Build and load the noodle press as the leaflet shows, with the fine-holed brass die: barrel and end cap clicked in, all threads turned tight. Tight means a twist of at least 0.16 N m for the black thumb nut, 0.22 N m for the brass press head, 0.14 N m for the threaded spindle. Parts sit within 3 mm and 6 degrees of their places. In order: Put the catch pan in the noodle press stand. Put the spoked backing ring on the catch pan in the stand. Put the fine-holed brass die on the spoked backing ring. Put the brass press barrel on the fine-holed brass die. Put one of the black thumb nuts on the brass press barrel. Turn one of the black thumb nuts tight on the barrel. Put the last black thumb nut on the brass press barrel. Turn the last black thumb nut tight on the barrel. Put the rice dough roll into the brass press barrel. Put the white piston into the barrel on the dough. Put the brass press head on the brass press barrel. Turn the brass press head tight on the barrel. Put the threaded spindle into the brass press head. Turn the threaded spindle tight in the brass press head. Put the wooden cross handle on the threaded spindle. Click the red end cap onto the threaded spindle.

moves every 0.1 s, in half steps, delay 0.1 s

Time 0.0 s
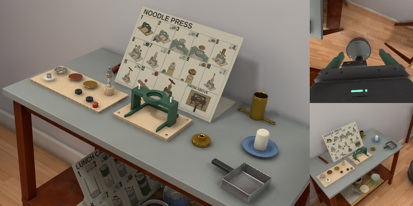C530 R687615433500600500598500478110e646521358

hold
B500503500
B500512500
B499524500
B499536500
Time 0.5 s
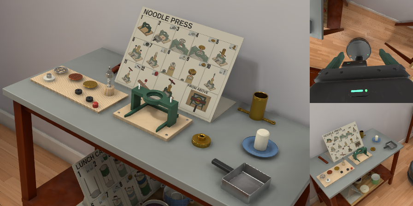C530 R682615434500600500598500478110e641521359

R494498500 B499546500
B498554500
R498500499 B498559500
B498563500
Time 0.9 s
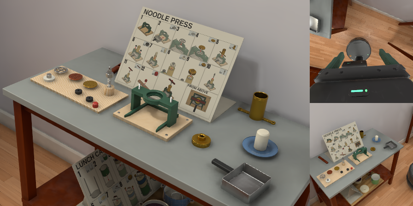C530 R659615439500600500598500478110e618521363

B498564500
B498563500
B498559500
B498553500
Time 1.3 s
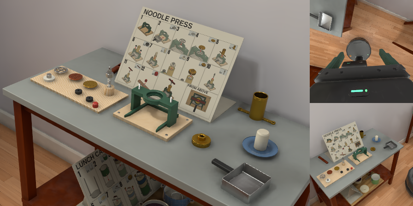C530 R632615444500600500598500478110e591521369

B499546500
B499537500
B499525500
B500513500
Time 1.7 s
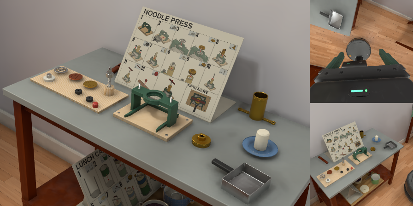C530 R615615447500600500598500478110e575521372

B501505499
B502506498
B503512496
B505519494
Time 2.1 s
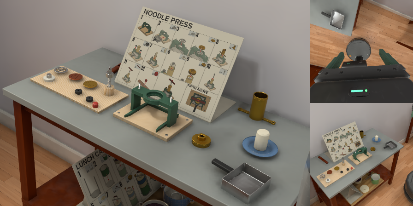C530 R614615448500600500597500478110e572521373

B507525491
B509531489
B510537487
B512543486
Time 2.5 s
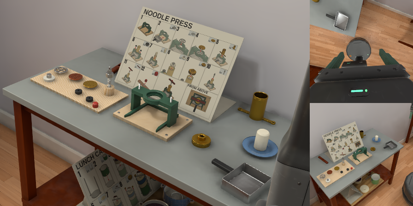C530 R605615453500600500597500475110e561521380

B514548484
B515552482
B516555481
B517559480
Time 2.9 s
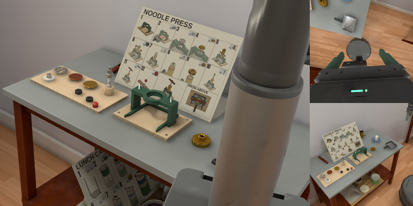C530 R589615462500600500595500469110e542521391

B518562478
B519565477
B520567477
B520568477
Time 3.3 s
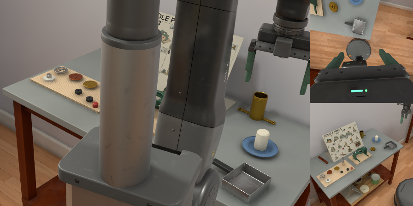C530 R571615475500600500593500463110e519521408

B520569476
B520569476
B520568477
B520567477
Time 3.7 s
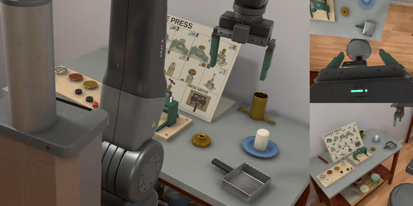C530 R553615490500600500590500456110e496521427

B519565477
B518563478
B518560480
B517557481
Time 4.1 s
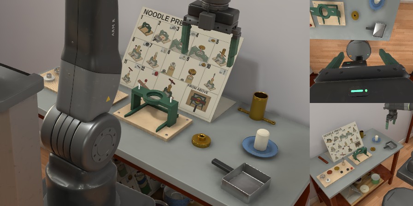C530 R537615506500600500587500450110e476521446

B515553482
B514548483
B512543485
B511538487
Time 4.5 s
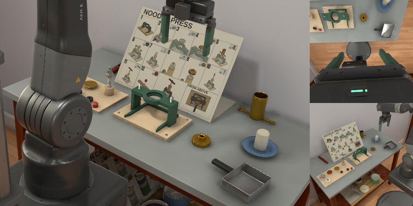C530 R526615518500600500584500446110e462521462

B509532489
B507526491
B505520493
B504513495
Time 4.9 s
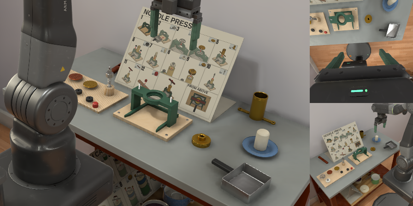C530 R520615525500600500583500443110e454521470

B502507498
hold
hold
hold
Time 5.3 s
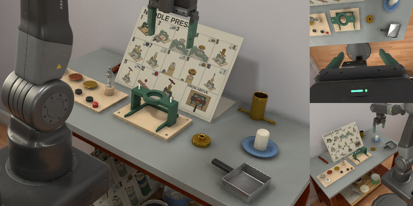C530 R519615526500600500582500443110e453521472

hold
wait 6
R512494493500510500500
R527492485500524500460
R545518474500538500460
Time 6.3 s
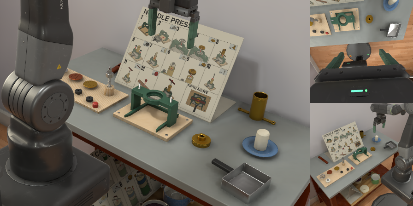C530 R521614525500600500579500439110e454521472

R560546466500548500460
R565564463500554500460
R563572464501556498460
R560576466501558498500
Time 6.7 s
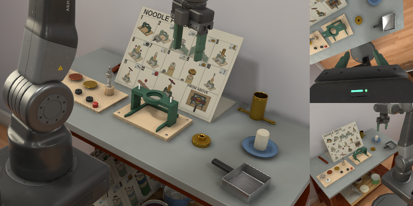C530 R534625518499600500551501414056e465523479

R560576466498558499500
R558580467498556499500
R555582468501556498500
R553582470501558498500
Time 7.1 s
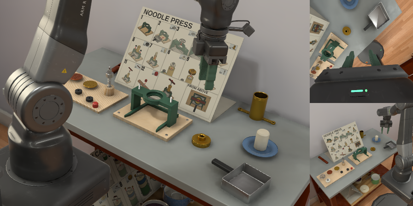C530 R547642511499600500510500401045e481528486

R550584471501558498500
R547586474499558498500
R545588476499556498500
R540588478501554498500
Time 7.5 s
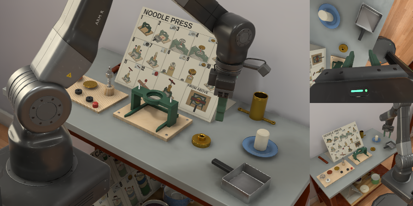C530 R559661505500600500466500406045e498537491

R533586481500552500500
R521578485500544500500
R514570489501534498500
R506556495501520498500
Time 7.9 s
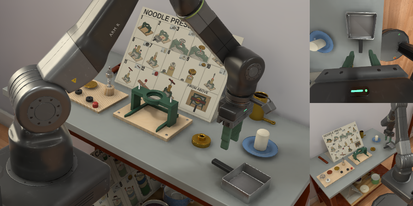C530 R566680501499600500435499424045e512548494

R501544498
R498528499
R498516499
R496508501
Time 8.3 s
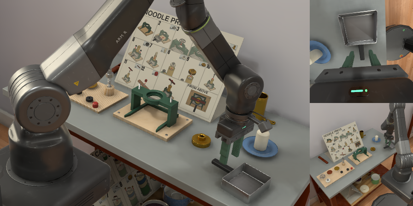C530 R566689501500600500431500428045e517552496

hold
hold
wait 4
R496496499
hold
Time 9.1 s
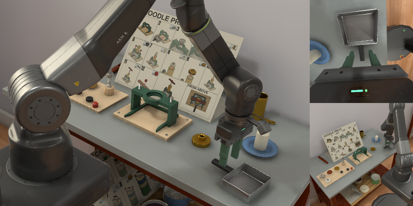C530 R566690501500600500431500428045e517553496

R496496499
hold
hold
R498514499
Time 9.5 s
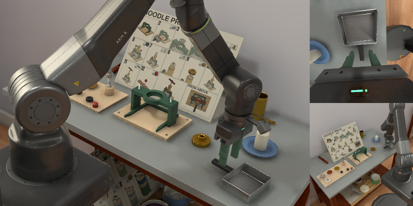C530 R566689501500600500431500428045e517552496

R498528499
R498536499
R496534499
R498524499
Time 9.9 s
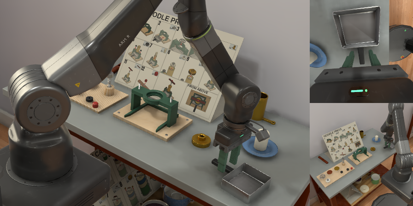C530 R566697501500600500431500428045e521557498

R498514499
R498506501
hold
hold
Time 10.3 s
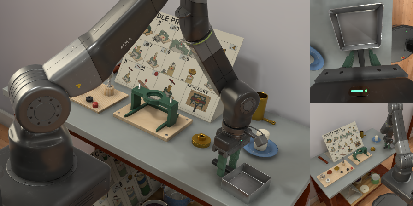C530 R566699501500600500431500428045e522559499

R498498499500500500460
R498498499500500500460
R498498499500500500460
hold
R498498499501500498466
hold
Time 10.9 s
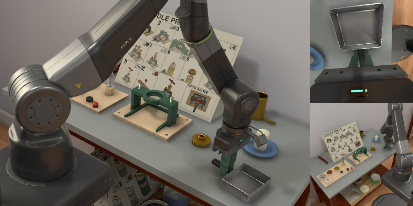C530 R566699501500600500431500428017e522559499

hold
hold
R498498499500500500500
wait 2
R494478500500494500500
R482456503500484500500
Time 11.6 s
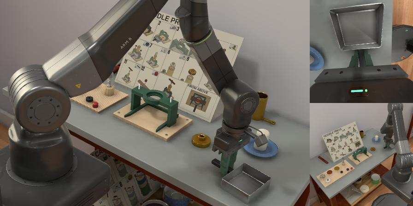C530 R566699501500600500431500427017e521557498

R454448515501466498500
R424452525498450499500
R405462530498442499500
R400472533500440500500
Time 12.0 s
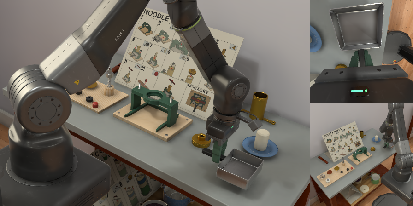C530 R554688505500600500455500411017e508547500

R398478534500440500500
R395482536499440502500
R395486536499440502500
R395490536500440500500
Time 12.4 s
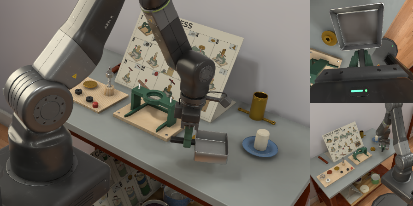C530 R532684513500600499500499400017e494540505

R396492534502440501500
R396496534502438501500
R395500536500438500500
R395504536500440500500
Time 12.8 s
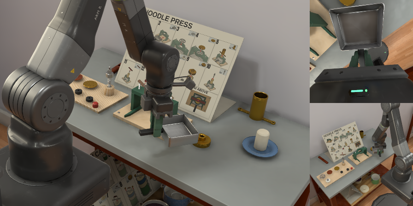C530 R509683520501600500546500411017e479536511

R405510532501446502500
R417516527501452502500
R435524522500464500500
R454528515500476500500
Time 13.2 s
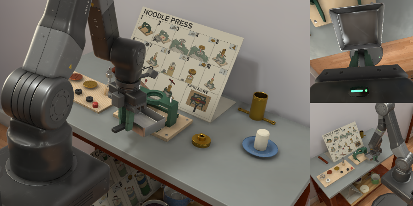C530 R489686527500600500577500436017e467538520

R476526510
R493520502
R501510498
R501502498502500501500
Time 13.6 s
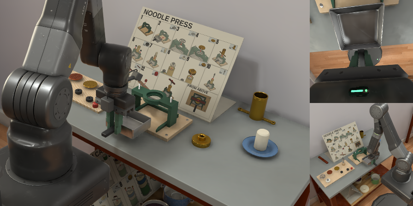C530 R485691528500600499581500441017e467542526

hold
hold
hold
hold
R502500501
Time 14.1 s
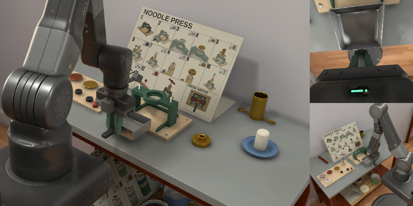C530 R485691528500600500581500442017e467542526

R502500499
hold
hold
hold
R509508511
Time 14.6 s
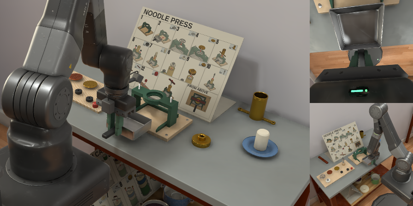C530 R485691528500600500581500441017e467542526

R518516524
R525514535
R530506540
R532502541
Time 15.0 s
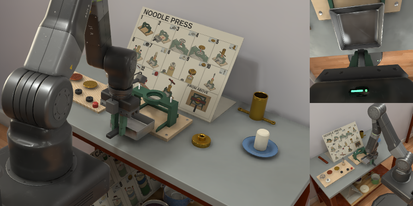C530 R489694535500600500581500442017e471545529

R530498540
R529498542
R531498543
R532498541
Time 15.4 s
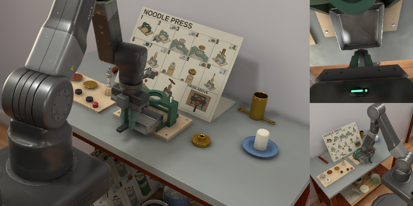C530 R496695544500600500581500442017e474547531

R530498538
R525500535
R519500529
R513502519
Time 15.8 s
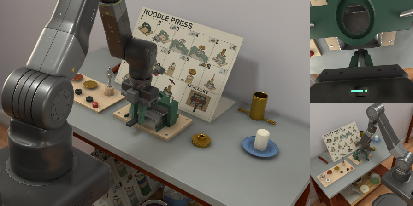C530 R502695553500600500581500442017e476550532

R509502511
hold
hold
hold
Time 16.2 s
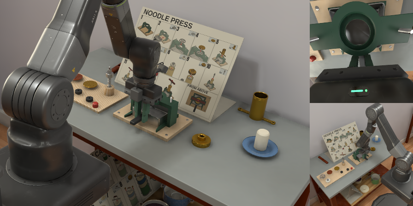C530 R504695555500600500581500442017e477551533

R500498500500500500519
hold
hold
hold
hold
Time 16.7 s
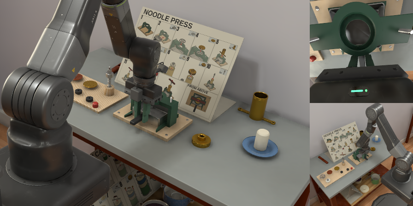C530 R504695555500600500581500442036e477551533

hold
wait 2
R499478498
R494458498500500500526
R468450503
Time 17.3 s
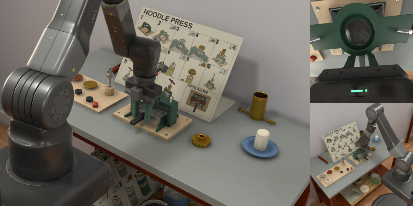C530 R504692555500600500581500441036e475547530

R438452513500498500500
R418462530
R413474545
R418484559500498500500
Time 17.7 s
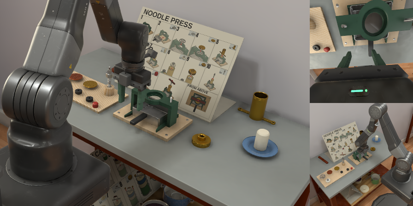C530 R490683560500600500582500442062e462542527

R424486567
R426490572
R432492576
R435494579
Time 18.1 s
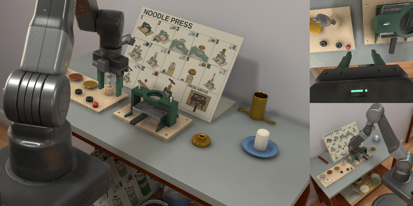C530 R473681575501600500582499443062e452544531

R437494579502498501500
R439496580
R440498582501498502500
R440500582499498502500
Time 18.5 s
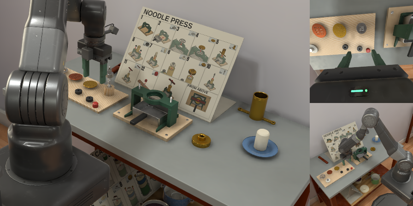C530 R459680593501600500583499444062e444550538

R440500582500498500500
R441502580502498501500
R441504580
R439506580
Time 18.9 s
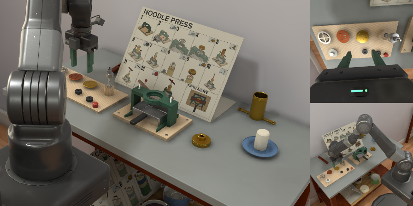C530 R446681612500600500583499445062e436559546

R437508579502498501500
R438512575
R442516570
R449522560500498500500
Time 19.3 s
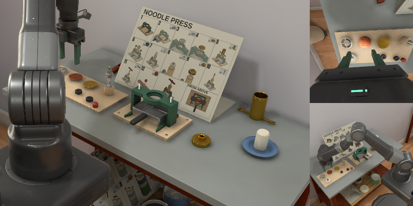C530 R432683629500600500584500446062e429572555

R459526546
R474534526
R489536507
R500528500
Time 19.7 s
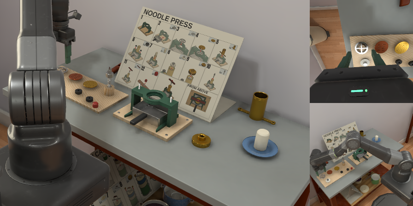C530 R424690638501600499584499446062e425583560

R501516498
R501506498
hold
hold
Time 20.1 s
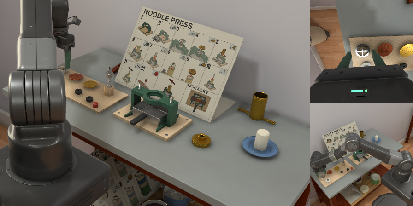C530 R424694638500600500584499446062e425584560

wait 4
R501496496
hold
hold
hold
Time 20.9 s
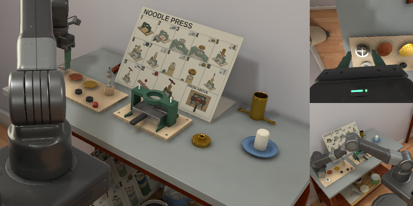C530 R424694638500600500584500446062e425584560

R504510495
R504522493
R504522495
R503514497
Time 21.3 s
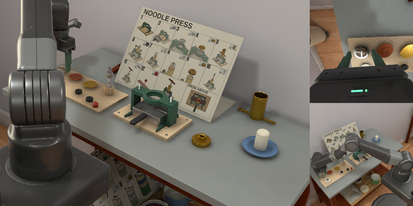C530 R425697637500600500584500446062e425585561

R501506496
hold
hold
R501498498502500501497
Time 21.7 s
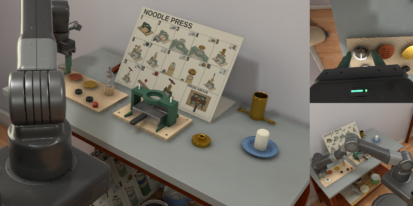C530 R425698637500600500584499446062e425586561

R501498498502500501497
R501496498500500500500
R501498498500500500497
R501498498500500500497
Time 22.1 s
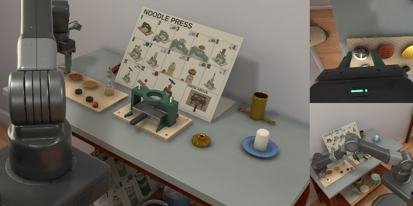C530 R425698637500600500584500446058e425586561

R501498496500500500497
R501498498500500500497
R501498498500500500497
R501498498500500500497
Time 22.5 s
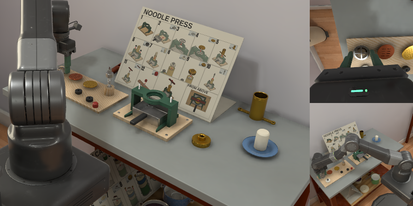C530 R425698637500600500584500446052e425586561

R501498498500500500497
hold
R501498498500500500497
R501498498500500500497
R501498498502500501497
R501498498502500501497
R501498496500500500497
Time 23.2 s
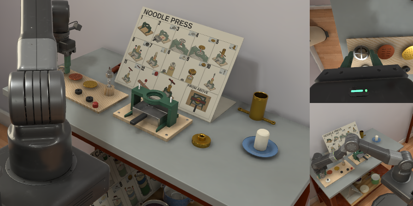C530 R425698637500600500584500446051e425586561

R499498496500500500497
R499494498500500500497
R501474498500500500497
R506452495500500500497
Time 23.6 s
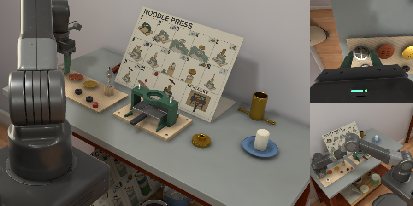C530 R425696637500600500584500446051e425584561

R520432481500500500497
R537422467500500500497
R555424454
R568438445500500500497
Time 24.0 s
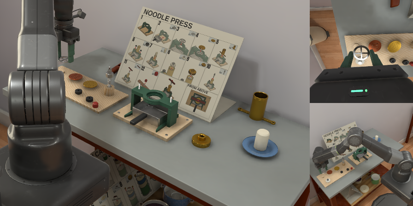C530 R432681631500600500584500446051e430570554

R577452439
R578460435
R580466434
R583472433
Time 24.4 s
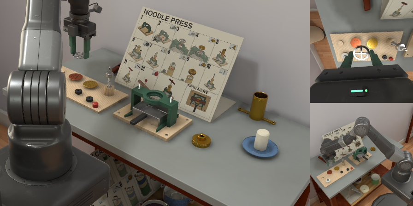C530 R450672618500600501584501446051e440557545

R583478433
R585480433
R585484431
R585488431
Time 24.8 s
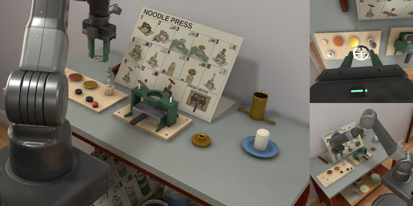C530 R468668603500600501584501446051e450548536

R583490431
R583494431
R585498431
R585500431
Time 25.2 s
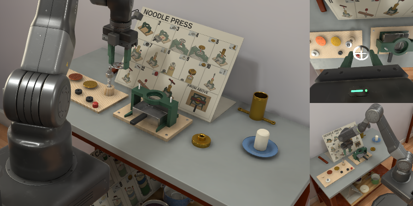C530 R487667589500600501584501446051e459543529

R585504431
R583508433
R575512437
R567516445
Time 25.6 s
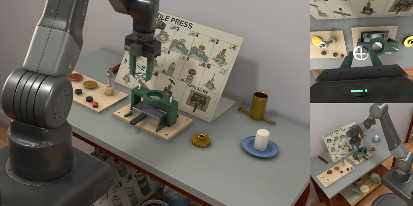C530 R505669575499600501584501446051e469541524

R552522457
R536526471
R517524484
R504520493
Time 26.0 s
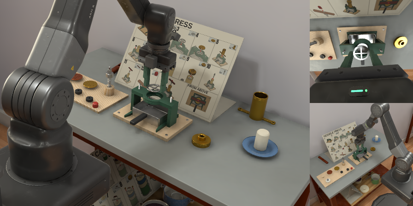C530 R514675568500600500584500446051e475543525

hold
R499502498500500500497
R501498498500500500497
R500498500500500500497
R498498499500500500497
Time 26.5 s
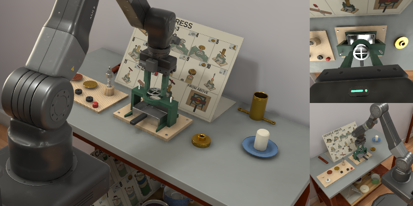C530 R514676568500600500584500446051e476544525

R499498498500500500497
R499498498500500500497
hold
R500500500500500500497
R501500498500500500497
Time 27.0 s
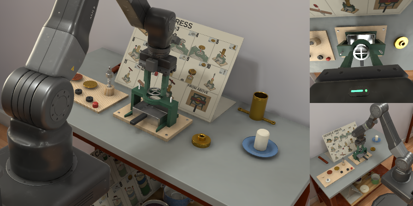C530 R514676568500600500584500446051e476544526

R499498498500500500497
hold
R498498499500500500497
R498498499500500500497
R498498499500500500497
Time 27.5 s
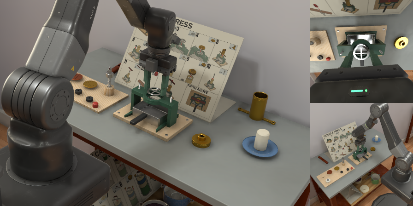C530 R513676568500600500584500446051e476544526

R498498499500500500497
R499500498500500500497
R499500498501500498497
hold
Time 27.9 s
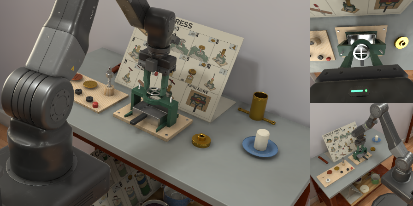C530 R513676568500600500584500446051e475544526

R501504498
R501510498
R500512500
R498510499500500500511
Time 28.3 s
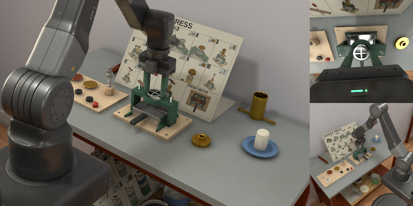C530 R513678568500600500584500446051e476545527

R499506498
hold
hold
hold
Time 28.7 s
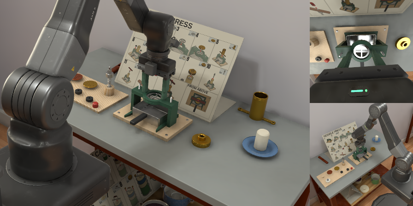C530 R513679568500600500584499446062e476546527

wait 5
R501500498
hold
hold
hold
R498478501
R490458505
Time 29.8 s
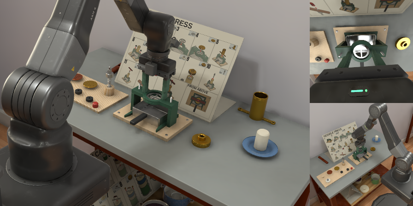C530 R513678568500600500584499446062e476545526

R467450521
R441454537
R422464546
R413474547
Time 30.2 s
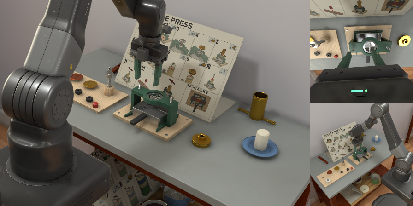C530 R502668575501600500584499446062e467541524

R409482546501502502500
R408490543
R406496543
R407502545500500500500
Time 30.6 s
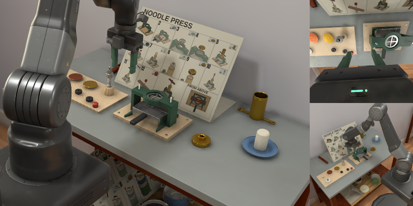C530 R481666586500600500584500446062e456540526

R411510547
R414520550
R424528559
R437538565
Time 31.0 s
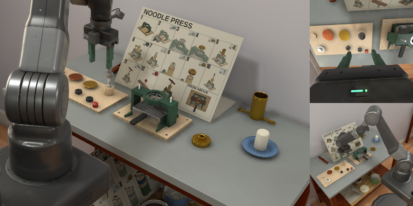C530 R463670597501600500584499446062e447546534

R457550567
R472560565
R487562550502502501500
R497560532
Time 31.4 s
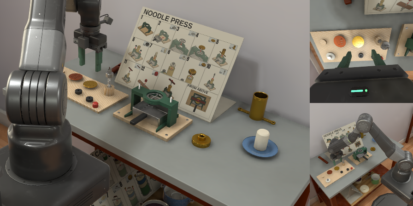C530 R455683611501600499583499445062e443559547

R500552515
R501542502
R502528499
R501518498
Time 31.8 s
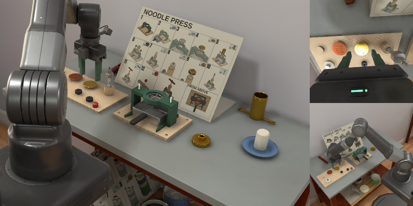C530 R456693613500600500583500445062e442566552

R501508498
hold
hold
hold
hold
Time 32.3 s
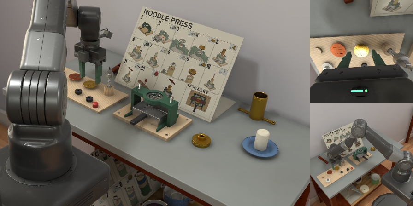C530 R456694613500600500583500445062e442566553

R501510498
R501522498
R502522499
R502514499
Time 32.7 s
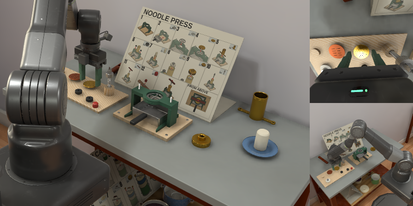C530 R456698614500600500583500445062e442569554

R501506498
hold
hold
R501498498500500500497
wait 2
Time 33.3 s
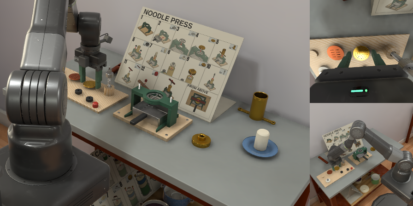C530 R456699614500600500583500445062e442569555

hold
R501498498500500500497
hold
R501498498500500500497
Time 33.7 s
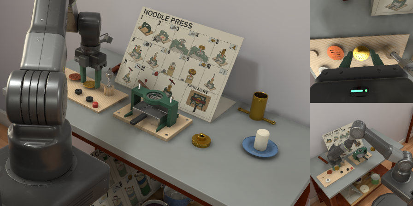C530 R456699614500600500583500445056e442570555

hold
R499498498502500501497
hold
R501498496500500500497
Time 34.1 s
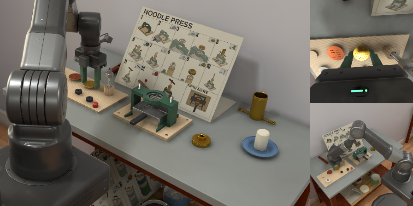C530 R456699614500600500583500445051e442569555

hold
R501498498500500500497
R501498498500500500497
R501498498500500500497
R501498498500500500497
R501498498500500500497
R501494498500500500497
R499476498500500500497
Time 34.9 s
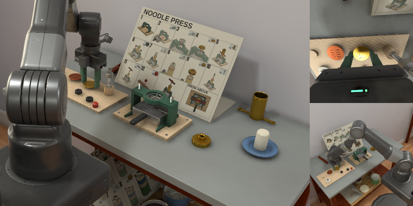C530 R456699614500600500583500445051e442569555

R500454494502500501497
R501432482502500501497
R503418468500500500497
R510414451
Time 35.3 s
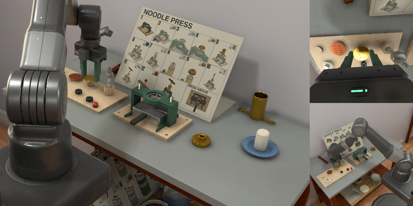C530 R456688611500600500583500445051e443559547

R523420438498500499497
R539432432
R553444434
R567456436
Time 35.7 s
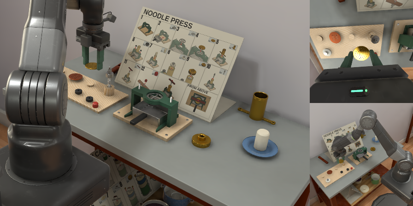C530 R462671598500600500583500445051e447545533

R578466442
R587476447500500500500
R592486450
R593494453
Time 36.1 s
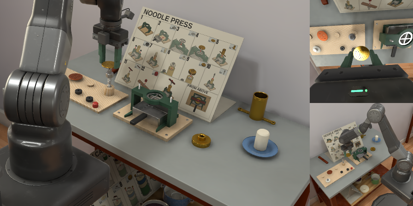C530 R480665586500600500584500445051e457540525

R593500455
R591508454
R587516453
R576524454
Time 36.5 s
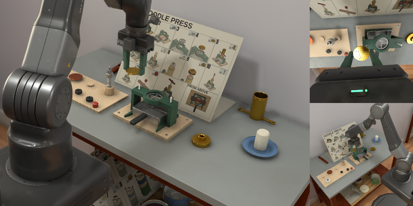C530 R500666577500600500584500445051e467540523

R563528456
R543532467
R527532479
R512526489
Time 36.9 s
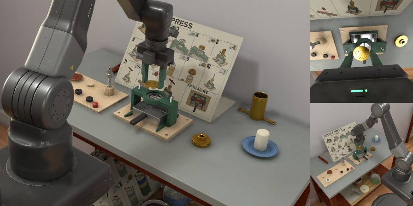C530 R513673569500600500584500445051e475543524

R504518495
R499508498
R499502498500500500497
R499500498500500500497
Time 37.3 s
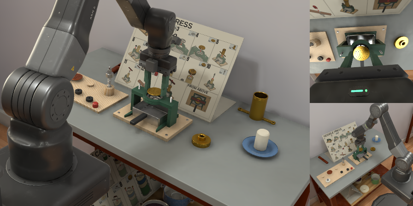C530 R514677568500600500584500445051e476544526

hold
R498498499500500500497
R500498500500500500497
R501498498500500500497
R499498498500500500497
hold
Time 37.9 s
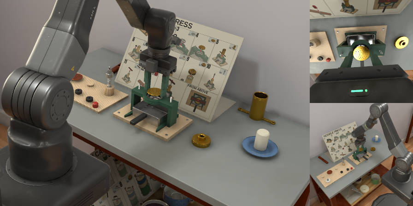C530 R514677568500600500584500445051e476545526

R498498499500500500497
R501500498500500500497
R501504498500500500497
R501510498
R500512500
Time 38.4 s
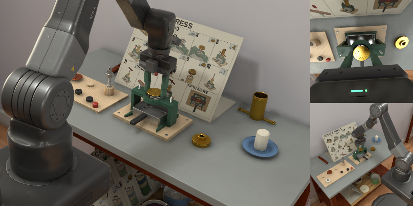C530 R514678568500600500584500445051e476545527

R498510499502500501511
R499504498
hold
hold
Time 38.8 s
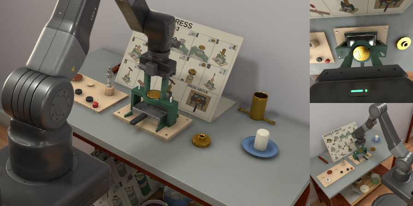C530 R514679568500600500584500445051e477546527

hold
hold
hold
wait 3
R502476501501500498500
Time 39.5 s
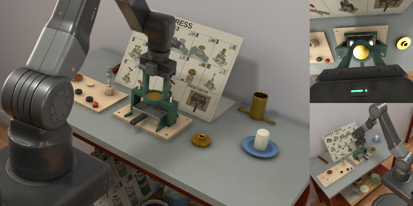C530 R514679568500600500584500445062e477546527

R510452501502498499510
R533434501505496497500
R560426503507494496500
R580430503508492494500
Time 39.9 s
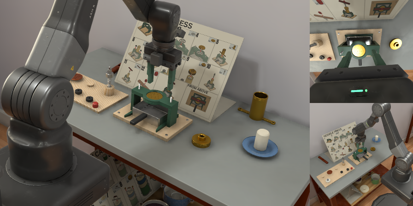C530 R521666569502600504585500447072e476541520

R592438498508492494500
R597446491508492494500
R598452485510492495500
R601462482510492495500
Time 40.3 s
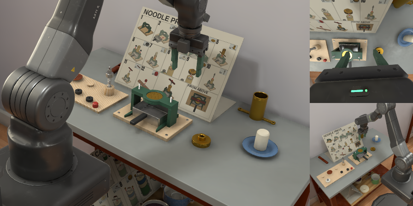C530 R542654568505599511588500453072e483539513

R606472481510492495500
R608482488508492494500
R609492499508492494500
R607506513510492495500
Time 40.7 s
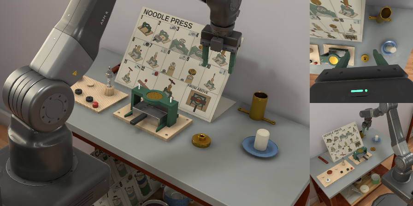C530 R566650566508598518591500459072e495544512

R603516525510492495500
R597526537510492495500
R590534548510492495500
R583544552510492495500
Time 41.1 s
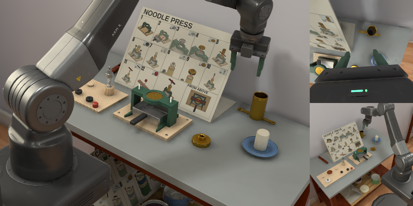C530 R588656574509596525594500465072e510559518

R572552553510492495500
R555558546509494497500
R538560534509494497500
R519554520
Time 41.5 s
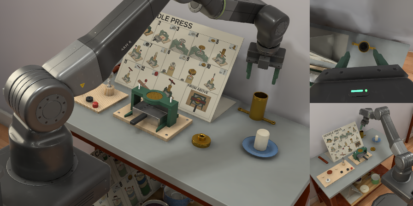C530 R602669583510594532595500470072e520576524

R505546510
R499532504
R496522501
hold
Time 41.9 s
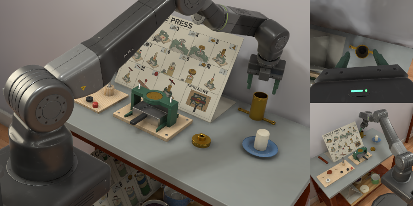C530 R603677584510594533595500470072e522581525

hold
R498498499
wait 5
R496496501
hold
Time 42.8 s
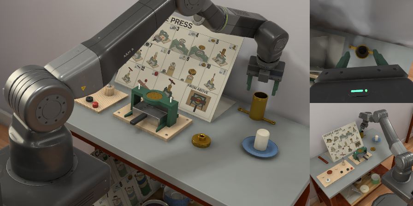C530 R602677585510594533595500470072e522581526

hold
hold
R499514502
R503530503
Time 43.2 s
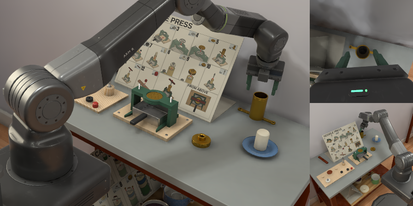C530 R602678585510594533595500470072e523582526

R503538503
R500536500
R498526499
R498516499
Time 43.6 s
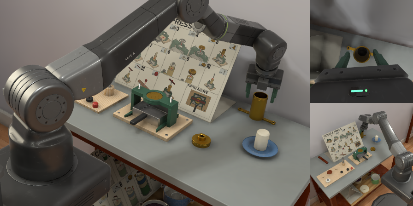C530 R603686585510594533595500470072e524587527

hold
R496500499
R496498499500500500460
R498498499500500500460
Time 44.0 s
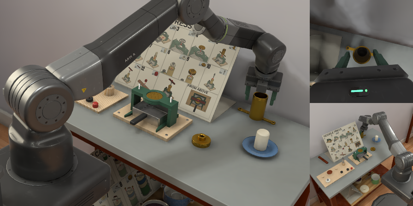C530 R603687585510594533595500470072e524587527

R498498499500500500460
hold
hold
R498498499500500500460
R498498499500500500490
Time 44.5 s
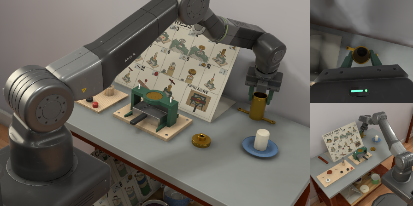C530 R603687585510594533595500470050e525587527

R498498499500500500490
R496498499500500500490
hold
hold
hold
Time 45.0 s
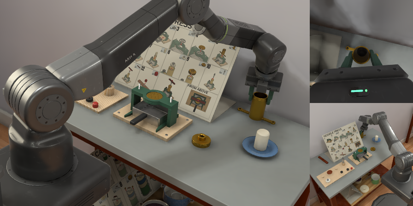C530 R603687585510594533595500470050e525587527

hold
R495478494
R489458486
R479438467
R466432446
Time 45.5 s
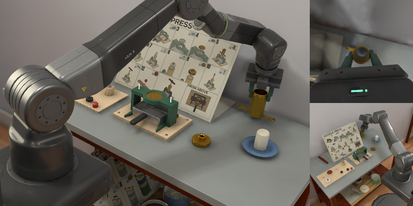C530 R601680582510594533595500470050e522580525

R455432434
R446440430
R437446431
R432450434
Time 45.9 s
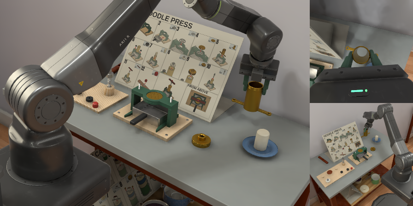C530 R590668567510594533595500470049e514560515

R426454440
R420458445
R414460453
R408462460
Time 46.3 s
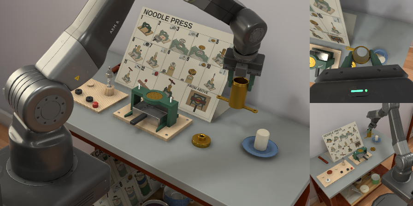C530 R573659555510594533595500470049e501544505

R402466471
R399472482
R399476495
R398480507
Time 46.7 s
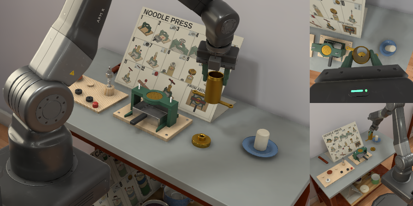C530 R552653551510594533595500470049e486534499

R398484520
R400488529
R405492538
R409498546
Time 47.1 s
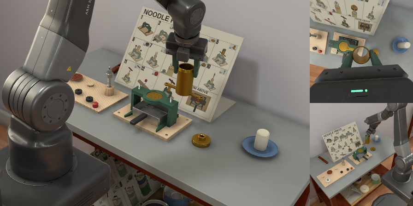C530 R530651557510594532595500470049e473529498

R421504549
R434510545
R454516536
R469522526
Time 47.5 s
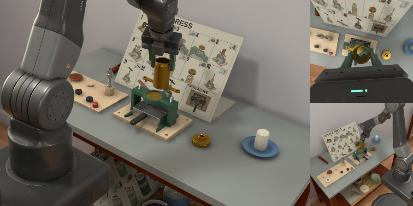C530 R515654567510594532595500470049e467529502

R484522512
R495516503
hold
hold
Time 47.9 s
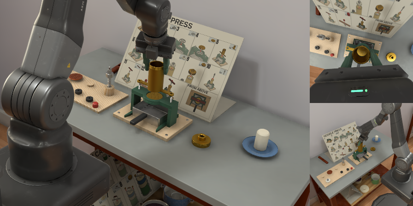C530 R514658569510594532595500470049e468531506

R499496498
hold
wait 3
R501496496
hold
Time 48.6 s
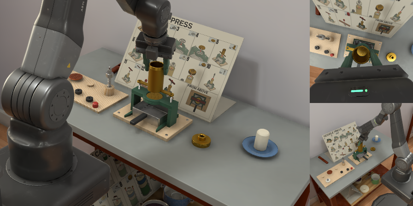C530 R514658569510594533595500470049e468531506

hold
hold
R499498498
R501504498
R501506498
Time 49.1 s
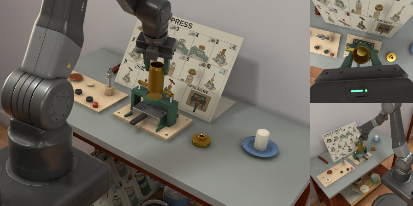C530 R514659568510594533595500470049e468531506

R501506498
R499508498
R499508498
R499508498
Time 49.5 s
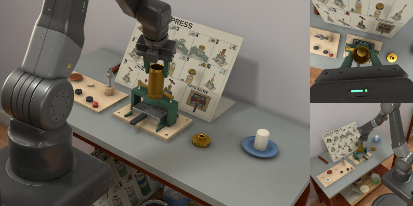C530 R514661569510594533595500470049e469532508

R499510496
R499512496
R501510496
R501510496
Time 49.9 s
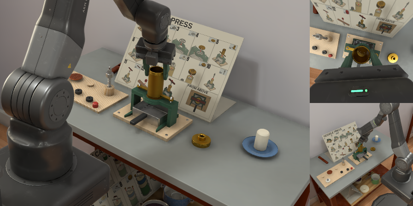C530 R514662569510594533595500470049e470533509

R501514496
R501516496
R501518496498500499500
R501512496
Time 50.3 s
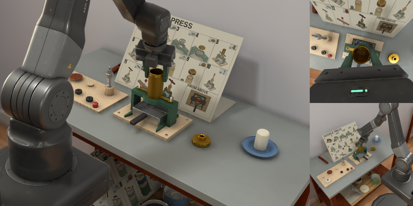C530 R514664569510594533595501470049e470534510

hold
hold
R501506496
R501504496498500499515
R501502496
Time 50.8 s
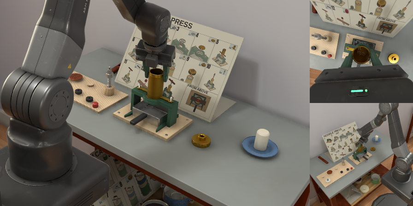C530 R514664569510594533595501470049e470534510

hold
R499500498
hold
hold
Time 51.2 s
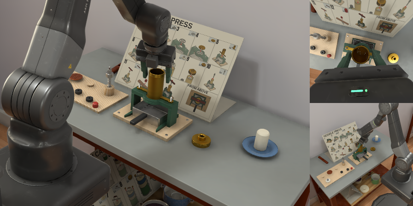C530 R514664568510594533595500470064e470534510

hold
R501478498
R496454499500500500476
R480436504496498501500
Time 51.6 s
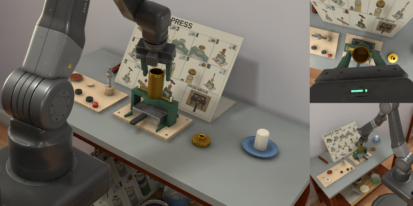C530 R514660569510594533595500470064e468532507

R459436513491498503500
R431464523489500503500
R410500528488500505500
R403528532486498504500
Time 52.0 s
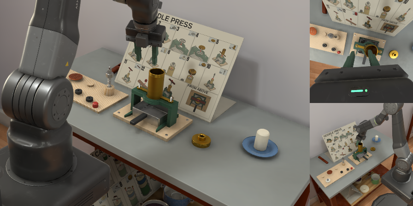C530 R500652573508597525596500471040e460529504

R405540530486498504500
R410548529486498504500
R412552528486498506500
R415558527488498507500
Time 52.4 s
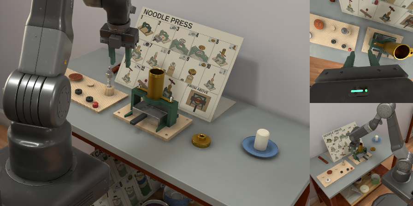C530 R480662580505599514596499472040e454534516

R420562524488500505500
R427568522488500505500
R436570519488498505500
R450570514488498505500
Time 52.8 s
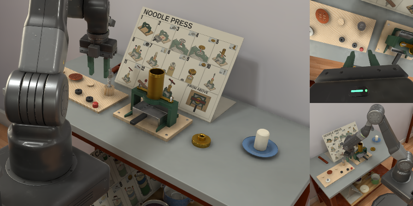C530 R463677585502600504596500473040e447544531

R464566508491500503500
R482556503
R496544499
R501530498
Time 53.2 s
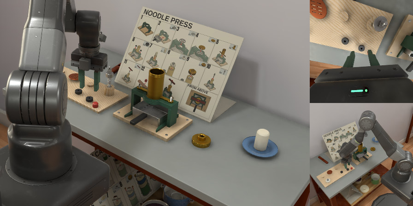C530 R458690587500600500596500473040e444552541

R501518498
R501506498
hold
hold
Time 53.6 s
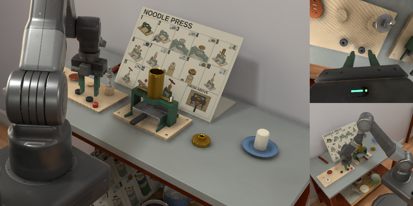C530 R459693587500600500596500473040e444554543

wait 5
R501498496
hold
hold
hold
R501516498
R501532496
R501532496
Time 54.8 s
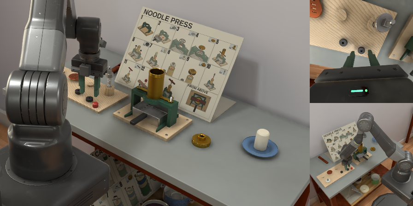C530 R459696586500600500596500473040e444556545

R501520498
R501510498
hold
hold
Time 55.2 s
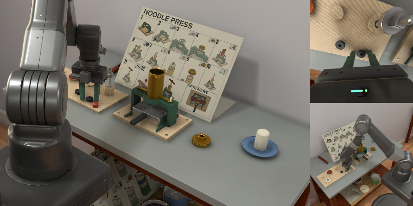C530 R459700586500600500596500473040e444559547

R501498498500500500460
hold
hold
R501498496
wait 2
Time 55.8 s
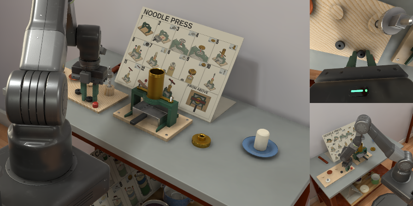C530 R459700586500600500596500473023e444559547

hold
hold
R501478498500496500500
R505458497500490500500
R523440492500478500500
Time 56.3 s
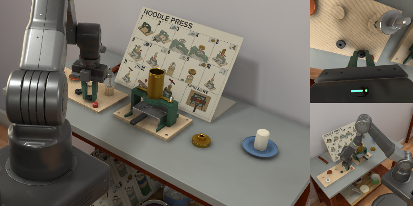C530 R459695586500600500597500476023e444556544

R543432488500464500500
R559430484500458500500
R568434483500456500500
R575438481500454500500
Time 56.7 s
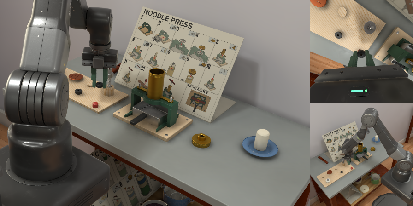C530 R471681584500600500600500506023e452546534

R577444479500454500500
R582450478500456500500
R581456480501456498500
R577468481501460498500
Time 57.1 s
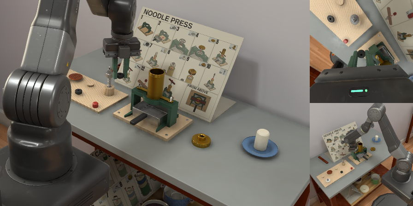C530 R489670580499600501592500540023e461541526

R568484483499466498500
R552504486498478499500
R532518491500488500500
R514520494
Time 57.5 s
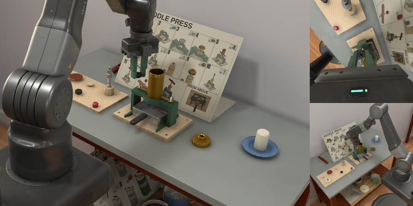C530 R500670577499600500583501556023e467542526

R503514497501498498500
R499508498
hold
hold
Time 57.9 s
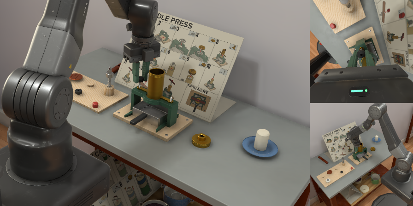C530 R501672577500600500582500557023e467543527

hold
R501500498
R501506498
R501510498
R499510498
R499508498
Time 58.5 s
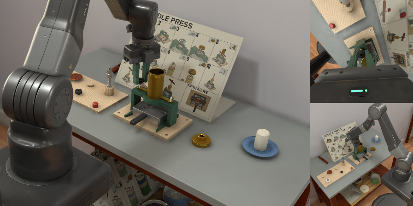C530 R501674577500600500582500557023e468544528

R499508498
R501512498
R501512498
R499506498
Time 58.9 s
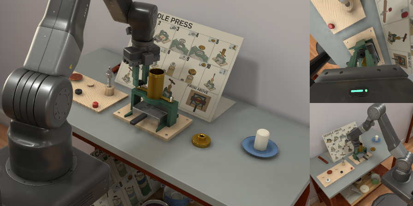C530 R501676577500600500582500557023e468545529

R499502496
hold
hold
R499502496500542500500
R499500496500586500500
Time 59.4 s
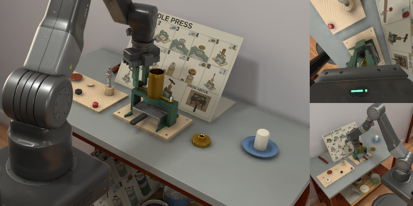C530 R501676577500600500589500546023e468545530

R501500496500600500500
R501500496500600500500
R501500496500602500500
R501500496500602500500
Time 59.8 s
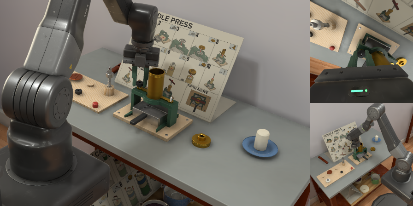C530 R501676577500600500596500472023e468545530

R501500496500602500500
R501500496500602500500
R501500496500602500500
R501500496500602500500
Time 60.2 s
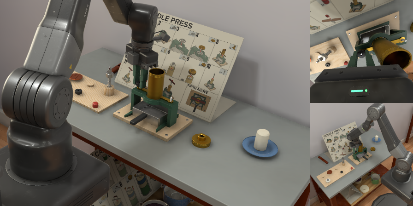C530 R501676577500600500550500413023e468545530

R501500496500602500500
R502500494500600500500
R502500494500600500500
R502500494500602500500
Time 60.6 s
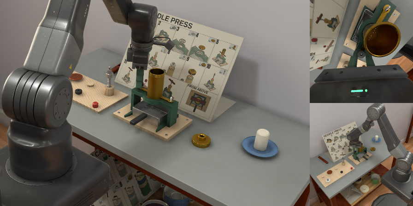C530 R501676577500600500476500403023e468545530

R502500494500602500500
R502500494500602500500
R502500494500602500500
R502500494500602500500
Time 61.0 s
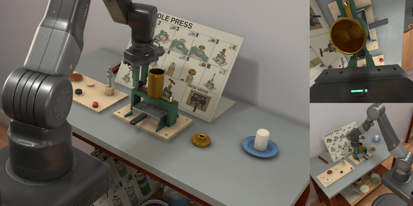C530 R501677577500600500415500447023e468545530

R502500494500602500500
R502500494500596500500
R502500494500560500500
hold
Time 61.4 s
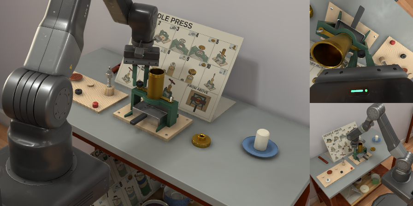C530 R501677578500600500400500507023e468545530

hold
hold
R501498498
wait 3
R501498498500500500510
hold
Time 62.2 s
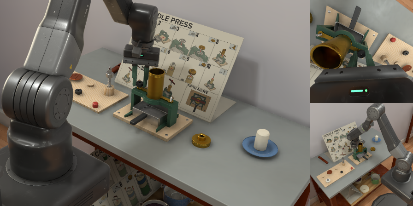C530 R501677578500600500400500508023e468545530

hold
hold
R499500496500484500500
R500500494500444500500
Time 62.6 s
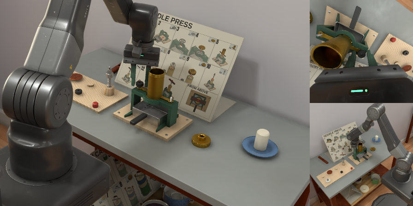C530 R501677577500600500400500504033e468545530

R499500496500412500500
R501498496500400500500
R501498498500396500500
R499498498500396500500
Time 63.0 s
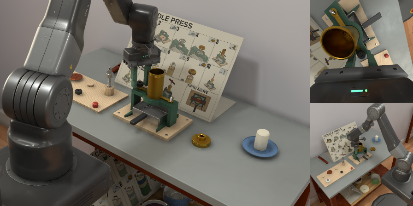C530 R501677577500600500423500436033e468545530

R499500498500398500500
R501498498500398500500
R501498498500396500500
R498498499500396500500
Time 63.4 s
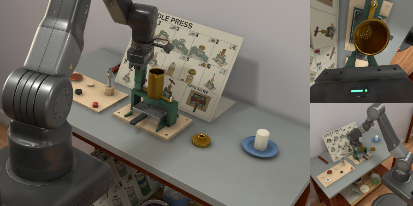C530 R501677577500600500491500400033e468545530

R499498498500398500500
R501498498500398500500
R501500498500396500500
R501500498500396500500
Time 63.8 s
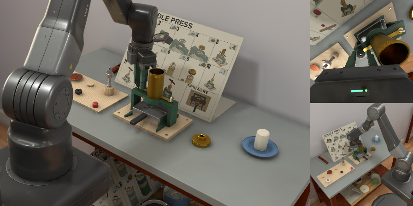C530 R501677577500600500564500423033e468545530

R499498498500398500500
R499498498500398500500
R499498498500396500500
R501498498500396500500
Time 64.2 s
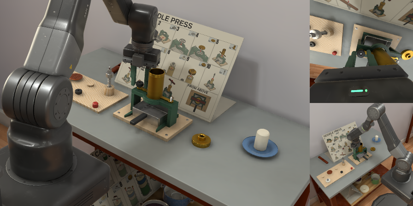C530 R501677577500600500600500491033e468545529

R500498500500398500500
R500498500500398500500
R499500498500396500500
R499500498500396500500
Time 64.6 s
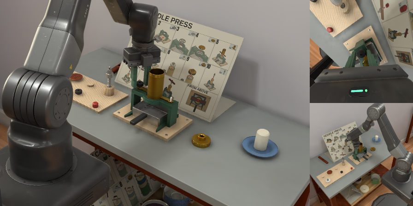C530 R501677577500600500577500564033e468545530

R501498498500398500500
R501498498500398500500
R501498498502396501500
R499498498502396501500
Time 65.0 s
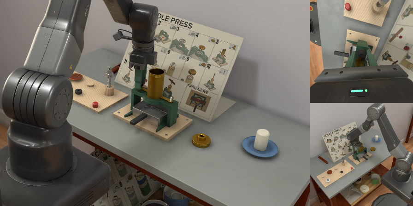C530 R501677577500600500509500600033e468545530

R499498498501398498500
R501498498501398498500
R501498498500414500500
R501498498500454500500
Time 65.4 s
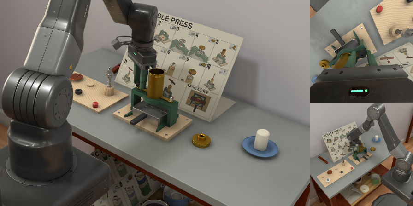C530 R501676577500600500440500580033e468545529

R499500498500486500500
hold
R501498498500500500467
R500498500
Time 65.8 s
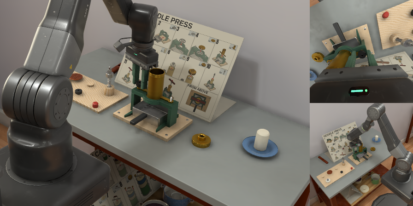C530 R501676577500600500435500576033e468545529

hold
hold
hold
hold
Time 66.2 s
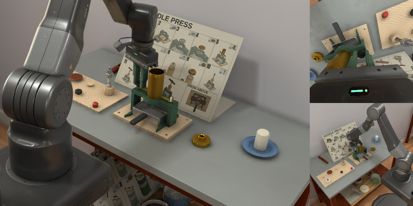C530 R501676577500600500435500576023e468545530

R501498496500518500500
R501498496500558500500
R501498496500590500500
R501498496500602500500
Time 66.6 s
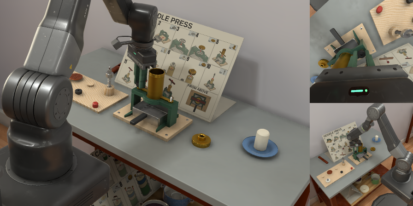C530 R501676577500600500468500595023e468545530

R501498496500604500500
R501498496500604500500
R501498496500606500500
R502498494500606500500
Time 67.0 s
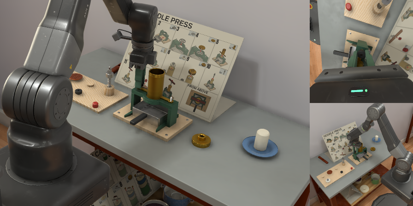C530 R501676577500600500544500590023e468545530

R502498494500604500500
R502498494500604500500
R502498494500606500500
R502498494500606500500
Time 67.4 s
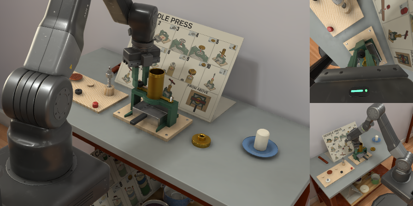C530 R501676577500600500595500532023e468545530

R502498494500604500500
R502498494500604500500
R502498494500606500500
R502498494500606500500
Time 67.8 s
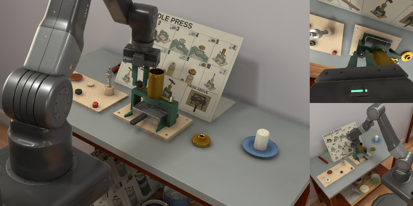C530 R501677577500600500589500455023e468545530

R502498494500604500500
R502498494500604500500
R502498494500604500500
R502498494500606500500
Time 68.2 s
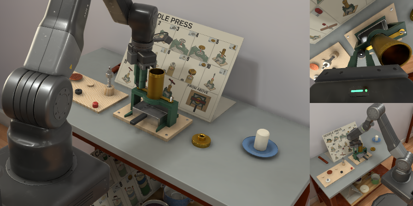C530 R501677577500600500532500405023e468545530

R502498494500606500500
R502498494500604500500
R502498494500604500500
R502498494500606500500
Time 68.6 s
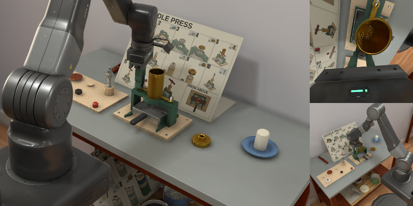C530 R501677577500600500455500411023e468545530

R502498494500606500500
R502498494500604500500
R502498494500604500500
R502498494500604500500
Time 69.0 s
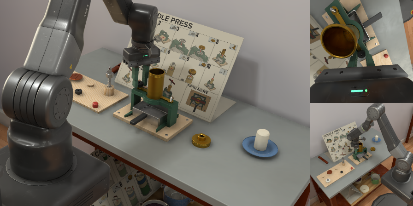C530 R501677577500600500405500469023e468545530

R502498494500588500500
R502498494500550500500
hold
hold
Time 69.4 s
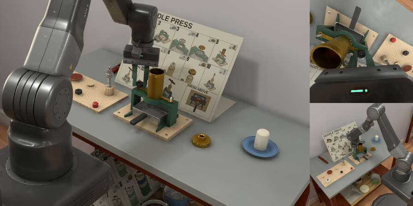C530 R501677577500600500400500509023e468545530

R501498498
hold
hold
hold
R501498498500500500510
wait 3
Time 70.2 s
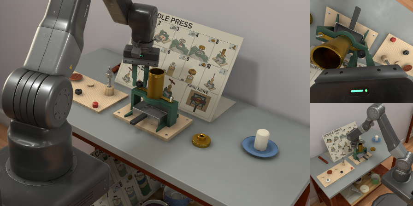C530 R501677577500600500400500510033e468545530

hold
R499500496500472500500
R499500496500430500500
R501498496500406500500
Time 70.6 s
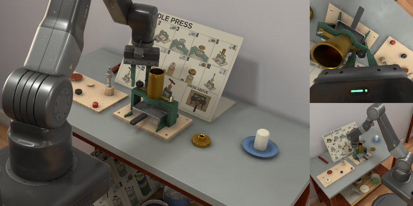C530 R501677577500600500401500484033e468545530

R501498498500398500500
R499498498500396500500
R499498498500396500500
R501498498500396500500
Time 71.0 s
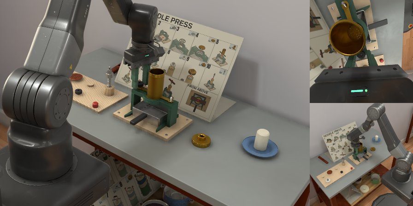C530 R501677577500600500441500419033e468545530

R501500498500398500500
R501500498500398500500
R499498498500396500500
R499498498500396500500
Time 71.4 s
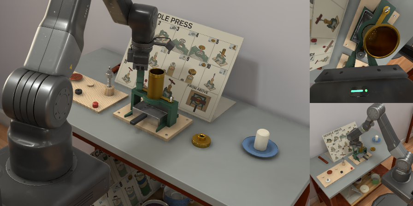C530 R501677577500600500516500401033e468545530

R499498498500396500500
R501500498500398500500
R501498498500398500500
R500498500500396500500
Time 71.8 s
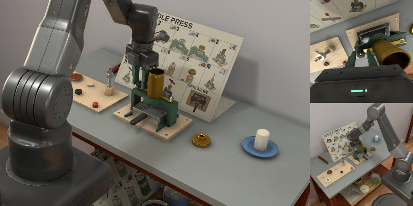C530 R501677577500600500581500441033e468545530

R498498499500396500500
R499500498500396500500
R501500498500398500500
R501498498500398500500
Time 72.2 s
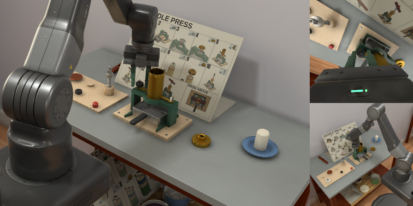C530 R501677577500600500599500516033e468545530

R499498498500396500500
R499498498500396500500
R501498498500396500500
R501498498501396498500
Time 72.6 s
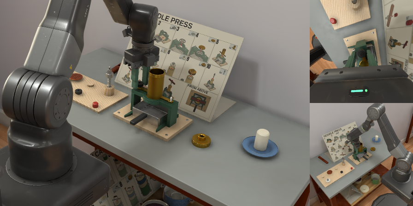C530 R501677577500600500558501582033e468545530

R501500498502398499500
R499498498500398500500
R501498498500396500500
R500498500500396500500
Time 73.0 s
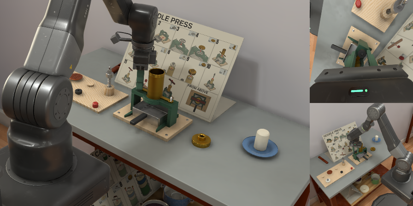C530 R501677577500600500483500599033e468545530

R499500498500398500500
R499500498500424500500
R501498498500466500500
R501498498
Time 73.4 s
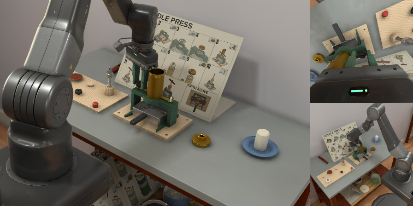C530 R501677577500600500435500576033e468545530

R499498498500500500467
hold
hold
hold
hold
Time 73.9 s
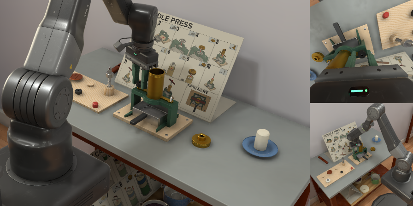C530 R501677577500600500434500576024e468545530

hold
hold
R503500497500528500500
R503500497500570500500
R503500497500596500500
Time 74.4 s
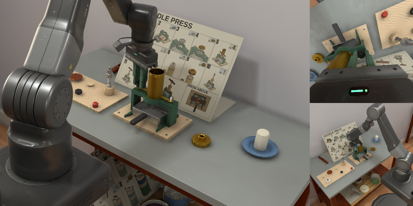C530 R501677577500600500447500585023e468545530

R503500497500604500500
R503500497500606500500
R504500495500606500500
R504500495500604500500
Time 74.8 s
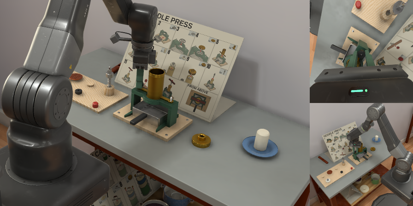C530 R501677577500600500522500598023e468545530

R504500495501604498500
R502500494501606498500
R502500494500606500500
R502500492500604500500
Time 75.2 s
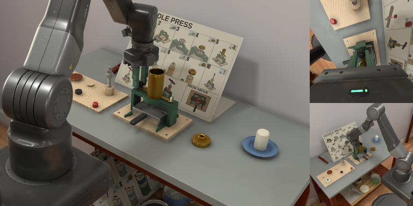C530 R501677578500600500585500553023e468545530

R502500492500604500500
R502500492500606500500
R502500492498606499500
R500500492498604499500
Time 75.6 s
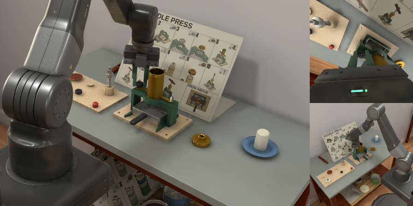C530 R501677578500600501597500478023e468545530

R500500494498604499500
R500500494498604501500
R500500494500606500500
R500500494500606500500
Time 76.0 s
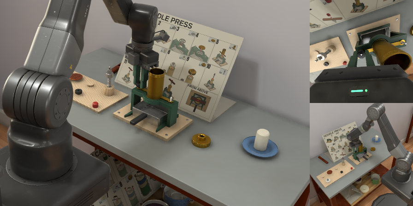C530 R501677577500600500553500415023e468545530

R500500494499604502500
R500500494499604502500
R499500496499606502500
R499500496500606500500
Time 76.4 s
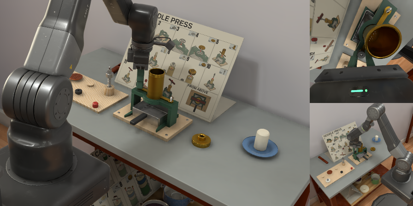C530 R501677577500600500478500403023e468545530

R499500496500604500500
R499500496499604502500
R499500496500604500500
R499500496500604500500
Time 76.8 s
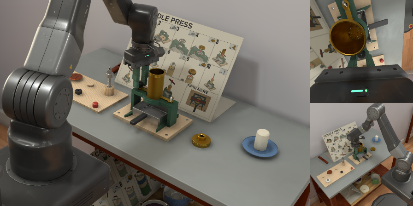C530 R501677577500600500415500448023e468545530

R501500496500602500500
R501500496500576500500
R501500496500534500500
hold
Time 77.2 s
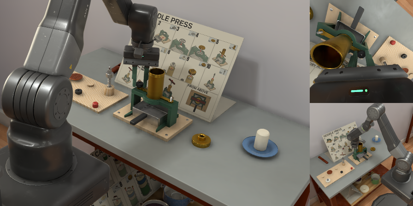C530 R501677577500600500400500508023e468545530

hold
R501498498500500500500
hold
hold
hold
R501498498500500500500
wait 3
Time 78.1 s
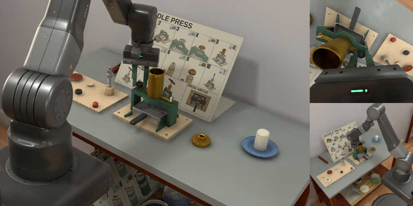C530 R501677577500600500401500510023e468545530

R501498498500500500510
hold
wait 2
R499498498500498500500
R499500498500466500500
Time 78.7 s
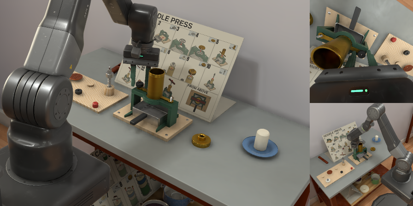C530 R501677577500600500400500509033e468545530

R501500498499424502500
R501500498499404502500
R501498498500398500500
R499498498500396500500
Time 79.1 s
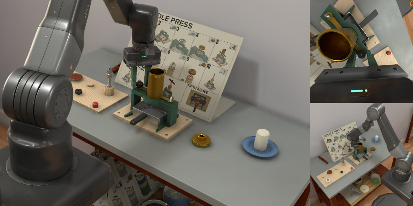C530 R501677577500600500416500446033e468545530

R499498498500396500500
R501500498500396500500
R501500498500398500500
R501498498500398500500
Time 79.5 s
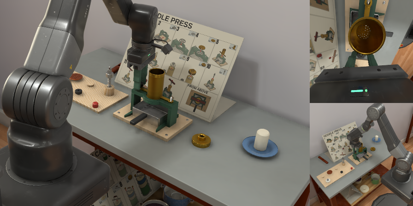C530 R501677577500600500479500402033e468545530

R499498498500396500500
R499498498500396500500
R499498498500396500500
R501498498500396500500
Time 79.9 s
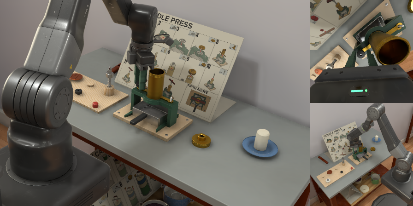C530 R501677577500600500555500416033e468545530

R501500498500398500500
R501500498500398500500
R499498498500396500500
R499498498500396500500
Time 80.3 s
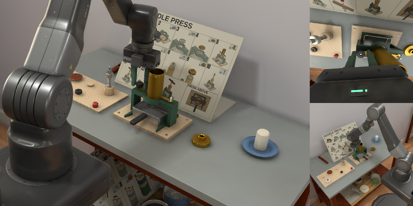C530 R501677577500600500598500480033e468545530

R501498498500398500500
R501498498500398500500
R500498500500396500500
R498500499500396500500
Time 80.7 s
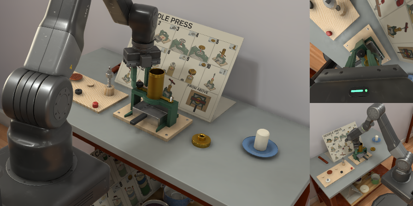C530 R501677577500600500584500555033e468545530

R499500498500396500500
R499498498500396500500
R501498498500398500500
R501498498500398500500
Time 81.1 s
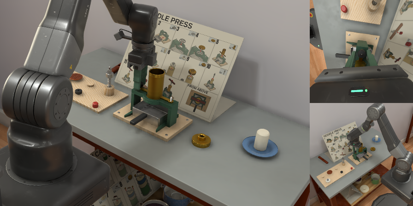C530 R501677577500600500520500598033e468545530

R501498498500396500500
R499498498502396501500
R499500498502398501500
R501500498500428500500
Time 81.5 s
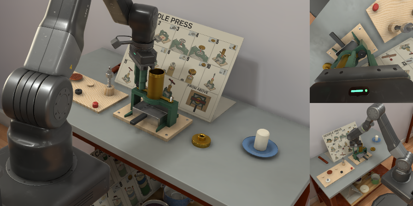C530 R501677577500600500445500583033e468545530

R501498498500470500500
hold
R499498498500500500467
hold
hold
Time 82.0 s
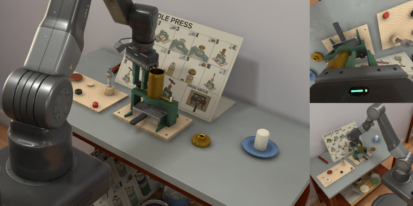C530 R501677577500600500434500575033e468545530

hold
hold
hold
R501498496500502500500
R501498496500532500500
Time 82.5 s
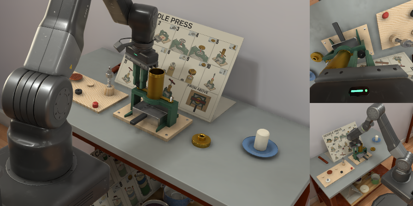C530 R501677577500600500434500575023e468545530

R501500496500574500500
R501500496500598500500
R501498496500604500500
R501498496500604500500
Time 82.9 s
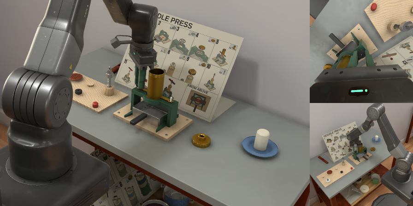C530 R501677577500600500484500599023e468545530

R502500494500604500500
R502500494500606500500
R502500494500606500500
R502500494500604500500
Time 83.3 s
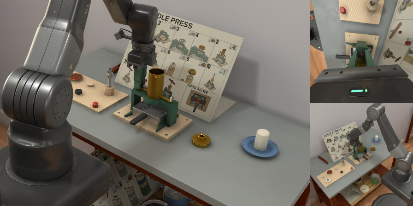C530 R501677577500600500559500581023e468545530

R502498494498604499500
R502498494498606499500
R502500494500606500500
R502498494500604500500
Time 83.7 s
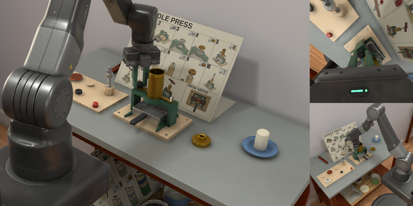C530 R501677577500600500599500516023e468545530

R502498494498604499500
R500498494500604500500
R500498494500604500500
R500500494499606502500
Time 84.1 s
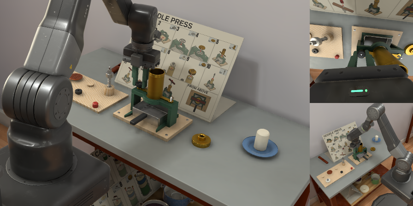C530 R501677577501600501581500442023e468545530

R500500494499606502500
R500500494499604502500
R500498494499604502500
R500498494499606502500
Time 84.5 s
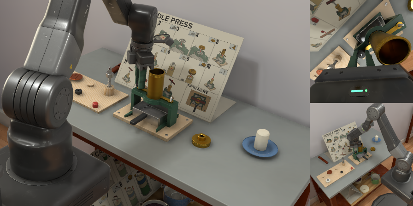C530 R501677577500600500516500401023e468545530

R499498496500606500500
R499500496500604500500
R499500496500604500500
R499500496500606500500
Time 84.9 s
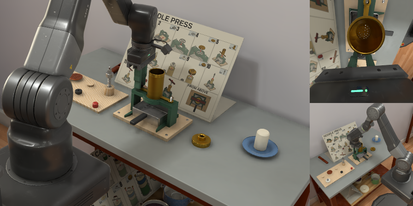C530 R501677577500600500441500419023e468545530

R499498496500606500500
R501498496500604500500
R501500496500602500500
R501498496500574500500
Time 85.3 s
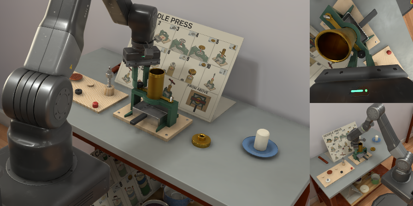C530 R501677577500600500401500485023e468545530

R501498496500532500500
hold
hold
R501498496500500500510
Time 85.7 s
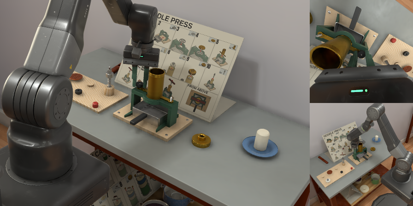C530 R501677577500600500400500508023e468545530

hold
hold
hold
hold
hold
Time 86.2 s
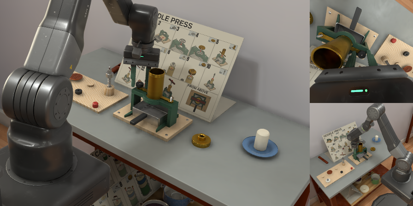C530 R501677577500600500400500508033e468545530

R498500499500488500500
R499500498500448500500
R501498498500412500500
R501498498502400501500
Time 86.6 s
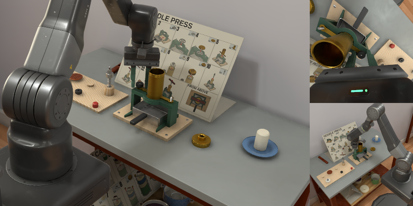C530 R501677577500600499404500472033e468545530

R501498498502398501500
R499498498500396500500
R498498499500396500500
R500500500500396500500
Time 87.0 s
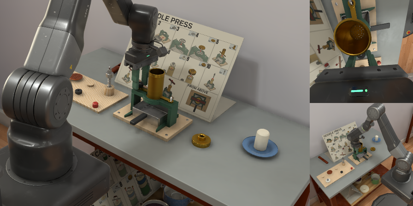C530 R501677577500600500452500412033e468545530

R501500498500398500500
R501498498500398500500
R499498498500396500500
R499498498500396500500
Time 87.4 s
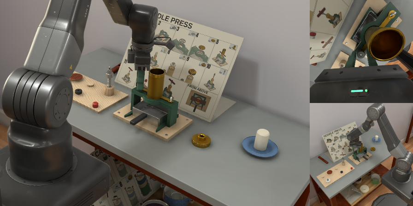C530 R501677577500600500528500404033e468545530

R499498498500398500500
R501498498500398500500
R501500498500396500500
R501500498500396500500
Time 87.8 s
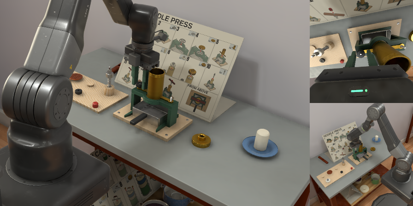C530 R501677577500600500588500452033e469545530

R499498498500398500500
R499498498500398500500
R501498498500396500500
R501500498500396500500
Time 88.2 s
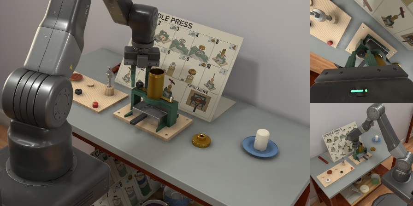C530 R501677577500600500596500528033e469545530

R501500498500398500500
R499498498502398501500
R498498499502396501500
R501498498501396498500
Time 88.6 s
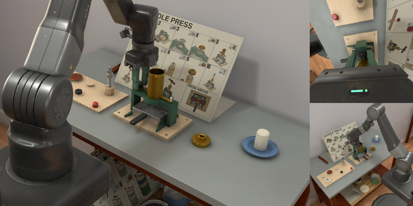C530 R501677577499600500548500588033e469545530

R501498498501398498500
R499498498500398500500
R499498498500396500500
R501500498500396500500
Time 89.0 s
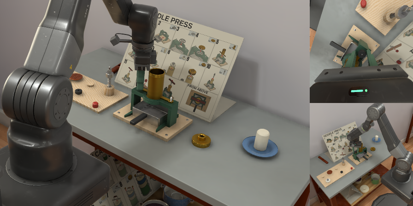C530 R501677577500600500471500596033e468545530

R501500498500410500500
R501498498500450500500
hold
hold
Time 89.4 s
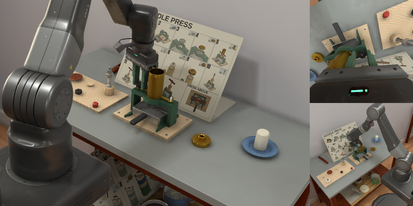C530 R501677577500600500435500576033e468545530

R498500499500500500467
hold
R501498498
hold
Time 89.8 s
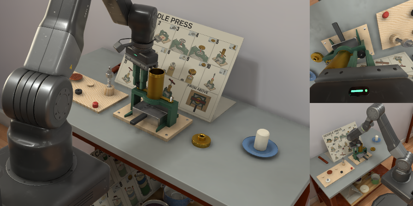C530 R501677577500600500435500576023e468546530

R501498496500512500500
R501498496500552500500
R501498496500586500500
R501498496500600500500
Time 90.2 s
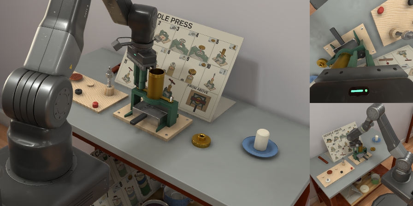C530 R501677577500600500464500593023e468546530

R501498496500602500500
R501498496500602500500
R502498494500604500500
R502498494500604500500
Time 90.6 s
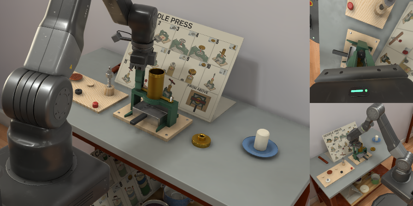C530 R501677577500600500540500592023e468546530

R502498494500602500500
R502498494500602500500
R502498494500604500500
R502498494500604500500
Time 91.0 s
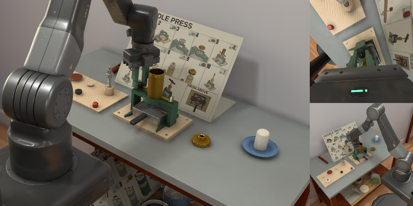C530 R501677577500600500592500538023e468546530

R502498494500602500500
R502498494500602500500
R502498494500602500500
R500498494500602500500
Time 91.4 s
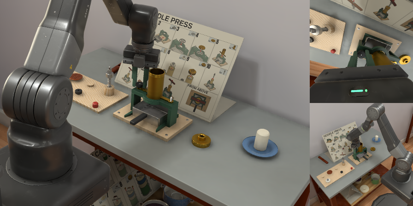C530 R501677577500600500593500463023e469545530

R500498494498604499500
R500498494498604499500
R500498494500602500500
R500498494500602500500
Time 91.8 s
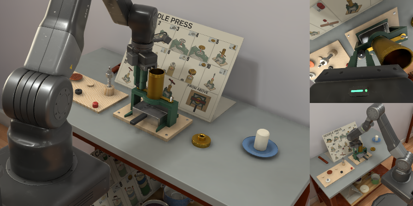C530 R501677577500600500541500409023e468545530

R500498494500602500500
R500498494499602502500
R499498496499598502500
R499498496500580500500
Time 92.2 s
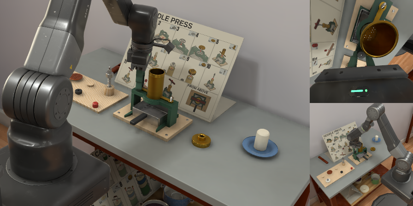C530 R501677577500600500467500405023e468545530

R499498496500564500500
R499498496500558500500
R499498496500556500500
R499498496500556500500
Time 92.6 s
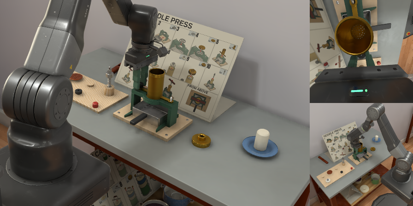C530 R501677577500600500430500429023e468545530

R499498496500552500500
R499498496500530500500
hold
hold
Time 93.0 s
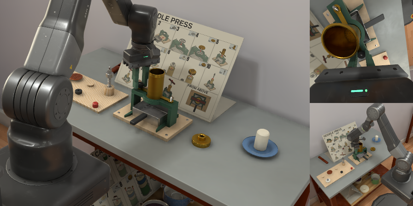C530 R501677577500600500416500446023e468545530

R499498498500518500500
R499498498500532500500
R499498498500524500500
hold
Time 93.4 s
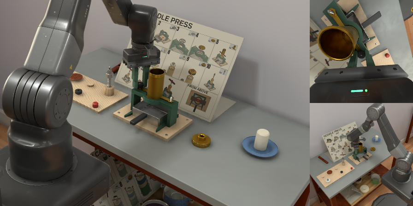C530 R501677577500600500410500457023e468545530

hold
R501498496500504500510
hold
hold
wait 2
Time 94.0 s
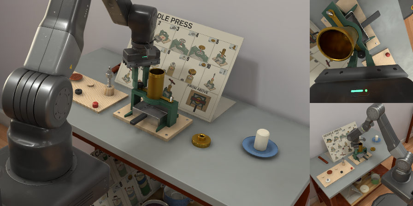C530 R501677577501600500409500458033e468545530

hold
hold
hold
R498480499500496500500
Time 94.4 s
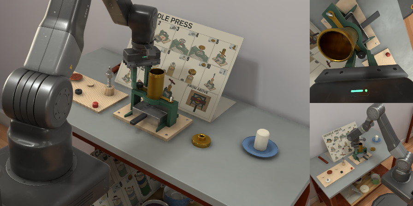C530 R501677577500600500409500459033e468545530

R496460501500486500507
R480458504500464500500
R463468512500440500500
R453480517500430500500
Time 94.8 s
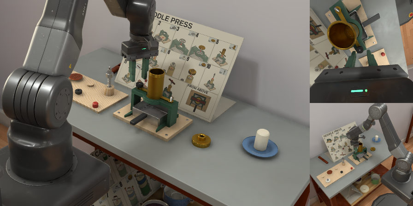C530 R497670578501600500423500436040e465542526

R448490520499428502500
R446498519499428502500
R446504519500430500500
R446506519500430500500
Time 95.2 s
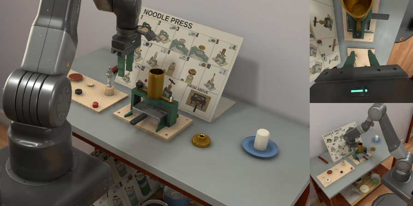C530 R485669583500600500467500406040e458541527

R449508518500428500500
R449510518502428501500
R449510518502428501500
R449512518500430500500
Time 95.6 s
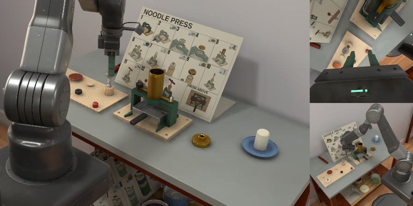C530 R474671588501600500522500402040e452543530

R449514518499430502500
R449516518499428502500
R451518519500428500500
R451520517500430500500
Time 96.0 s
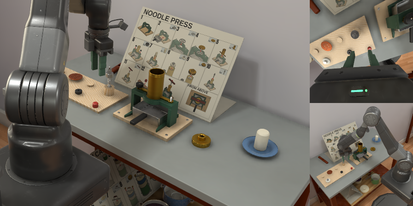C530 R462675592500600499569499428040e446546534

R453522517502430501500
R453526517502428501500
R456528516500430500500
R461534513500436500500
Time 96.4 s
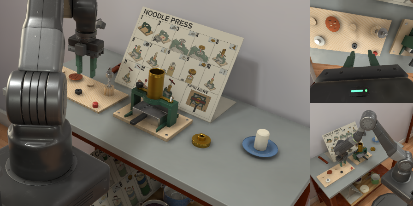C530 R452681596500600500597499474040e440551539

R467540511500446500500
R482542505500470500500
R494538500501490502500
R499528498
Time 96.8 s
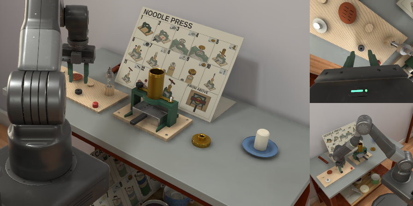C530 R447691598500600500600500500040e437557545

R501516496
R501506498
hold
hold
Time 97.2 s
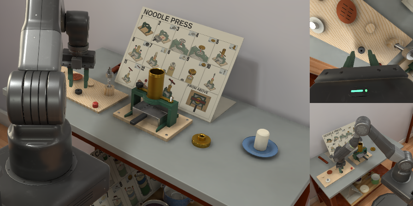C530 R447693598500600500600500500040e437558546

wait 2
R501516498
R501532498
R501532498
R501520498
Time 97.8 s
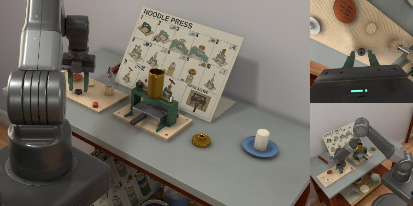C530 R447698598500600500600500500040e437562549

R501510498
R501502498
hold
R499498498501500498460
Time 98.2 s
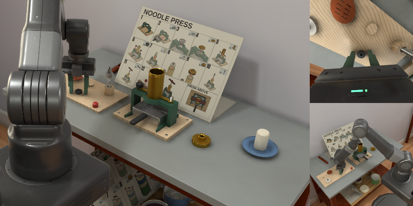C530 R447700598500600500600500500040e437563550

R499498498
R501498498500500500500
hold
hold
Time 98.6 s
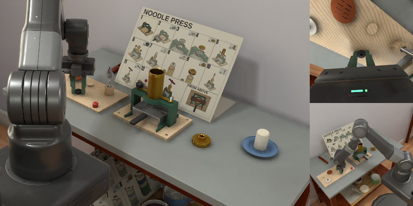C530 R447700598500600500600500500023e437563550

hold
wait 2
R500478492
R503456482500496500500
R514442458500490500500
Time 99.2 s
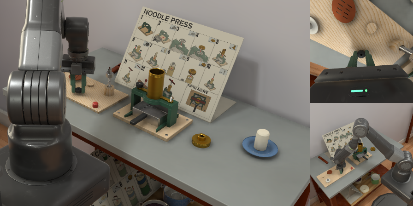C530 R448695597500600500600500501023e437559547

R527438437500486500500
R541438427500484500500
R552442424500484500500
R560448424498484499500
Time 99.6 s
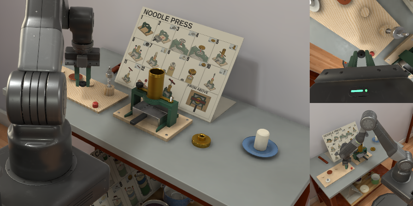C530 R456682582500600501599500513023e443546533

R565450428498482499500
R571454431500482500500
R574456432500484500500
R578460434498484499500
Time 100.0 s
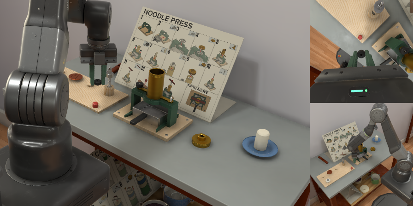C530 R471672567499600501597501525023e452536520

R581462437499484498500
R586466442499484498500
R590470450498482499500
R597478462500482500500
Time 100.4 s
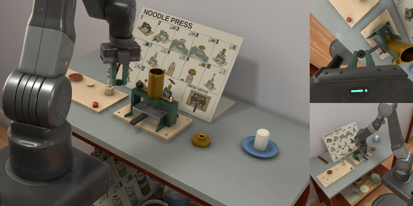C530 R490665555499600500593501538023e460531509

R602484474501484498500
R605492492499484498500
R604502508499482498500
R596516522501484498500
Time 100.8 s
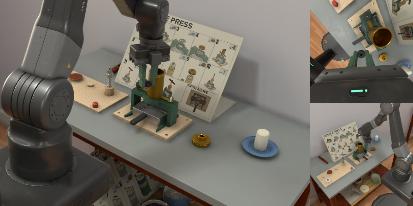C530 R512663553499600500587500550023e471533510

R581524528501486498500
R557530525501490498500
R534532519500494500500
R516528511
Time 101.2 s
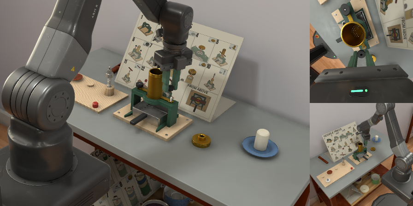C530 R526669558499600500583501556023e481541517

R505520504
R500508500
hold
hold
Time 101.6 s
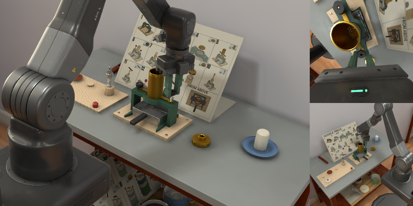C530 R527672559500600500583500556023e482542519

hold
R498500499
R498500501
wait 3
R499502498
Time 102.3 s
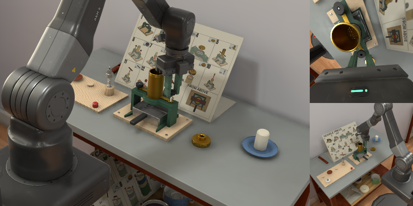C530 R526672559500600500583500556023e482542519

R499506498
R499508498
R499510498
R498510499
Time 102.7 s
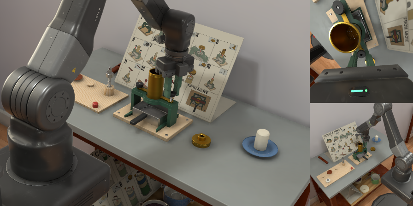C530 R526674559500600500583500556023e483543520

R500510500
R499510498
R499508498
R499506498
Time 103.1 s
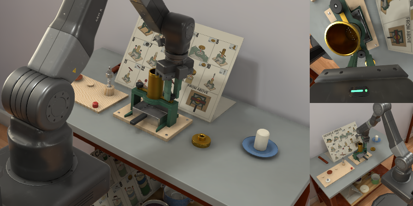C530 R526676559500600500583500556023e483544522

hold
hold
R499502498500546500500
R499500498500590500500
R499500498500606500500
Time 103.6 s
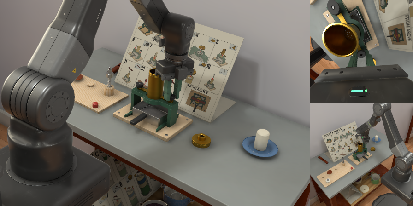C530 R526676559500600500593500536023e483544522

R499500498500608500500
R499500498500608500500
R499500498500608500500
R499500498500606500500
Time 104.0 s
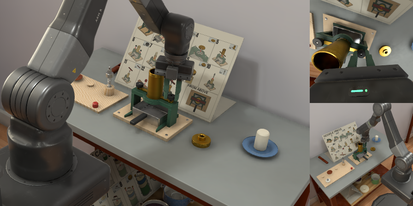C530 R526676559500600500590500456023e483544522

R499500498500606500500
R499500498500608500500
R499500498500608500500
R499500498500608500500
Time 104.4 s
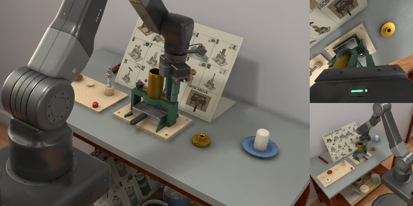C530 R526676559500600500530500405023e483544522

R499500498500608500500
R499500498500606500500
R499500498500606500500
R499500496500608500500
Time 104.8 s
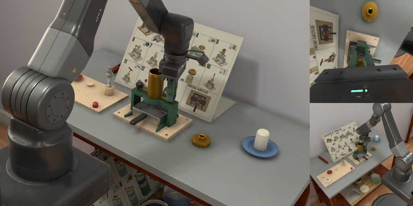C530 R526676559500600500451500413023e483544522

R499500496500608500500
R499500496500608500500
R499500496500606500500
R499500496500606500500
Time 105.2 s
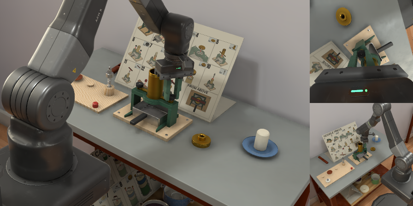C530 R526676559500600500403500476023e483545522

R499500496500600500500
R499500496500562500500
R499500496500522500500
hold
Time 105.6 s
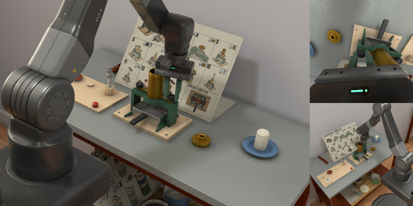C530 R526677559500600500406500533023e483545522

hold
R499498498500500500500
hold
hold
hold
R499498498500500500500
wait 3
R499498498500500500510
hold
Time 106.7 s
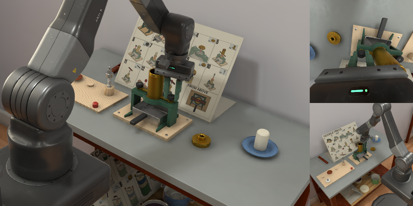C530 R526677559500600500406500535023e483545522

hold
hold
hold
R500500500500470500500
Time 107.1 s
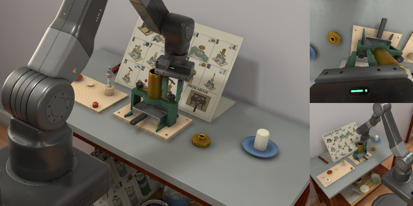C530 R526676559500600500406500535033e483545522

R499500498500428500500
R499500498500404500500
R499500498500398500500
R498500499500398500500
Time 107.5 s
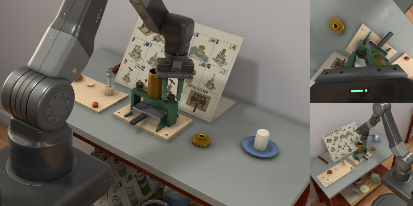C530 R526677559500600500404500472033e484545522

R498498499500398500500
R501498498500398500500
R501498498502398501500
R499498498502398501500
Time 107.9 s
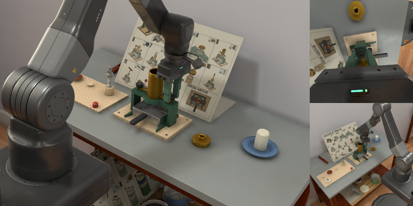C530 R526677559500600500452500412033e484545522

R499498498500398500500
R498498499500398500500
R500500500500398500500
R500500500500398500500
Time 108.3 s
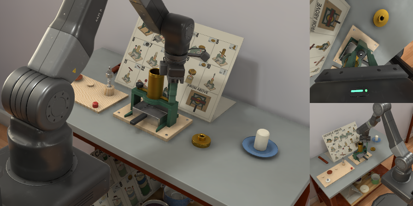C530 R526677559500600500527500404033e484545522

R499498498500398500500
R499498498500398500500
R499498498501398498500
R498498499501398498500
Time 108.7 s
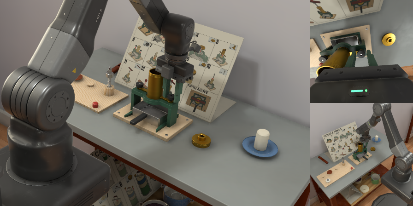C530 R526677559500600500587500451033e483545522

R498498499500398500500
R500498500500398500500
R501500498500398500500
R499500498500398500500
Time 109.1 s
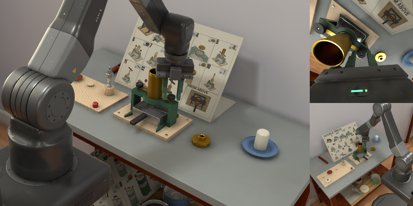C530 R526677559500600500597500526033e483545522

R499498498500398500500
R498498499500398500500
R500498500500398500500
R499498498500398500500
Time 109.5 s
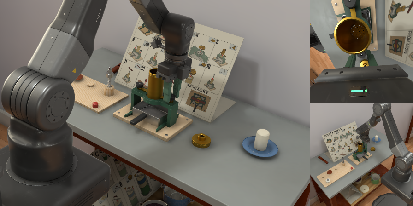C530 R526677559500600500550500586033e484545522

R499498498500398500500
R499498498501398498500
R500500500501398498500
R498498499500424500500
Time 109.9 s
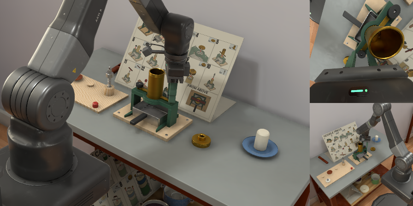C530 R526677559500600500475500597033e483545522

R499498498500466500500
hold
R501500498502500501467
hold
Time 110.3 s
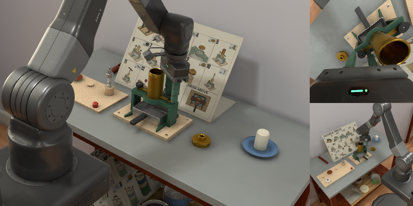C530 R526677559500600500461500592033e483544522

hold
R498498499
hold
hold
hold
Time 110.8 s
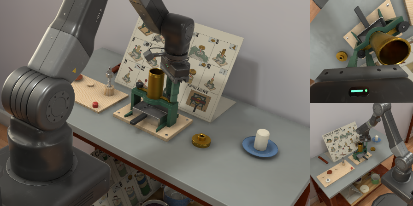C530 R526677559500600501461499592023e483544522

R499498498498528499500
R499498498498570499500
R499498498500594500500
R499498498500602500500
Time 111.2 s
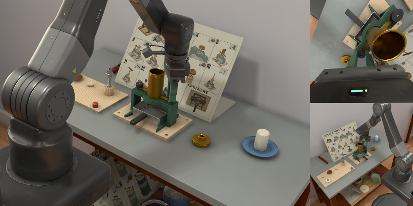C530 R526677559500600500504499600023e483544522

R499498498499602502500
R499498498499602502500
R499498498500602500500
R499498498500602500500
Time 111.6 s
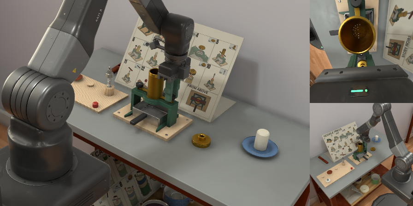C530 R526677559500600500573499569023e483544522

R499498498499602502500
R499498498499602502500
R499498498500602500500
R499498498500602500500
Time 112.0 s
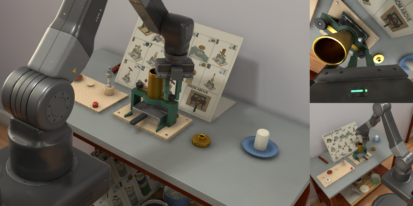C530 R526677559501600500600499498023e483545522

R499498498499602502500
R499498498500602500500
R499498498500602500500
R499498498502602501500
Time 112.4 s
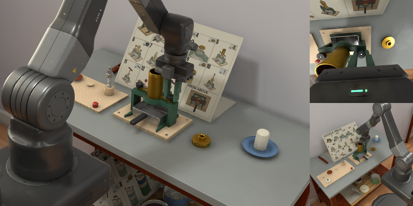C530 R526677559500600500570500428023e483545522

R499498498502602501500
R499498498500602500500
R499498498500602500500
R499498498502602501500
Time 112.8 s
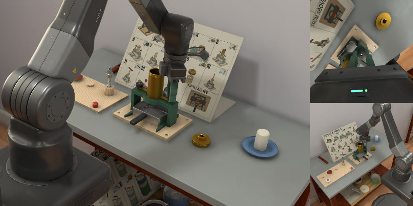C530 R526677559500600500499500400023e483545522

R499498498502602501500
R499498498500602500500
R499498498500602500500
R499498498502602501500
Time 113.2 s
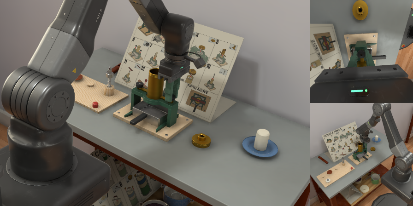C530 R526677559500600500429500429023e483545522

R499498498500602500500
R499498498500602500500
R499498498500602500500
R499498498500602500500
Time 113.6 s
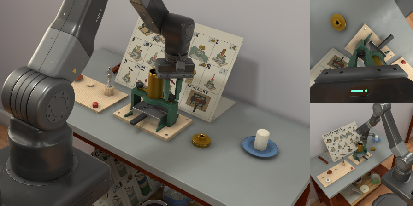C530 R526677559500600500400500499023e484545522

R499498498500576500500
R499498498500534500500
hold
hold
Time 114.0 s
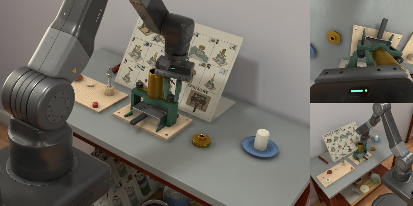C530 R526677559500600500406500533023e484545522

R499498498500500500510
hold
hold
hold
R498498499500488500500
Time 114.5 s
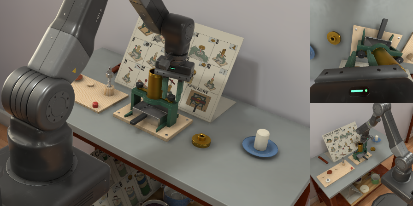C530 R526677559500600500406500534033e484545522

R498498499500452500500
R501498498500416500500
R501500498500400500500
R498500499500398500500
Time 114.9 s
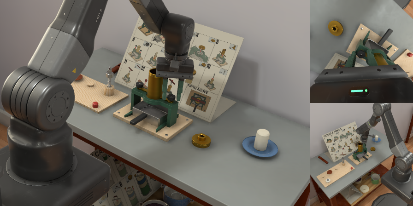C530 R526677559500600500402500480033e484545522

R498498499500398500500
R499498498500398500500
R501498498500398500500
R501500498500398500500
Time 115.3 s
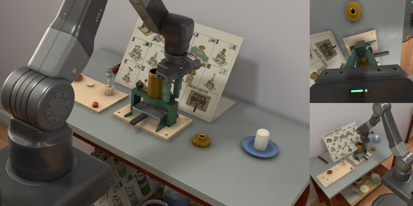C530 R526677559500600499444500417033e483545522

R498500499502398501500
R498498499502398501500
R499498498500398500500
R499498498500398500500
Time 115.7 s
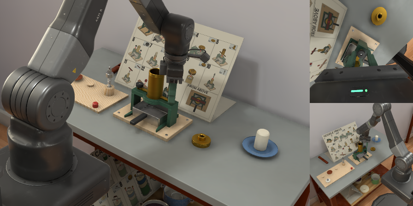C530 R526677559500600500518500402033e484545522

R498498499500398500500
R500498500501398498500
R501500498501398498500
R499500498500400500500
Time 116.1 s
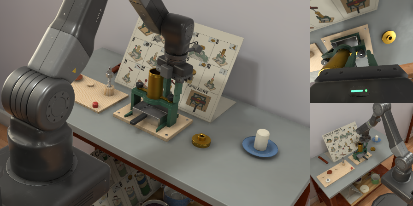C530 R526677559500600500582500443033e483545522

R499498498500400500500
R498498499500398500500
R498498499500398500500
R500500500500398500500
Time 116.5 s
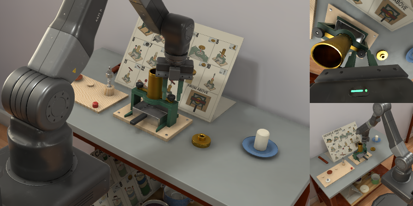C530 R526677559500600500599500516033e484545522

R501500498500398500500
R499498498501398498500
R499498498501398498500
R498498499500398500500
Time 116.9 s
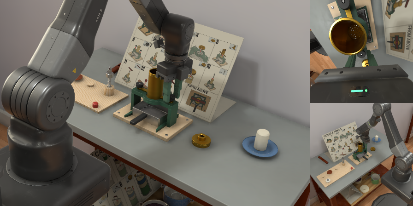C530 R526677559500600500559500581033e483545522

R500498500500398500500
R499498498500398500500
R499500498500398500500
R499500498500408500500
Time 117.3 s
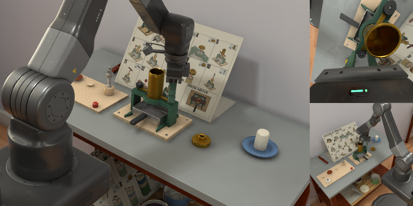C530 R526677559500600500485500599033e484545522

R500498500500446500500
R498498499500482500500
hold
R499498498500500500467
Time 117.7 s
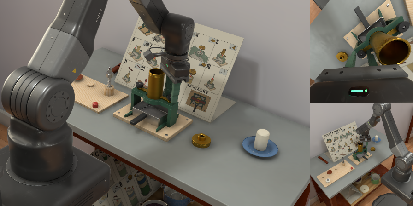C530 R526677559500600499461500592033e483545522

hold
hold
hold
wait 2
R501500498500510500500
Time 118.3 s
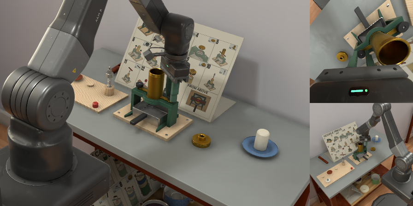C530 R526677559500600500461500592023e483545522

R501500498500548500500
R501500498501584498500
R501500498501600498500
R501500498500604500500
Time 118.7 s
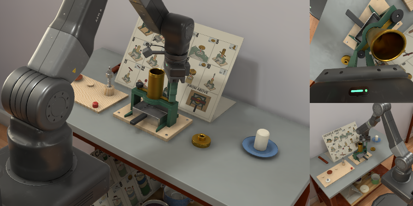C530 R526677559500600500504500600023e483545522

R501500498500602500500
R499500496500602500500
R499500496500602500500
R499500496500602500500
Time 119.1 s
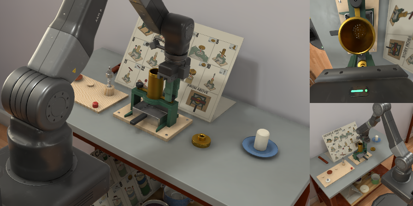C530 R526677559500600500573500568023e484545522

R499500496500602500500
R499500496500602500500
R499500496500602500500
R499500496498602499500
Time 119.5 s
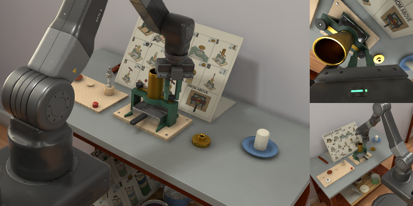C530 R526677559500600500600501497023e484545522

R499500496498602499500
R499500496500602500500
R497500495500602500500
R497500495498602499500
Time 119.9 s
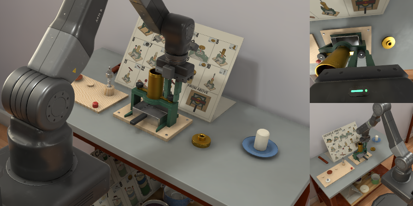C530 R527677559500600501569501428023e484545522

R497500495498602499500
R497500497500602500500
R497500497500602500500
R497500497499602502500
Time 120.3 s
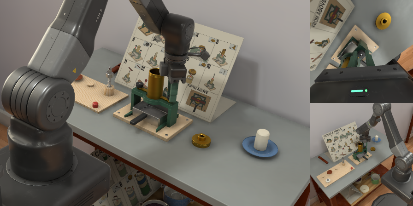C530 R527677559500600500499500400023e483545522

R497500497499602502500
R497500497500602500500
R497500497500602500500
R497500497499602502500
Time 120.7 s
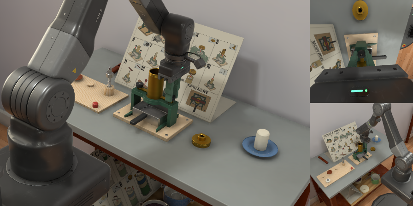C530 R527677559500600500429500430023e483545522

R499500498500602500500
R498500499500602500500
R498500499500602500500
R498500499500592500500
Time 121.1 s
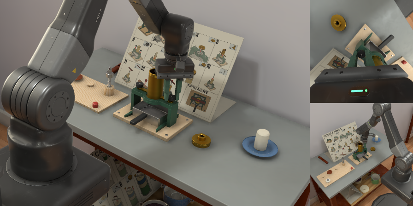C530 R526677559500600500400500500023e483545522

R498500499500554500500
R499500498500518500500
hold
hold
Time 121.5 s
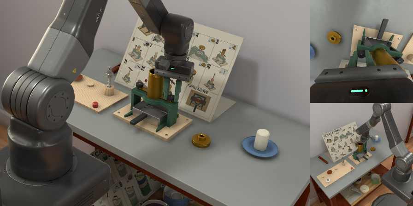C530 R526677559500600500406500533023e483545522

R499500498500500500510
hold
hold
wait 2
R500498500
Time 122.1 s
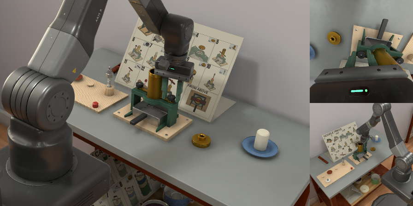C530 R526677559500600500406500534033e483545522

R500498500500490500500
R498498499500452500500
R498498499500416500500
R499498498500400500500
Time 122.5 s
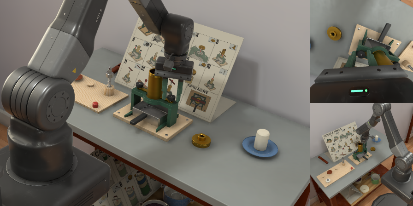C530 R526677559500600500400500500033e483545522

R501500498500398500500
R501500498500398500500
R498498499500398500500
R498498499500398500500
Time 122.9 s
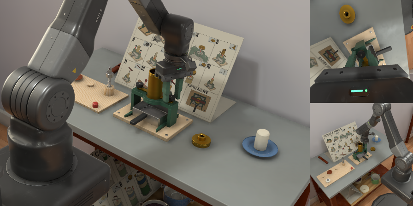C530 R526677559500600500429500430033e483545522

R498498499500398500500
R501500498500398500500
R501498498500398500500
R499498498500398500500
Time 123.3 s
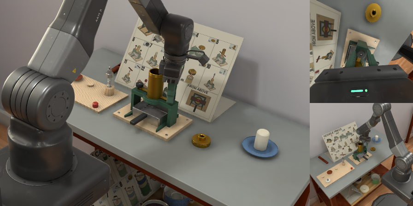C530 R526677559500600500499500400033e483545522

R498498499500398500500
R498500499500398500500
R498500499500398500500
R499498498500398500500
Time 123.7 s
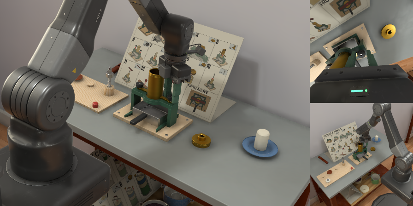C530 R526677559500600500569500428033e483545522

R501498498500398500500
R501498498500398500500
R498500499500398500500
R498500499500398500500
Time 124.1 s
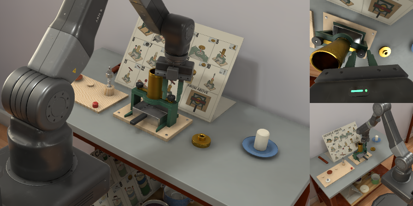C530 R526677559500600500600500498033e484545522

R499498498501398498500
R499498498501398498500
R498498499500398500500
R500500500500398500500
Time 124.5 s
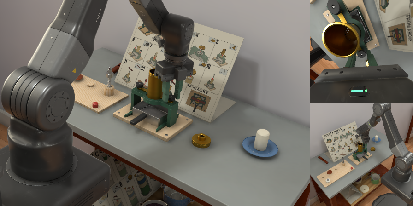C530 R526677559500600500573500569033e484545522

R501498498500398500500
R499498498500398500500
R499498498501398498500
R499500498501398498500
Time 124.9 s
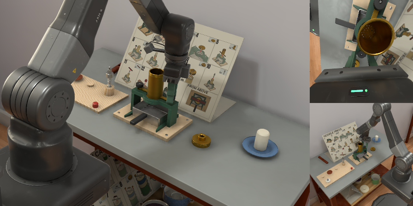C530 R526677559500600500504500600033e484545522

R498498499500408500500
R500498500500446500500
R500500500500482500500
R499500498
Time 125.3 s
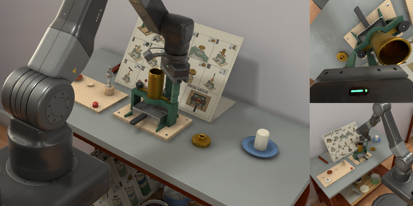C530 R526677559500600500461500592033e484545522

R499498498500500500467
hold
hold
hold
hold
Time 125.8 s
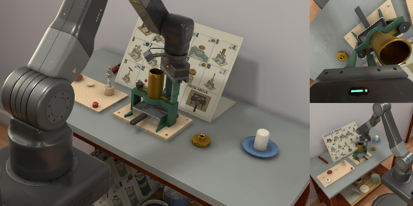C530 R526677559500600500460500592024e484545522

hold
R499500498500510500500
R499500498500548500500
R499500498500584500500
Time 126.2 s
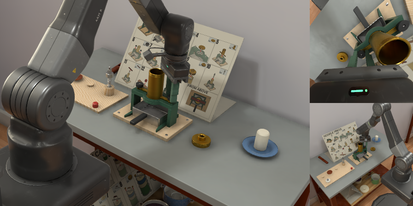C530 R526677559500600500476500597023e483545522

R499500498500600500500
R499500498500602500500
R499500498500602500500
R499500498500602500500
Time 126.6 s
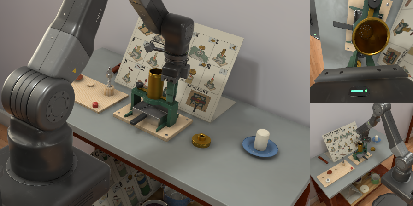C530 R526677559500600500550500587023e484545522

R499500498500602500500
R499500496500602500500
R499500496500602500500
R499500496500602500500
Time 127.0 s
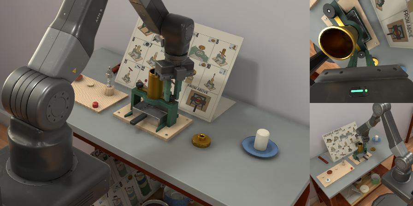C530 R526677559500600500596500527023e484545522

R499500496500602500500
R499500496500602500500
R499500496500602500500
R499500496500602500500
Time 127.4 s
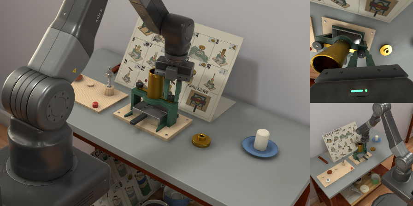C530 R526677559500600500588500452023e484545522

R499500498500602500500
R497500497500602500500
R497500497500602500500
R497500497500602500500
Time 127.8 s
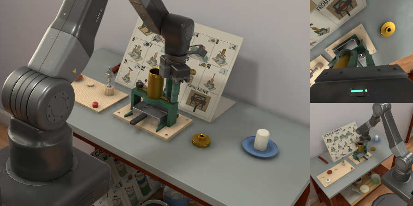C530 R527677559500600500528500404023e484545522

R497500497500602500500
R499500498500602500500
R499500498500602500500
R499500498500604500500
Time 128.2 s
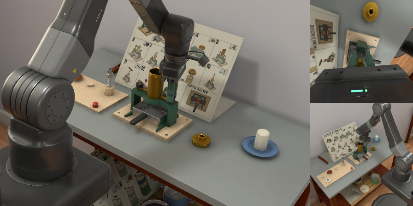C530 R527677559500600500453500412023e484545522

R499500498500602500500
R499500498500602500500
R499500498500602500500
R499500498500602500500
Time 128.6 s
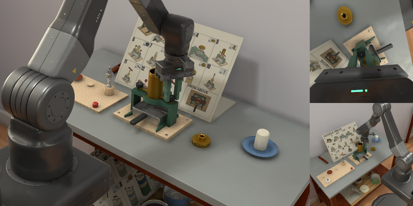C530 R526677559500600500404500470023e484545522

R499500498500602500500
R499500498500592500500
R499500498500556500500
hold
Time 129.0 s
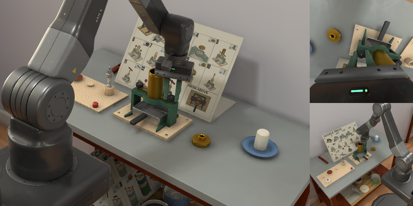C530 R526677559500600500405500532023e484545522

hold
R499500498500500500510
hold
hold
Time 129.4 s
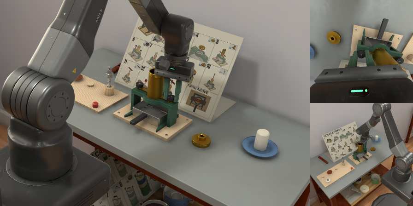C530 R526677559500600500406500533033e484545522

hold
hold
R500498500500472500500
R500498500500430500500
R498498499500406500500
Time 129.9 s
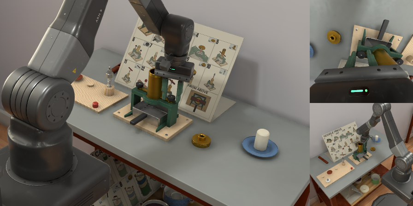C530 R526677559500600500402500518033e484545522

R498498499500400500500
R499498498500398500500
R501498498500398500500
R501498498500398500500
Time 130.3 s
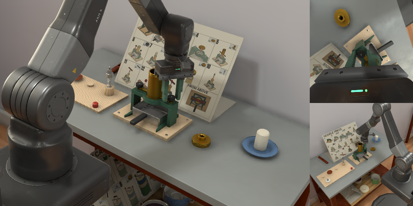C530 R526677559500600500417500444033e484545522

R498500499500398500500
R498500499500398500500
R499498498500398500500
R499498498500398500500
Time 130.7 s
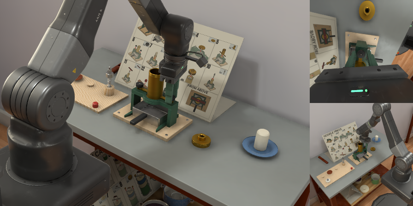C530 R526677559500600500480500402033e483545522

R499498498500398500500
R500500500500398500500
R500500500500398500500
R499498498500398500500
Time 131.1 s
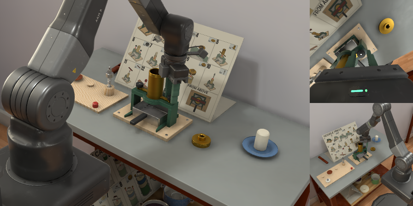C530 R526677559500600500555500416033e484545522

R499498498500398500500
R498498499500398500500
R498500499500398500500
R499500498500398500500
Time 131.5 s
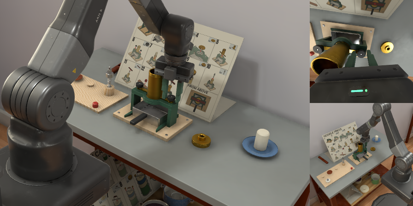C530 R526677559500600500598500479033e484545522

R501498498500398500500
R500498500500398500500
R498498499500400500500
R499498498501398498500
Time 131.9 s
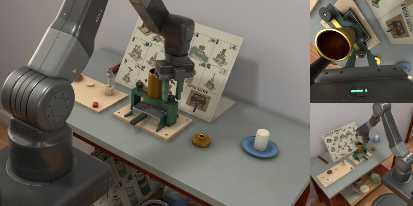C530 R526677559499600500585500553033e484545522

R499498498501398498500
R498500499500398500500
R500500500500398500500
R501498498500398500500
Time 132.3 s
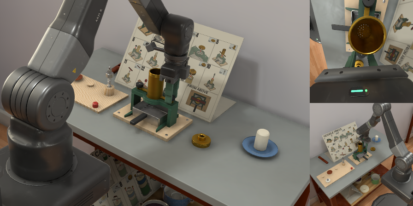C530 R526677559500600500523500597033e484545522

R499498498500400500500
R499498498500426500500
R498500499500466500500
hold
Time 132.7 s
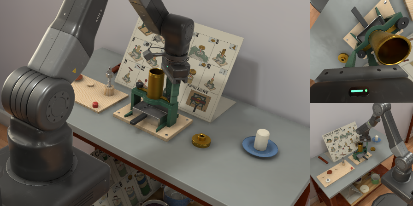C530 R526677559500600500462500592033e484545522

R501498498500500500467
R501498498
hold
hold
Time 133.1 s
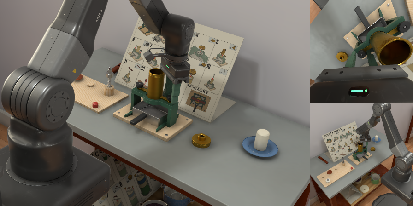C530 R526677559500600499461500592030e484545522

hold
hold
hold
R499498498500526500500
R499498498500568500500
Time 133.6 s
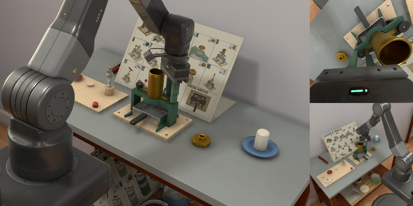C530 R526677559500600500468500595023e484545522

R499498498500592500500
R499498498500598500500
R499498498500600500500
R499498498500600500500
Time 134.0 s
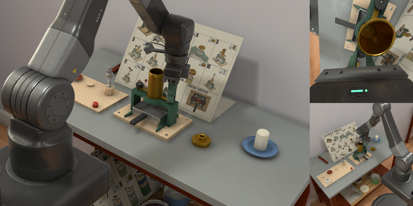C530 R526677559500600500540500592023e484545522

R499498498500600500500
R499498498500600500500
R499498498500598500500
R499498498500598500500
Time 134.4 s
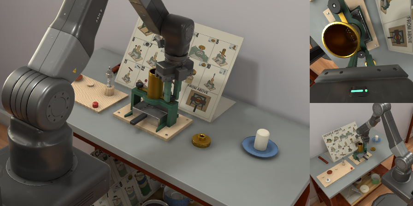C530 R526677559500600500592500540023e484545522

R499498498500600500500
R499498498500600500500
R499498498500600500500
R499498498500600500500
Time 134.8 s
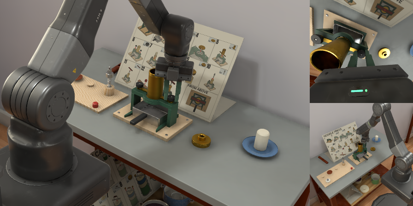C530 R526677559500600500594500465023e484545522

R499498498500600500500
R499498498500600500500
R499498498500600500500
R499498498500598500500
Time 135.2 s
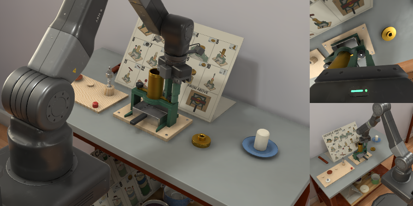C530 R526677559500600500544500410023e484545522

R499498498500598500500
R499498498500600500500
R499498498500600500500
R499498498500600500500
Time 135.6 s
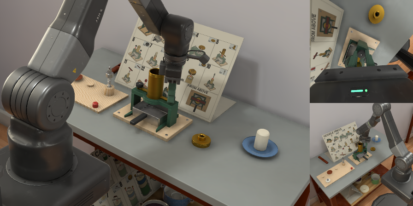C530 R526677559500600500470500404023e484545522

R499498498500588500500
R499498498500570500500
R499498498500558500500
R499498498500554500500
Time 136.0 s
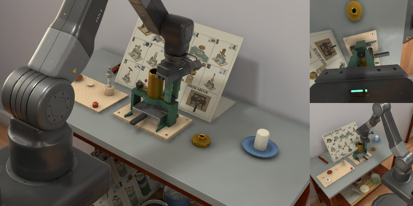C530 R526677559500600500424500435023e484545522

R499498498500556500500
R499498498500556500500
R499498498500542500500
R499498498500522500500
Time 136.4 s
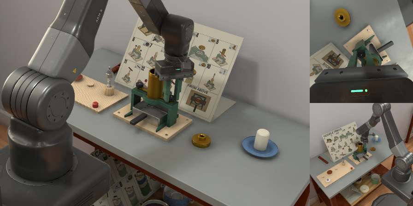C530 R526677559500600500406500466023e484545522

hold
hold
R499498498500502500510
hold
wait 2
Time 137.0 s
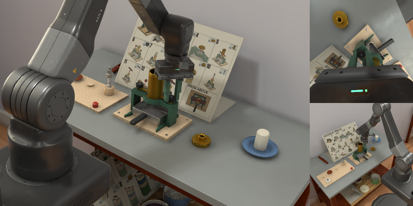C530 R526677559500600500405500469029e484545522

hold
hold
hold
hold
R501478498500496500500
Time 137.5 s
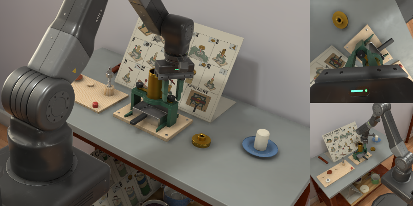C530 R526677559500600500405500470033e484545522

R507458496500488500517
R536452486502468501500
R568456476500448500500
R588470470500436500500
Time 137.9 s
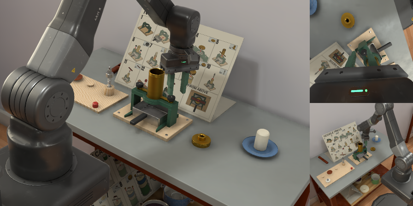C530 R534668556500600500414500448033e485542516

R595482468500432500500
R598492466500432500500
R598496466500432500500
R598500466501432498500
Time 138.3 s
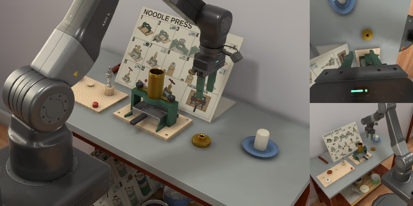C530 R556666549499600500451500413050e497546513

R598506466501432498500
R596510466499432498500
R596514466499432498500
R593518469500434500500
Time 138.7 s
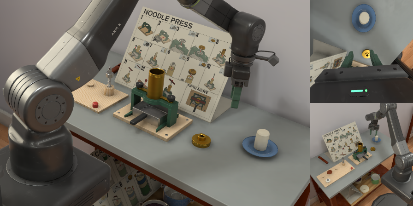C530 R578668542500600500501500400050e510554511

R588524470500438500500
R573532474501446498500
R554536481501458498500
R530538490501478498500
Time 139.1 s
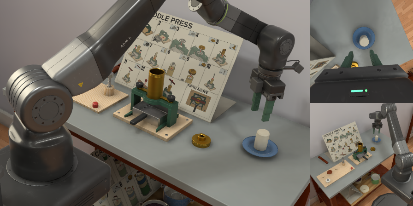C530 R594675537499600500541500409050e522565511

R509538497
R500530500
R498518499
R498506499
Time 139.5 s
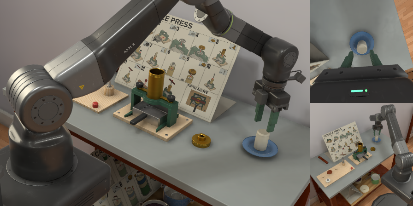C530 R596682536500600500543500410050e524570512

hold
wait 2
R496498499500498500500
hold
R498498499
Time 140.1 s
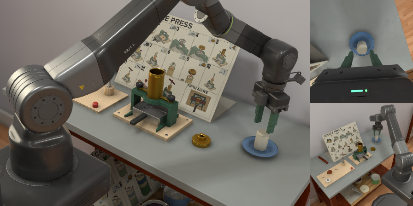C530 R596682536500600500544500410050e524570512

hold
R498500499
R499512498
R501522498
R501528498
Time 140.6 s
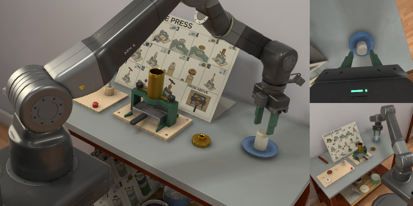C530 R596685536500600500544500410050e526572512

R501526498
R499518498
R498510499
R498504499
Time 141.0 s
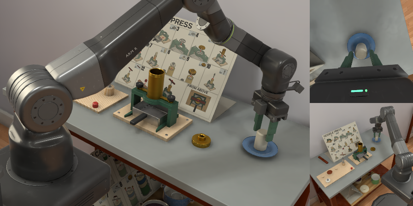C530 R597690536500600500544500410050e527574513

hold
hold
R498498499500500500481
hold
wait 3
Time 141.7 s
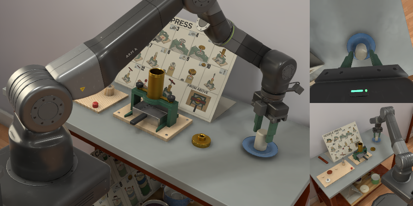C530 R597690536500600500544500410037e527575513

hold
hold
hold
R496476501
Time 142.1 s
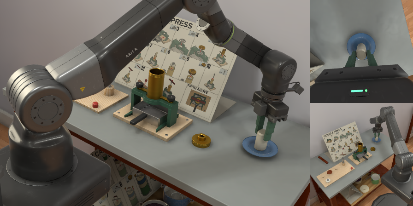C530 R597690536500600500544500410032e527575513

R493454502
R477432508
R459422513
R444420521
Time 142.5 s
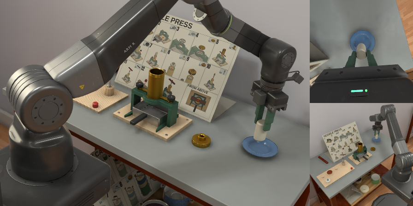C530 R592677538500600500544500410032e521565511

R432426526
R422434529
R419440532
R417444532
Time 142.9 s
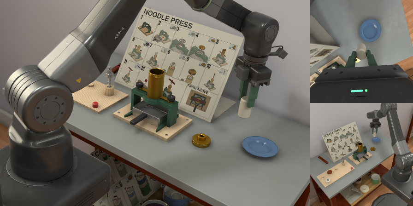C530 R577663544500600500544500410032e507552511

R413448533
R411452532
R411454532
R411456534
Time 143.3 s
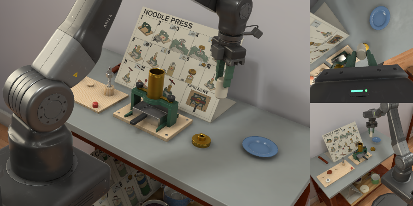C530 R558652551500600500544500410032e493542509

R410460536
R408464535
R409466533
R409470533
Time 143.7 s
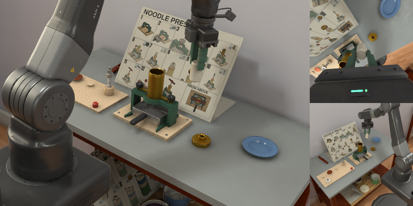C530 R538644559500600500544500410032e479535507

R409474533
R413482533
R423490527
R441504522
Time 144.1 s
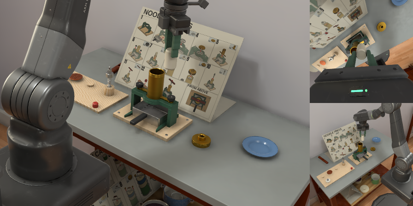C530 R519641566500600500544500410032e469531506

R458514515
R479518506
R494514500
R499508498
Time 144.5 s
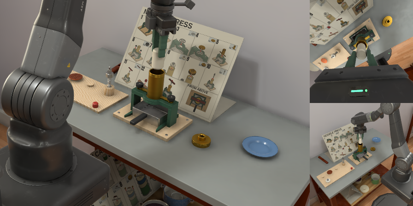C530 R513644568500600500544500410032e467532508

hold
hold
hold
R501512498
R501526498
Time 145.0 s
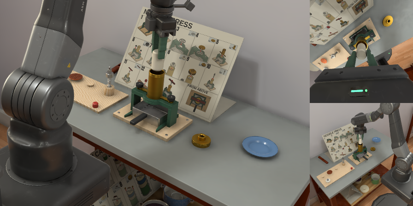C530 R513645568500600500544500410032e468532509

R499534498
R499534498
R499534498
R499532498
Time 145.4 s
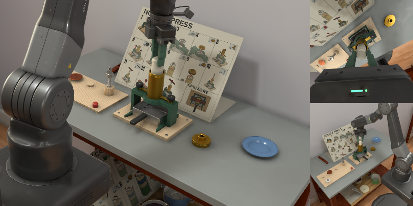C530 R513653568500600500544500410032e470535513

R499526498
R499518498500500500514
hold
hold
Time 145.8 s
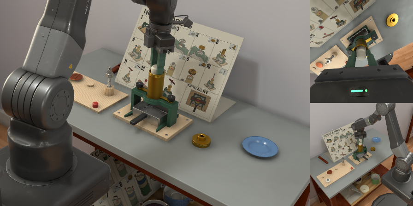C530 R513658568500600500544500410032e471536515

hold
hold
hold
hold
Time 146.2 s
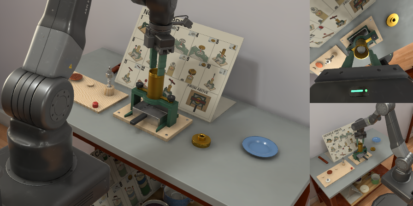C530 R513658568500600500544500410046e471536515

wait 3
R495480503
R483464508500498500492
R453468524500494500500
R423486540500490500500
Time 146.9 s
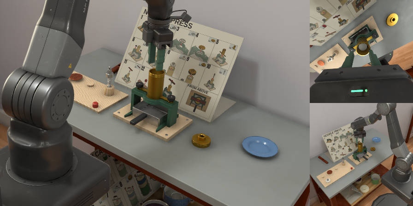C530 R509653571500600500545500411046e467534513

R409502548500488500500
R407510547500488500500
R409516548500488500500
R408520550502488501500
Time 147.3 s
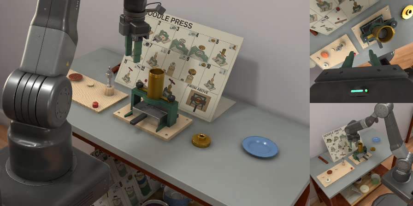C530 R489655582501600499553499415038e458536518

R406522549502488501500
R407522547501488502500
R409524548499490502500
R410526548500490500500
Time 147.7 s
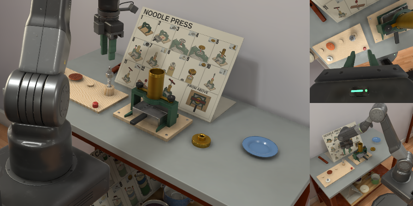C530 R468660593500600499560499420038e449540526

R411528547502488501500
R411530547502488501500
R411532547501488502500
R412532545501488502500
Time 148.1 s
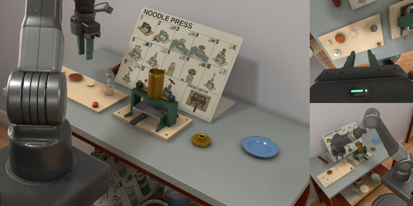C530 R448667604500600500567499426038e439547535

R413534545502488501500
R413536545502488501500
R416540544500488500500
R421542541500490500500
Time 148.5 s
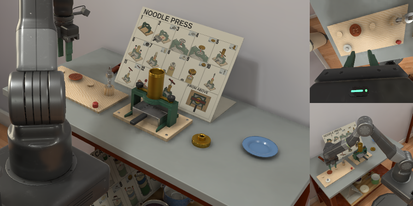C530 R429676614501600500574499433038e428557543

R433544536501492502500
R448544528501492502500
R469542514
R486540504
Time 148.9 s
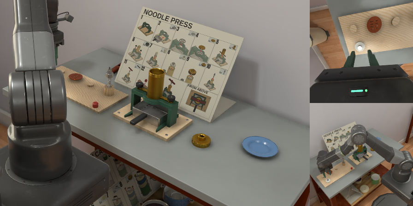C530 R417686620500600499577499437038e421567550

R498530499
R501518498
R501508498
hold
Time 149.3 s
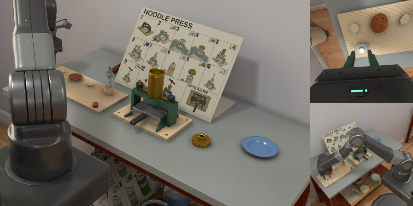C530 R416691621500600500577500437038e421570552

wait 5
R503496497
hold
hold
hold
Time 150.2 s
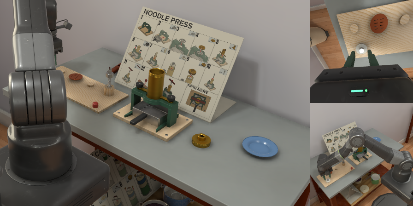C530 R417691621500600500577500437038e421570551

R501514496
R503526497
R503526497
R502516499
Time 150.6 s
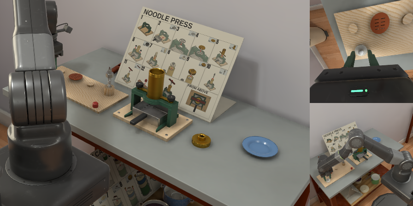C530 R417695620500600500577500437038e421573553

hold
R501502498
R501498498500500500462
R501498498
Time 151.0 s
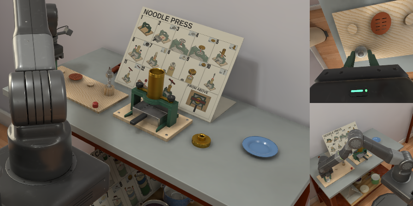C530 R417697620500600500577500437038e420574554

hold
hold
hold
hold
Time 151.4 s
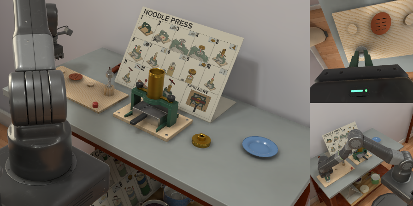C530 R417697620500600499577500437016e421574554

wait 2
R503476497
R509454492
R529436481
R551430469
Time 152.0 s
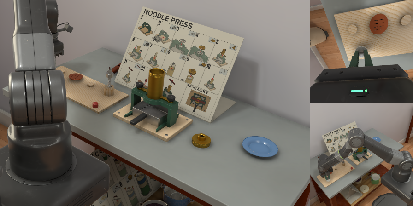C530 R419690620500600500577500437016e423567550

R568432462
R576438456
R581444453
R583448454
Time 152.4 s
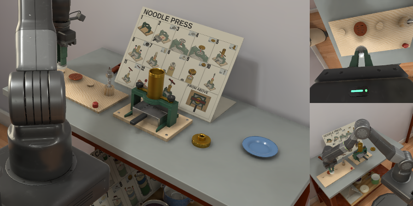C530 R434676611499600500577500437016e433554541

R583452452
R584454450
R586456450
R588460451
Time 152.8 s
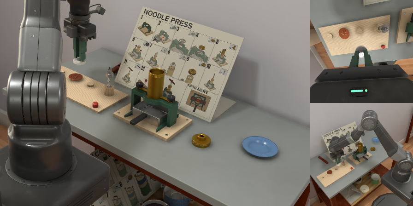C530 R453666601499600500577500437016e443544532

R588462451
R588462451501500498500
R588464449
R589464447
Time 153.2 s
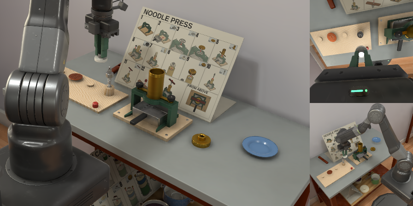C530 R472658591500600500577500437016e452538523

R588466449
R588470449
R591474448
R591476448
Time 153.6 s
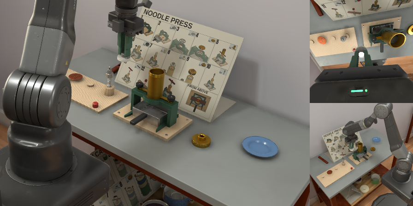C530 R492651580500600500577500437016e460534515

R583482452
R573490457
R558502465
R543512475
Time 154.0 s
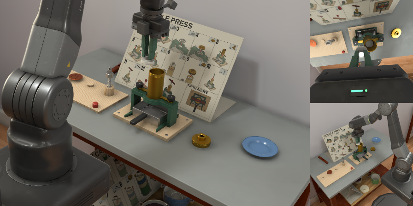C530 R509648570500600500577500437016e467533511

R523518486
R506516493
R499508498
hold
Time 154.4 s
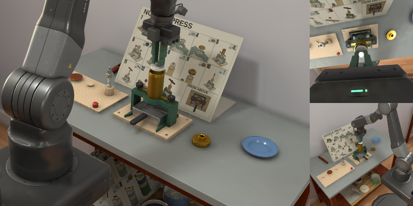C530 R514652568500600500577500437016e469534512

hold
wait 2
R498500499
hold
hold
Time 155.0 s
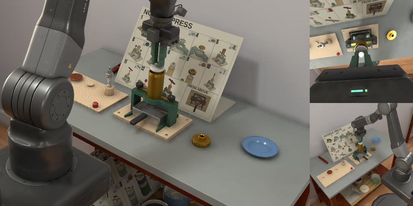C530 R514652568500600500577500437016e469534512

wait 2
R499502498
R499508498
R501510498
R500510500
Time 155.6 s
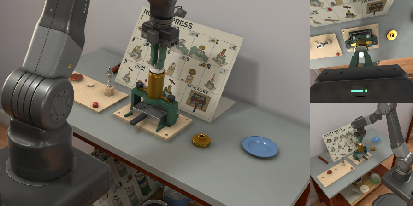C530 R514654568500600500577500437016e470535513

R498508499
R499508498
R499510498
R501510498
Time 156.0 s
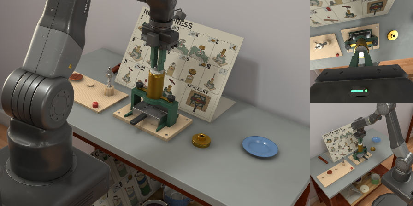C530 R514656568500600500577500437016e470536514

R501508498
R499508498
R499508498
R498508499
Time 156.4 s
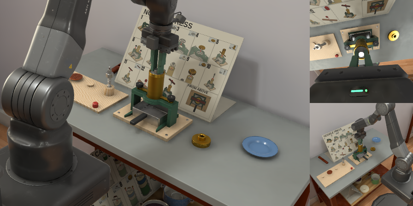C530 R514659568500600500577500437016e471536516

R499510498
R499508498
R501504498
hold
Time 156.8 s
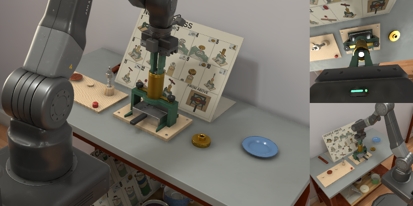C530 R514660568500600500577500437016e471537517

hold
hold
R499498498500500500510
R499498498500500500504
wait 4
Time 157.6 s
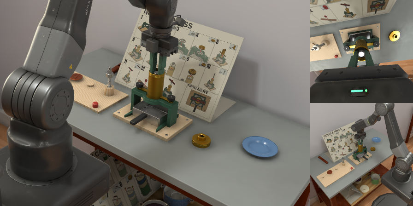C530 R514660568500600500577500437020e471537516

hold
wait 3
R501476498
R506454495500500500540
R525442478500500500540
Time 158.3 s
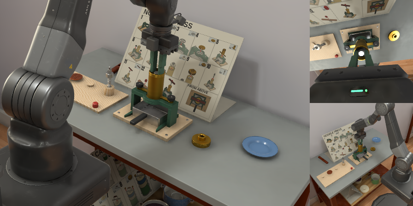C530 R514656568500600500577500437020e470535514

R549452460500500500540
R568486447500500500540
R574522441500500500540
R574548441500500500531
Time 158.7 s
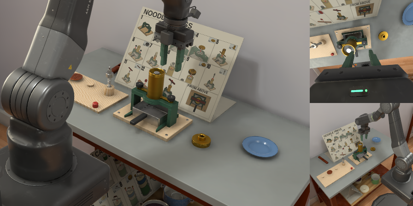C530 R528653558500600500577500437063e476534509

R571558444
R565566449
R560570451
R555576456
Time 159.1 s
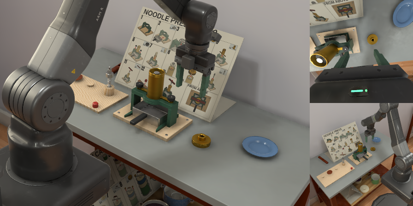C530 R543667546499600500577501437076e490541511

R547578460
R534576470
R523570480
R512558489
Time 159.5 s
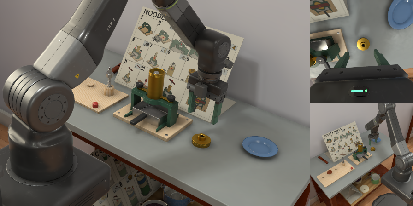C530 R551684540499600500578501437076e502551516

R504546495
R498532499
R498520499
hold
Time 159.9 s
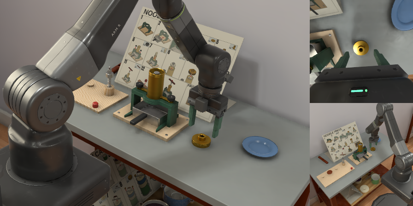C530 R552692539500600500577500437076e506556519

R498500499
hold
hold
hold
R498514499
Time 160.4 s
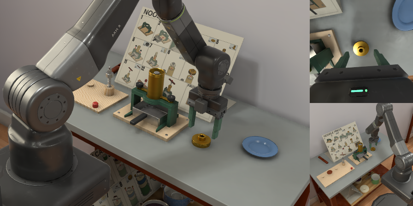C530 R552692539500600500577500437076e506556519

R498530501
R499538502
R500536500
R499526498
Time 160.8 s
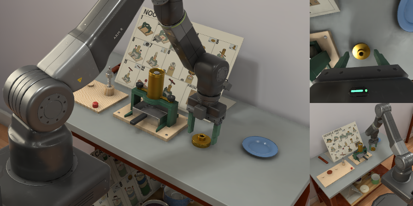C530 R552700540500600500577500437076e509561522

R498514499
R498506499
R498502499
hold
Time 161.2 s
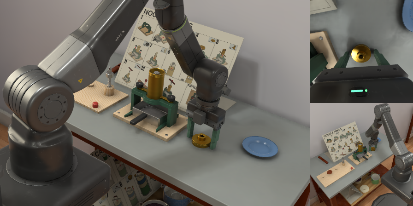C530 R552702540500600500577500437076e510563523

R498498499500500500460
R498498499500500500460
R498498499500500500460
R498498499500500500460
R501498498501500498490
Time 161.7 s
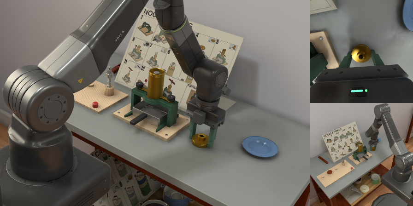C530 R552702540499600500577500437058e510563523

R499498498501500498490
R498498499500500500490
hold
hold
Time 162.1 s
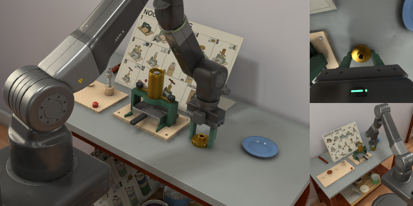C530 R552702540500600500577500437058e510563523

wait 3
R498476499500496500500
R498450499500488500500
R493422502500472500500
R485404508500456500500
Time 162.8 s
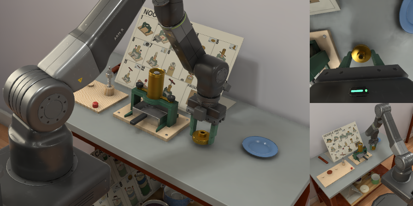C530 R552695540500600500582500442058e506556519

R476396516500448500500
R467398521500448500500
R457404531500448500500
R449410537500446500500
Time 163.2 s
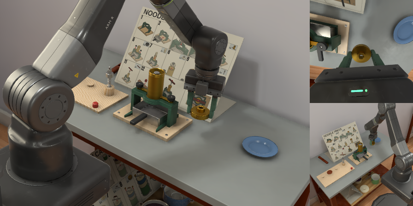C530 R546673544500600500597500478058e492543512

R441418543500446500500
R434428547500448500500
R428438554500448500500
R425448555500448500500
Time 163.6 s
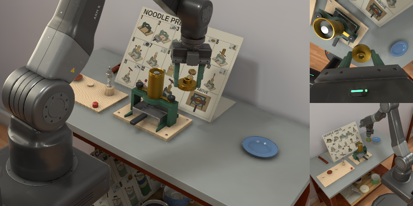C530 R533656554500600500598500518058e478535509

R425466555500452500500
R431484550500458500500
R445506538499468502500
R463520525501480502500
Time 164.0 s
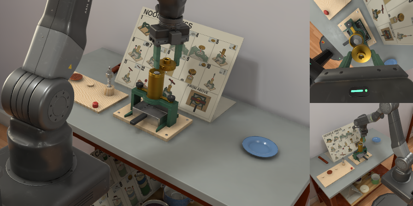C530 R517651565501600499586500551058e470534511

R482524511502490501500
R493518502
R499508498
hold
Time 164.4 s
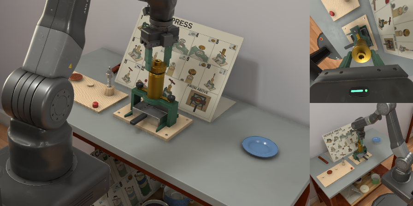C530 R513656568500600500582500557058e470535514

hold
hold
R501500498
R501504498
R498506499
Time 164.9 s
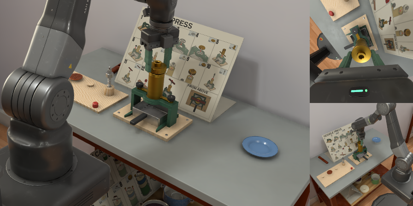C530 R514656568500600500582500557058e470536514

R498506499
R499506498
R501506498
hold
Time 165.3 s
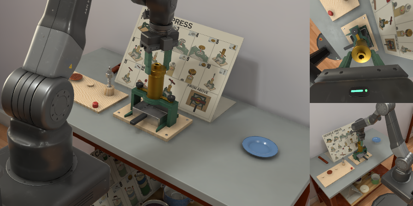C530 R514658568500600500582500557058e471536515

R499502498
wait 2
R499502498500544500500
R499500498500588500500
R499500498500604500500
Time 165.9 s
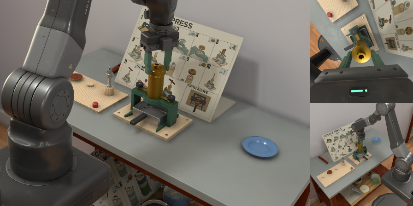C530 R514658568500600500593500537058e471536515

R499500498500604500500
R499500498500604500500
R501500498500604500500
R501500498500604500500
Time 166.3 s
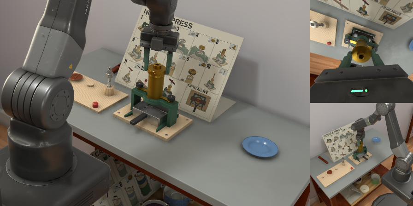C530 R513658568500600500591500459058e471536515

R501500498500604500500
R499500498500604500500
R499500498500604500500
R499500498500604500500
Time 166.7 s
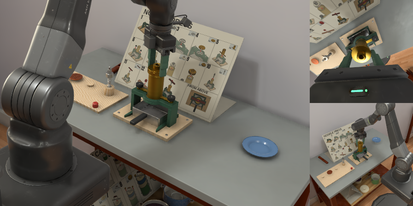C530 R513658568500600500535500406058e471536515

R499500498500604500500
R499500496500604500500
R499500496500604500500
R499500496500604500500
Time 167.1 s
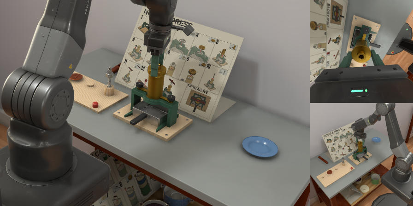C530 R513658568500600500458501409058e471536515

R499500496499604502500
R499500496499602502500
R499500496499602502500
R499500496499604502500
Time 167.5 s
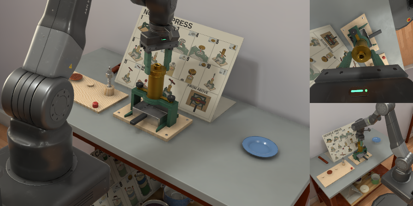C530 R514658568500600501406500465058e471536515

R499500496499598502500
R499500496499560502500
R499500496499520502500
hold
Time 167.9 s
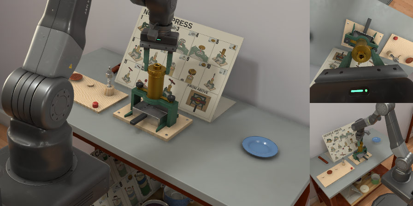C530 R514658568500600500402500521058e471536515

hold
R501498498500500500500
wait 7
R499498498500500500510
hold
hold
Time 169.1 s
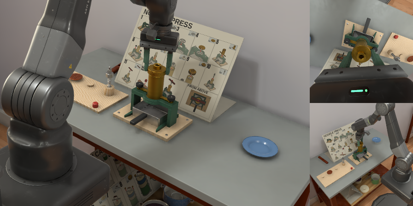C530 R514658568500600500402500522059e471536515

hold
R501500498500490500500
R499500498500450500500
R499500498500412500500
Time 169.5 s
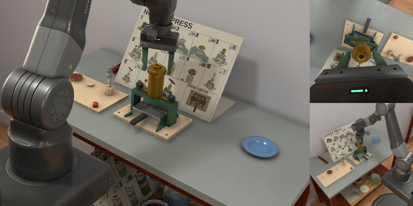C530 R514658568500600500401500513068e471536515

R499500498500398500500
R499500498500396500500
R499498498500394500500
R499498498500394500500
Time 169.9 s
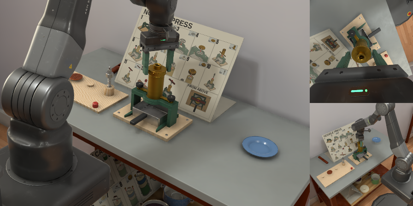C530 R514659568500600500420500440068e471536515

R501498498500394500500
R501498498500394500500
R499498498500396500500
R499498498500396500500
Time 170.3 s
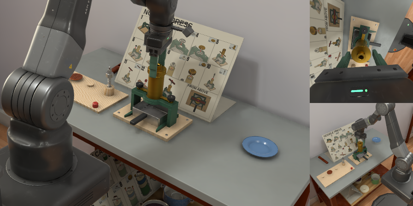C530 R514658568500600500488500401068e471536515

R498500499500394500500
R500500500500394500500
R501498498500394500500
R499498498501396498500
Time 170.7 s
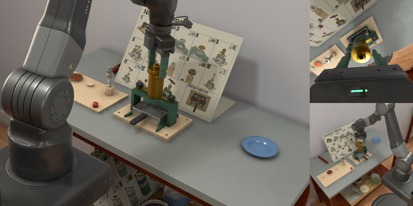C530 R514659568500600500563500422068e471536515

R499498498501396498500
R499498498500394500500
R501498498500394500500
R501498498500394500500
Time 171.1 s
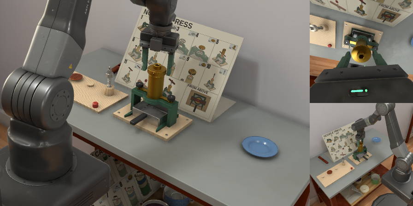C530 R514658568500600500600500491068e471536515

R499498498500394500500
R498498499500396500500
R498500499500396500500
R501500498501394498500
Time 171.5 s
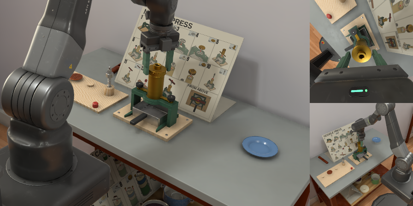C530 R513658568500600500576500565068e471536515

R501498498501394498500
R499498498500396500500
R499498498500396500500
R499498498500404500500
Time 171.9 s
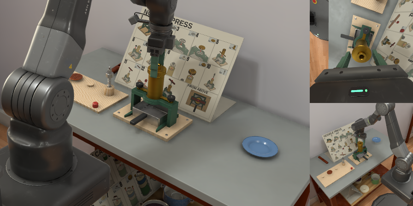C530 R514658568500600500505500600068e471536515

R498498499500442500500
hold
R501500498
R501500498500500500460
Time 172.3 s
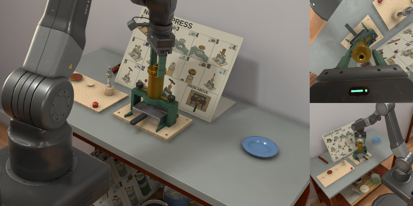C530 R514658568500600500470500595068e471536515

R499498498500500500460
R499498498500500500460
hold
R501500498500502500490
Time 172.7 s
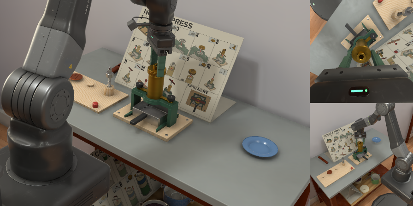C530 R513658568500600500470500595058e471536515

R501500498500502500490
R501500498500510500490
R501500498500548500500
R499500498502586501500
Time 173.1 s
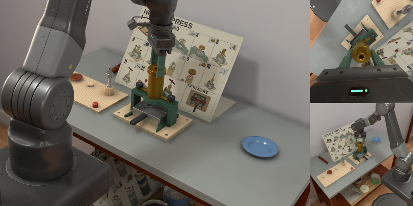C530 R513658568500600499486501599058e471536516

R499500498500602500500
R501500498500606500500
R501500498500606500500
R499500496501606498500
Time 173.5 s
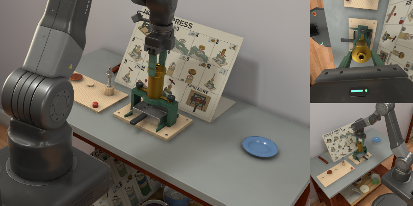C530 R513658568499600500561501580058e471537516

R499500496501606498500
R501500498500606500500
R501500498500604500500
R499500496500604500500
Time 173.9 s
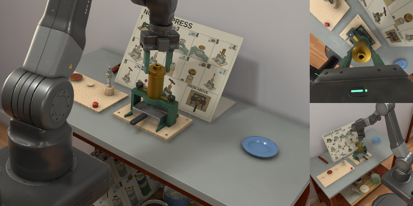C530 R514658568500600500599500512058e471536515

R499500496500606500500
R499500498498606499500
R499500498498606499500
R499500498498606499500
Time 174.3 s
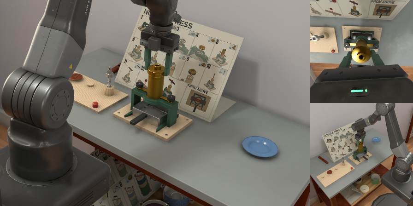C530 R514659568500600500577501436058e471536515

R499500496498606499500
R499500496498604499500
R499500498498604499500
R499500498498606499500
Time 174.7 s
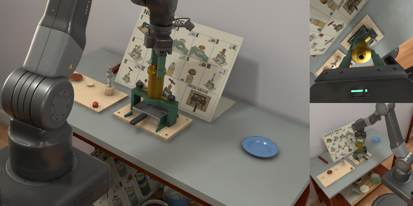C530 R514659568500600501508501400058e471536515

R499500498498606499500
R499500498498606499500
R499500498500606500500
R499500498500604500500
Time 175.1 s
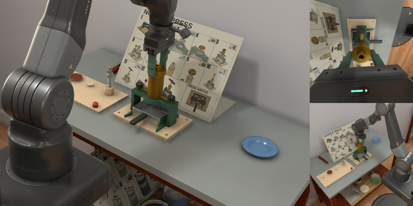C530 R514659568500600500433500425058e471536515

R499500498499604502500
R499500498499606502500
R499500498500606500500
R499500498500596500500
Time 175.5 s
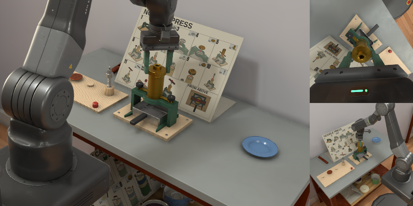C530 R514659568500600500400500496058e471536516

R499500498499558502500
hold
hold
R499500498500500500510
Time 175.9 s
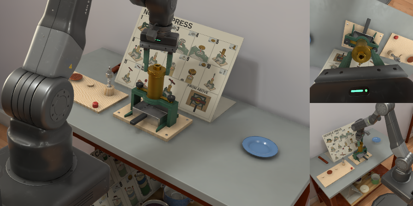C530 R514659568501600500402501521058e471537516

hold
hold
hold
hold
hold
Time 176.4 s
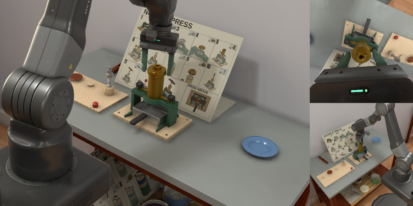C530 R513659568500600500402500521068e471537516

hold
R501498498500472500500
R501498498500428500500
R499498498500402500500
R498498499500396500500
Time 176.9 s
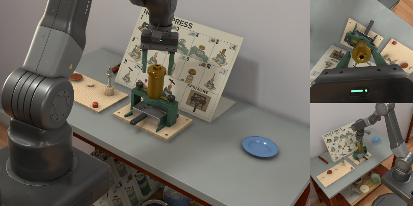C530 R514659568500600500401500486068e471537516

R498498499500394500500
R501498498500394500500
R501498498500394500500
R499500498500396500500
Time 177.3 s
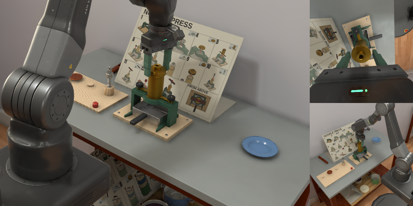C530 R514659568501600500442500419068e471536516

R499500498500396500500
R499498498500394500500
R500498500500394500500
R500498500500394500500
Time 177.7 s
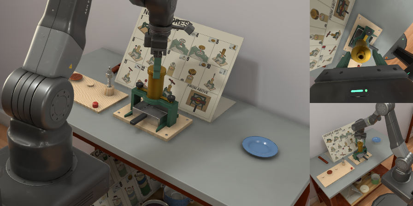C530 R513659568500600500518500402068e471536515

R499500498500394500500
R499498498500396500500
R499498498500396500500
R501498498500394500500
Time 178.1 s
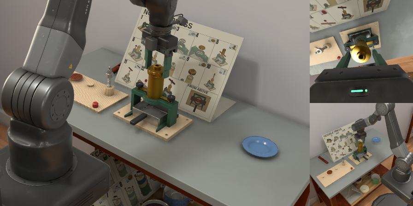C530 R514659568500600500583500444068e471536515

R501500498500394500500
R499500498500394500500
R499498498501394498500
R498498499501394498500
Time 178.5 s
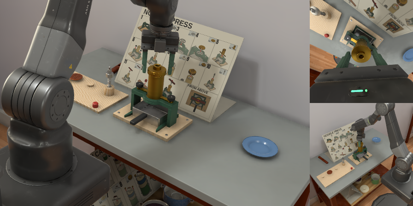C530 R514659568500600500598500522068e471536515

R498498499500396500500
R501498498500396500500
R501498498500394500500
R499498498500394500500
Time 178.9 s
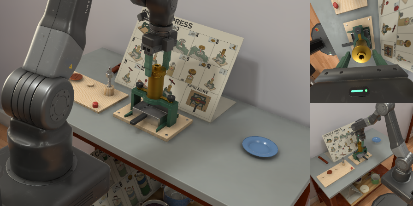C530 R514659568500600500552500585068e471537516

R499500498501394498500
R499500498501396498500
R499498498500424500500
R500498500500466500500
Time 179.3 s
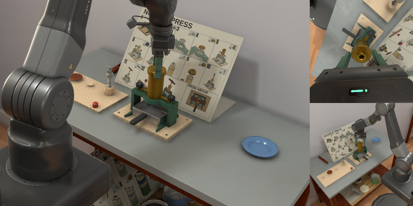C530 R513659568500600500477500597068e471536516

R501498498500492500500
R499500498500500500460
R499500498500500500460
R498498499500500500460
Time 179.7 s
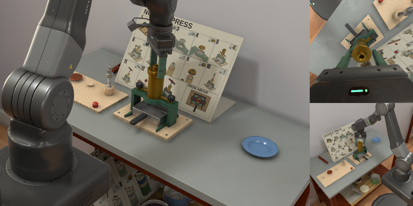C530 R514659568500600500469500595068e471537516

hold
R501498498500500500460
R501498498500500500490
R501498498500502500490
R501498498500528500490
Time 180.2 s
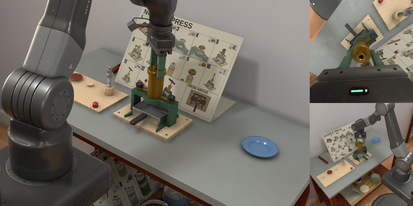C530 R513659568500600500470500595057e471537516

R499498498500570500500
R499498498500598500500
R499498498500606500500
R501498498500606500500
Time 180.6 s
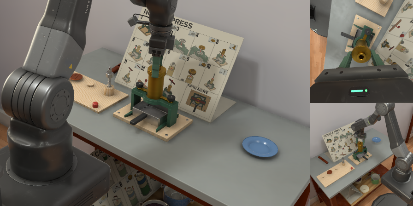C530 R513659568500600500534500594057e471537516

R501498498500604500500
R501498498500604500500
R499498496500606500500
R499498496500606500500
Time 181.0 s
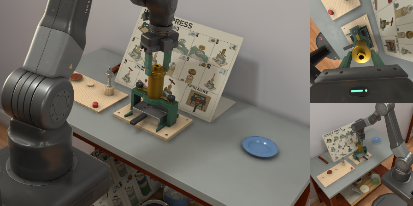C530 R513659568500600500591500541057e471537516

R499498498500606500500
R499498498498606499500
R499498498498604499500
R499498498500604500500
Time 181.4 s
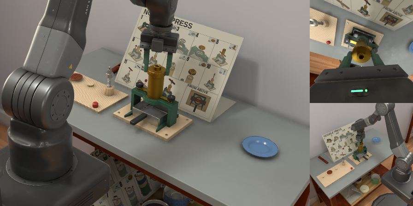C530 R514659568500600500593500463057e471537516

R499498496500606500500
R499498498498606499500
R499498498498606499500
R499498498498606499500
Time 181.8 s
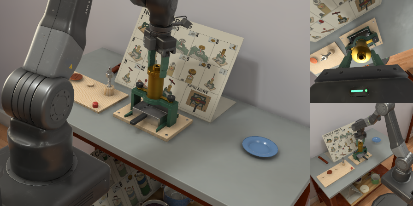C530 R514659568500600500538501407057e471537516

R499498498498606499500
R499498498498604499500
R499498498498604499500
R499498498500606500500
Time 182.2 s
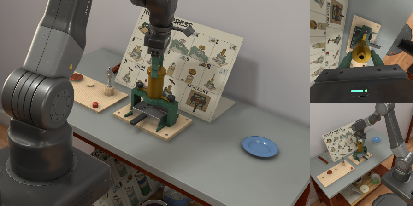C530 R514659568500600500460500408057e471537516

R499498498500606500500
R499498498500606500500
R499498498500606500500
R499498498500606500500
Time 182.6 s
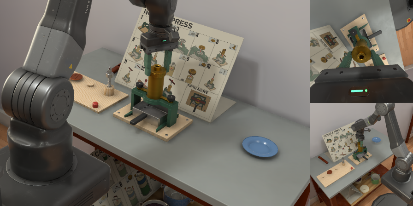C530 R514659568500600500406500466057e471537516

R499498498500604500500
R499498498500578500500
R499498498500534500500
R499498498500508500500
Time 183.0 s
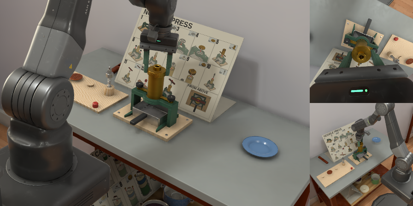C530 R514659568501600500402501520057e471537516

hold
R499498498499500502511
hold
hold
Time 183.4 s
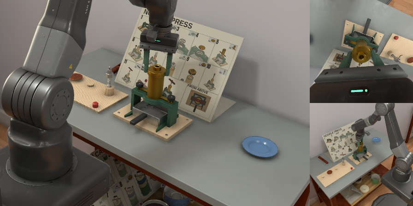C530 R513659568500600500402500521068e471537516

hold
hold
R501500498500472500500
R501500498500428500500
R500498500502402501500
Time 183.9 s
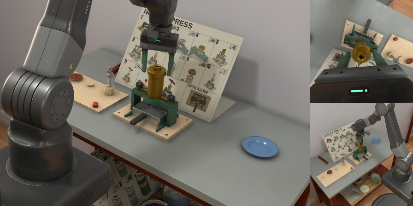C530 R514659568500600499400500504068e471537516

R498498499502396501500
R499498498500396500500
R499498498500394500500
R501500498500394500500
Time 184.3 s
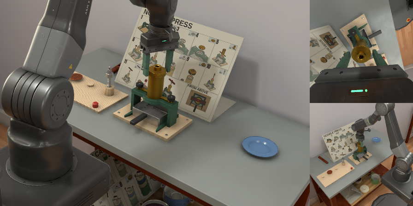C530 R514659568500600500427500432068e471537516

R501500498500394500500
R499498498500394500500
R498498499500396500500
R498498499500396500500
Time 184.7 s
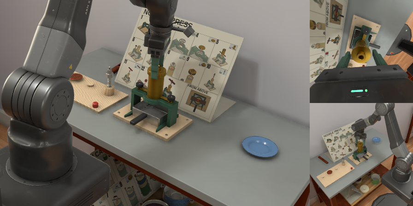C530 R514659568500600500499500400068e471537516

R501498498500394500500
R501498498500394500500
R499500498500396500500
R499500498500396500500
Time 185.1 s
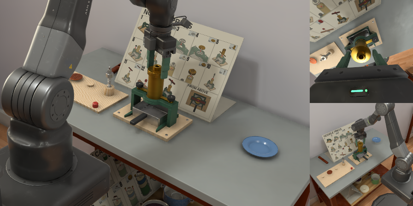C530 R514659568500600500571500429068e471537516

R499498498500394500500
R501498498500394500500
R499498498500394500500
R498500499500396500500
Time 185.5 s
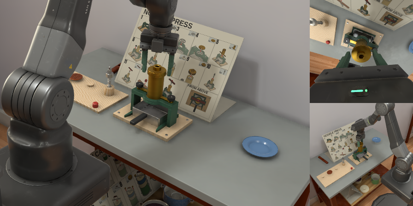C530 R514659568500600500600500502068e471537516

R498498499500396500500
R501498498500394500500
R501498498502394501500
R499500498502396501500
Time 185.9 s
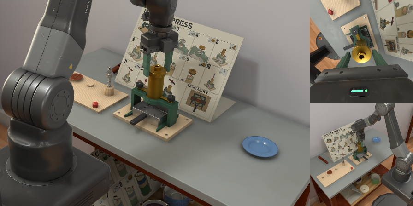C530 R514659568500600500568500574068e471537516

R499500498500396500500
R501498498501394498500
R500498500501394498500
R499498498500422500500
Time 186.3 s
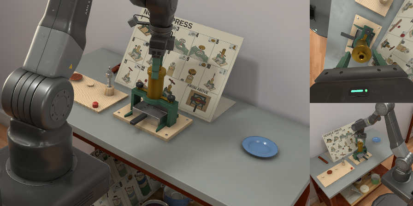C530 R514659568500600500494500600068e471537516

R499498498500466500500
hold
R498500499500500500460
R498500499500500500460
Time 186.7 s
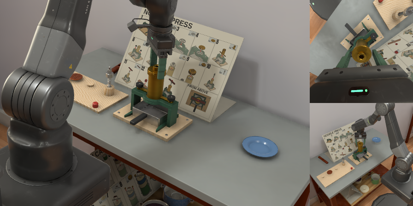C530 R514659568500600500469500595068e471537516

R501498498500500500460
hold
hold
R499500498500500500460
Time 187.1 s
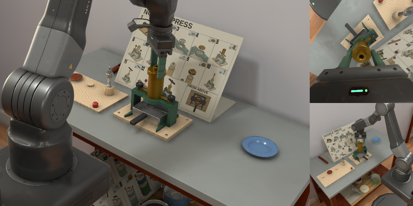C530 R514659568500600500469500595058e471537516

R499500498500502500490
R499500498500528500490
R499500498500570500490
R499500498500596500500
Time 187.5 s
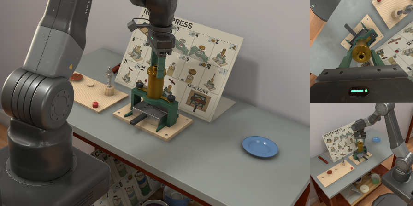C530 R514659568500600500485500599058e471537516

R499500498500602500500
R499500498500604500500
R499500498500604500500
R499500498500604500500
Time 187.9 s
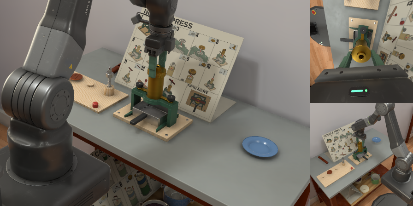C530 R514659568500600500559500581058e471537516

R499500498500604500500
R499500498500604500500
R501500498500602500500
R501500498498602499500
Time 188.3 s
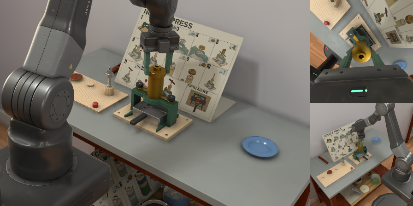C530 R514659568500600501599500515058e471537516

R501500498498604499500
R499500498500604500500
R499500498501604498500
R499500498500604500500
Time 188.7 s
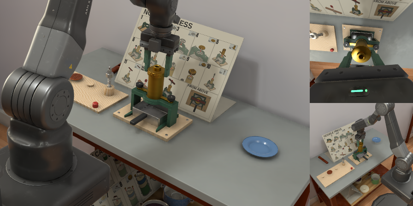C530 R513660568500600500580501440058e471537516

R501500498498604499500
R501500498498604499500
R499500498498604499500
R499500498499602498500
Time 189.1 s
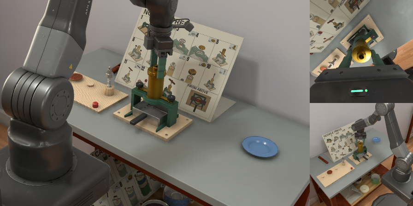C530 R514660568499600500514500401058e471537516

R499500498498602499500
R499500496500592500500
R499500496500572500500
R499500498500558500500
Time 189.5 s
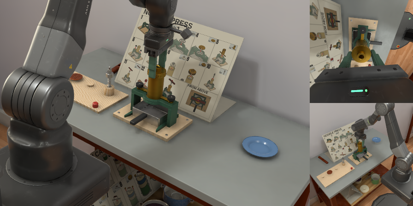C530 R513660568500600501446501416058e471537516

R499500498499556502500
R499500498499556502500
R499500496500556500500
R499500496500542500500
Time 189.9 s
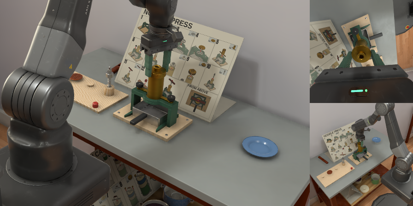C530 R514660568500600500417500445057e471537516

R499500498498522501500
R499500498
hold
R499500498500506500510
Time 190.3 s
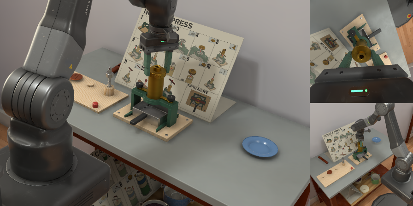C530 R514660568500600500411500455057e471537516

hold
hold
hold
hold
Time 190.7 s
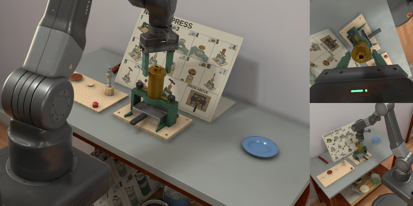C530 R513660568500600500410500457067e471537516

hold
R501476498
R498456499500496500500
R493448504500476500500
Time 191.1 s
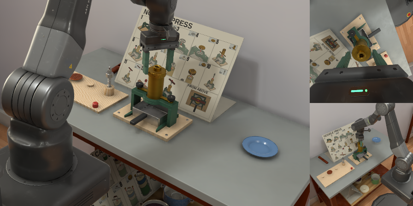C530 R513655568500600500410500456067e470535514

R485452510500454500476
R473466521500438500500
R464482531500430500500
R459494534500426500500
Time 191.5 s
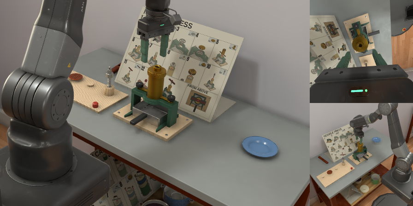C530 R508648573501600500437500422067e466533512

R459500534499424502500
R459504534499424502500
R458506536502426501500
R457508533502426501500
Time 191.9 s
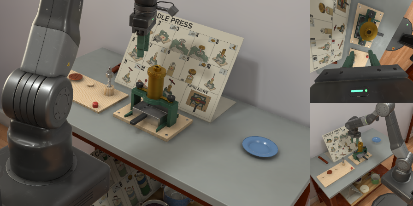C530 R499649581500600500490500401043e462535516

R459512532500426500500
R461514532500424500500
R461514534500424500500
R459516532502426501500
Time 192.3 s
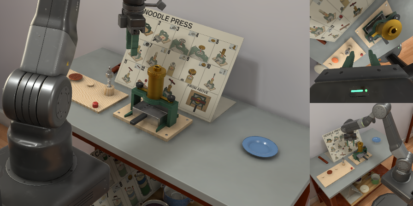C530 R490652588500600500546499411043e459537521

R460518530502426501500
R462518530500424500500
R464522531500424500500
R464526529500426500500
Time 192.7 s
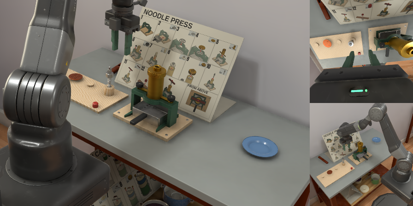C530 R482657596500600500587500451043e456541527

R465528527500426500500
R470534524500430500500
R475540520502438501500
R484542512502462501500
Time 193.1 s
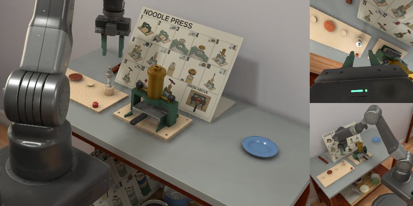C530 R475665602500600500600500501043e453546534

R493540502
R498530499
R501518498
R501508498
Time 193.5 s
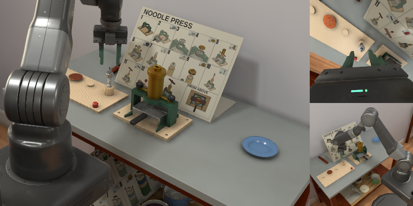C530 R474672602500600500600500507043e452549538

hold
hold
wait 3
R501518496
R501536496
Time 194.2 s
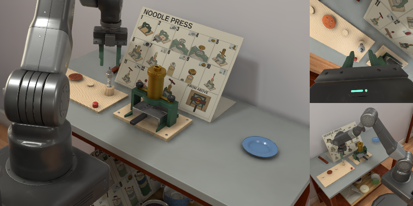C530 R474674602500600500600500507043e453550539

R501544498
R501542498
R501532498
R501520498
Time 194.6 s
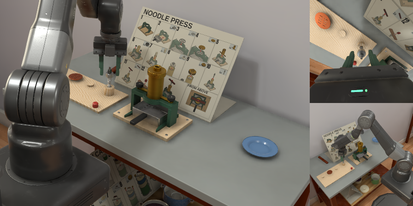C530 R474683602500600500600500507043e453555544

R499508496
hold
R501498498
R501498498500500500460
R501498498500500500460
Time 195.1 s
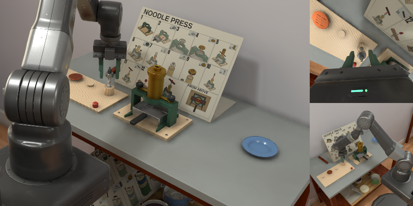C530 R474684602500600500600500507043e453556544

R501498498500500500460
hold
R501498498500500500471
hold
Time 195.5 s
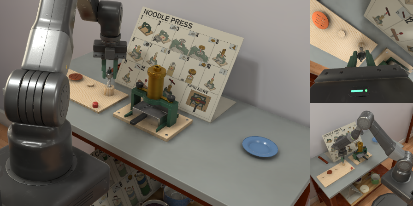C530 R474684602500600500600500507025e453556544

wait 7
R501498496
hold
hold
hold
R501476498
R503448497
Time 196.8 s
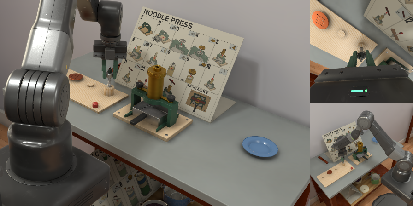C530 R474683602500600500600500507025e453555543

R506420493
R512404487
R529402473
R543408461
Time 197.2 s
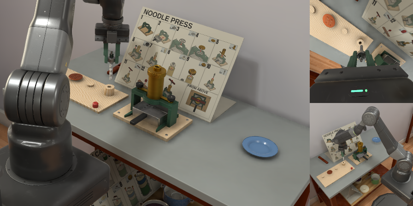C530 R477663599500600500600500507025e454545532

R554416451
R560420447
R563426444
R563432442500502500500
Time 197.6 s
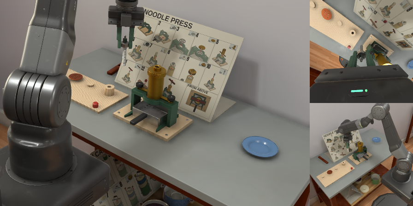C530 R490646589500600500600500507025e458535518

R568438439
R571442438
R568452439
R563464442
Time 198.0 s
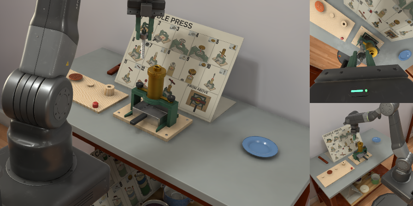C530 R505634575500600501600500506025e462530506

R552488453498500499500
R537506467
R518518482
R504516493
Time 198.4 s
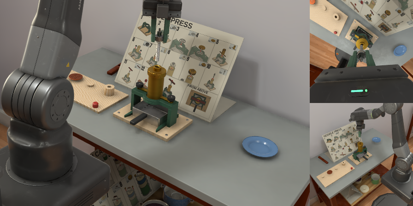C530 R514634568500600500600500506025e465530504

R499508498
R499502498
hold
hold
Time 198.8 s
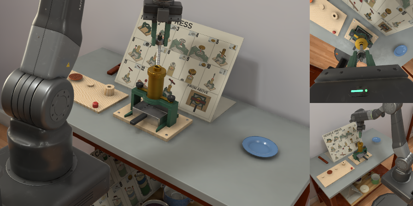C530 R514636568500600500600500506025e466530504

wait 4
R498498499
hold
hold
hold
R499500498
R499504498
R499506498
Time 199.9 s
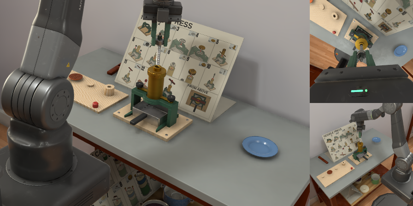C530 R514636568500600500600500506025e466530505

R499508498
R499508498
R499506498
R499504498
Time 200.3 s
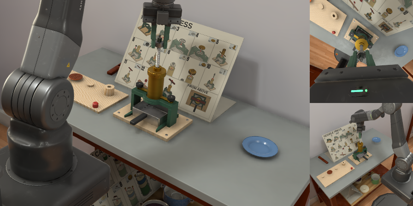C530 R513638568500600500600500506025e466530505

hold
hold
R499502498500542500500
R499500498500584500500
R499500498500600500500
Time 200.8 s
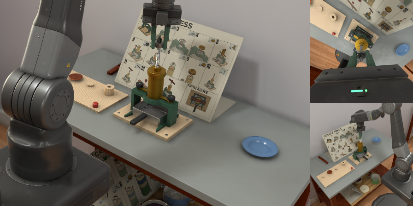C530 R513638568500600500599500484025e466530505

R499500498500600500500
R499500498500600500500
R499500498500600500500
R499500498500598500500
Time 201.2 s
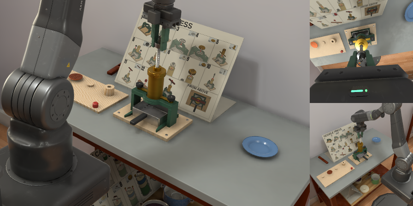C530 R513638568500600500560500420025e466530505

R499500498500598500500
R499500498500600500500
R499500498500600500500
R499500498500600500500
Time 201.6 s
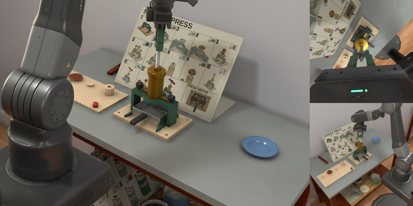C530 R513638568500600500489500401025e466530505

R499500498500600500500
R499500498499600502500
R499500498499598502500
R499500498500598500500
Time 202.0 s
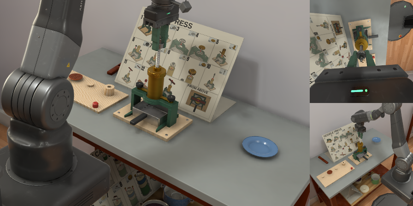C530 R514639568500600500424500435025e466530505

R499500498500600500500
R499500498499600502500
R499500498499592502500
R497500497500558500500
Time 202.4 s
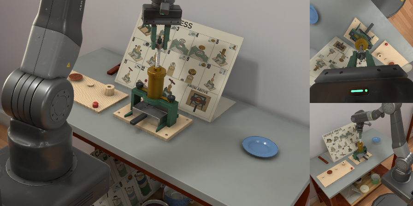C530 R514639568500600500400500504025e466531506

hold
R499500498
R499500498499500502500
R499500498499500502510
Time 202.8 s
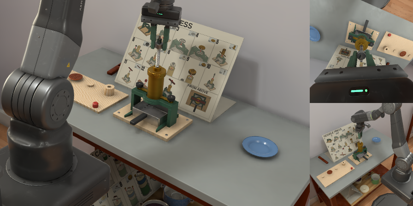C530 R514639568501600500402501521025e466530505

hold
hold
hold
R499498498500492500500
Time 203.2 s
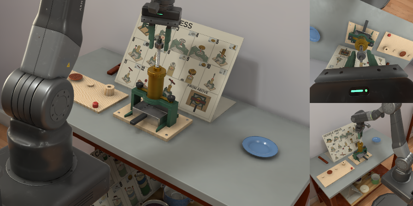C530 R513639568500600500402500521035e466531506

R499498498500456500500
R498498499500416500500
R500498500500398500500
R501500498500394500500
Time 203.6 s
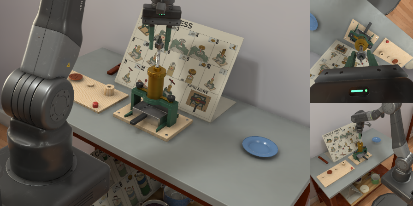C530 R513639568500600500402500478035e466531506

R499500498500394500500
R499498498500396500500
R499498498500396500500
R499498498500394500500
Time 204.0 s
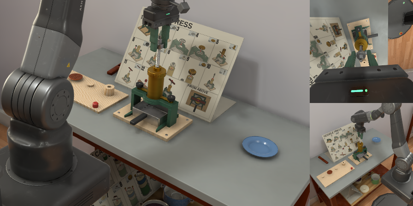C530 R513639568500600500448500415035e466531506

R499498498500394500500
R501498498500396500500
R501498498500396500500
R499498498500394500500
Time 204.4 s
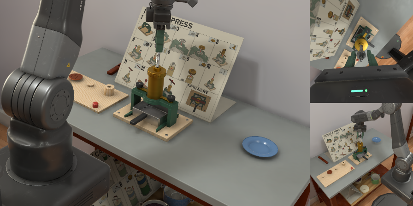C530 R514639568500600500525500403035e466531506

R499498498500394500500
R499498498500396500500
R499498498500396500500
R499500498500394500500
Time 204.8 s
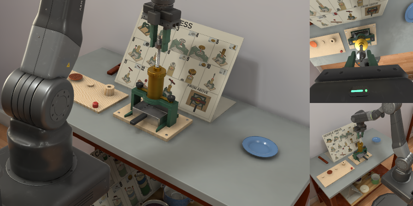C530 R513639568500600500587500450035e466530505

R501500498500394500500
R500498500500396500500
R498498499500396500500
R499498498500394500500
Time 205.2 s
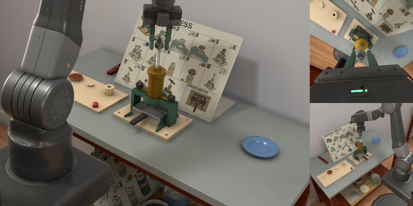C530 R514639568500600500596500528035e466531506

R499498498500394500500
R499498498501394498500
R499500498501394498500
R499498498500396500500
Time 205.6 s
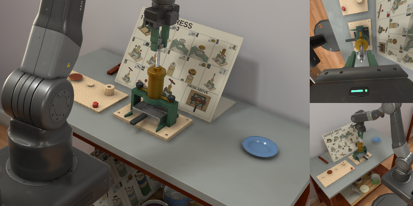C530 R513639568500600500546500589035e466531505

R501498498500396500500
R501498498500396500500
R499500498500394500500
R499498498500402500500
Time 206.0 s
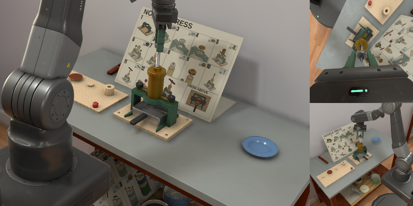C530 R514639568500600500469500595035e466531506

R499498498500440500500
R499498498502478501500
hold
R499498498500502500465
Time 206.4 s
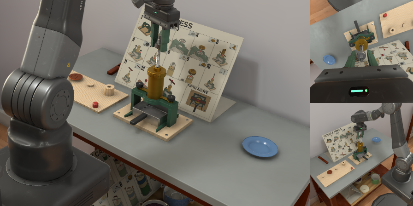C530 R513639568500600500435500576035e466530505

hold
hold
hold
hold
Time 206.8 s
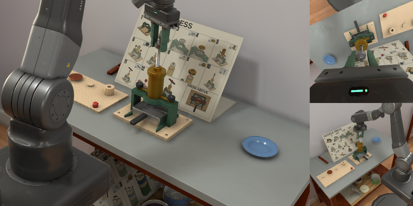C530 R513639568500600500436500577025e466530505

hold
R501500498500506500500
R501500498500544500500
R501500498500584500500
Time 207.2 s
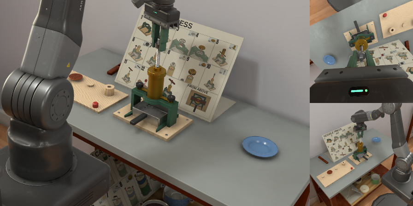C530 R513639568500600500441500581025e466531506

R501500498500602500500
R501500498500604500500
R499500498500606500500
R499500498500606500500
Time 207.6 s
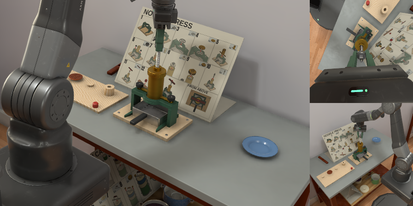C530 R513639568500600500513500599025e466531506

R499500496500604500500
R501500496500604500500
R501500496500606500500
R499500496498606499500
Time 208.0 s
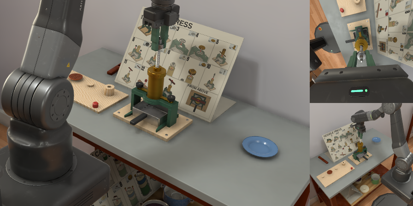C530 R513639568500600501581500559025e466530505

R499500496498606499500
R499500496499604502500
R499500496499604502500
R499500496499606502500
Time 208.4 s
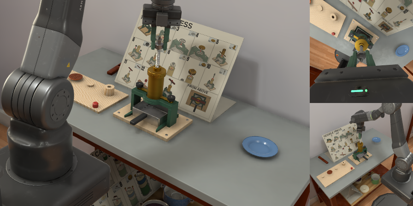C530 R514639568500600501599500483025e466530505

R499500498499606502500
R497500497498604501500
R497500497499604502500
R497500497499606502500
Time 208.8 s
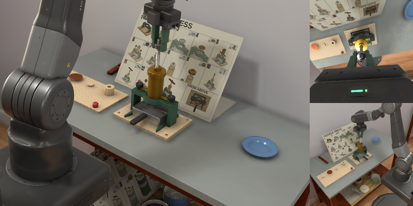C530 R514639568500600500557500418025e466530505

R497500497499606502500
R496500499499606502500
R496500499499606502500
R496500499499604502500
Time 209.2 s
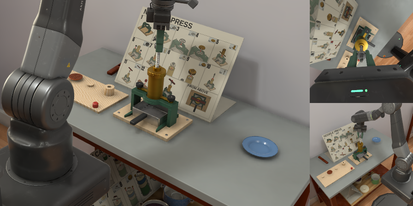C530 R514639568500600500480500402025e466531506

R496500499500604500500
R496500499500606500500
R498500499500606500500
R498500499500604500500
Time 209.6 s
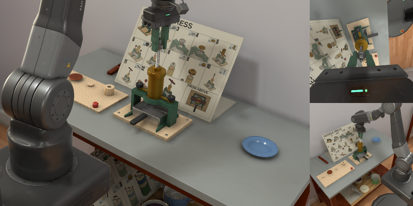C530 R514639568500600500416500446025e466531506

R498500499500604500500
R498500499500598500500
R498500499500562500500
hold
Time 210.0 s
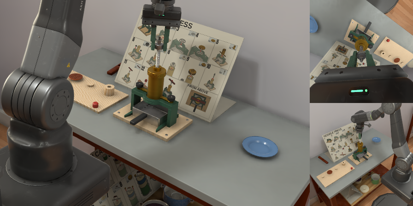C530 R514639568500600500401500517025e466531506

hold
hold
R499500498500500500510
hold
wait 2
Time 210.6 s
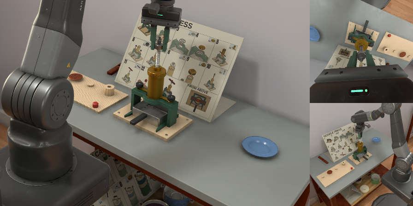C530 R513640568500600500402500520033e466531506

hold
hold
R499498498500476500500
R499498498500434500500
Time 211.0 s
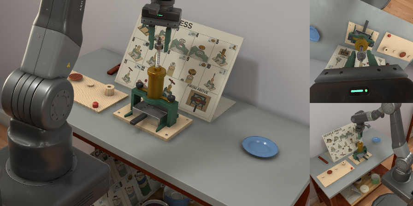C530 R513640568500600500401500513035e466531506

R498498499500404500500
R500498500502396501500
R501498498500396500500
R499498496500396500500
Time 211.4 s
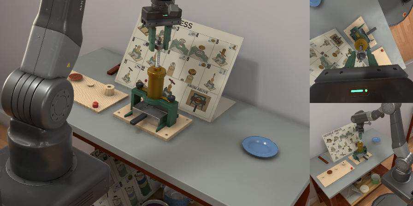C530 R514640568500600500419500442035e466531506

R499498498500394500500
R499498498500394500500
R498500499500396500500
R499500498500396500500
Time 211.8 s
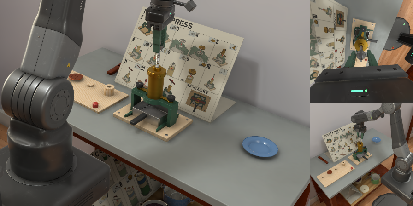C530 R513640568500600500486500401035e466531506

R501498498500396500500
R501498498500396500500
R499498498500394500500
R499498498500394500500
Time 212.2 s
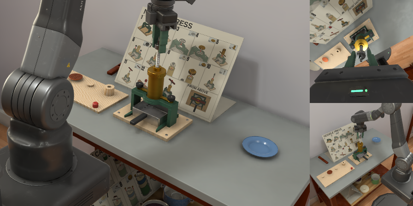C530 R513640568500600500561500421035e466531506

R499498498500396500500
R499500498500396500500
R499500498500394500500
R498498499500394500500
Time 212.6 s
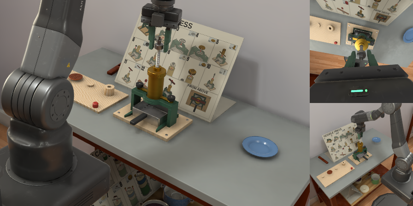C530 R513640568500600500599500489035e466531506

R500498500500396500500
R501498498500396500500
R499498498500396500500
R499498498501394498500
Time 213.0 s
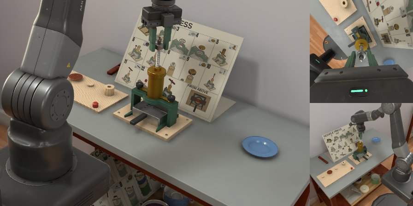C530 R513640568500600500578501563035e467531506

R499500498501394498500
R499500498500396500500
R499498498500396500500
R501498498500396500500
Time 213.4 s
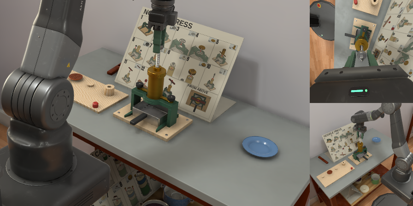C530 R513640568500600500508500600035e466531506

R499498498500394500500
R499498498500394500500
R499498498502420501500
R501498498500462500500
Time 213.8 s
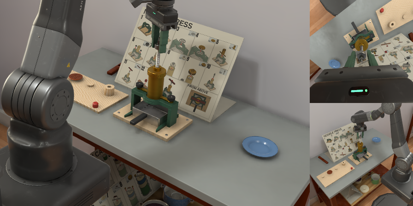C530 R513640568500600500440500580035e466531506

R501500498500490500500
R498500499
R499498498500502500465
hold
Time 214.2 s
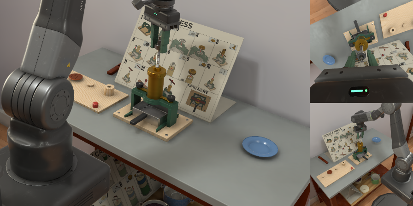C530 R513640568500600500437500577035e466531506

hold
hold
hold
hold
R499500498500524500500
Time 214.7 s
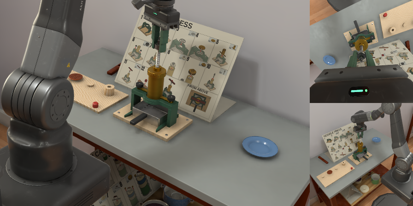C530 R513640568500600500437500577025e466531506

R499500498500566500500
R499500498500594500500
R499500498500604500500
R499500498500606500500
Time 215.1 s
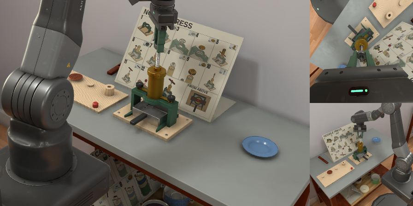C530 R513640568500600500494500600025e466531506

R499500498500604500500
R499500498500604500500
R499500498500606500500
R499500498500606500500
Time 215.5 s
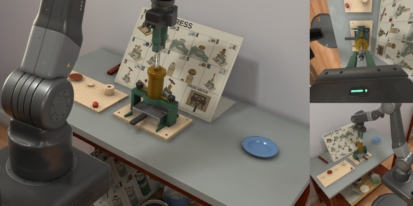C530 R513640568500600500568500574025e466531506

R499500498500604500500
R499500496500604500500
R499500496500606500500
R499500498500606500500
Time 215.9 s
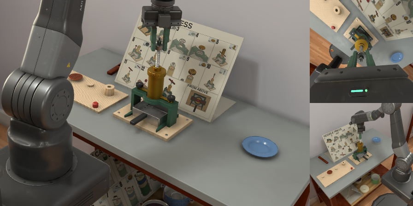C530 R513640568500600501600500503025e466531506

R499500498499604502500
R499500498499604502500
R499500498500606500500
R499500498499606502500
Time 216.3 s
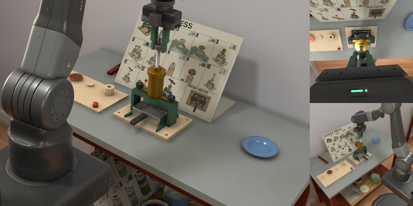C530 R514640568500600501571500430025e466531506

R499500498499606502500
R499500498498606501500
R497500497499604502500
R497500497500604500500
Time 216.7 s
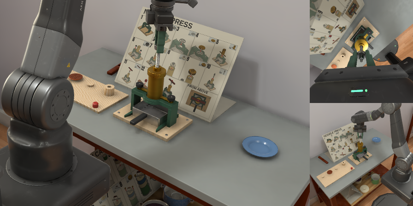C530 R514640568500600500499500400025e466531506

R497500497500606500500
R498500499499606502500
R498500499499604502500
R498500499499604502500
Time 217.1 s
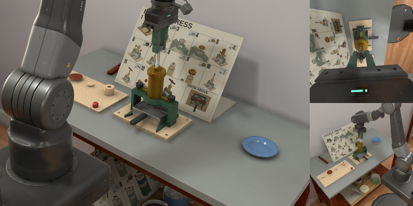C530 R514640568500600500428500431025e467531506

R497500497500606500500
R497500497500606500500
R499500498500604500500
R498500499499582502500
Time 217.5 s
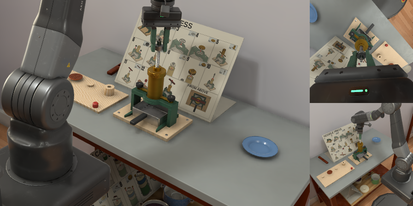C530 R513640568501600500400501503025e466531506

R499500498499540502500
hold
hold
R499500498500500500510
hold
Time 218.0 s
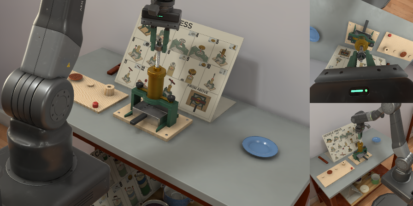C530 R514640568500600500402500521025e466531506

hold
hold
R498498499500492500500
R498498499500454500500
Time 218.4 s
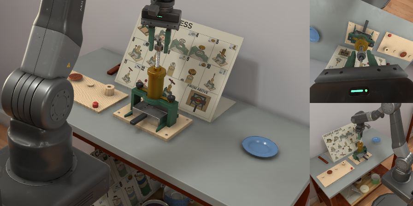C530 R513641568500600500402500520035e466531506

R499498498500416500500
R501498498500398500500
R501498498500396500500
R499498498500396500500
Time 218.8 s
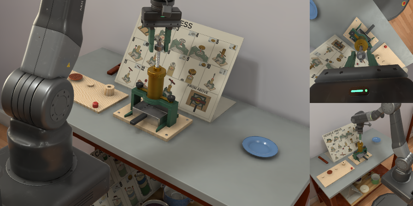C530 R513641568500600500409500459035e467531506

R499498498500394500500
R499498498500394500500
R499498498500396500500
R499498498500396500500
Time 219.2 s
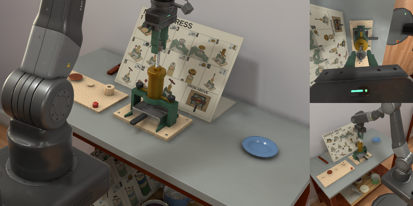C530 R513640568500600500466500406035e466531506

R501500498500394500500
R501500498500394500500
R498498499500396500500
R498498499500396500500
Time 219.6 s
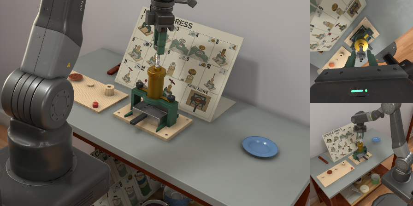C530 R514641568500600500544500410035e466531506

R499498498500394500500
R499498498500394500500
R499498498500396500500
R501500498500396500500
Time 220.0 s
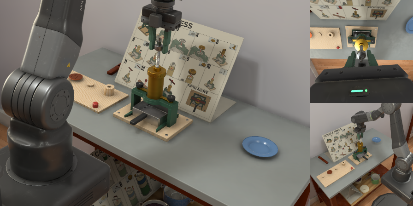C530 R513640568500600500595500469035e467531506

R501500498500394500500
R499498498500394500500
R499498498501396498500
R499498498501396498500
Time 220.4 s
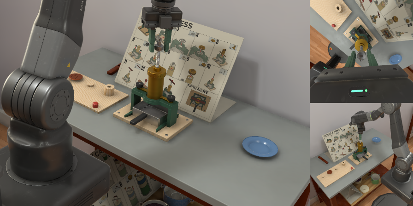C530 R513641568500600500588500547035e467531506

R499498498500394500500
R499498498500394500500
R499498498500396500500
R499498498500396500500
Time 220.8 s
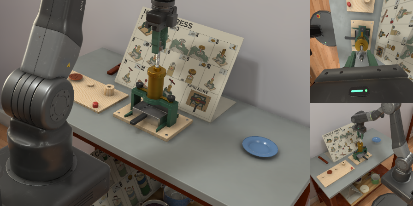C530 R513640568500600500528500596035e467531506

R500500500500394500500
R501500498500394500500
R499498498500402500500
R499498498502440501500
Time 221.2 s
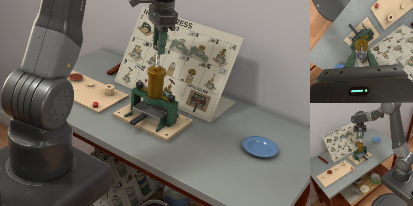C530 R514641568500600499451500587035e467531507

R499498498502480501500
hold
R499498498500500500465
hold
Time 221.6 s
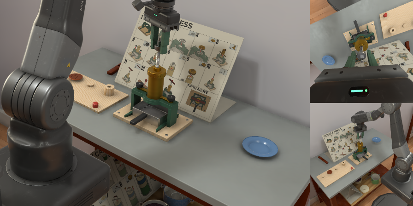C530 R513640568500600500436500577035e467531506

hold
hold
hold
hold
R499500498500508500500
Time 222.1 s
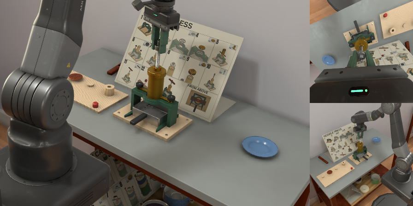C530 R513640568500600500436500577025e467531506

R499500498500546500500
R499500498500584500500
R501500498500600500500
R501500498500604500500
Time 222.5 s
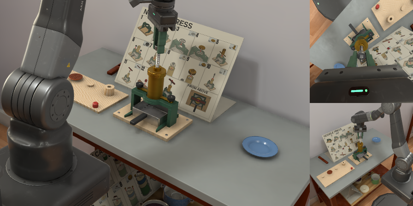C530 R513641568500600500484500599025e467531506

R499500498500606500500
R499500498500606500500
R499500498500604500500
R499500498498604499500
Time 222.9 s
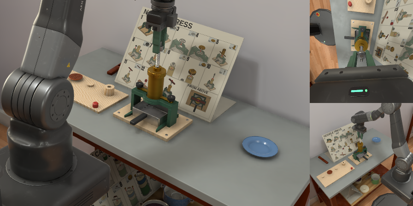C530 R513641568500600501559500580025e467531506

R499500496500606500500
R499500496500606500500
R499500496499606502500
R499500498498604501500
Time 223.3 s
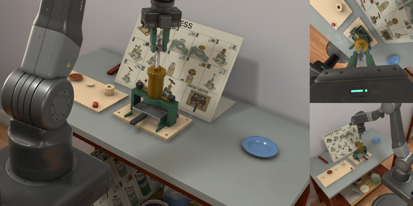C530 R513641568500600501599500513025e466531506

R499500498498604501500
R499500498499606502500
R499500498499606502500
R499500498500606500500
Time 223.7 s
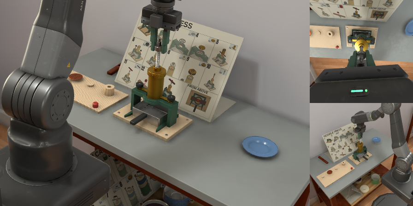C530 R514641568500600500578500438025e467531506

R497500497500606500500
R499500498500604500500
R499500498499604502500
R498500499499606502500
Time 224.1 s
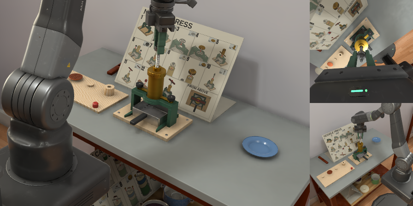C530 R514641568500600500510500400025e467531506

R496500499500606500500
R496500499500604500500
R497500497500604500500
R498500499500606500500
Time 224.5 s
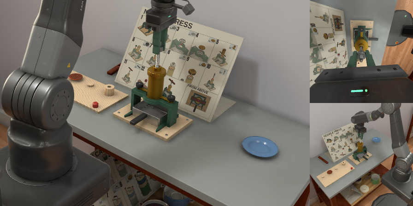C530 R514641568500600500435500424025e467531507

R498500499500606500500
R498500499500604500500
R499500498500604500500
R499500498500598500500
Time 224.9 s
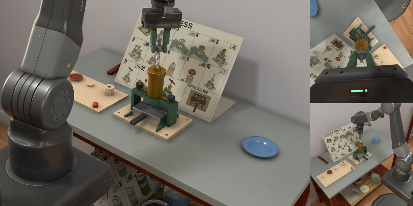C530 R514641568500600500400500493025e467531507

R499500498500562500500
hold
hold
R498500499500500500500
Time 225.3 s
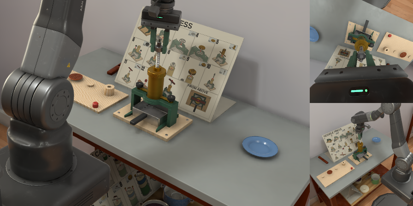C530 R513641568500600500402500520025e467531507

hold
R499500498500500500510
hold
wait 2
R498498499500492500500
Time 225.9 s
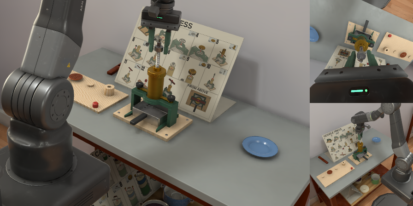C530 R513642568500600500402500520035e467531507

R498498499500456500500
R501498498500416500500
R501498498500398500500
R499498498500396500500
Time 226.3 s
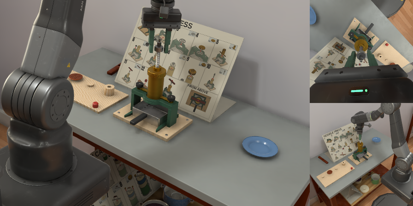C530 R513641568500600500405500468035e467531507

R499498498500396500500
R499498498500396500500
R499498498500394500500
R499498498500394500500
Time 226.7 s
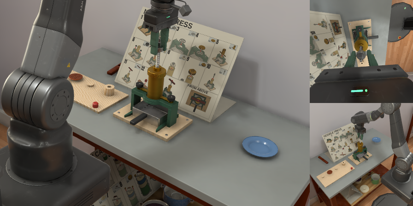C530 R513641568500600500457500410035e467531507

R501498498500396500500
R501500498500396500500
R499500498500396500500
R499498498500396500500
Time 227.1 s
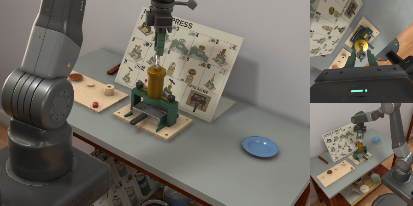C530 R513642568500600500534500406035e467531507

R499498498500394500500
R499498498500394500500
R498498499500396500500
R498498499500396500500
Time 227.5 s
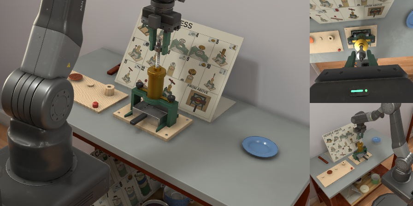C530 R513641568500600500591500459035e467531507

R501500498500394500500
R501500498500394500500
R499498498500396500500
R499498498500396500500
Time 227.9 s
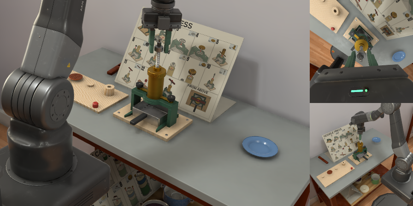C530 R513641568500600500593500537035e467531507

R499498498500396500500
R499498498501396498500
R499498498501394498500
R499498498500394500500
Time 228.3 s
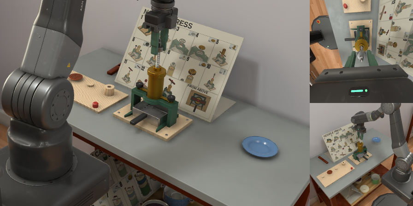C530 R513641568500600500538500593035e467531507

R501500498500396500500
R501500498500396500500
R499498498500394500500
R498498499500402500500
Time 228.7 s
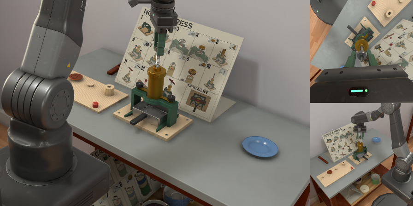C530 R513641568500600500460500591035e467531507

R498498499500440500500
hold
R499498498502498501500
R499498498502500501465
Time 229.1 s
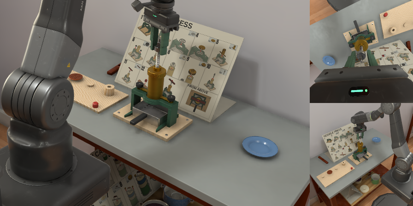C530 R513641568500600500437500578035e467531507

hold
hold
hold
hold
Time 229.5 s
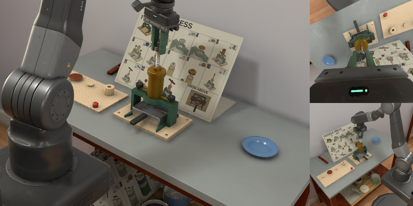C530 R513641568500600500437500577025e467531507

hold
R501500498500508500500
R501500498500544500500
R501500498500582500500
R499500498500600500500
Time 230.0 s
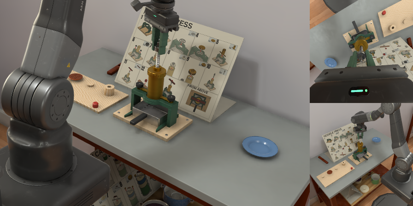C530 R513641568500600500456500590025e467531507

R499500498500604500500
R499500498500604500500
R499500496500602500500
R499500496499602502500
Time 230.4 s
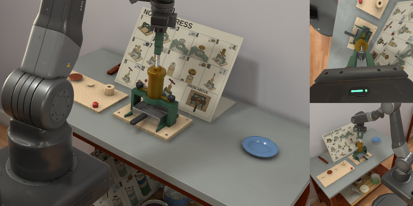C530 R513641568500600501533499595025e467531506

R501500496499604502500
R499500496499604502500
R499500496499604502500
R499500496499604502500
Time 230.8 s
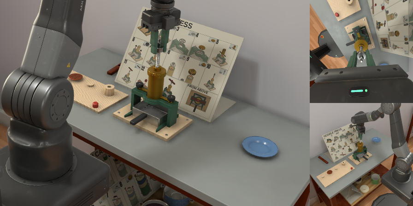C530 R513642568501600501590499544025e467531507

R499500498499604502500
R499500498499602502500
R499500498499602502500
R497500497499604502500
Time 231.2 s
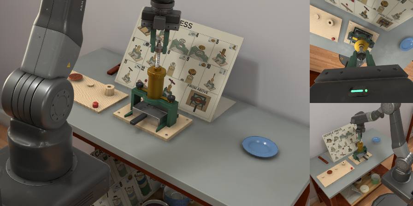C530 R514642568501600500595499467025e467531507

R497500497499604502500
R497500497499604502500
R497500497501604502500
R497500497501604502500
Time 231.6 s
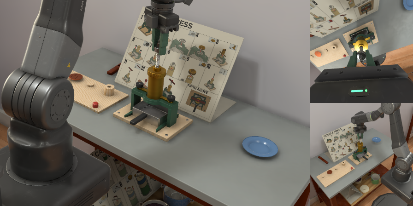C530 R514642568501600500543500410025e467531507

R497500497499602502500
R498500499499602502500
R498500499500600500500
R496500499500584500500
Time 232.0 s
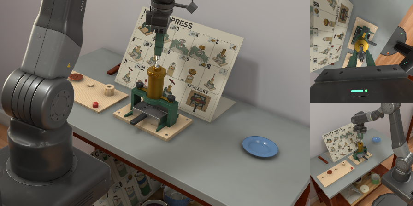C530 R514642568500600500467500406025e467531507

R496500499502564501500
R498500499500556500500
R498500499500556500500
R498500499500556500500
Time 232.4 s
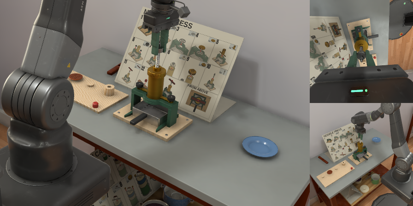C530 R514642568500600499426500433025e467531507

R498500499500552500500
R498500499500532500500
hold
hold
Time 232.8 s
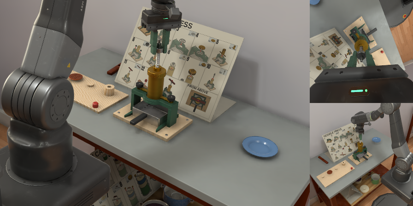C530 R514642568500600500410500457025e467531507

R499500498500512500500
R499500498500520500500
R499500498500514500500
hold
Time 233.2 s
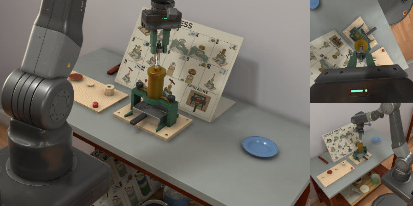C530 R514642568500600500407500464025e467531507

hold
R499500498500504500510
hold
hold
hold
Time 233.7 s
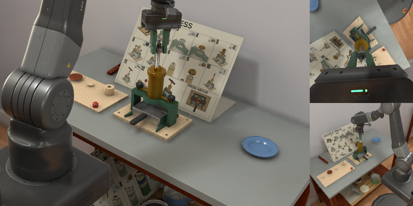C530 R513642568500600500406500466035e467531507

hold
hold
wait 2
R499474498
R496450499502498501500
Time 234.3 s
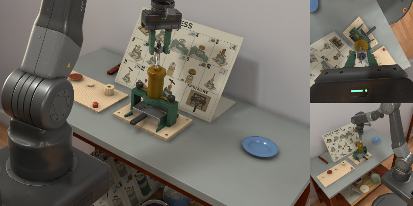C530 R513642568500600499406500466035e467531506

R488430505502488501500
R475426513500476500527
R451452531498458499500
R427486547500444500500
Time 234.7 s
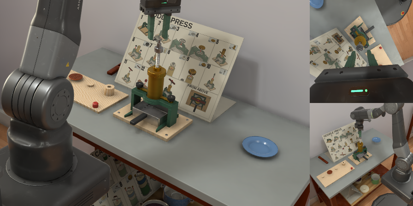C530 R510627571500600500411500454035e462528502

R418510557500438500500
R422522558500438500500
R427530557500438500500
R428534558500436500500
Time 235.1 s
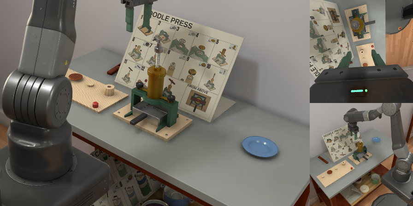C530 R492630583500600499442500419062e457531509

R432540559500436500500
R438542561501438498500
R442546562501438496500
R445546565501438496500
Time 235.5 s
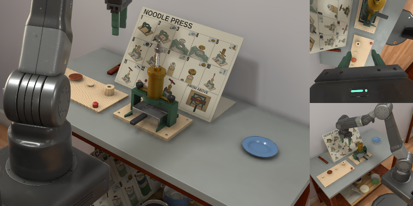C530 R478639597502600499487500401062e452537521

R450550564502438494500
R455552566502438492500
R461554568505438491500
R469554570507440490500
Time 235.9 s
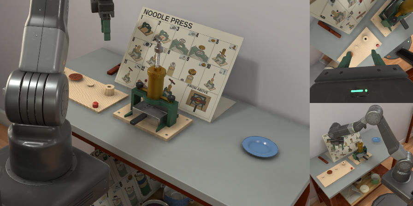C530 R467651612507600502534500406062e446546534

R476554572510440486500
R482556574513440485500
R488558574515448486500
R495558574514460489500
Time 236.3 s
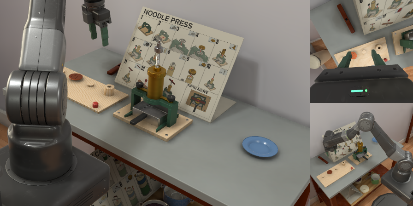C530 R462664629514598514572500431062e442557545

R506562577508478494500
R516566580
R527566577
R535562571
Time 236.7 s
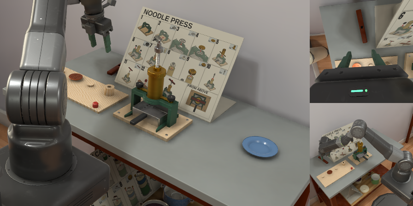C530 R463679646515597520581499442062e443575558

R540554562504500501500
R541548550
R537538536
R529528528
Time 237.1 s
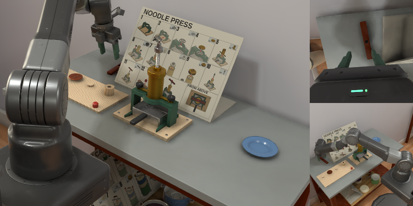C530 R471691659515597521581500442062e447593567

R522518517
R514512508
R506504502
hold
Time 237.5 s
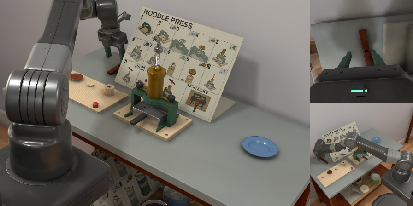C530 R475695663515597521581500442062e449599568

hold
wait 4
R502496499
hold
hold
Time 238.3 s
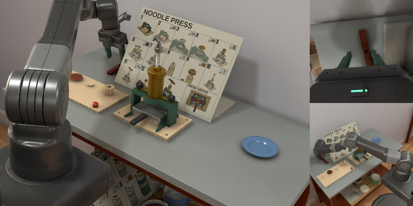C530 R475695663515597521581500442062e449599568

hold
R506516495
R511532493
R510532495
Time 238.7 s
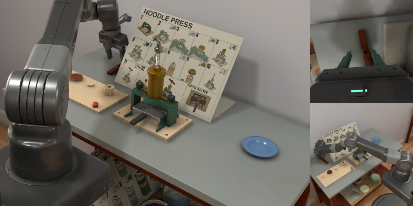C530 R476699663515597521581500442062e450601569

R506520495
R501510496
hold
hold
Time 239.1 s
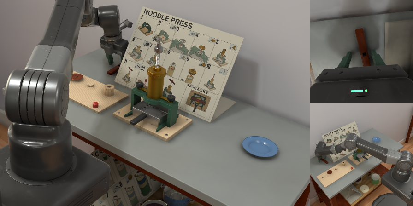C530 R477702662515597521581500442062e450603569

R501496498500500500460
R501496498500500500460
R501498498500500500460
R501498498500500500460
R501498498500500500466
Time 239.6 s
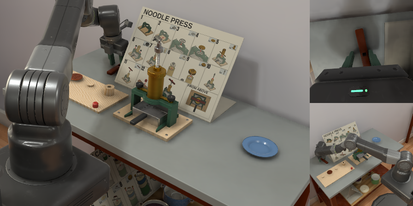C530 R477702663515597521581500442025e450603570

hold
hold
hold
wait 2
R492478491
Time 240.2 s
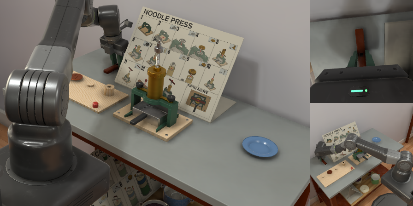C530 R477702663515597521581500442023e450603570

R482458484
R465438469
R455432453
R453426440
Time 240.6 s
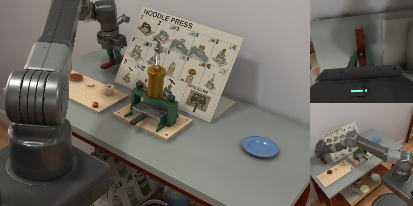C530 R472692658515597521581500442023e446588565

R457426433
R465424427500504500500
R473424423498512499500
R484426422498526499500
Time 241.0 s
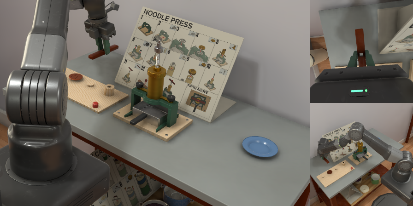C530 R463676643516596521580500440023e442566553

R490426420500540500500
R502426417500546500500
R512426416498548501500
R520428418498550501500
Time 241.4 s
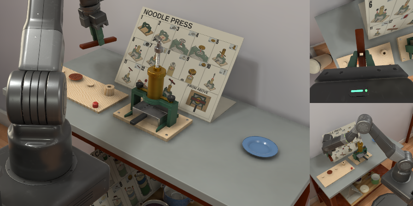C530 R462660626521596516559500419023e441550539

R528428419500550500500
R537430419500548500500
R545434419498548499500
R553438422498548499500
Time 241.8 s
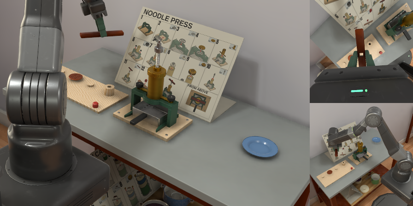C530 R469645608525597508526501404023e444539525

R556440423498548499500
R562444425498550499500
R568448426500550500500
R573454430500548500500
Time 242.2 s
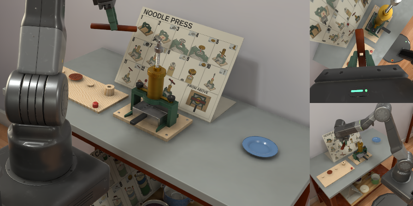C530 R481633592526597498490500401023e449532513

R577458431498548499500
R583464433498548499500
R583470437500546500500
R580482442500536500500
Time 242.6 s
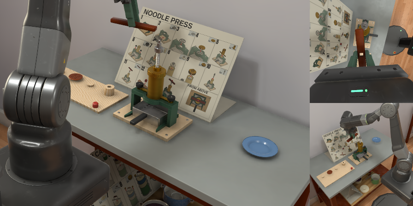C530 R498625578523597489455500411023e455529506

R573496451498524499500
R556512465498512499500
R538524476501504498500
R519524487
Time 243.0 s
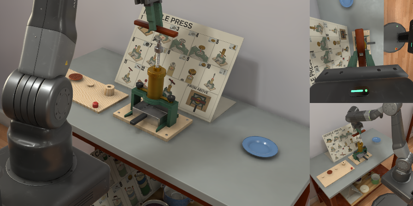C530 R513625569521597485442499419023e460529505

R504518495
R499508498500500500500
hold
R501498498
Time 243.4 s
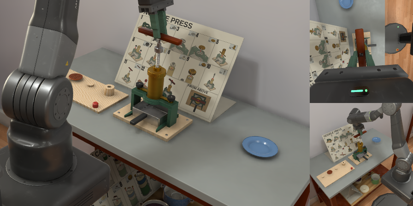C530 R514629568521597485442500419023e461530505

hold
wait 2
R499500498
R501504498
R501508498
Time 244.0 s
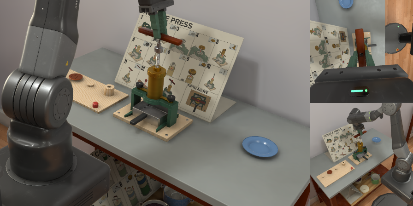C530 R514629568521597485442500419023e461530506

R499510498
R499508498
R499508498
R499508498
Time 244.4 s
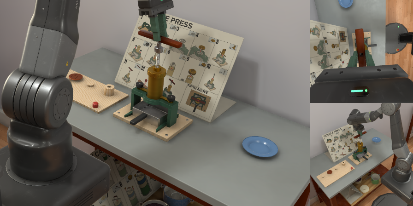C530 R514632568521597485442500419023e461530507

R501508498
R501510498
R499510498
R499508498
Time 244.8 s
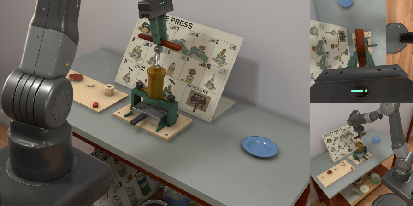C530 R514634568521597485442500419023e462531508

R499508498
R501508498
R501508498
R499504498
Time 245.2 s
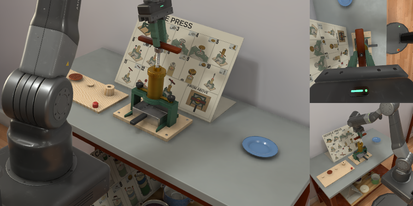C530 R514636568521597485442500419023e462531509

hold
hold
hold
R501500498500500500515
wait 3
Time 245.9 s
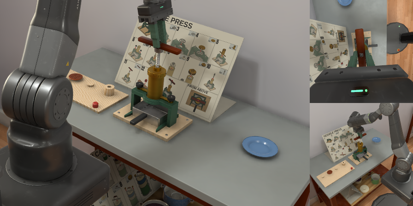C530 R514636568521597485442500419023e462531509

hold
R499498498
hold
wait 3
R499478498500498500500
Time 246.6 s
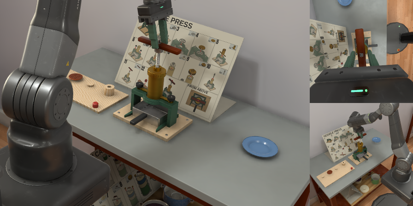C530 R514636568521597485442500419038e462531509

R493458494502496501496
R467450484503488503500
R437460473504480507500
R416492479504476507500
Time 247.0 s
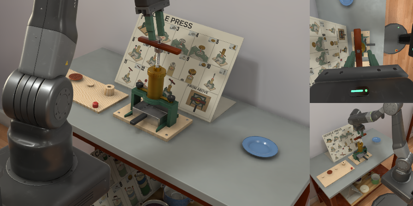C530 R507627565520597489449500414034e457527499

R410528494504476507500
R417554513503476509500
R426568524503476509500
R436578531503476509500
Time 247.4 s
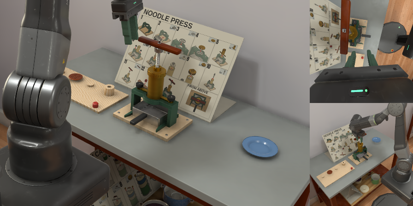C530 R489638567516599495466500406034e453527500

R442580533503474511500
R447584532503474511500
R447586530502476509500
R450588527502476509500
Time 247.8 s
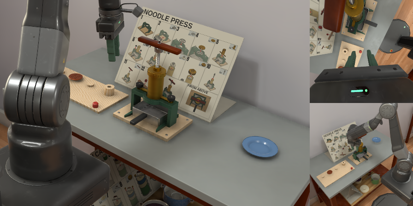C530 R477656574510600498485500401034e451532513

R452590521502476509500
R458590515502476509500
R464588510501476511500
R473580507502480509500
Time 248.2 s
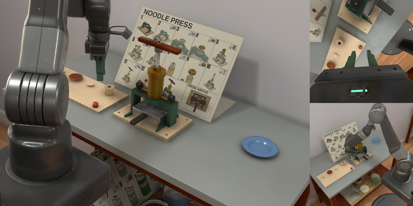C530 R467676578503600499503499400034e448542528

R482570503502486507500
R490556499501492504500
R497544497
R499530496
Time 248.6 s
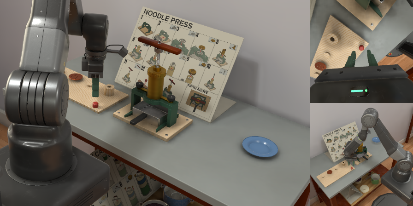C530 R465690579500600500510500401034e448549538

R501518496
R501508498
hold
hold
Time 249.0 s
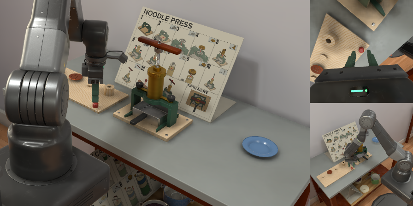C530 R465693579500600500510500401034e448551540

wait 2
R501516498
R501534498
R501534498
R501522498
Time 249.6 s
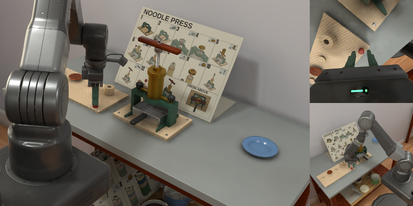C530 R465697579500600500510500401034e448555544

R501510496
hold
hold
R499498498500500500466
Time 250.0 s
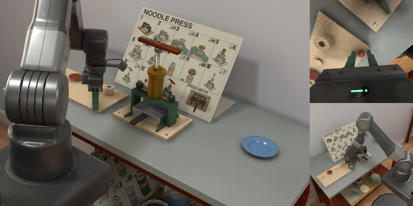C530 R465700578500600500510500401034e448556545

hold
hold
hold
hold
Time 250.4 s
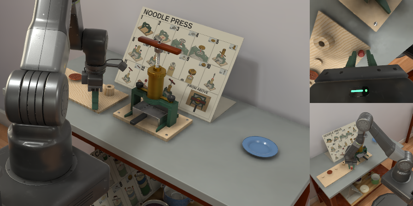C530 R465700578500600500510500401019e448556545

hold
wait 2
R501478498
R502454499
R510428495
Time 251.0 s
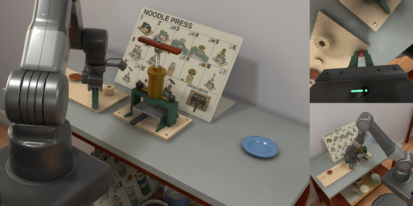C530 R465697579500600500510500401019e448553542

R517412492
R526404491
R533404487
R539406482
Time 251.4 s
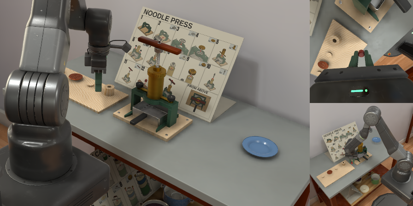C530 R469678577500600500510500401019e451541527

R542408479
R543410475
R546412470
R549414469
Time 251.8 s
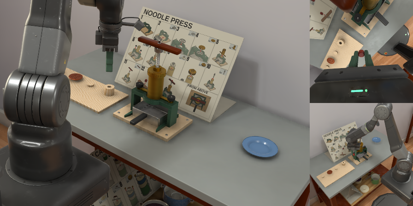C530 R478657573500600500510500401019e454531511

R550416467
R554418466
R560422468
R568428476
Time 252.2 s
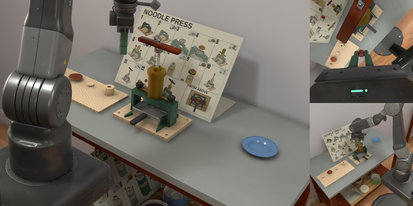C530 R490639566499600500510500401019e456526497

R573436486
R575452501
R571470515
R557492519
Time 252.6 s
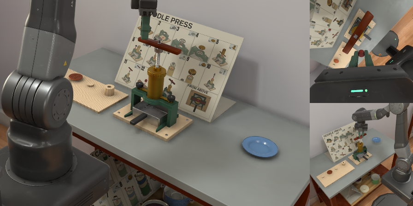C530 R506627564499600500510500401019e461526497

R540506518501500498500
R519514512
R505514504
R501508498
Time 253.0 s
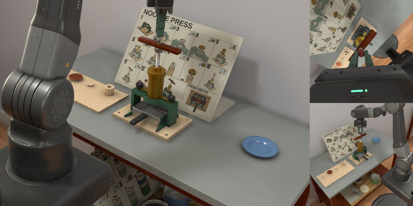C530 R513628568500600500510500401019e464529501

hold
hold
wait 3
R496500499
hold
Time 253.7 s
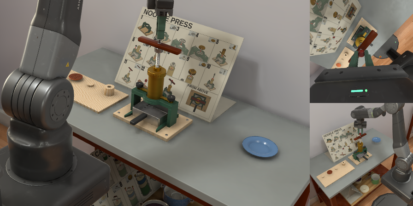C530 R513629568500600500510500401019e464529501

hold
hold
R501500498
R501506498
R499510498
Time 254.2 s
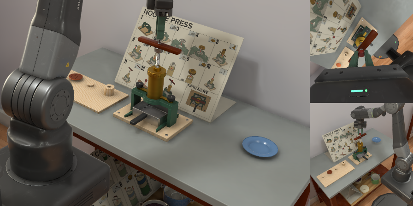C530 R513630568500600500510500401019e464529502

R499510498
R499510498
R499510498
R499510498
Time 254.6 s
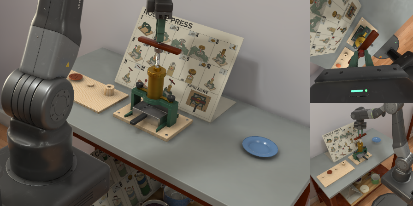C530 R513632568500600500510500401019e465529503

R499510498
R499510498
R499514498
R499514498
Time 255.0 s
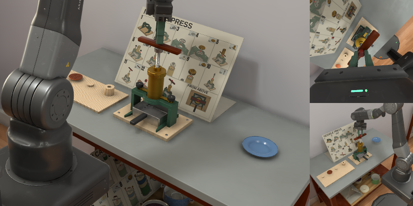C530 R513633568500600500510500401019e465529503

hold
hold
R499508498
R499502498500500500521
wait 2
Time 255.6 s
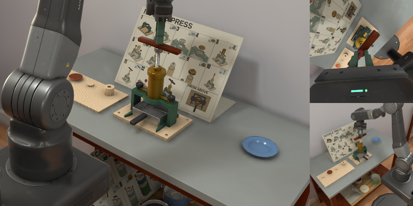C530 R513633568500600500510500401019e465529503

hold
hold
hold
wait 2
R501474498
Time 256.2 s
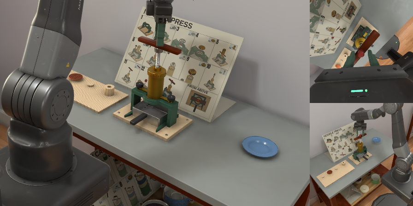C530 R513634568500600500510500401040e465529503

R497450495500500500530
R485432479
R473426463
R459446442
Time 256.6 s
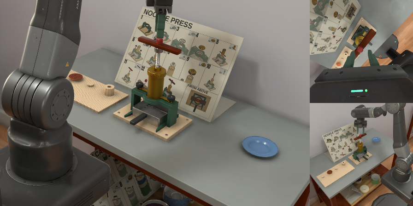C530 R511622565500600500510500401040e461526494

R450472431
R452486436
R462492447
R473496463
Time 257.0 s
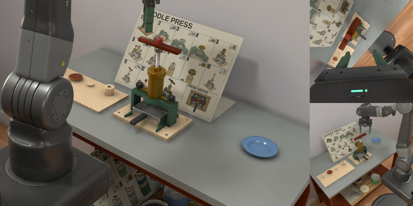C530 R502616552501600501510500401070e453522479

R484498476
hold
R499500498
hold
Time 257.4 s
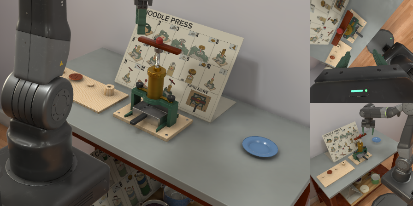C530 R499616548500600500510500401070e452521476

hold
hold
hold
hold
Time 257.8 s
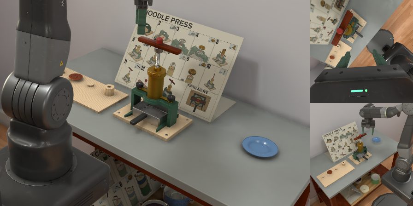C530 R499616548500600500510500401070e452521476

R500500500
hold
hold
hold
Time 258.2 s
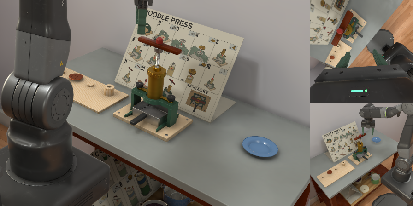C530 R499616548500600500510500401070e452521476

done
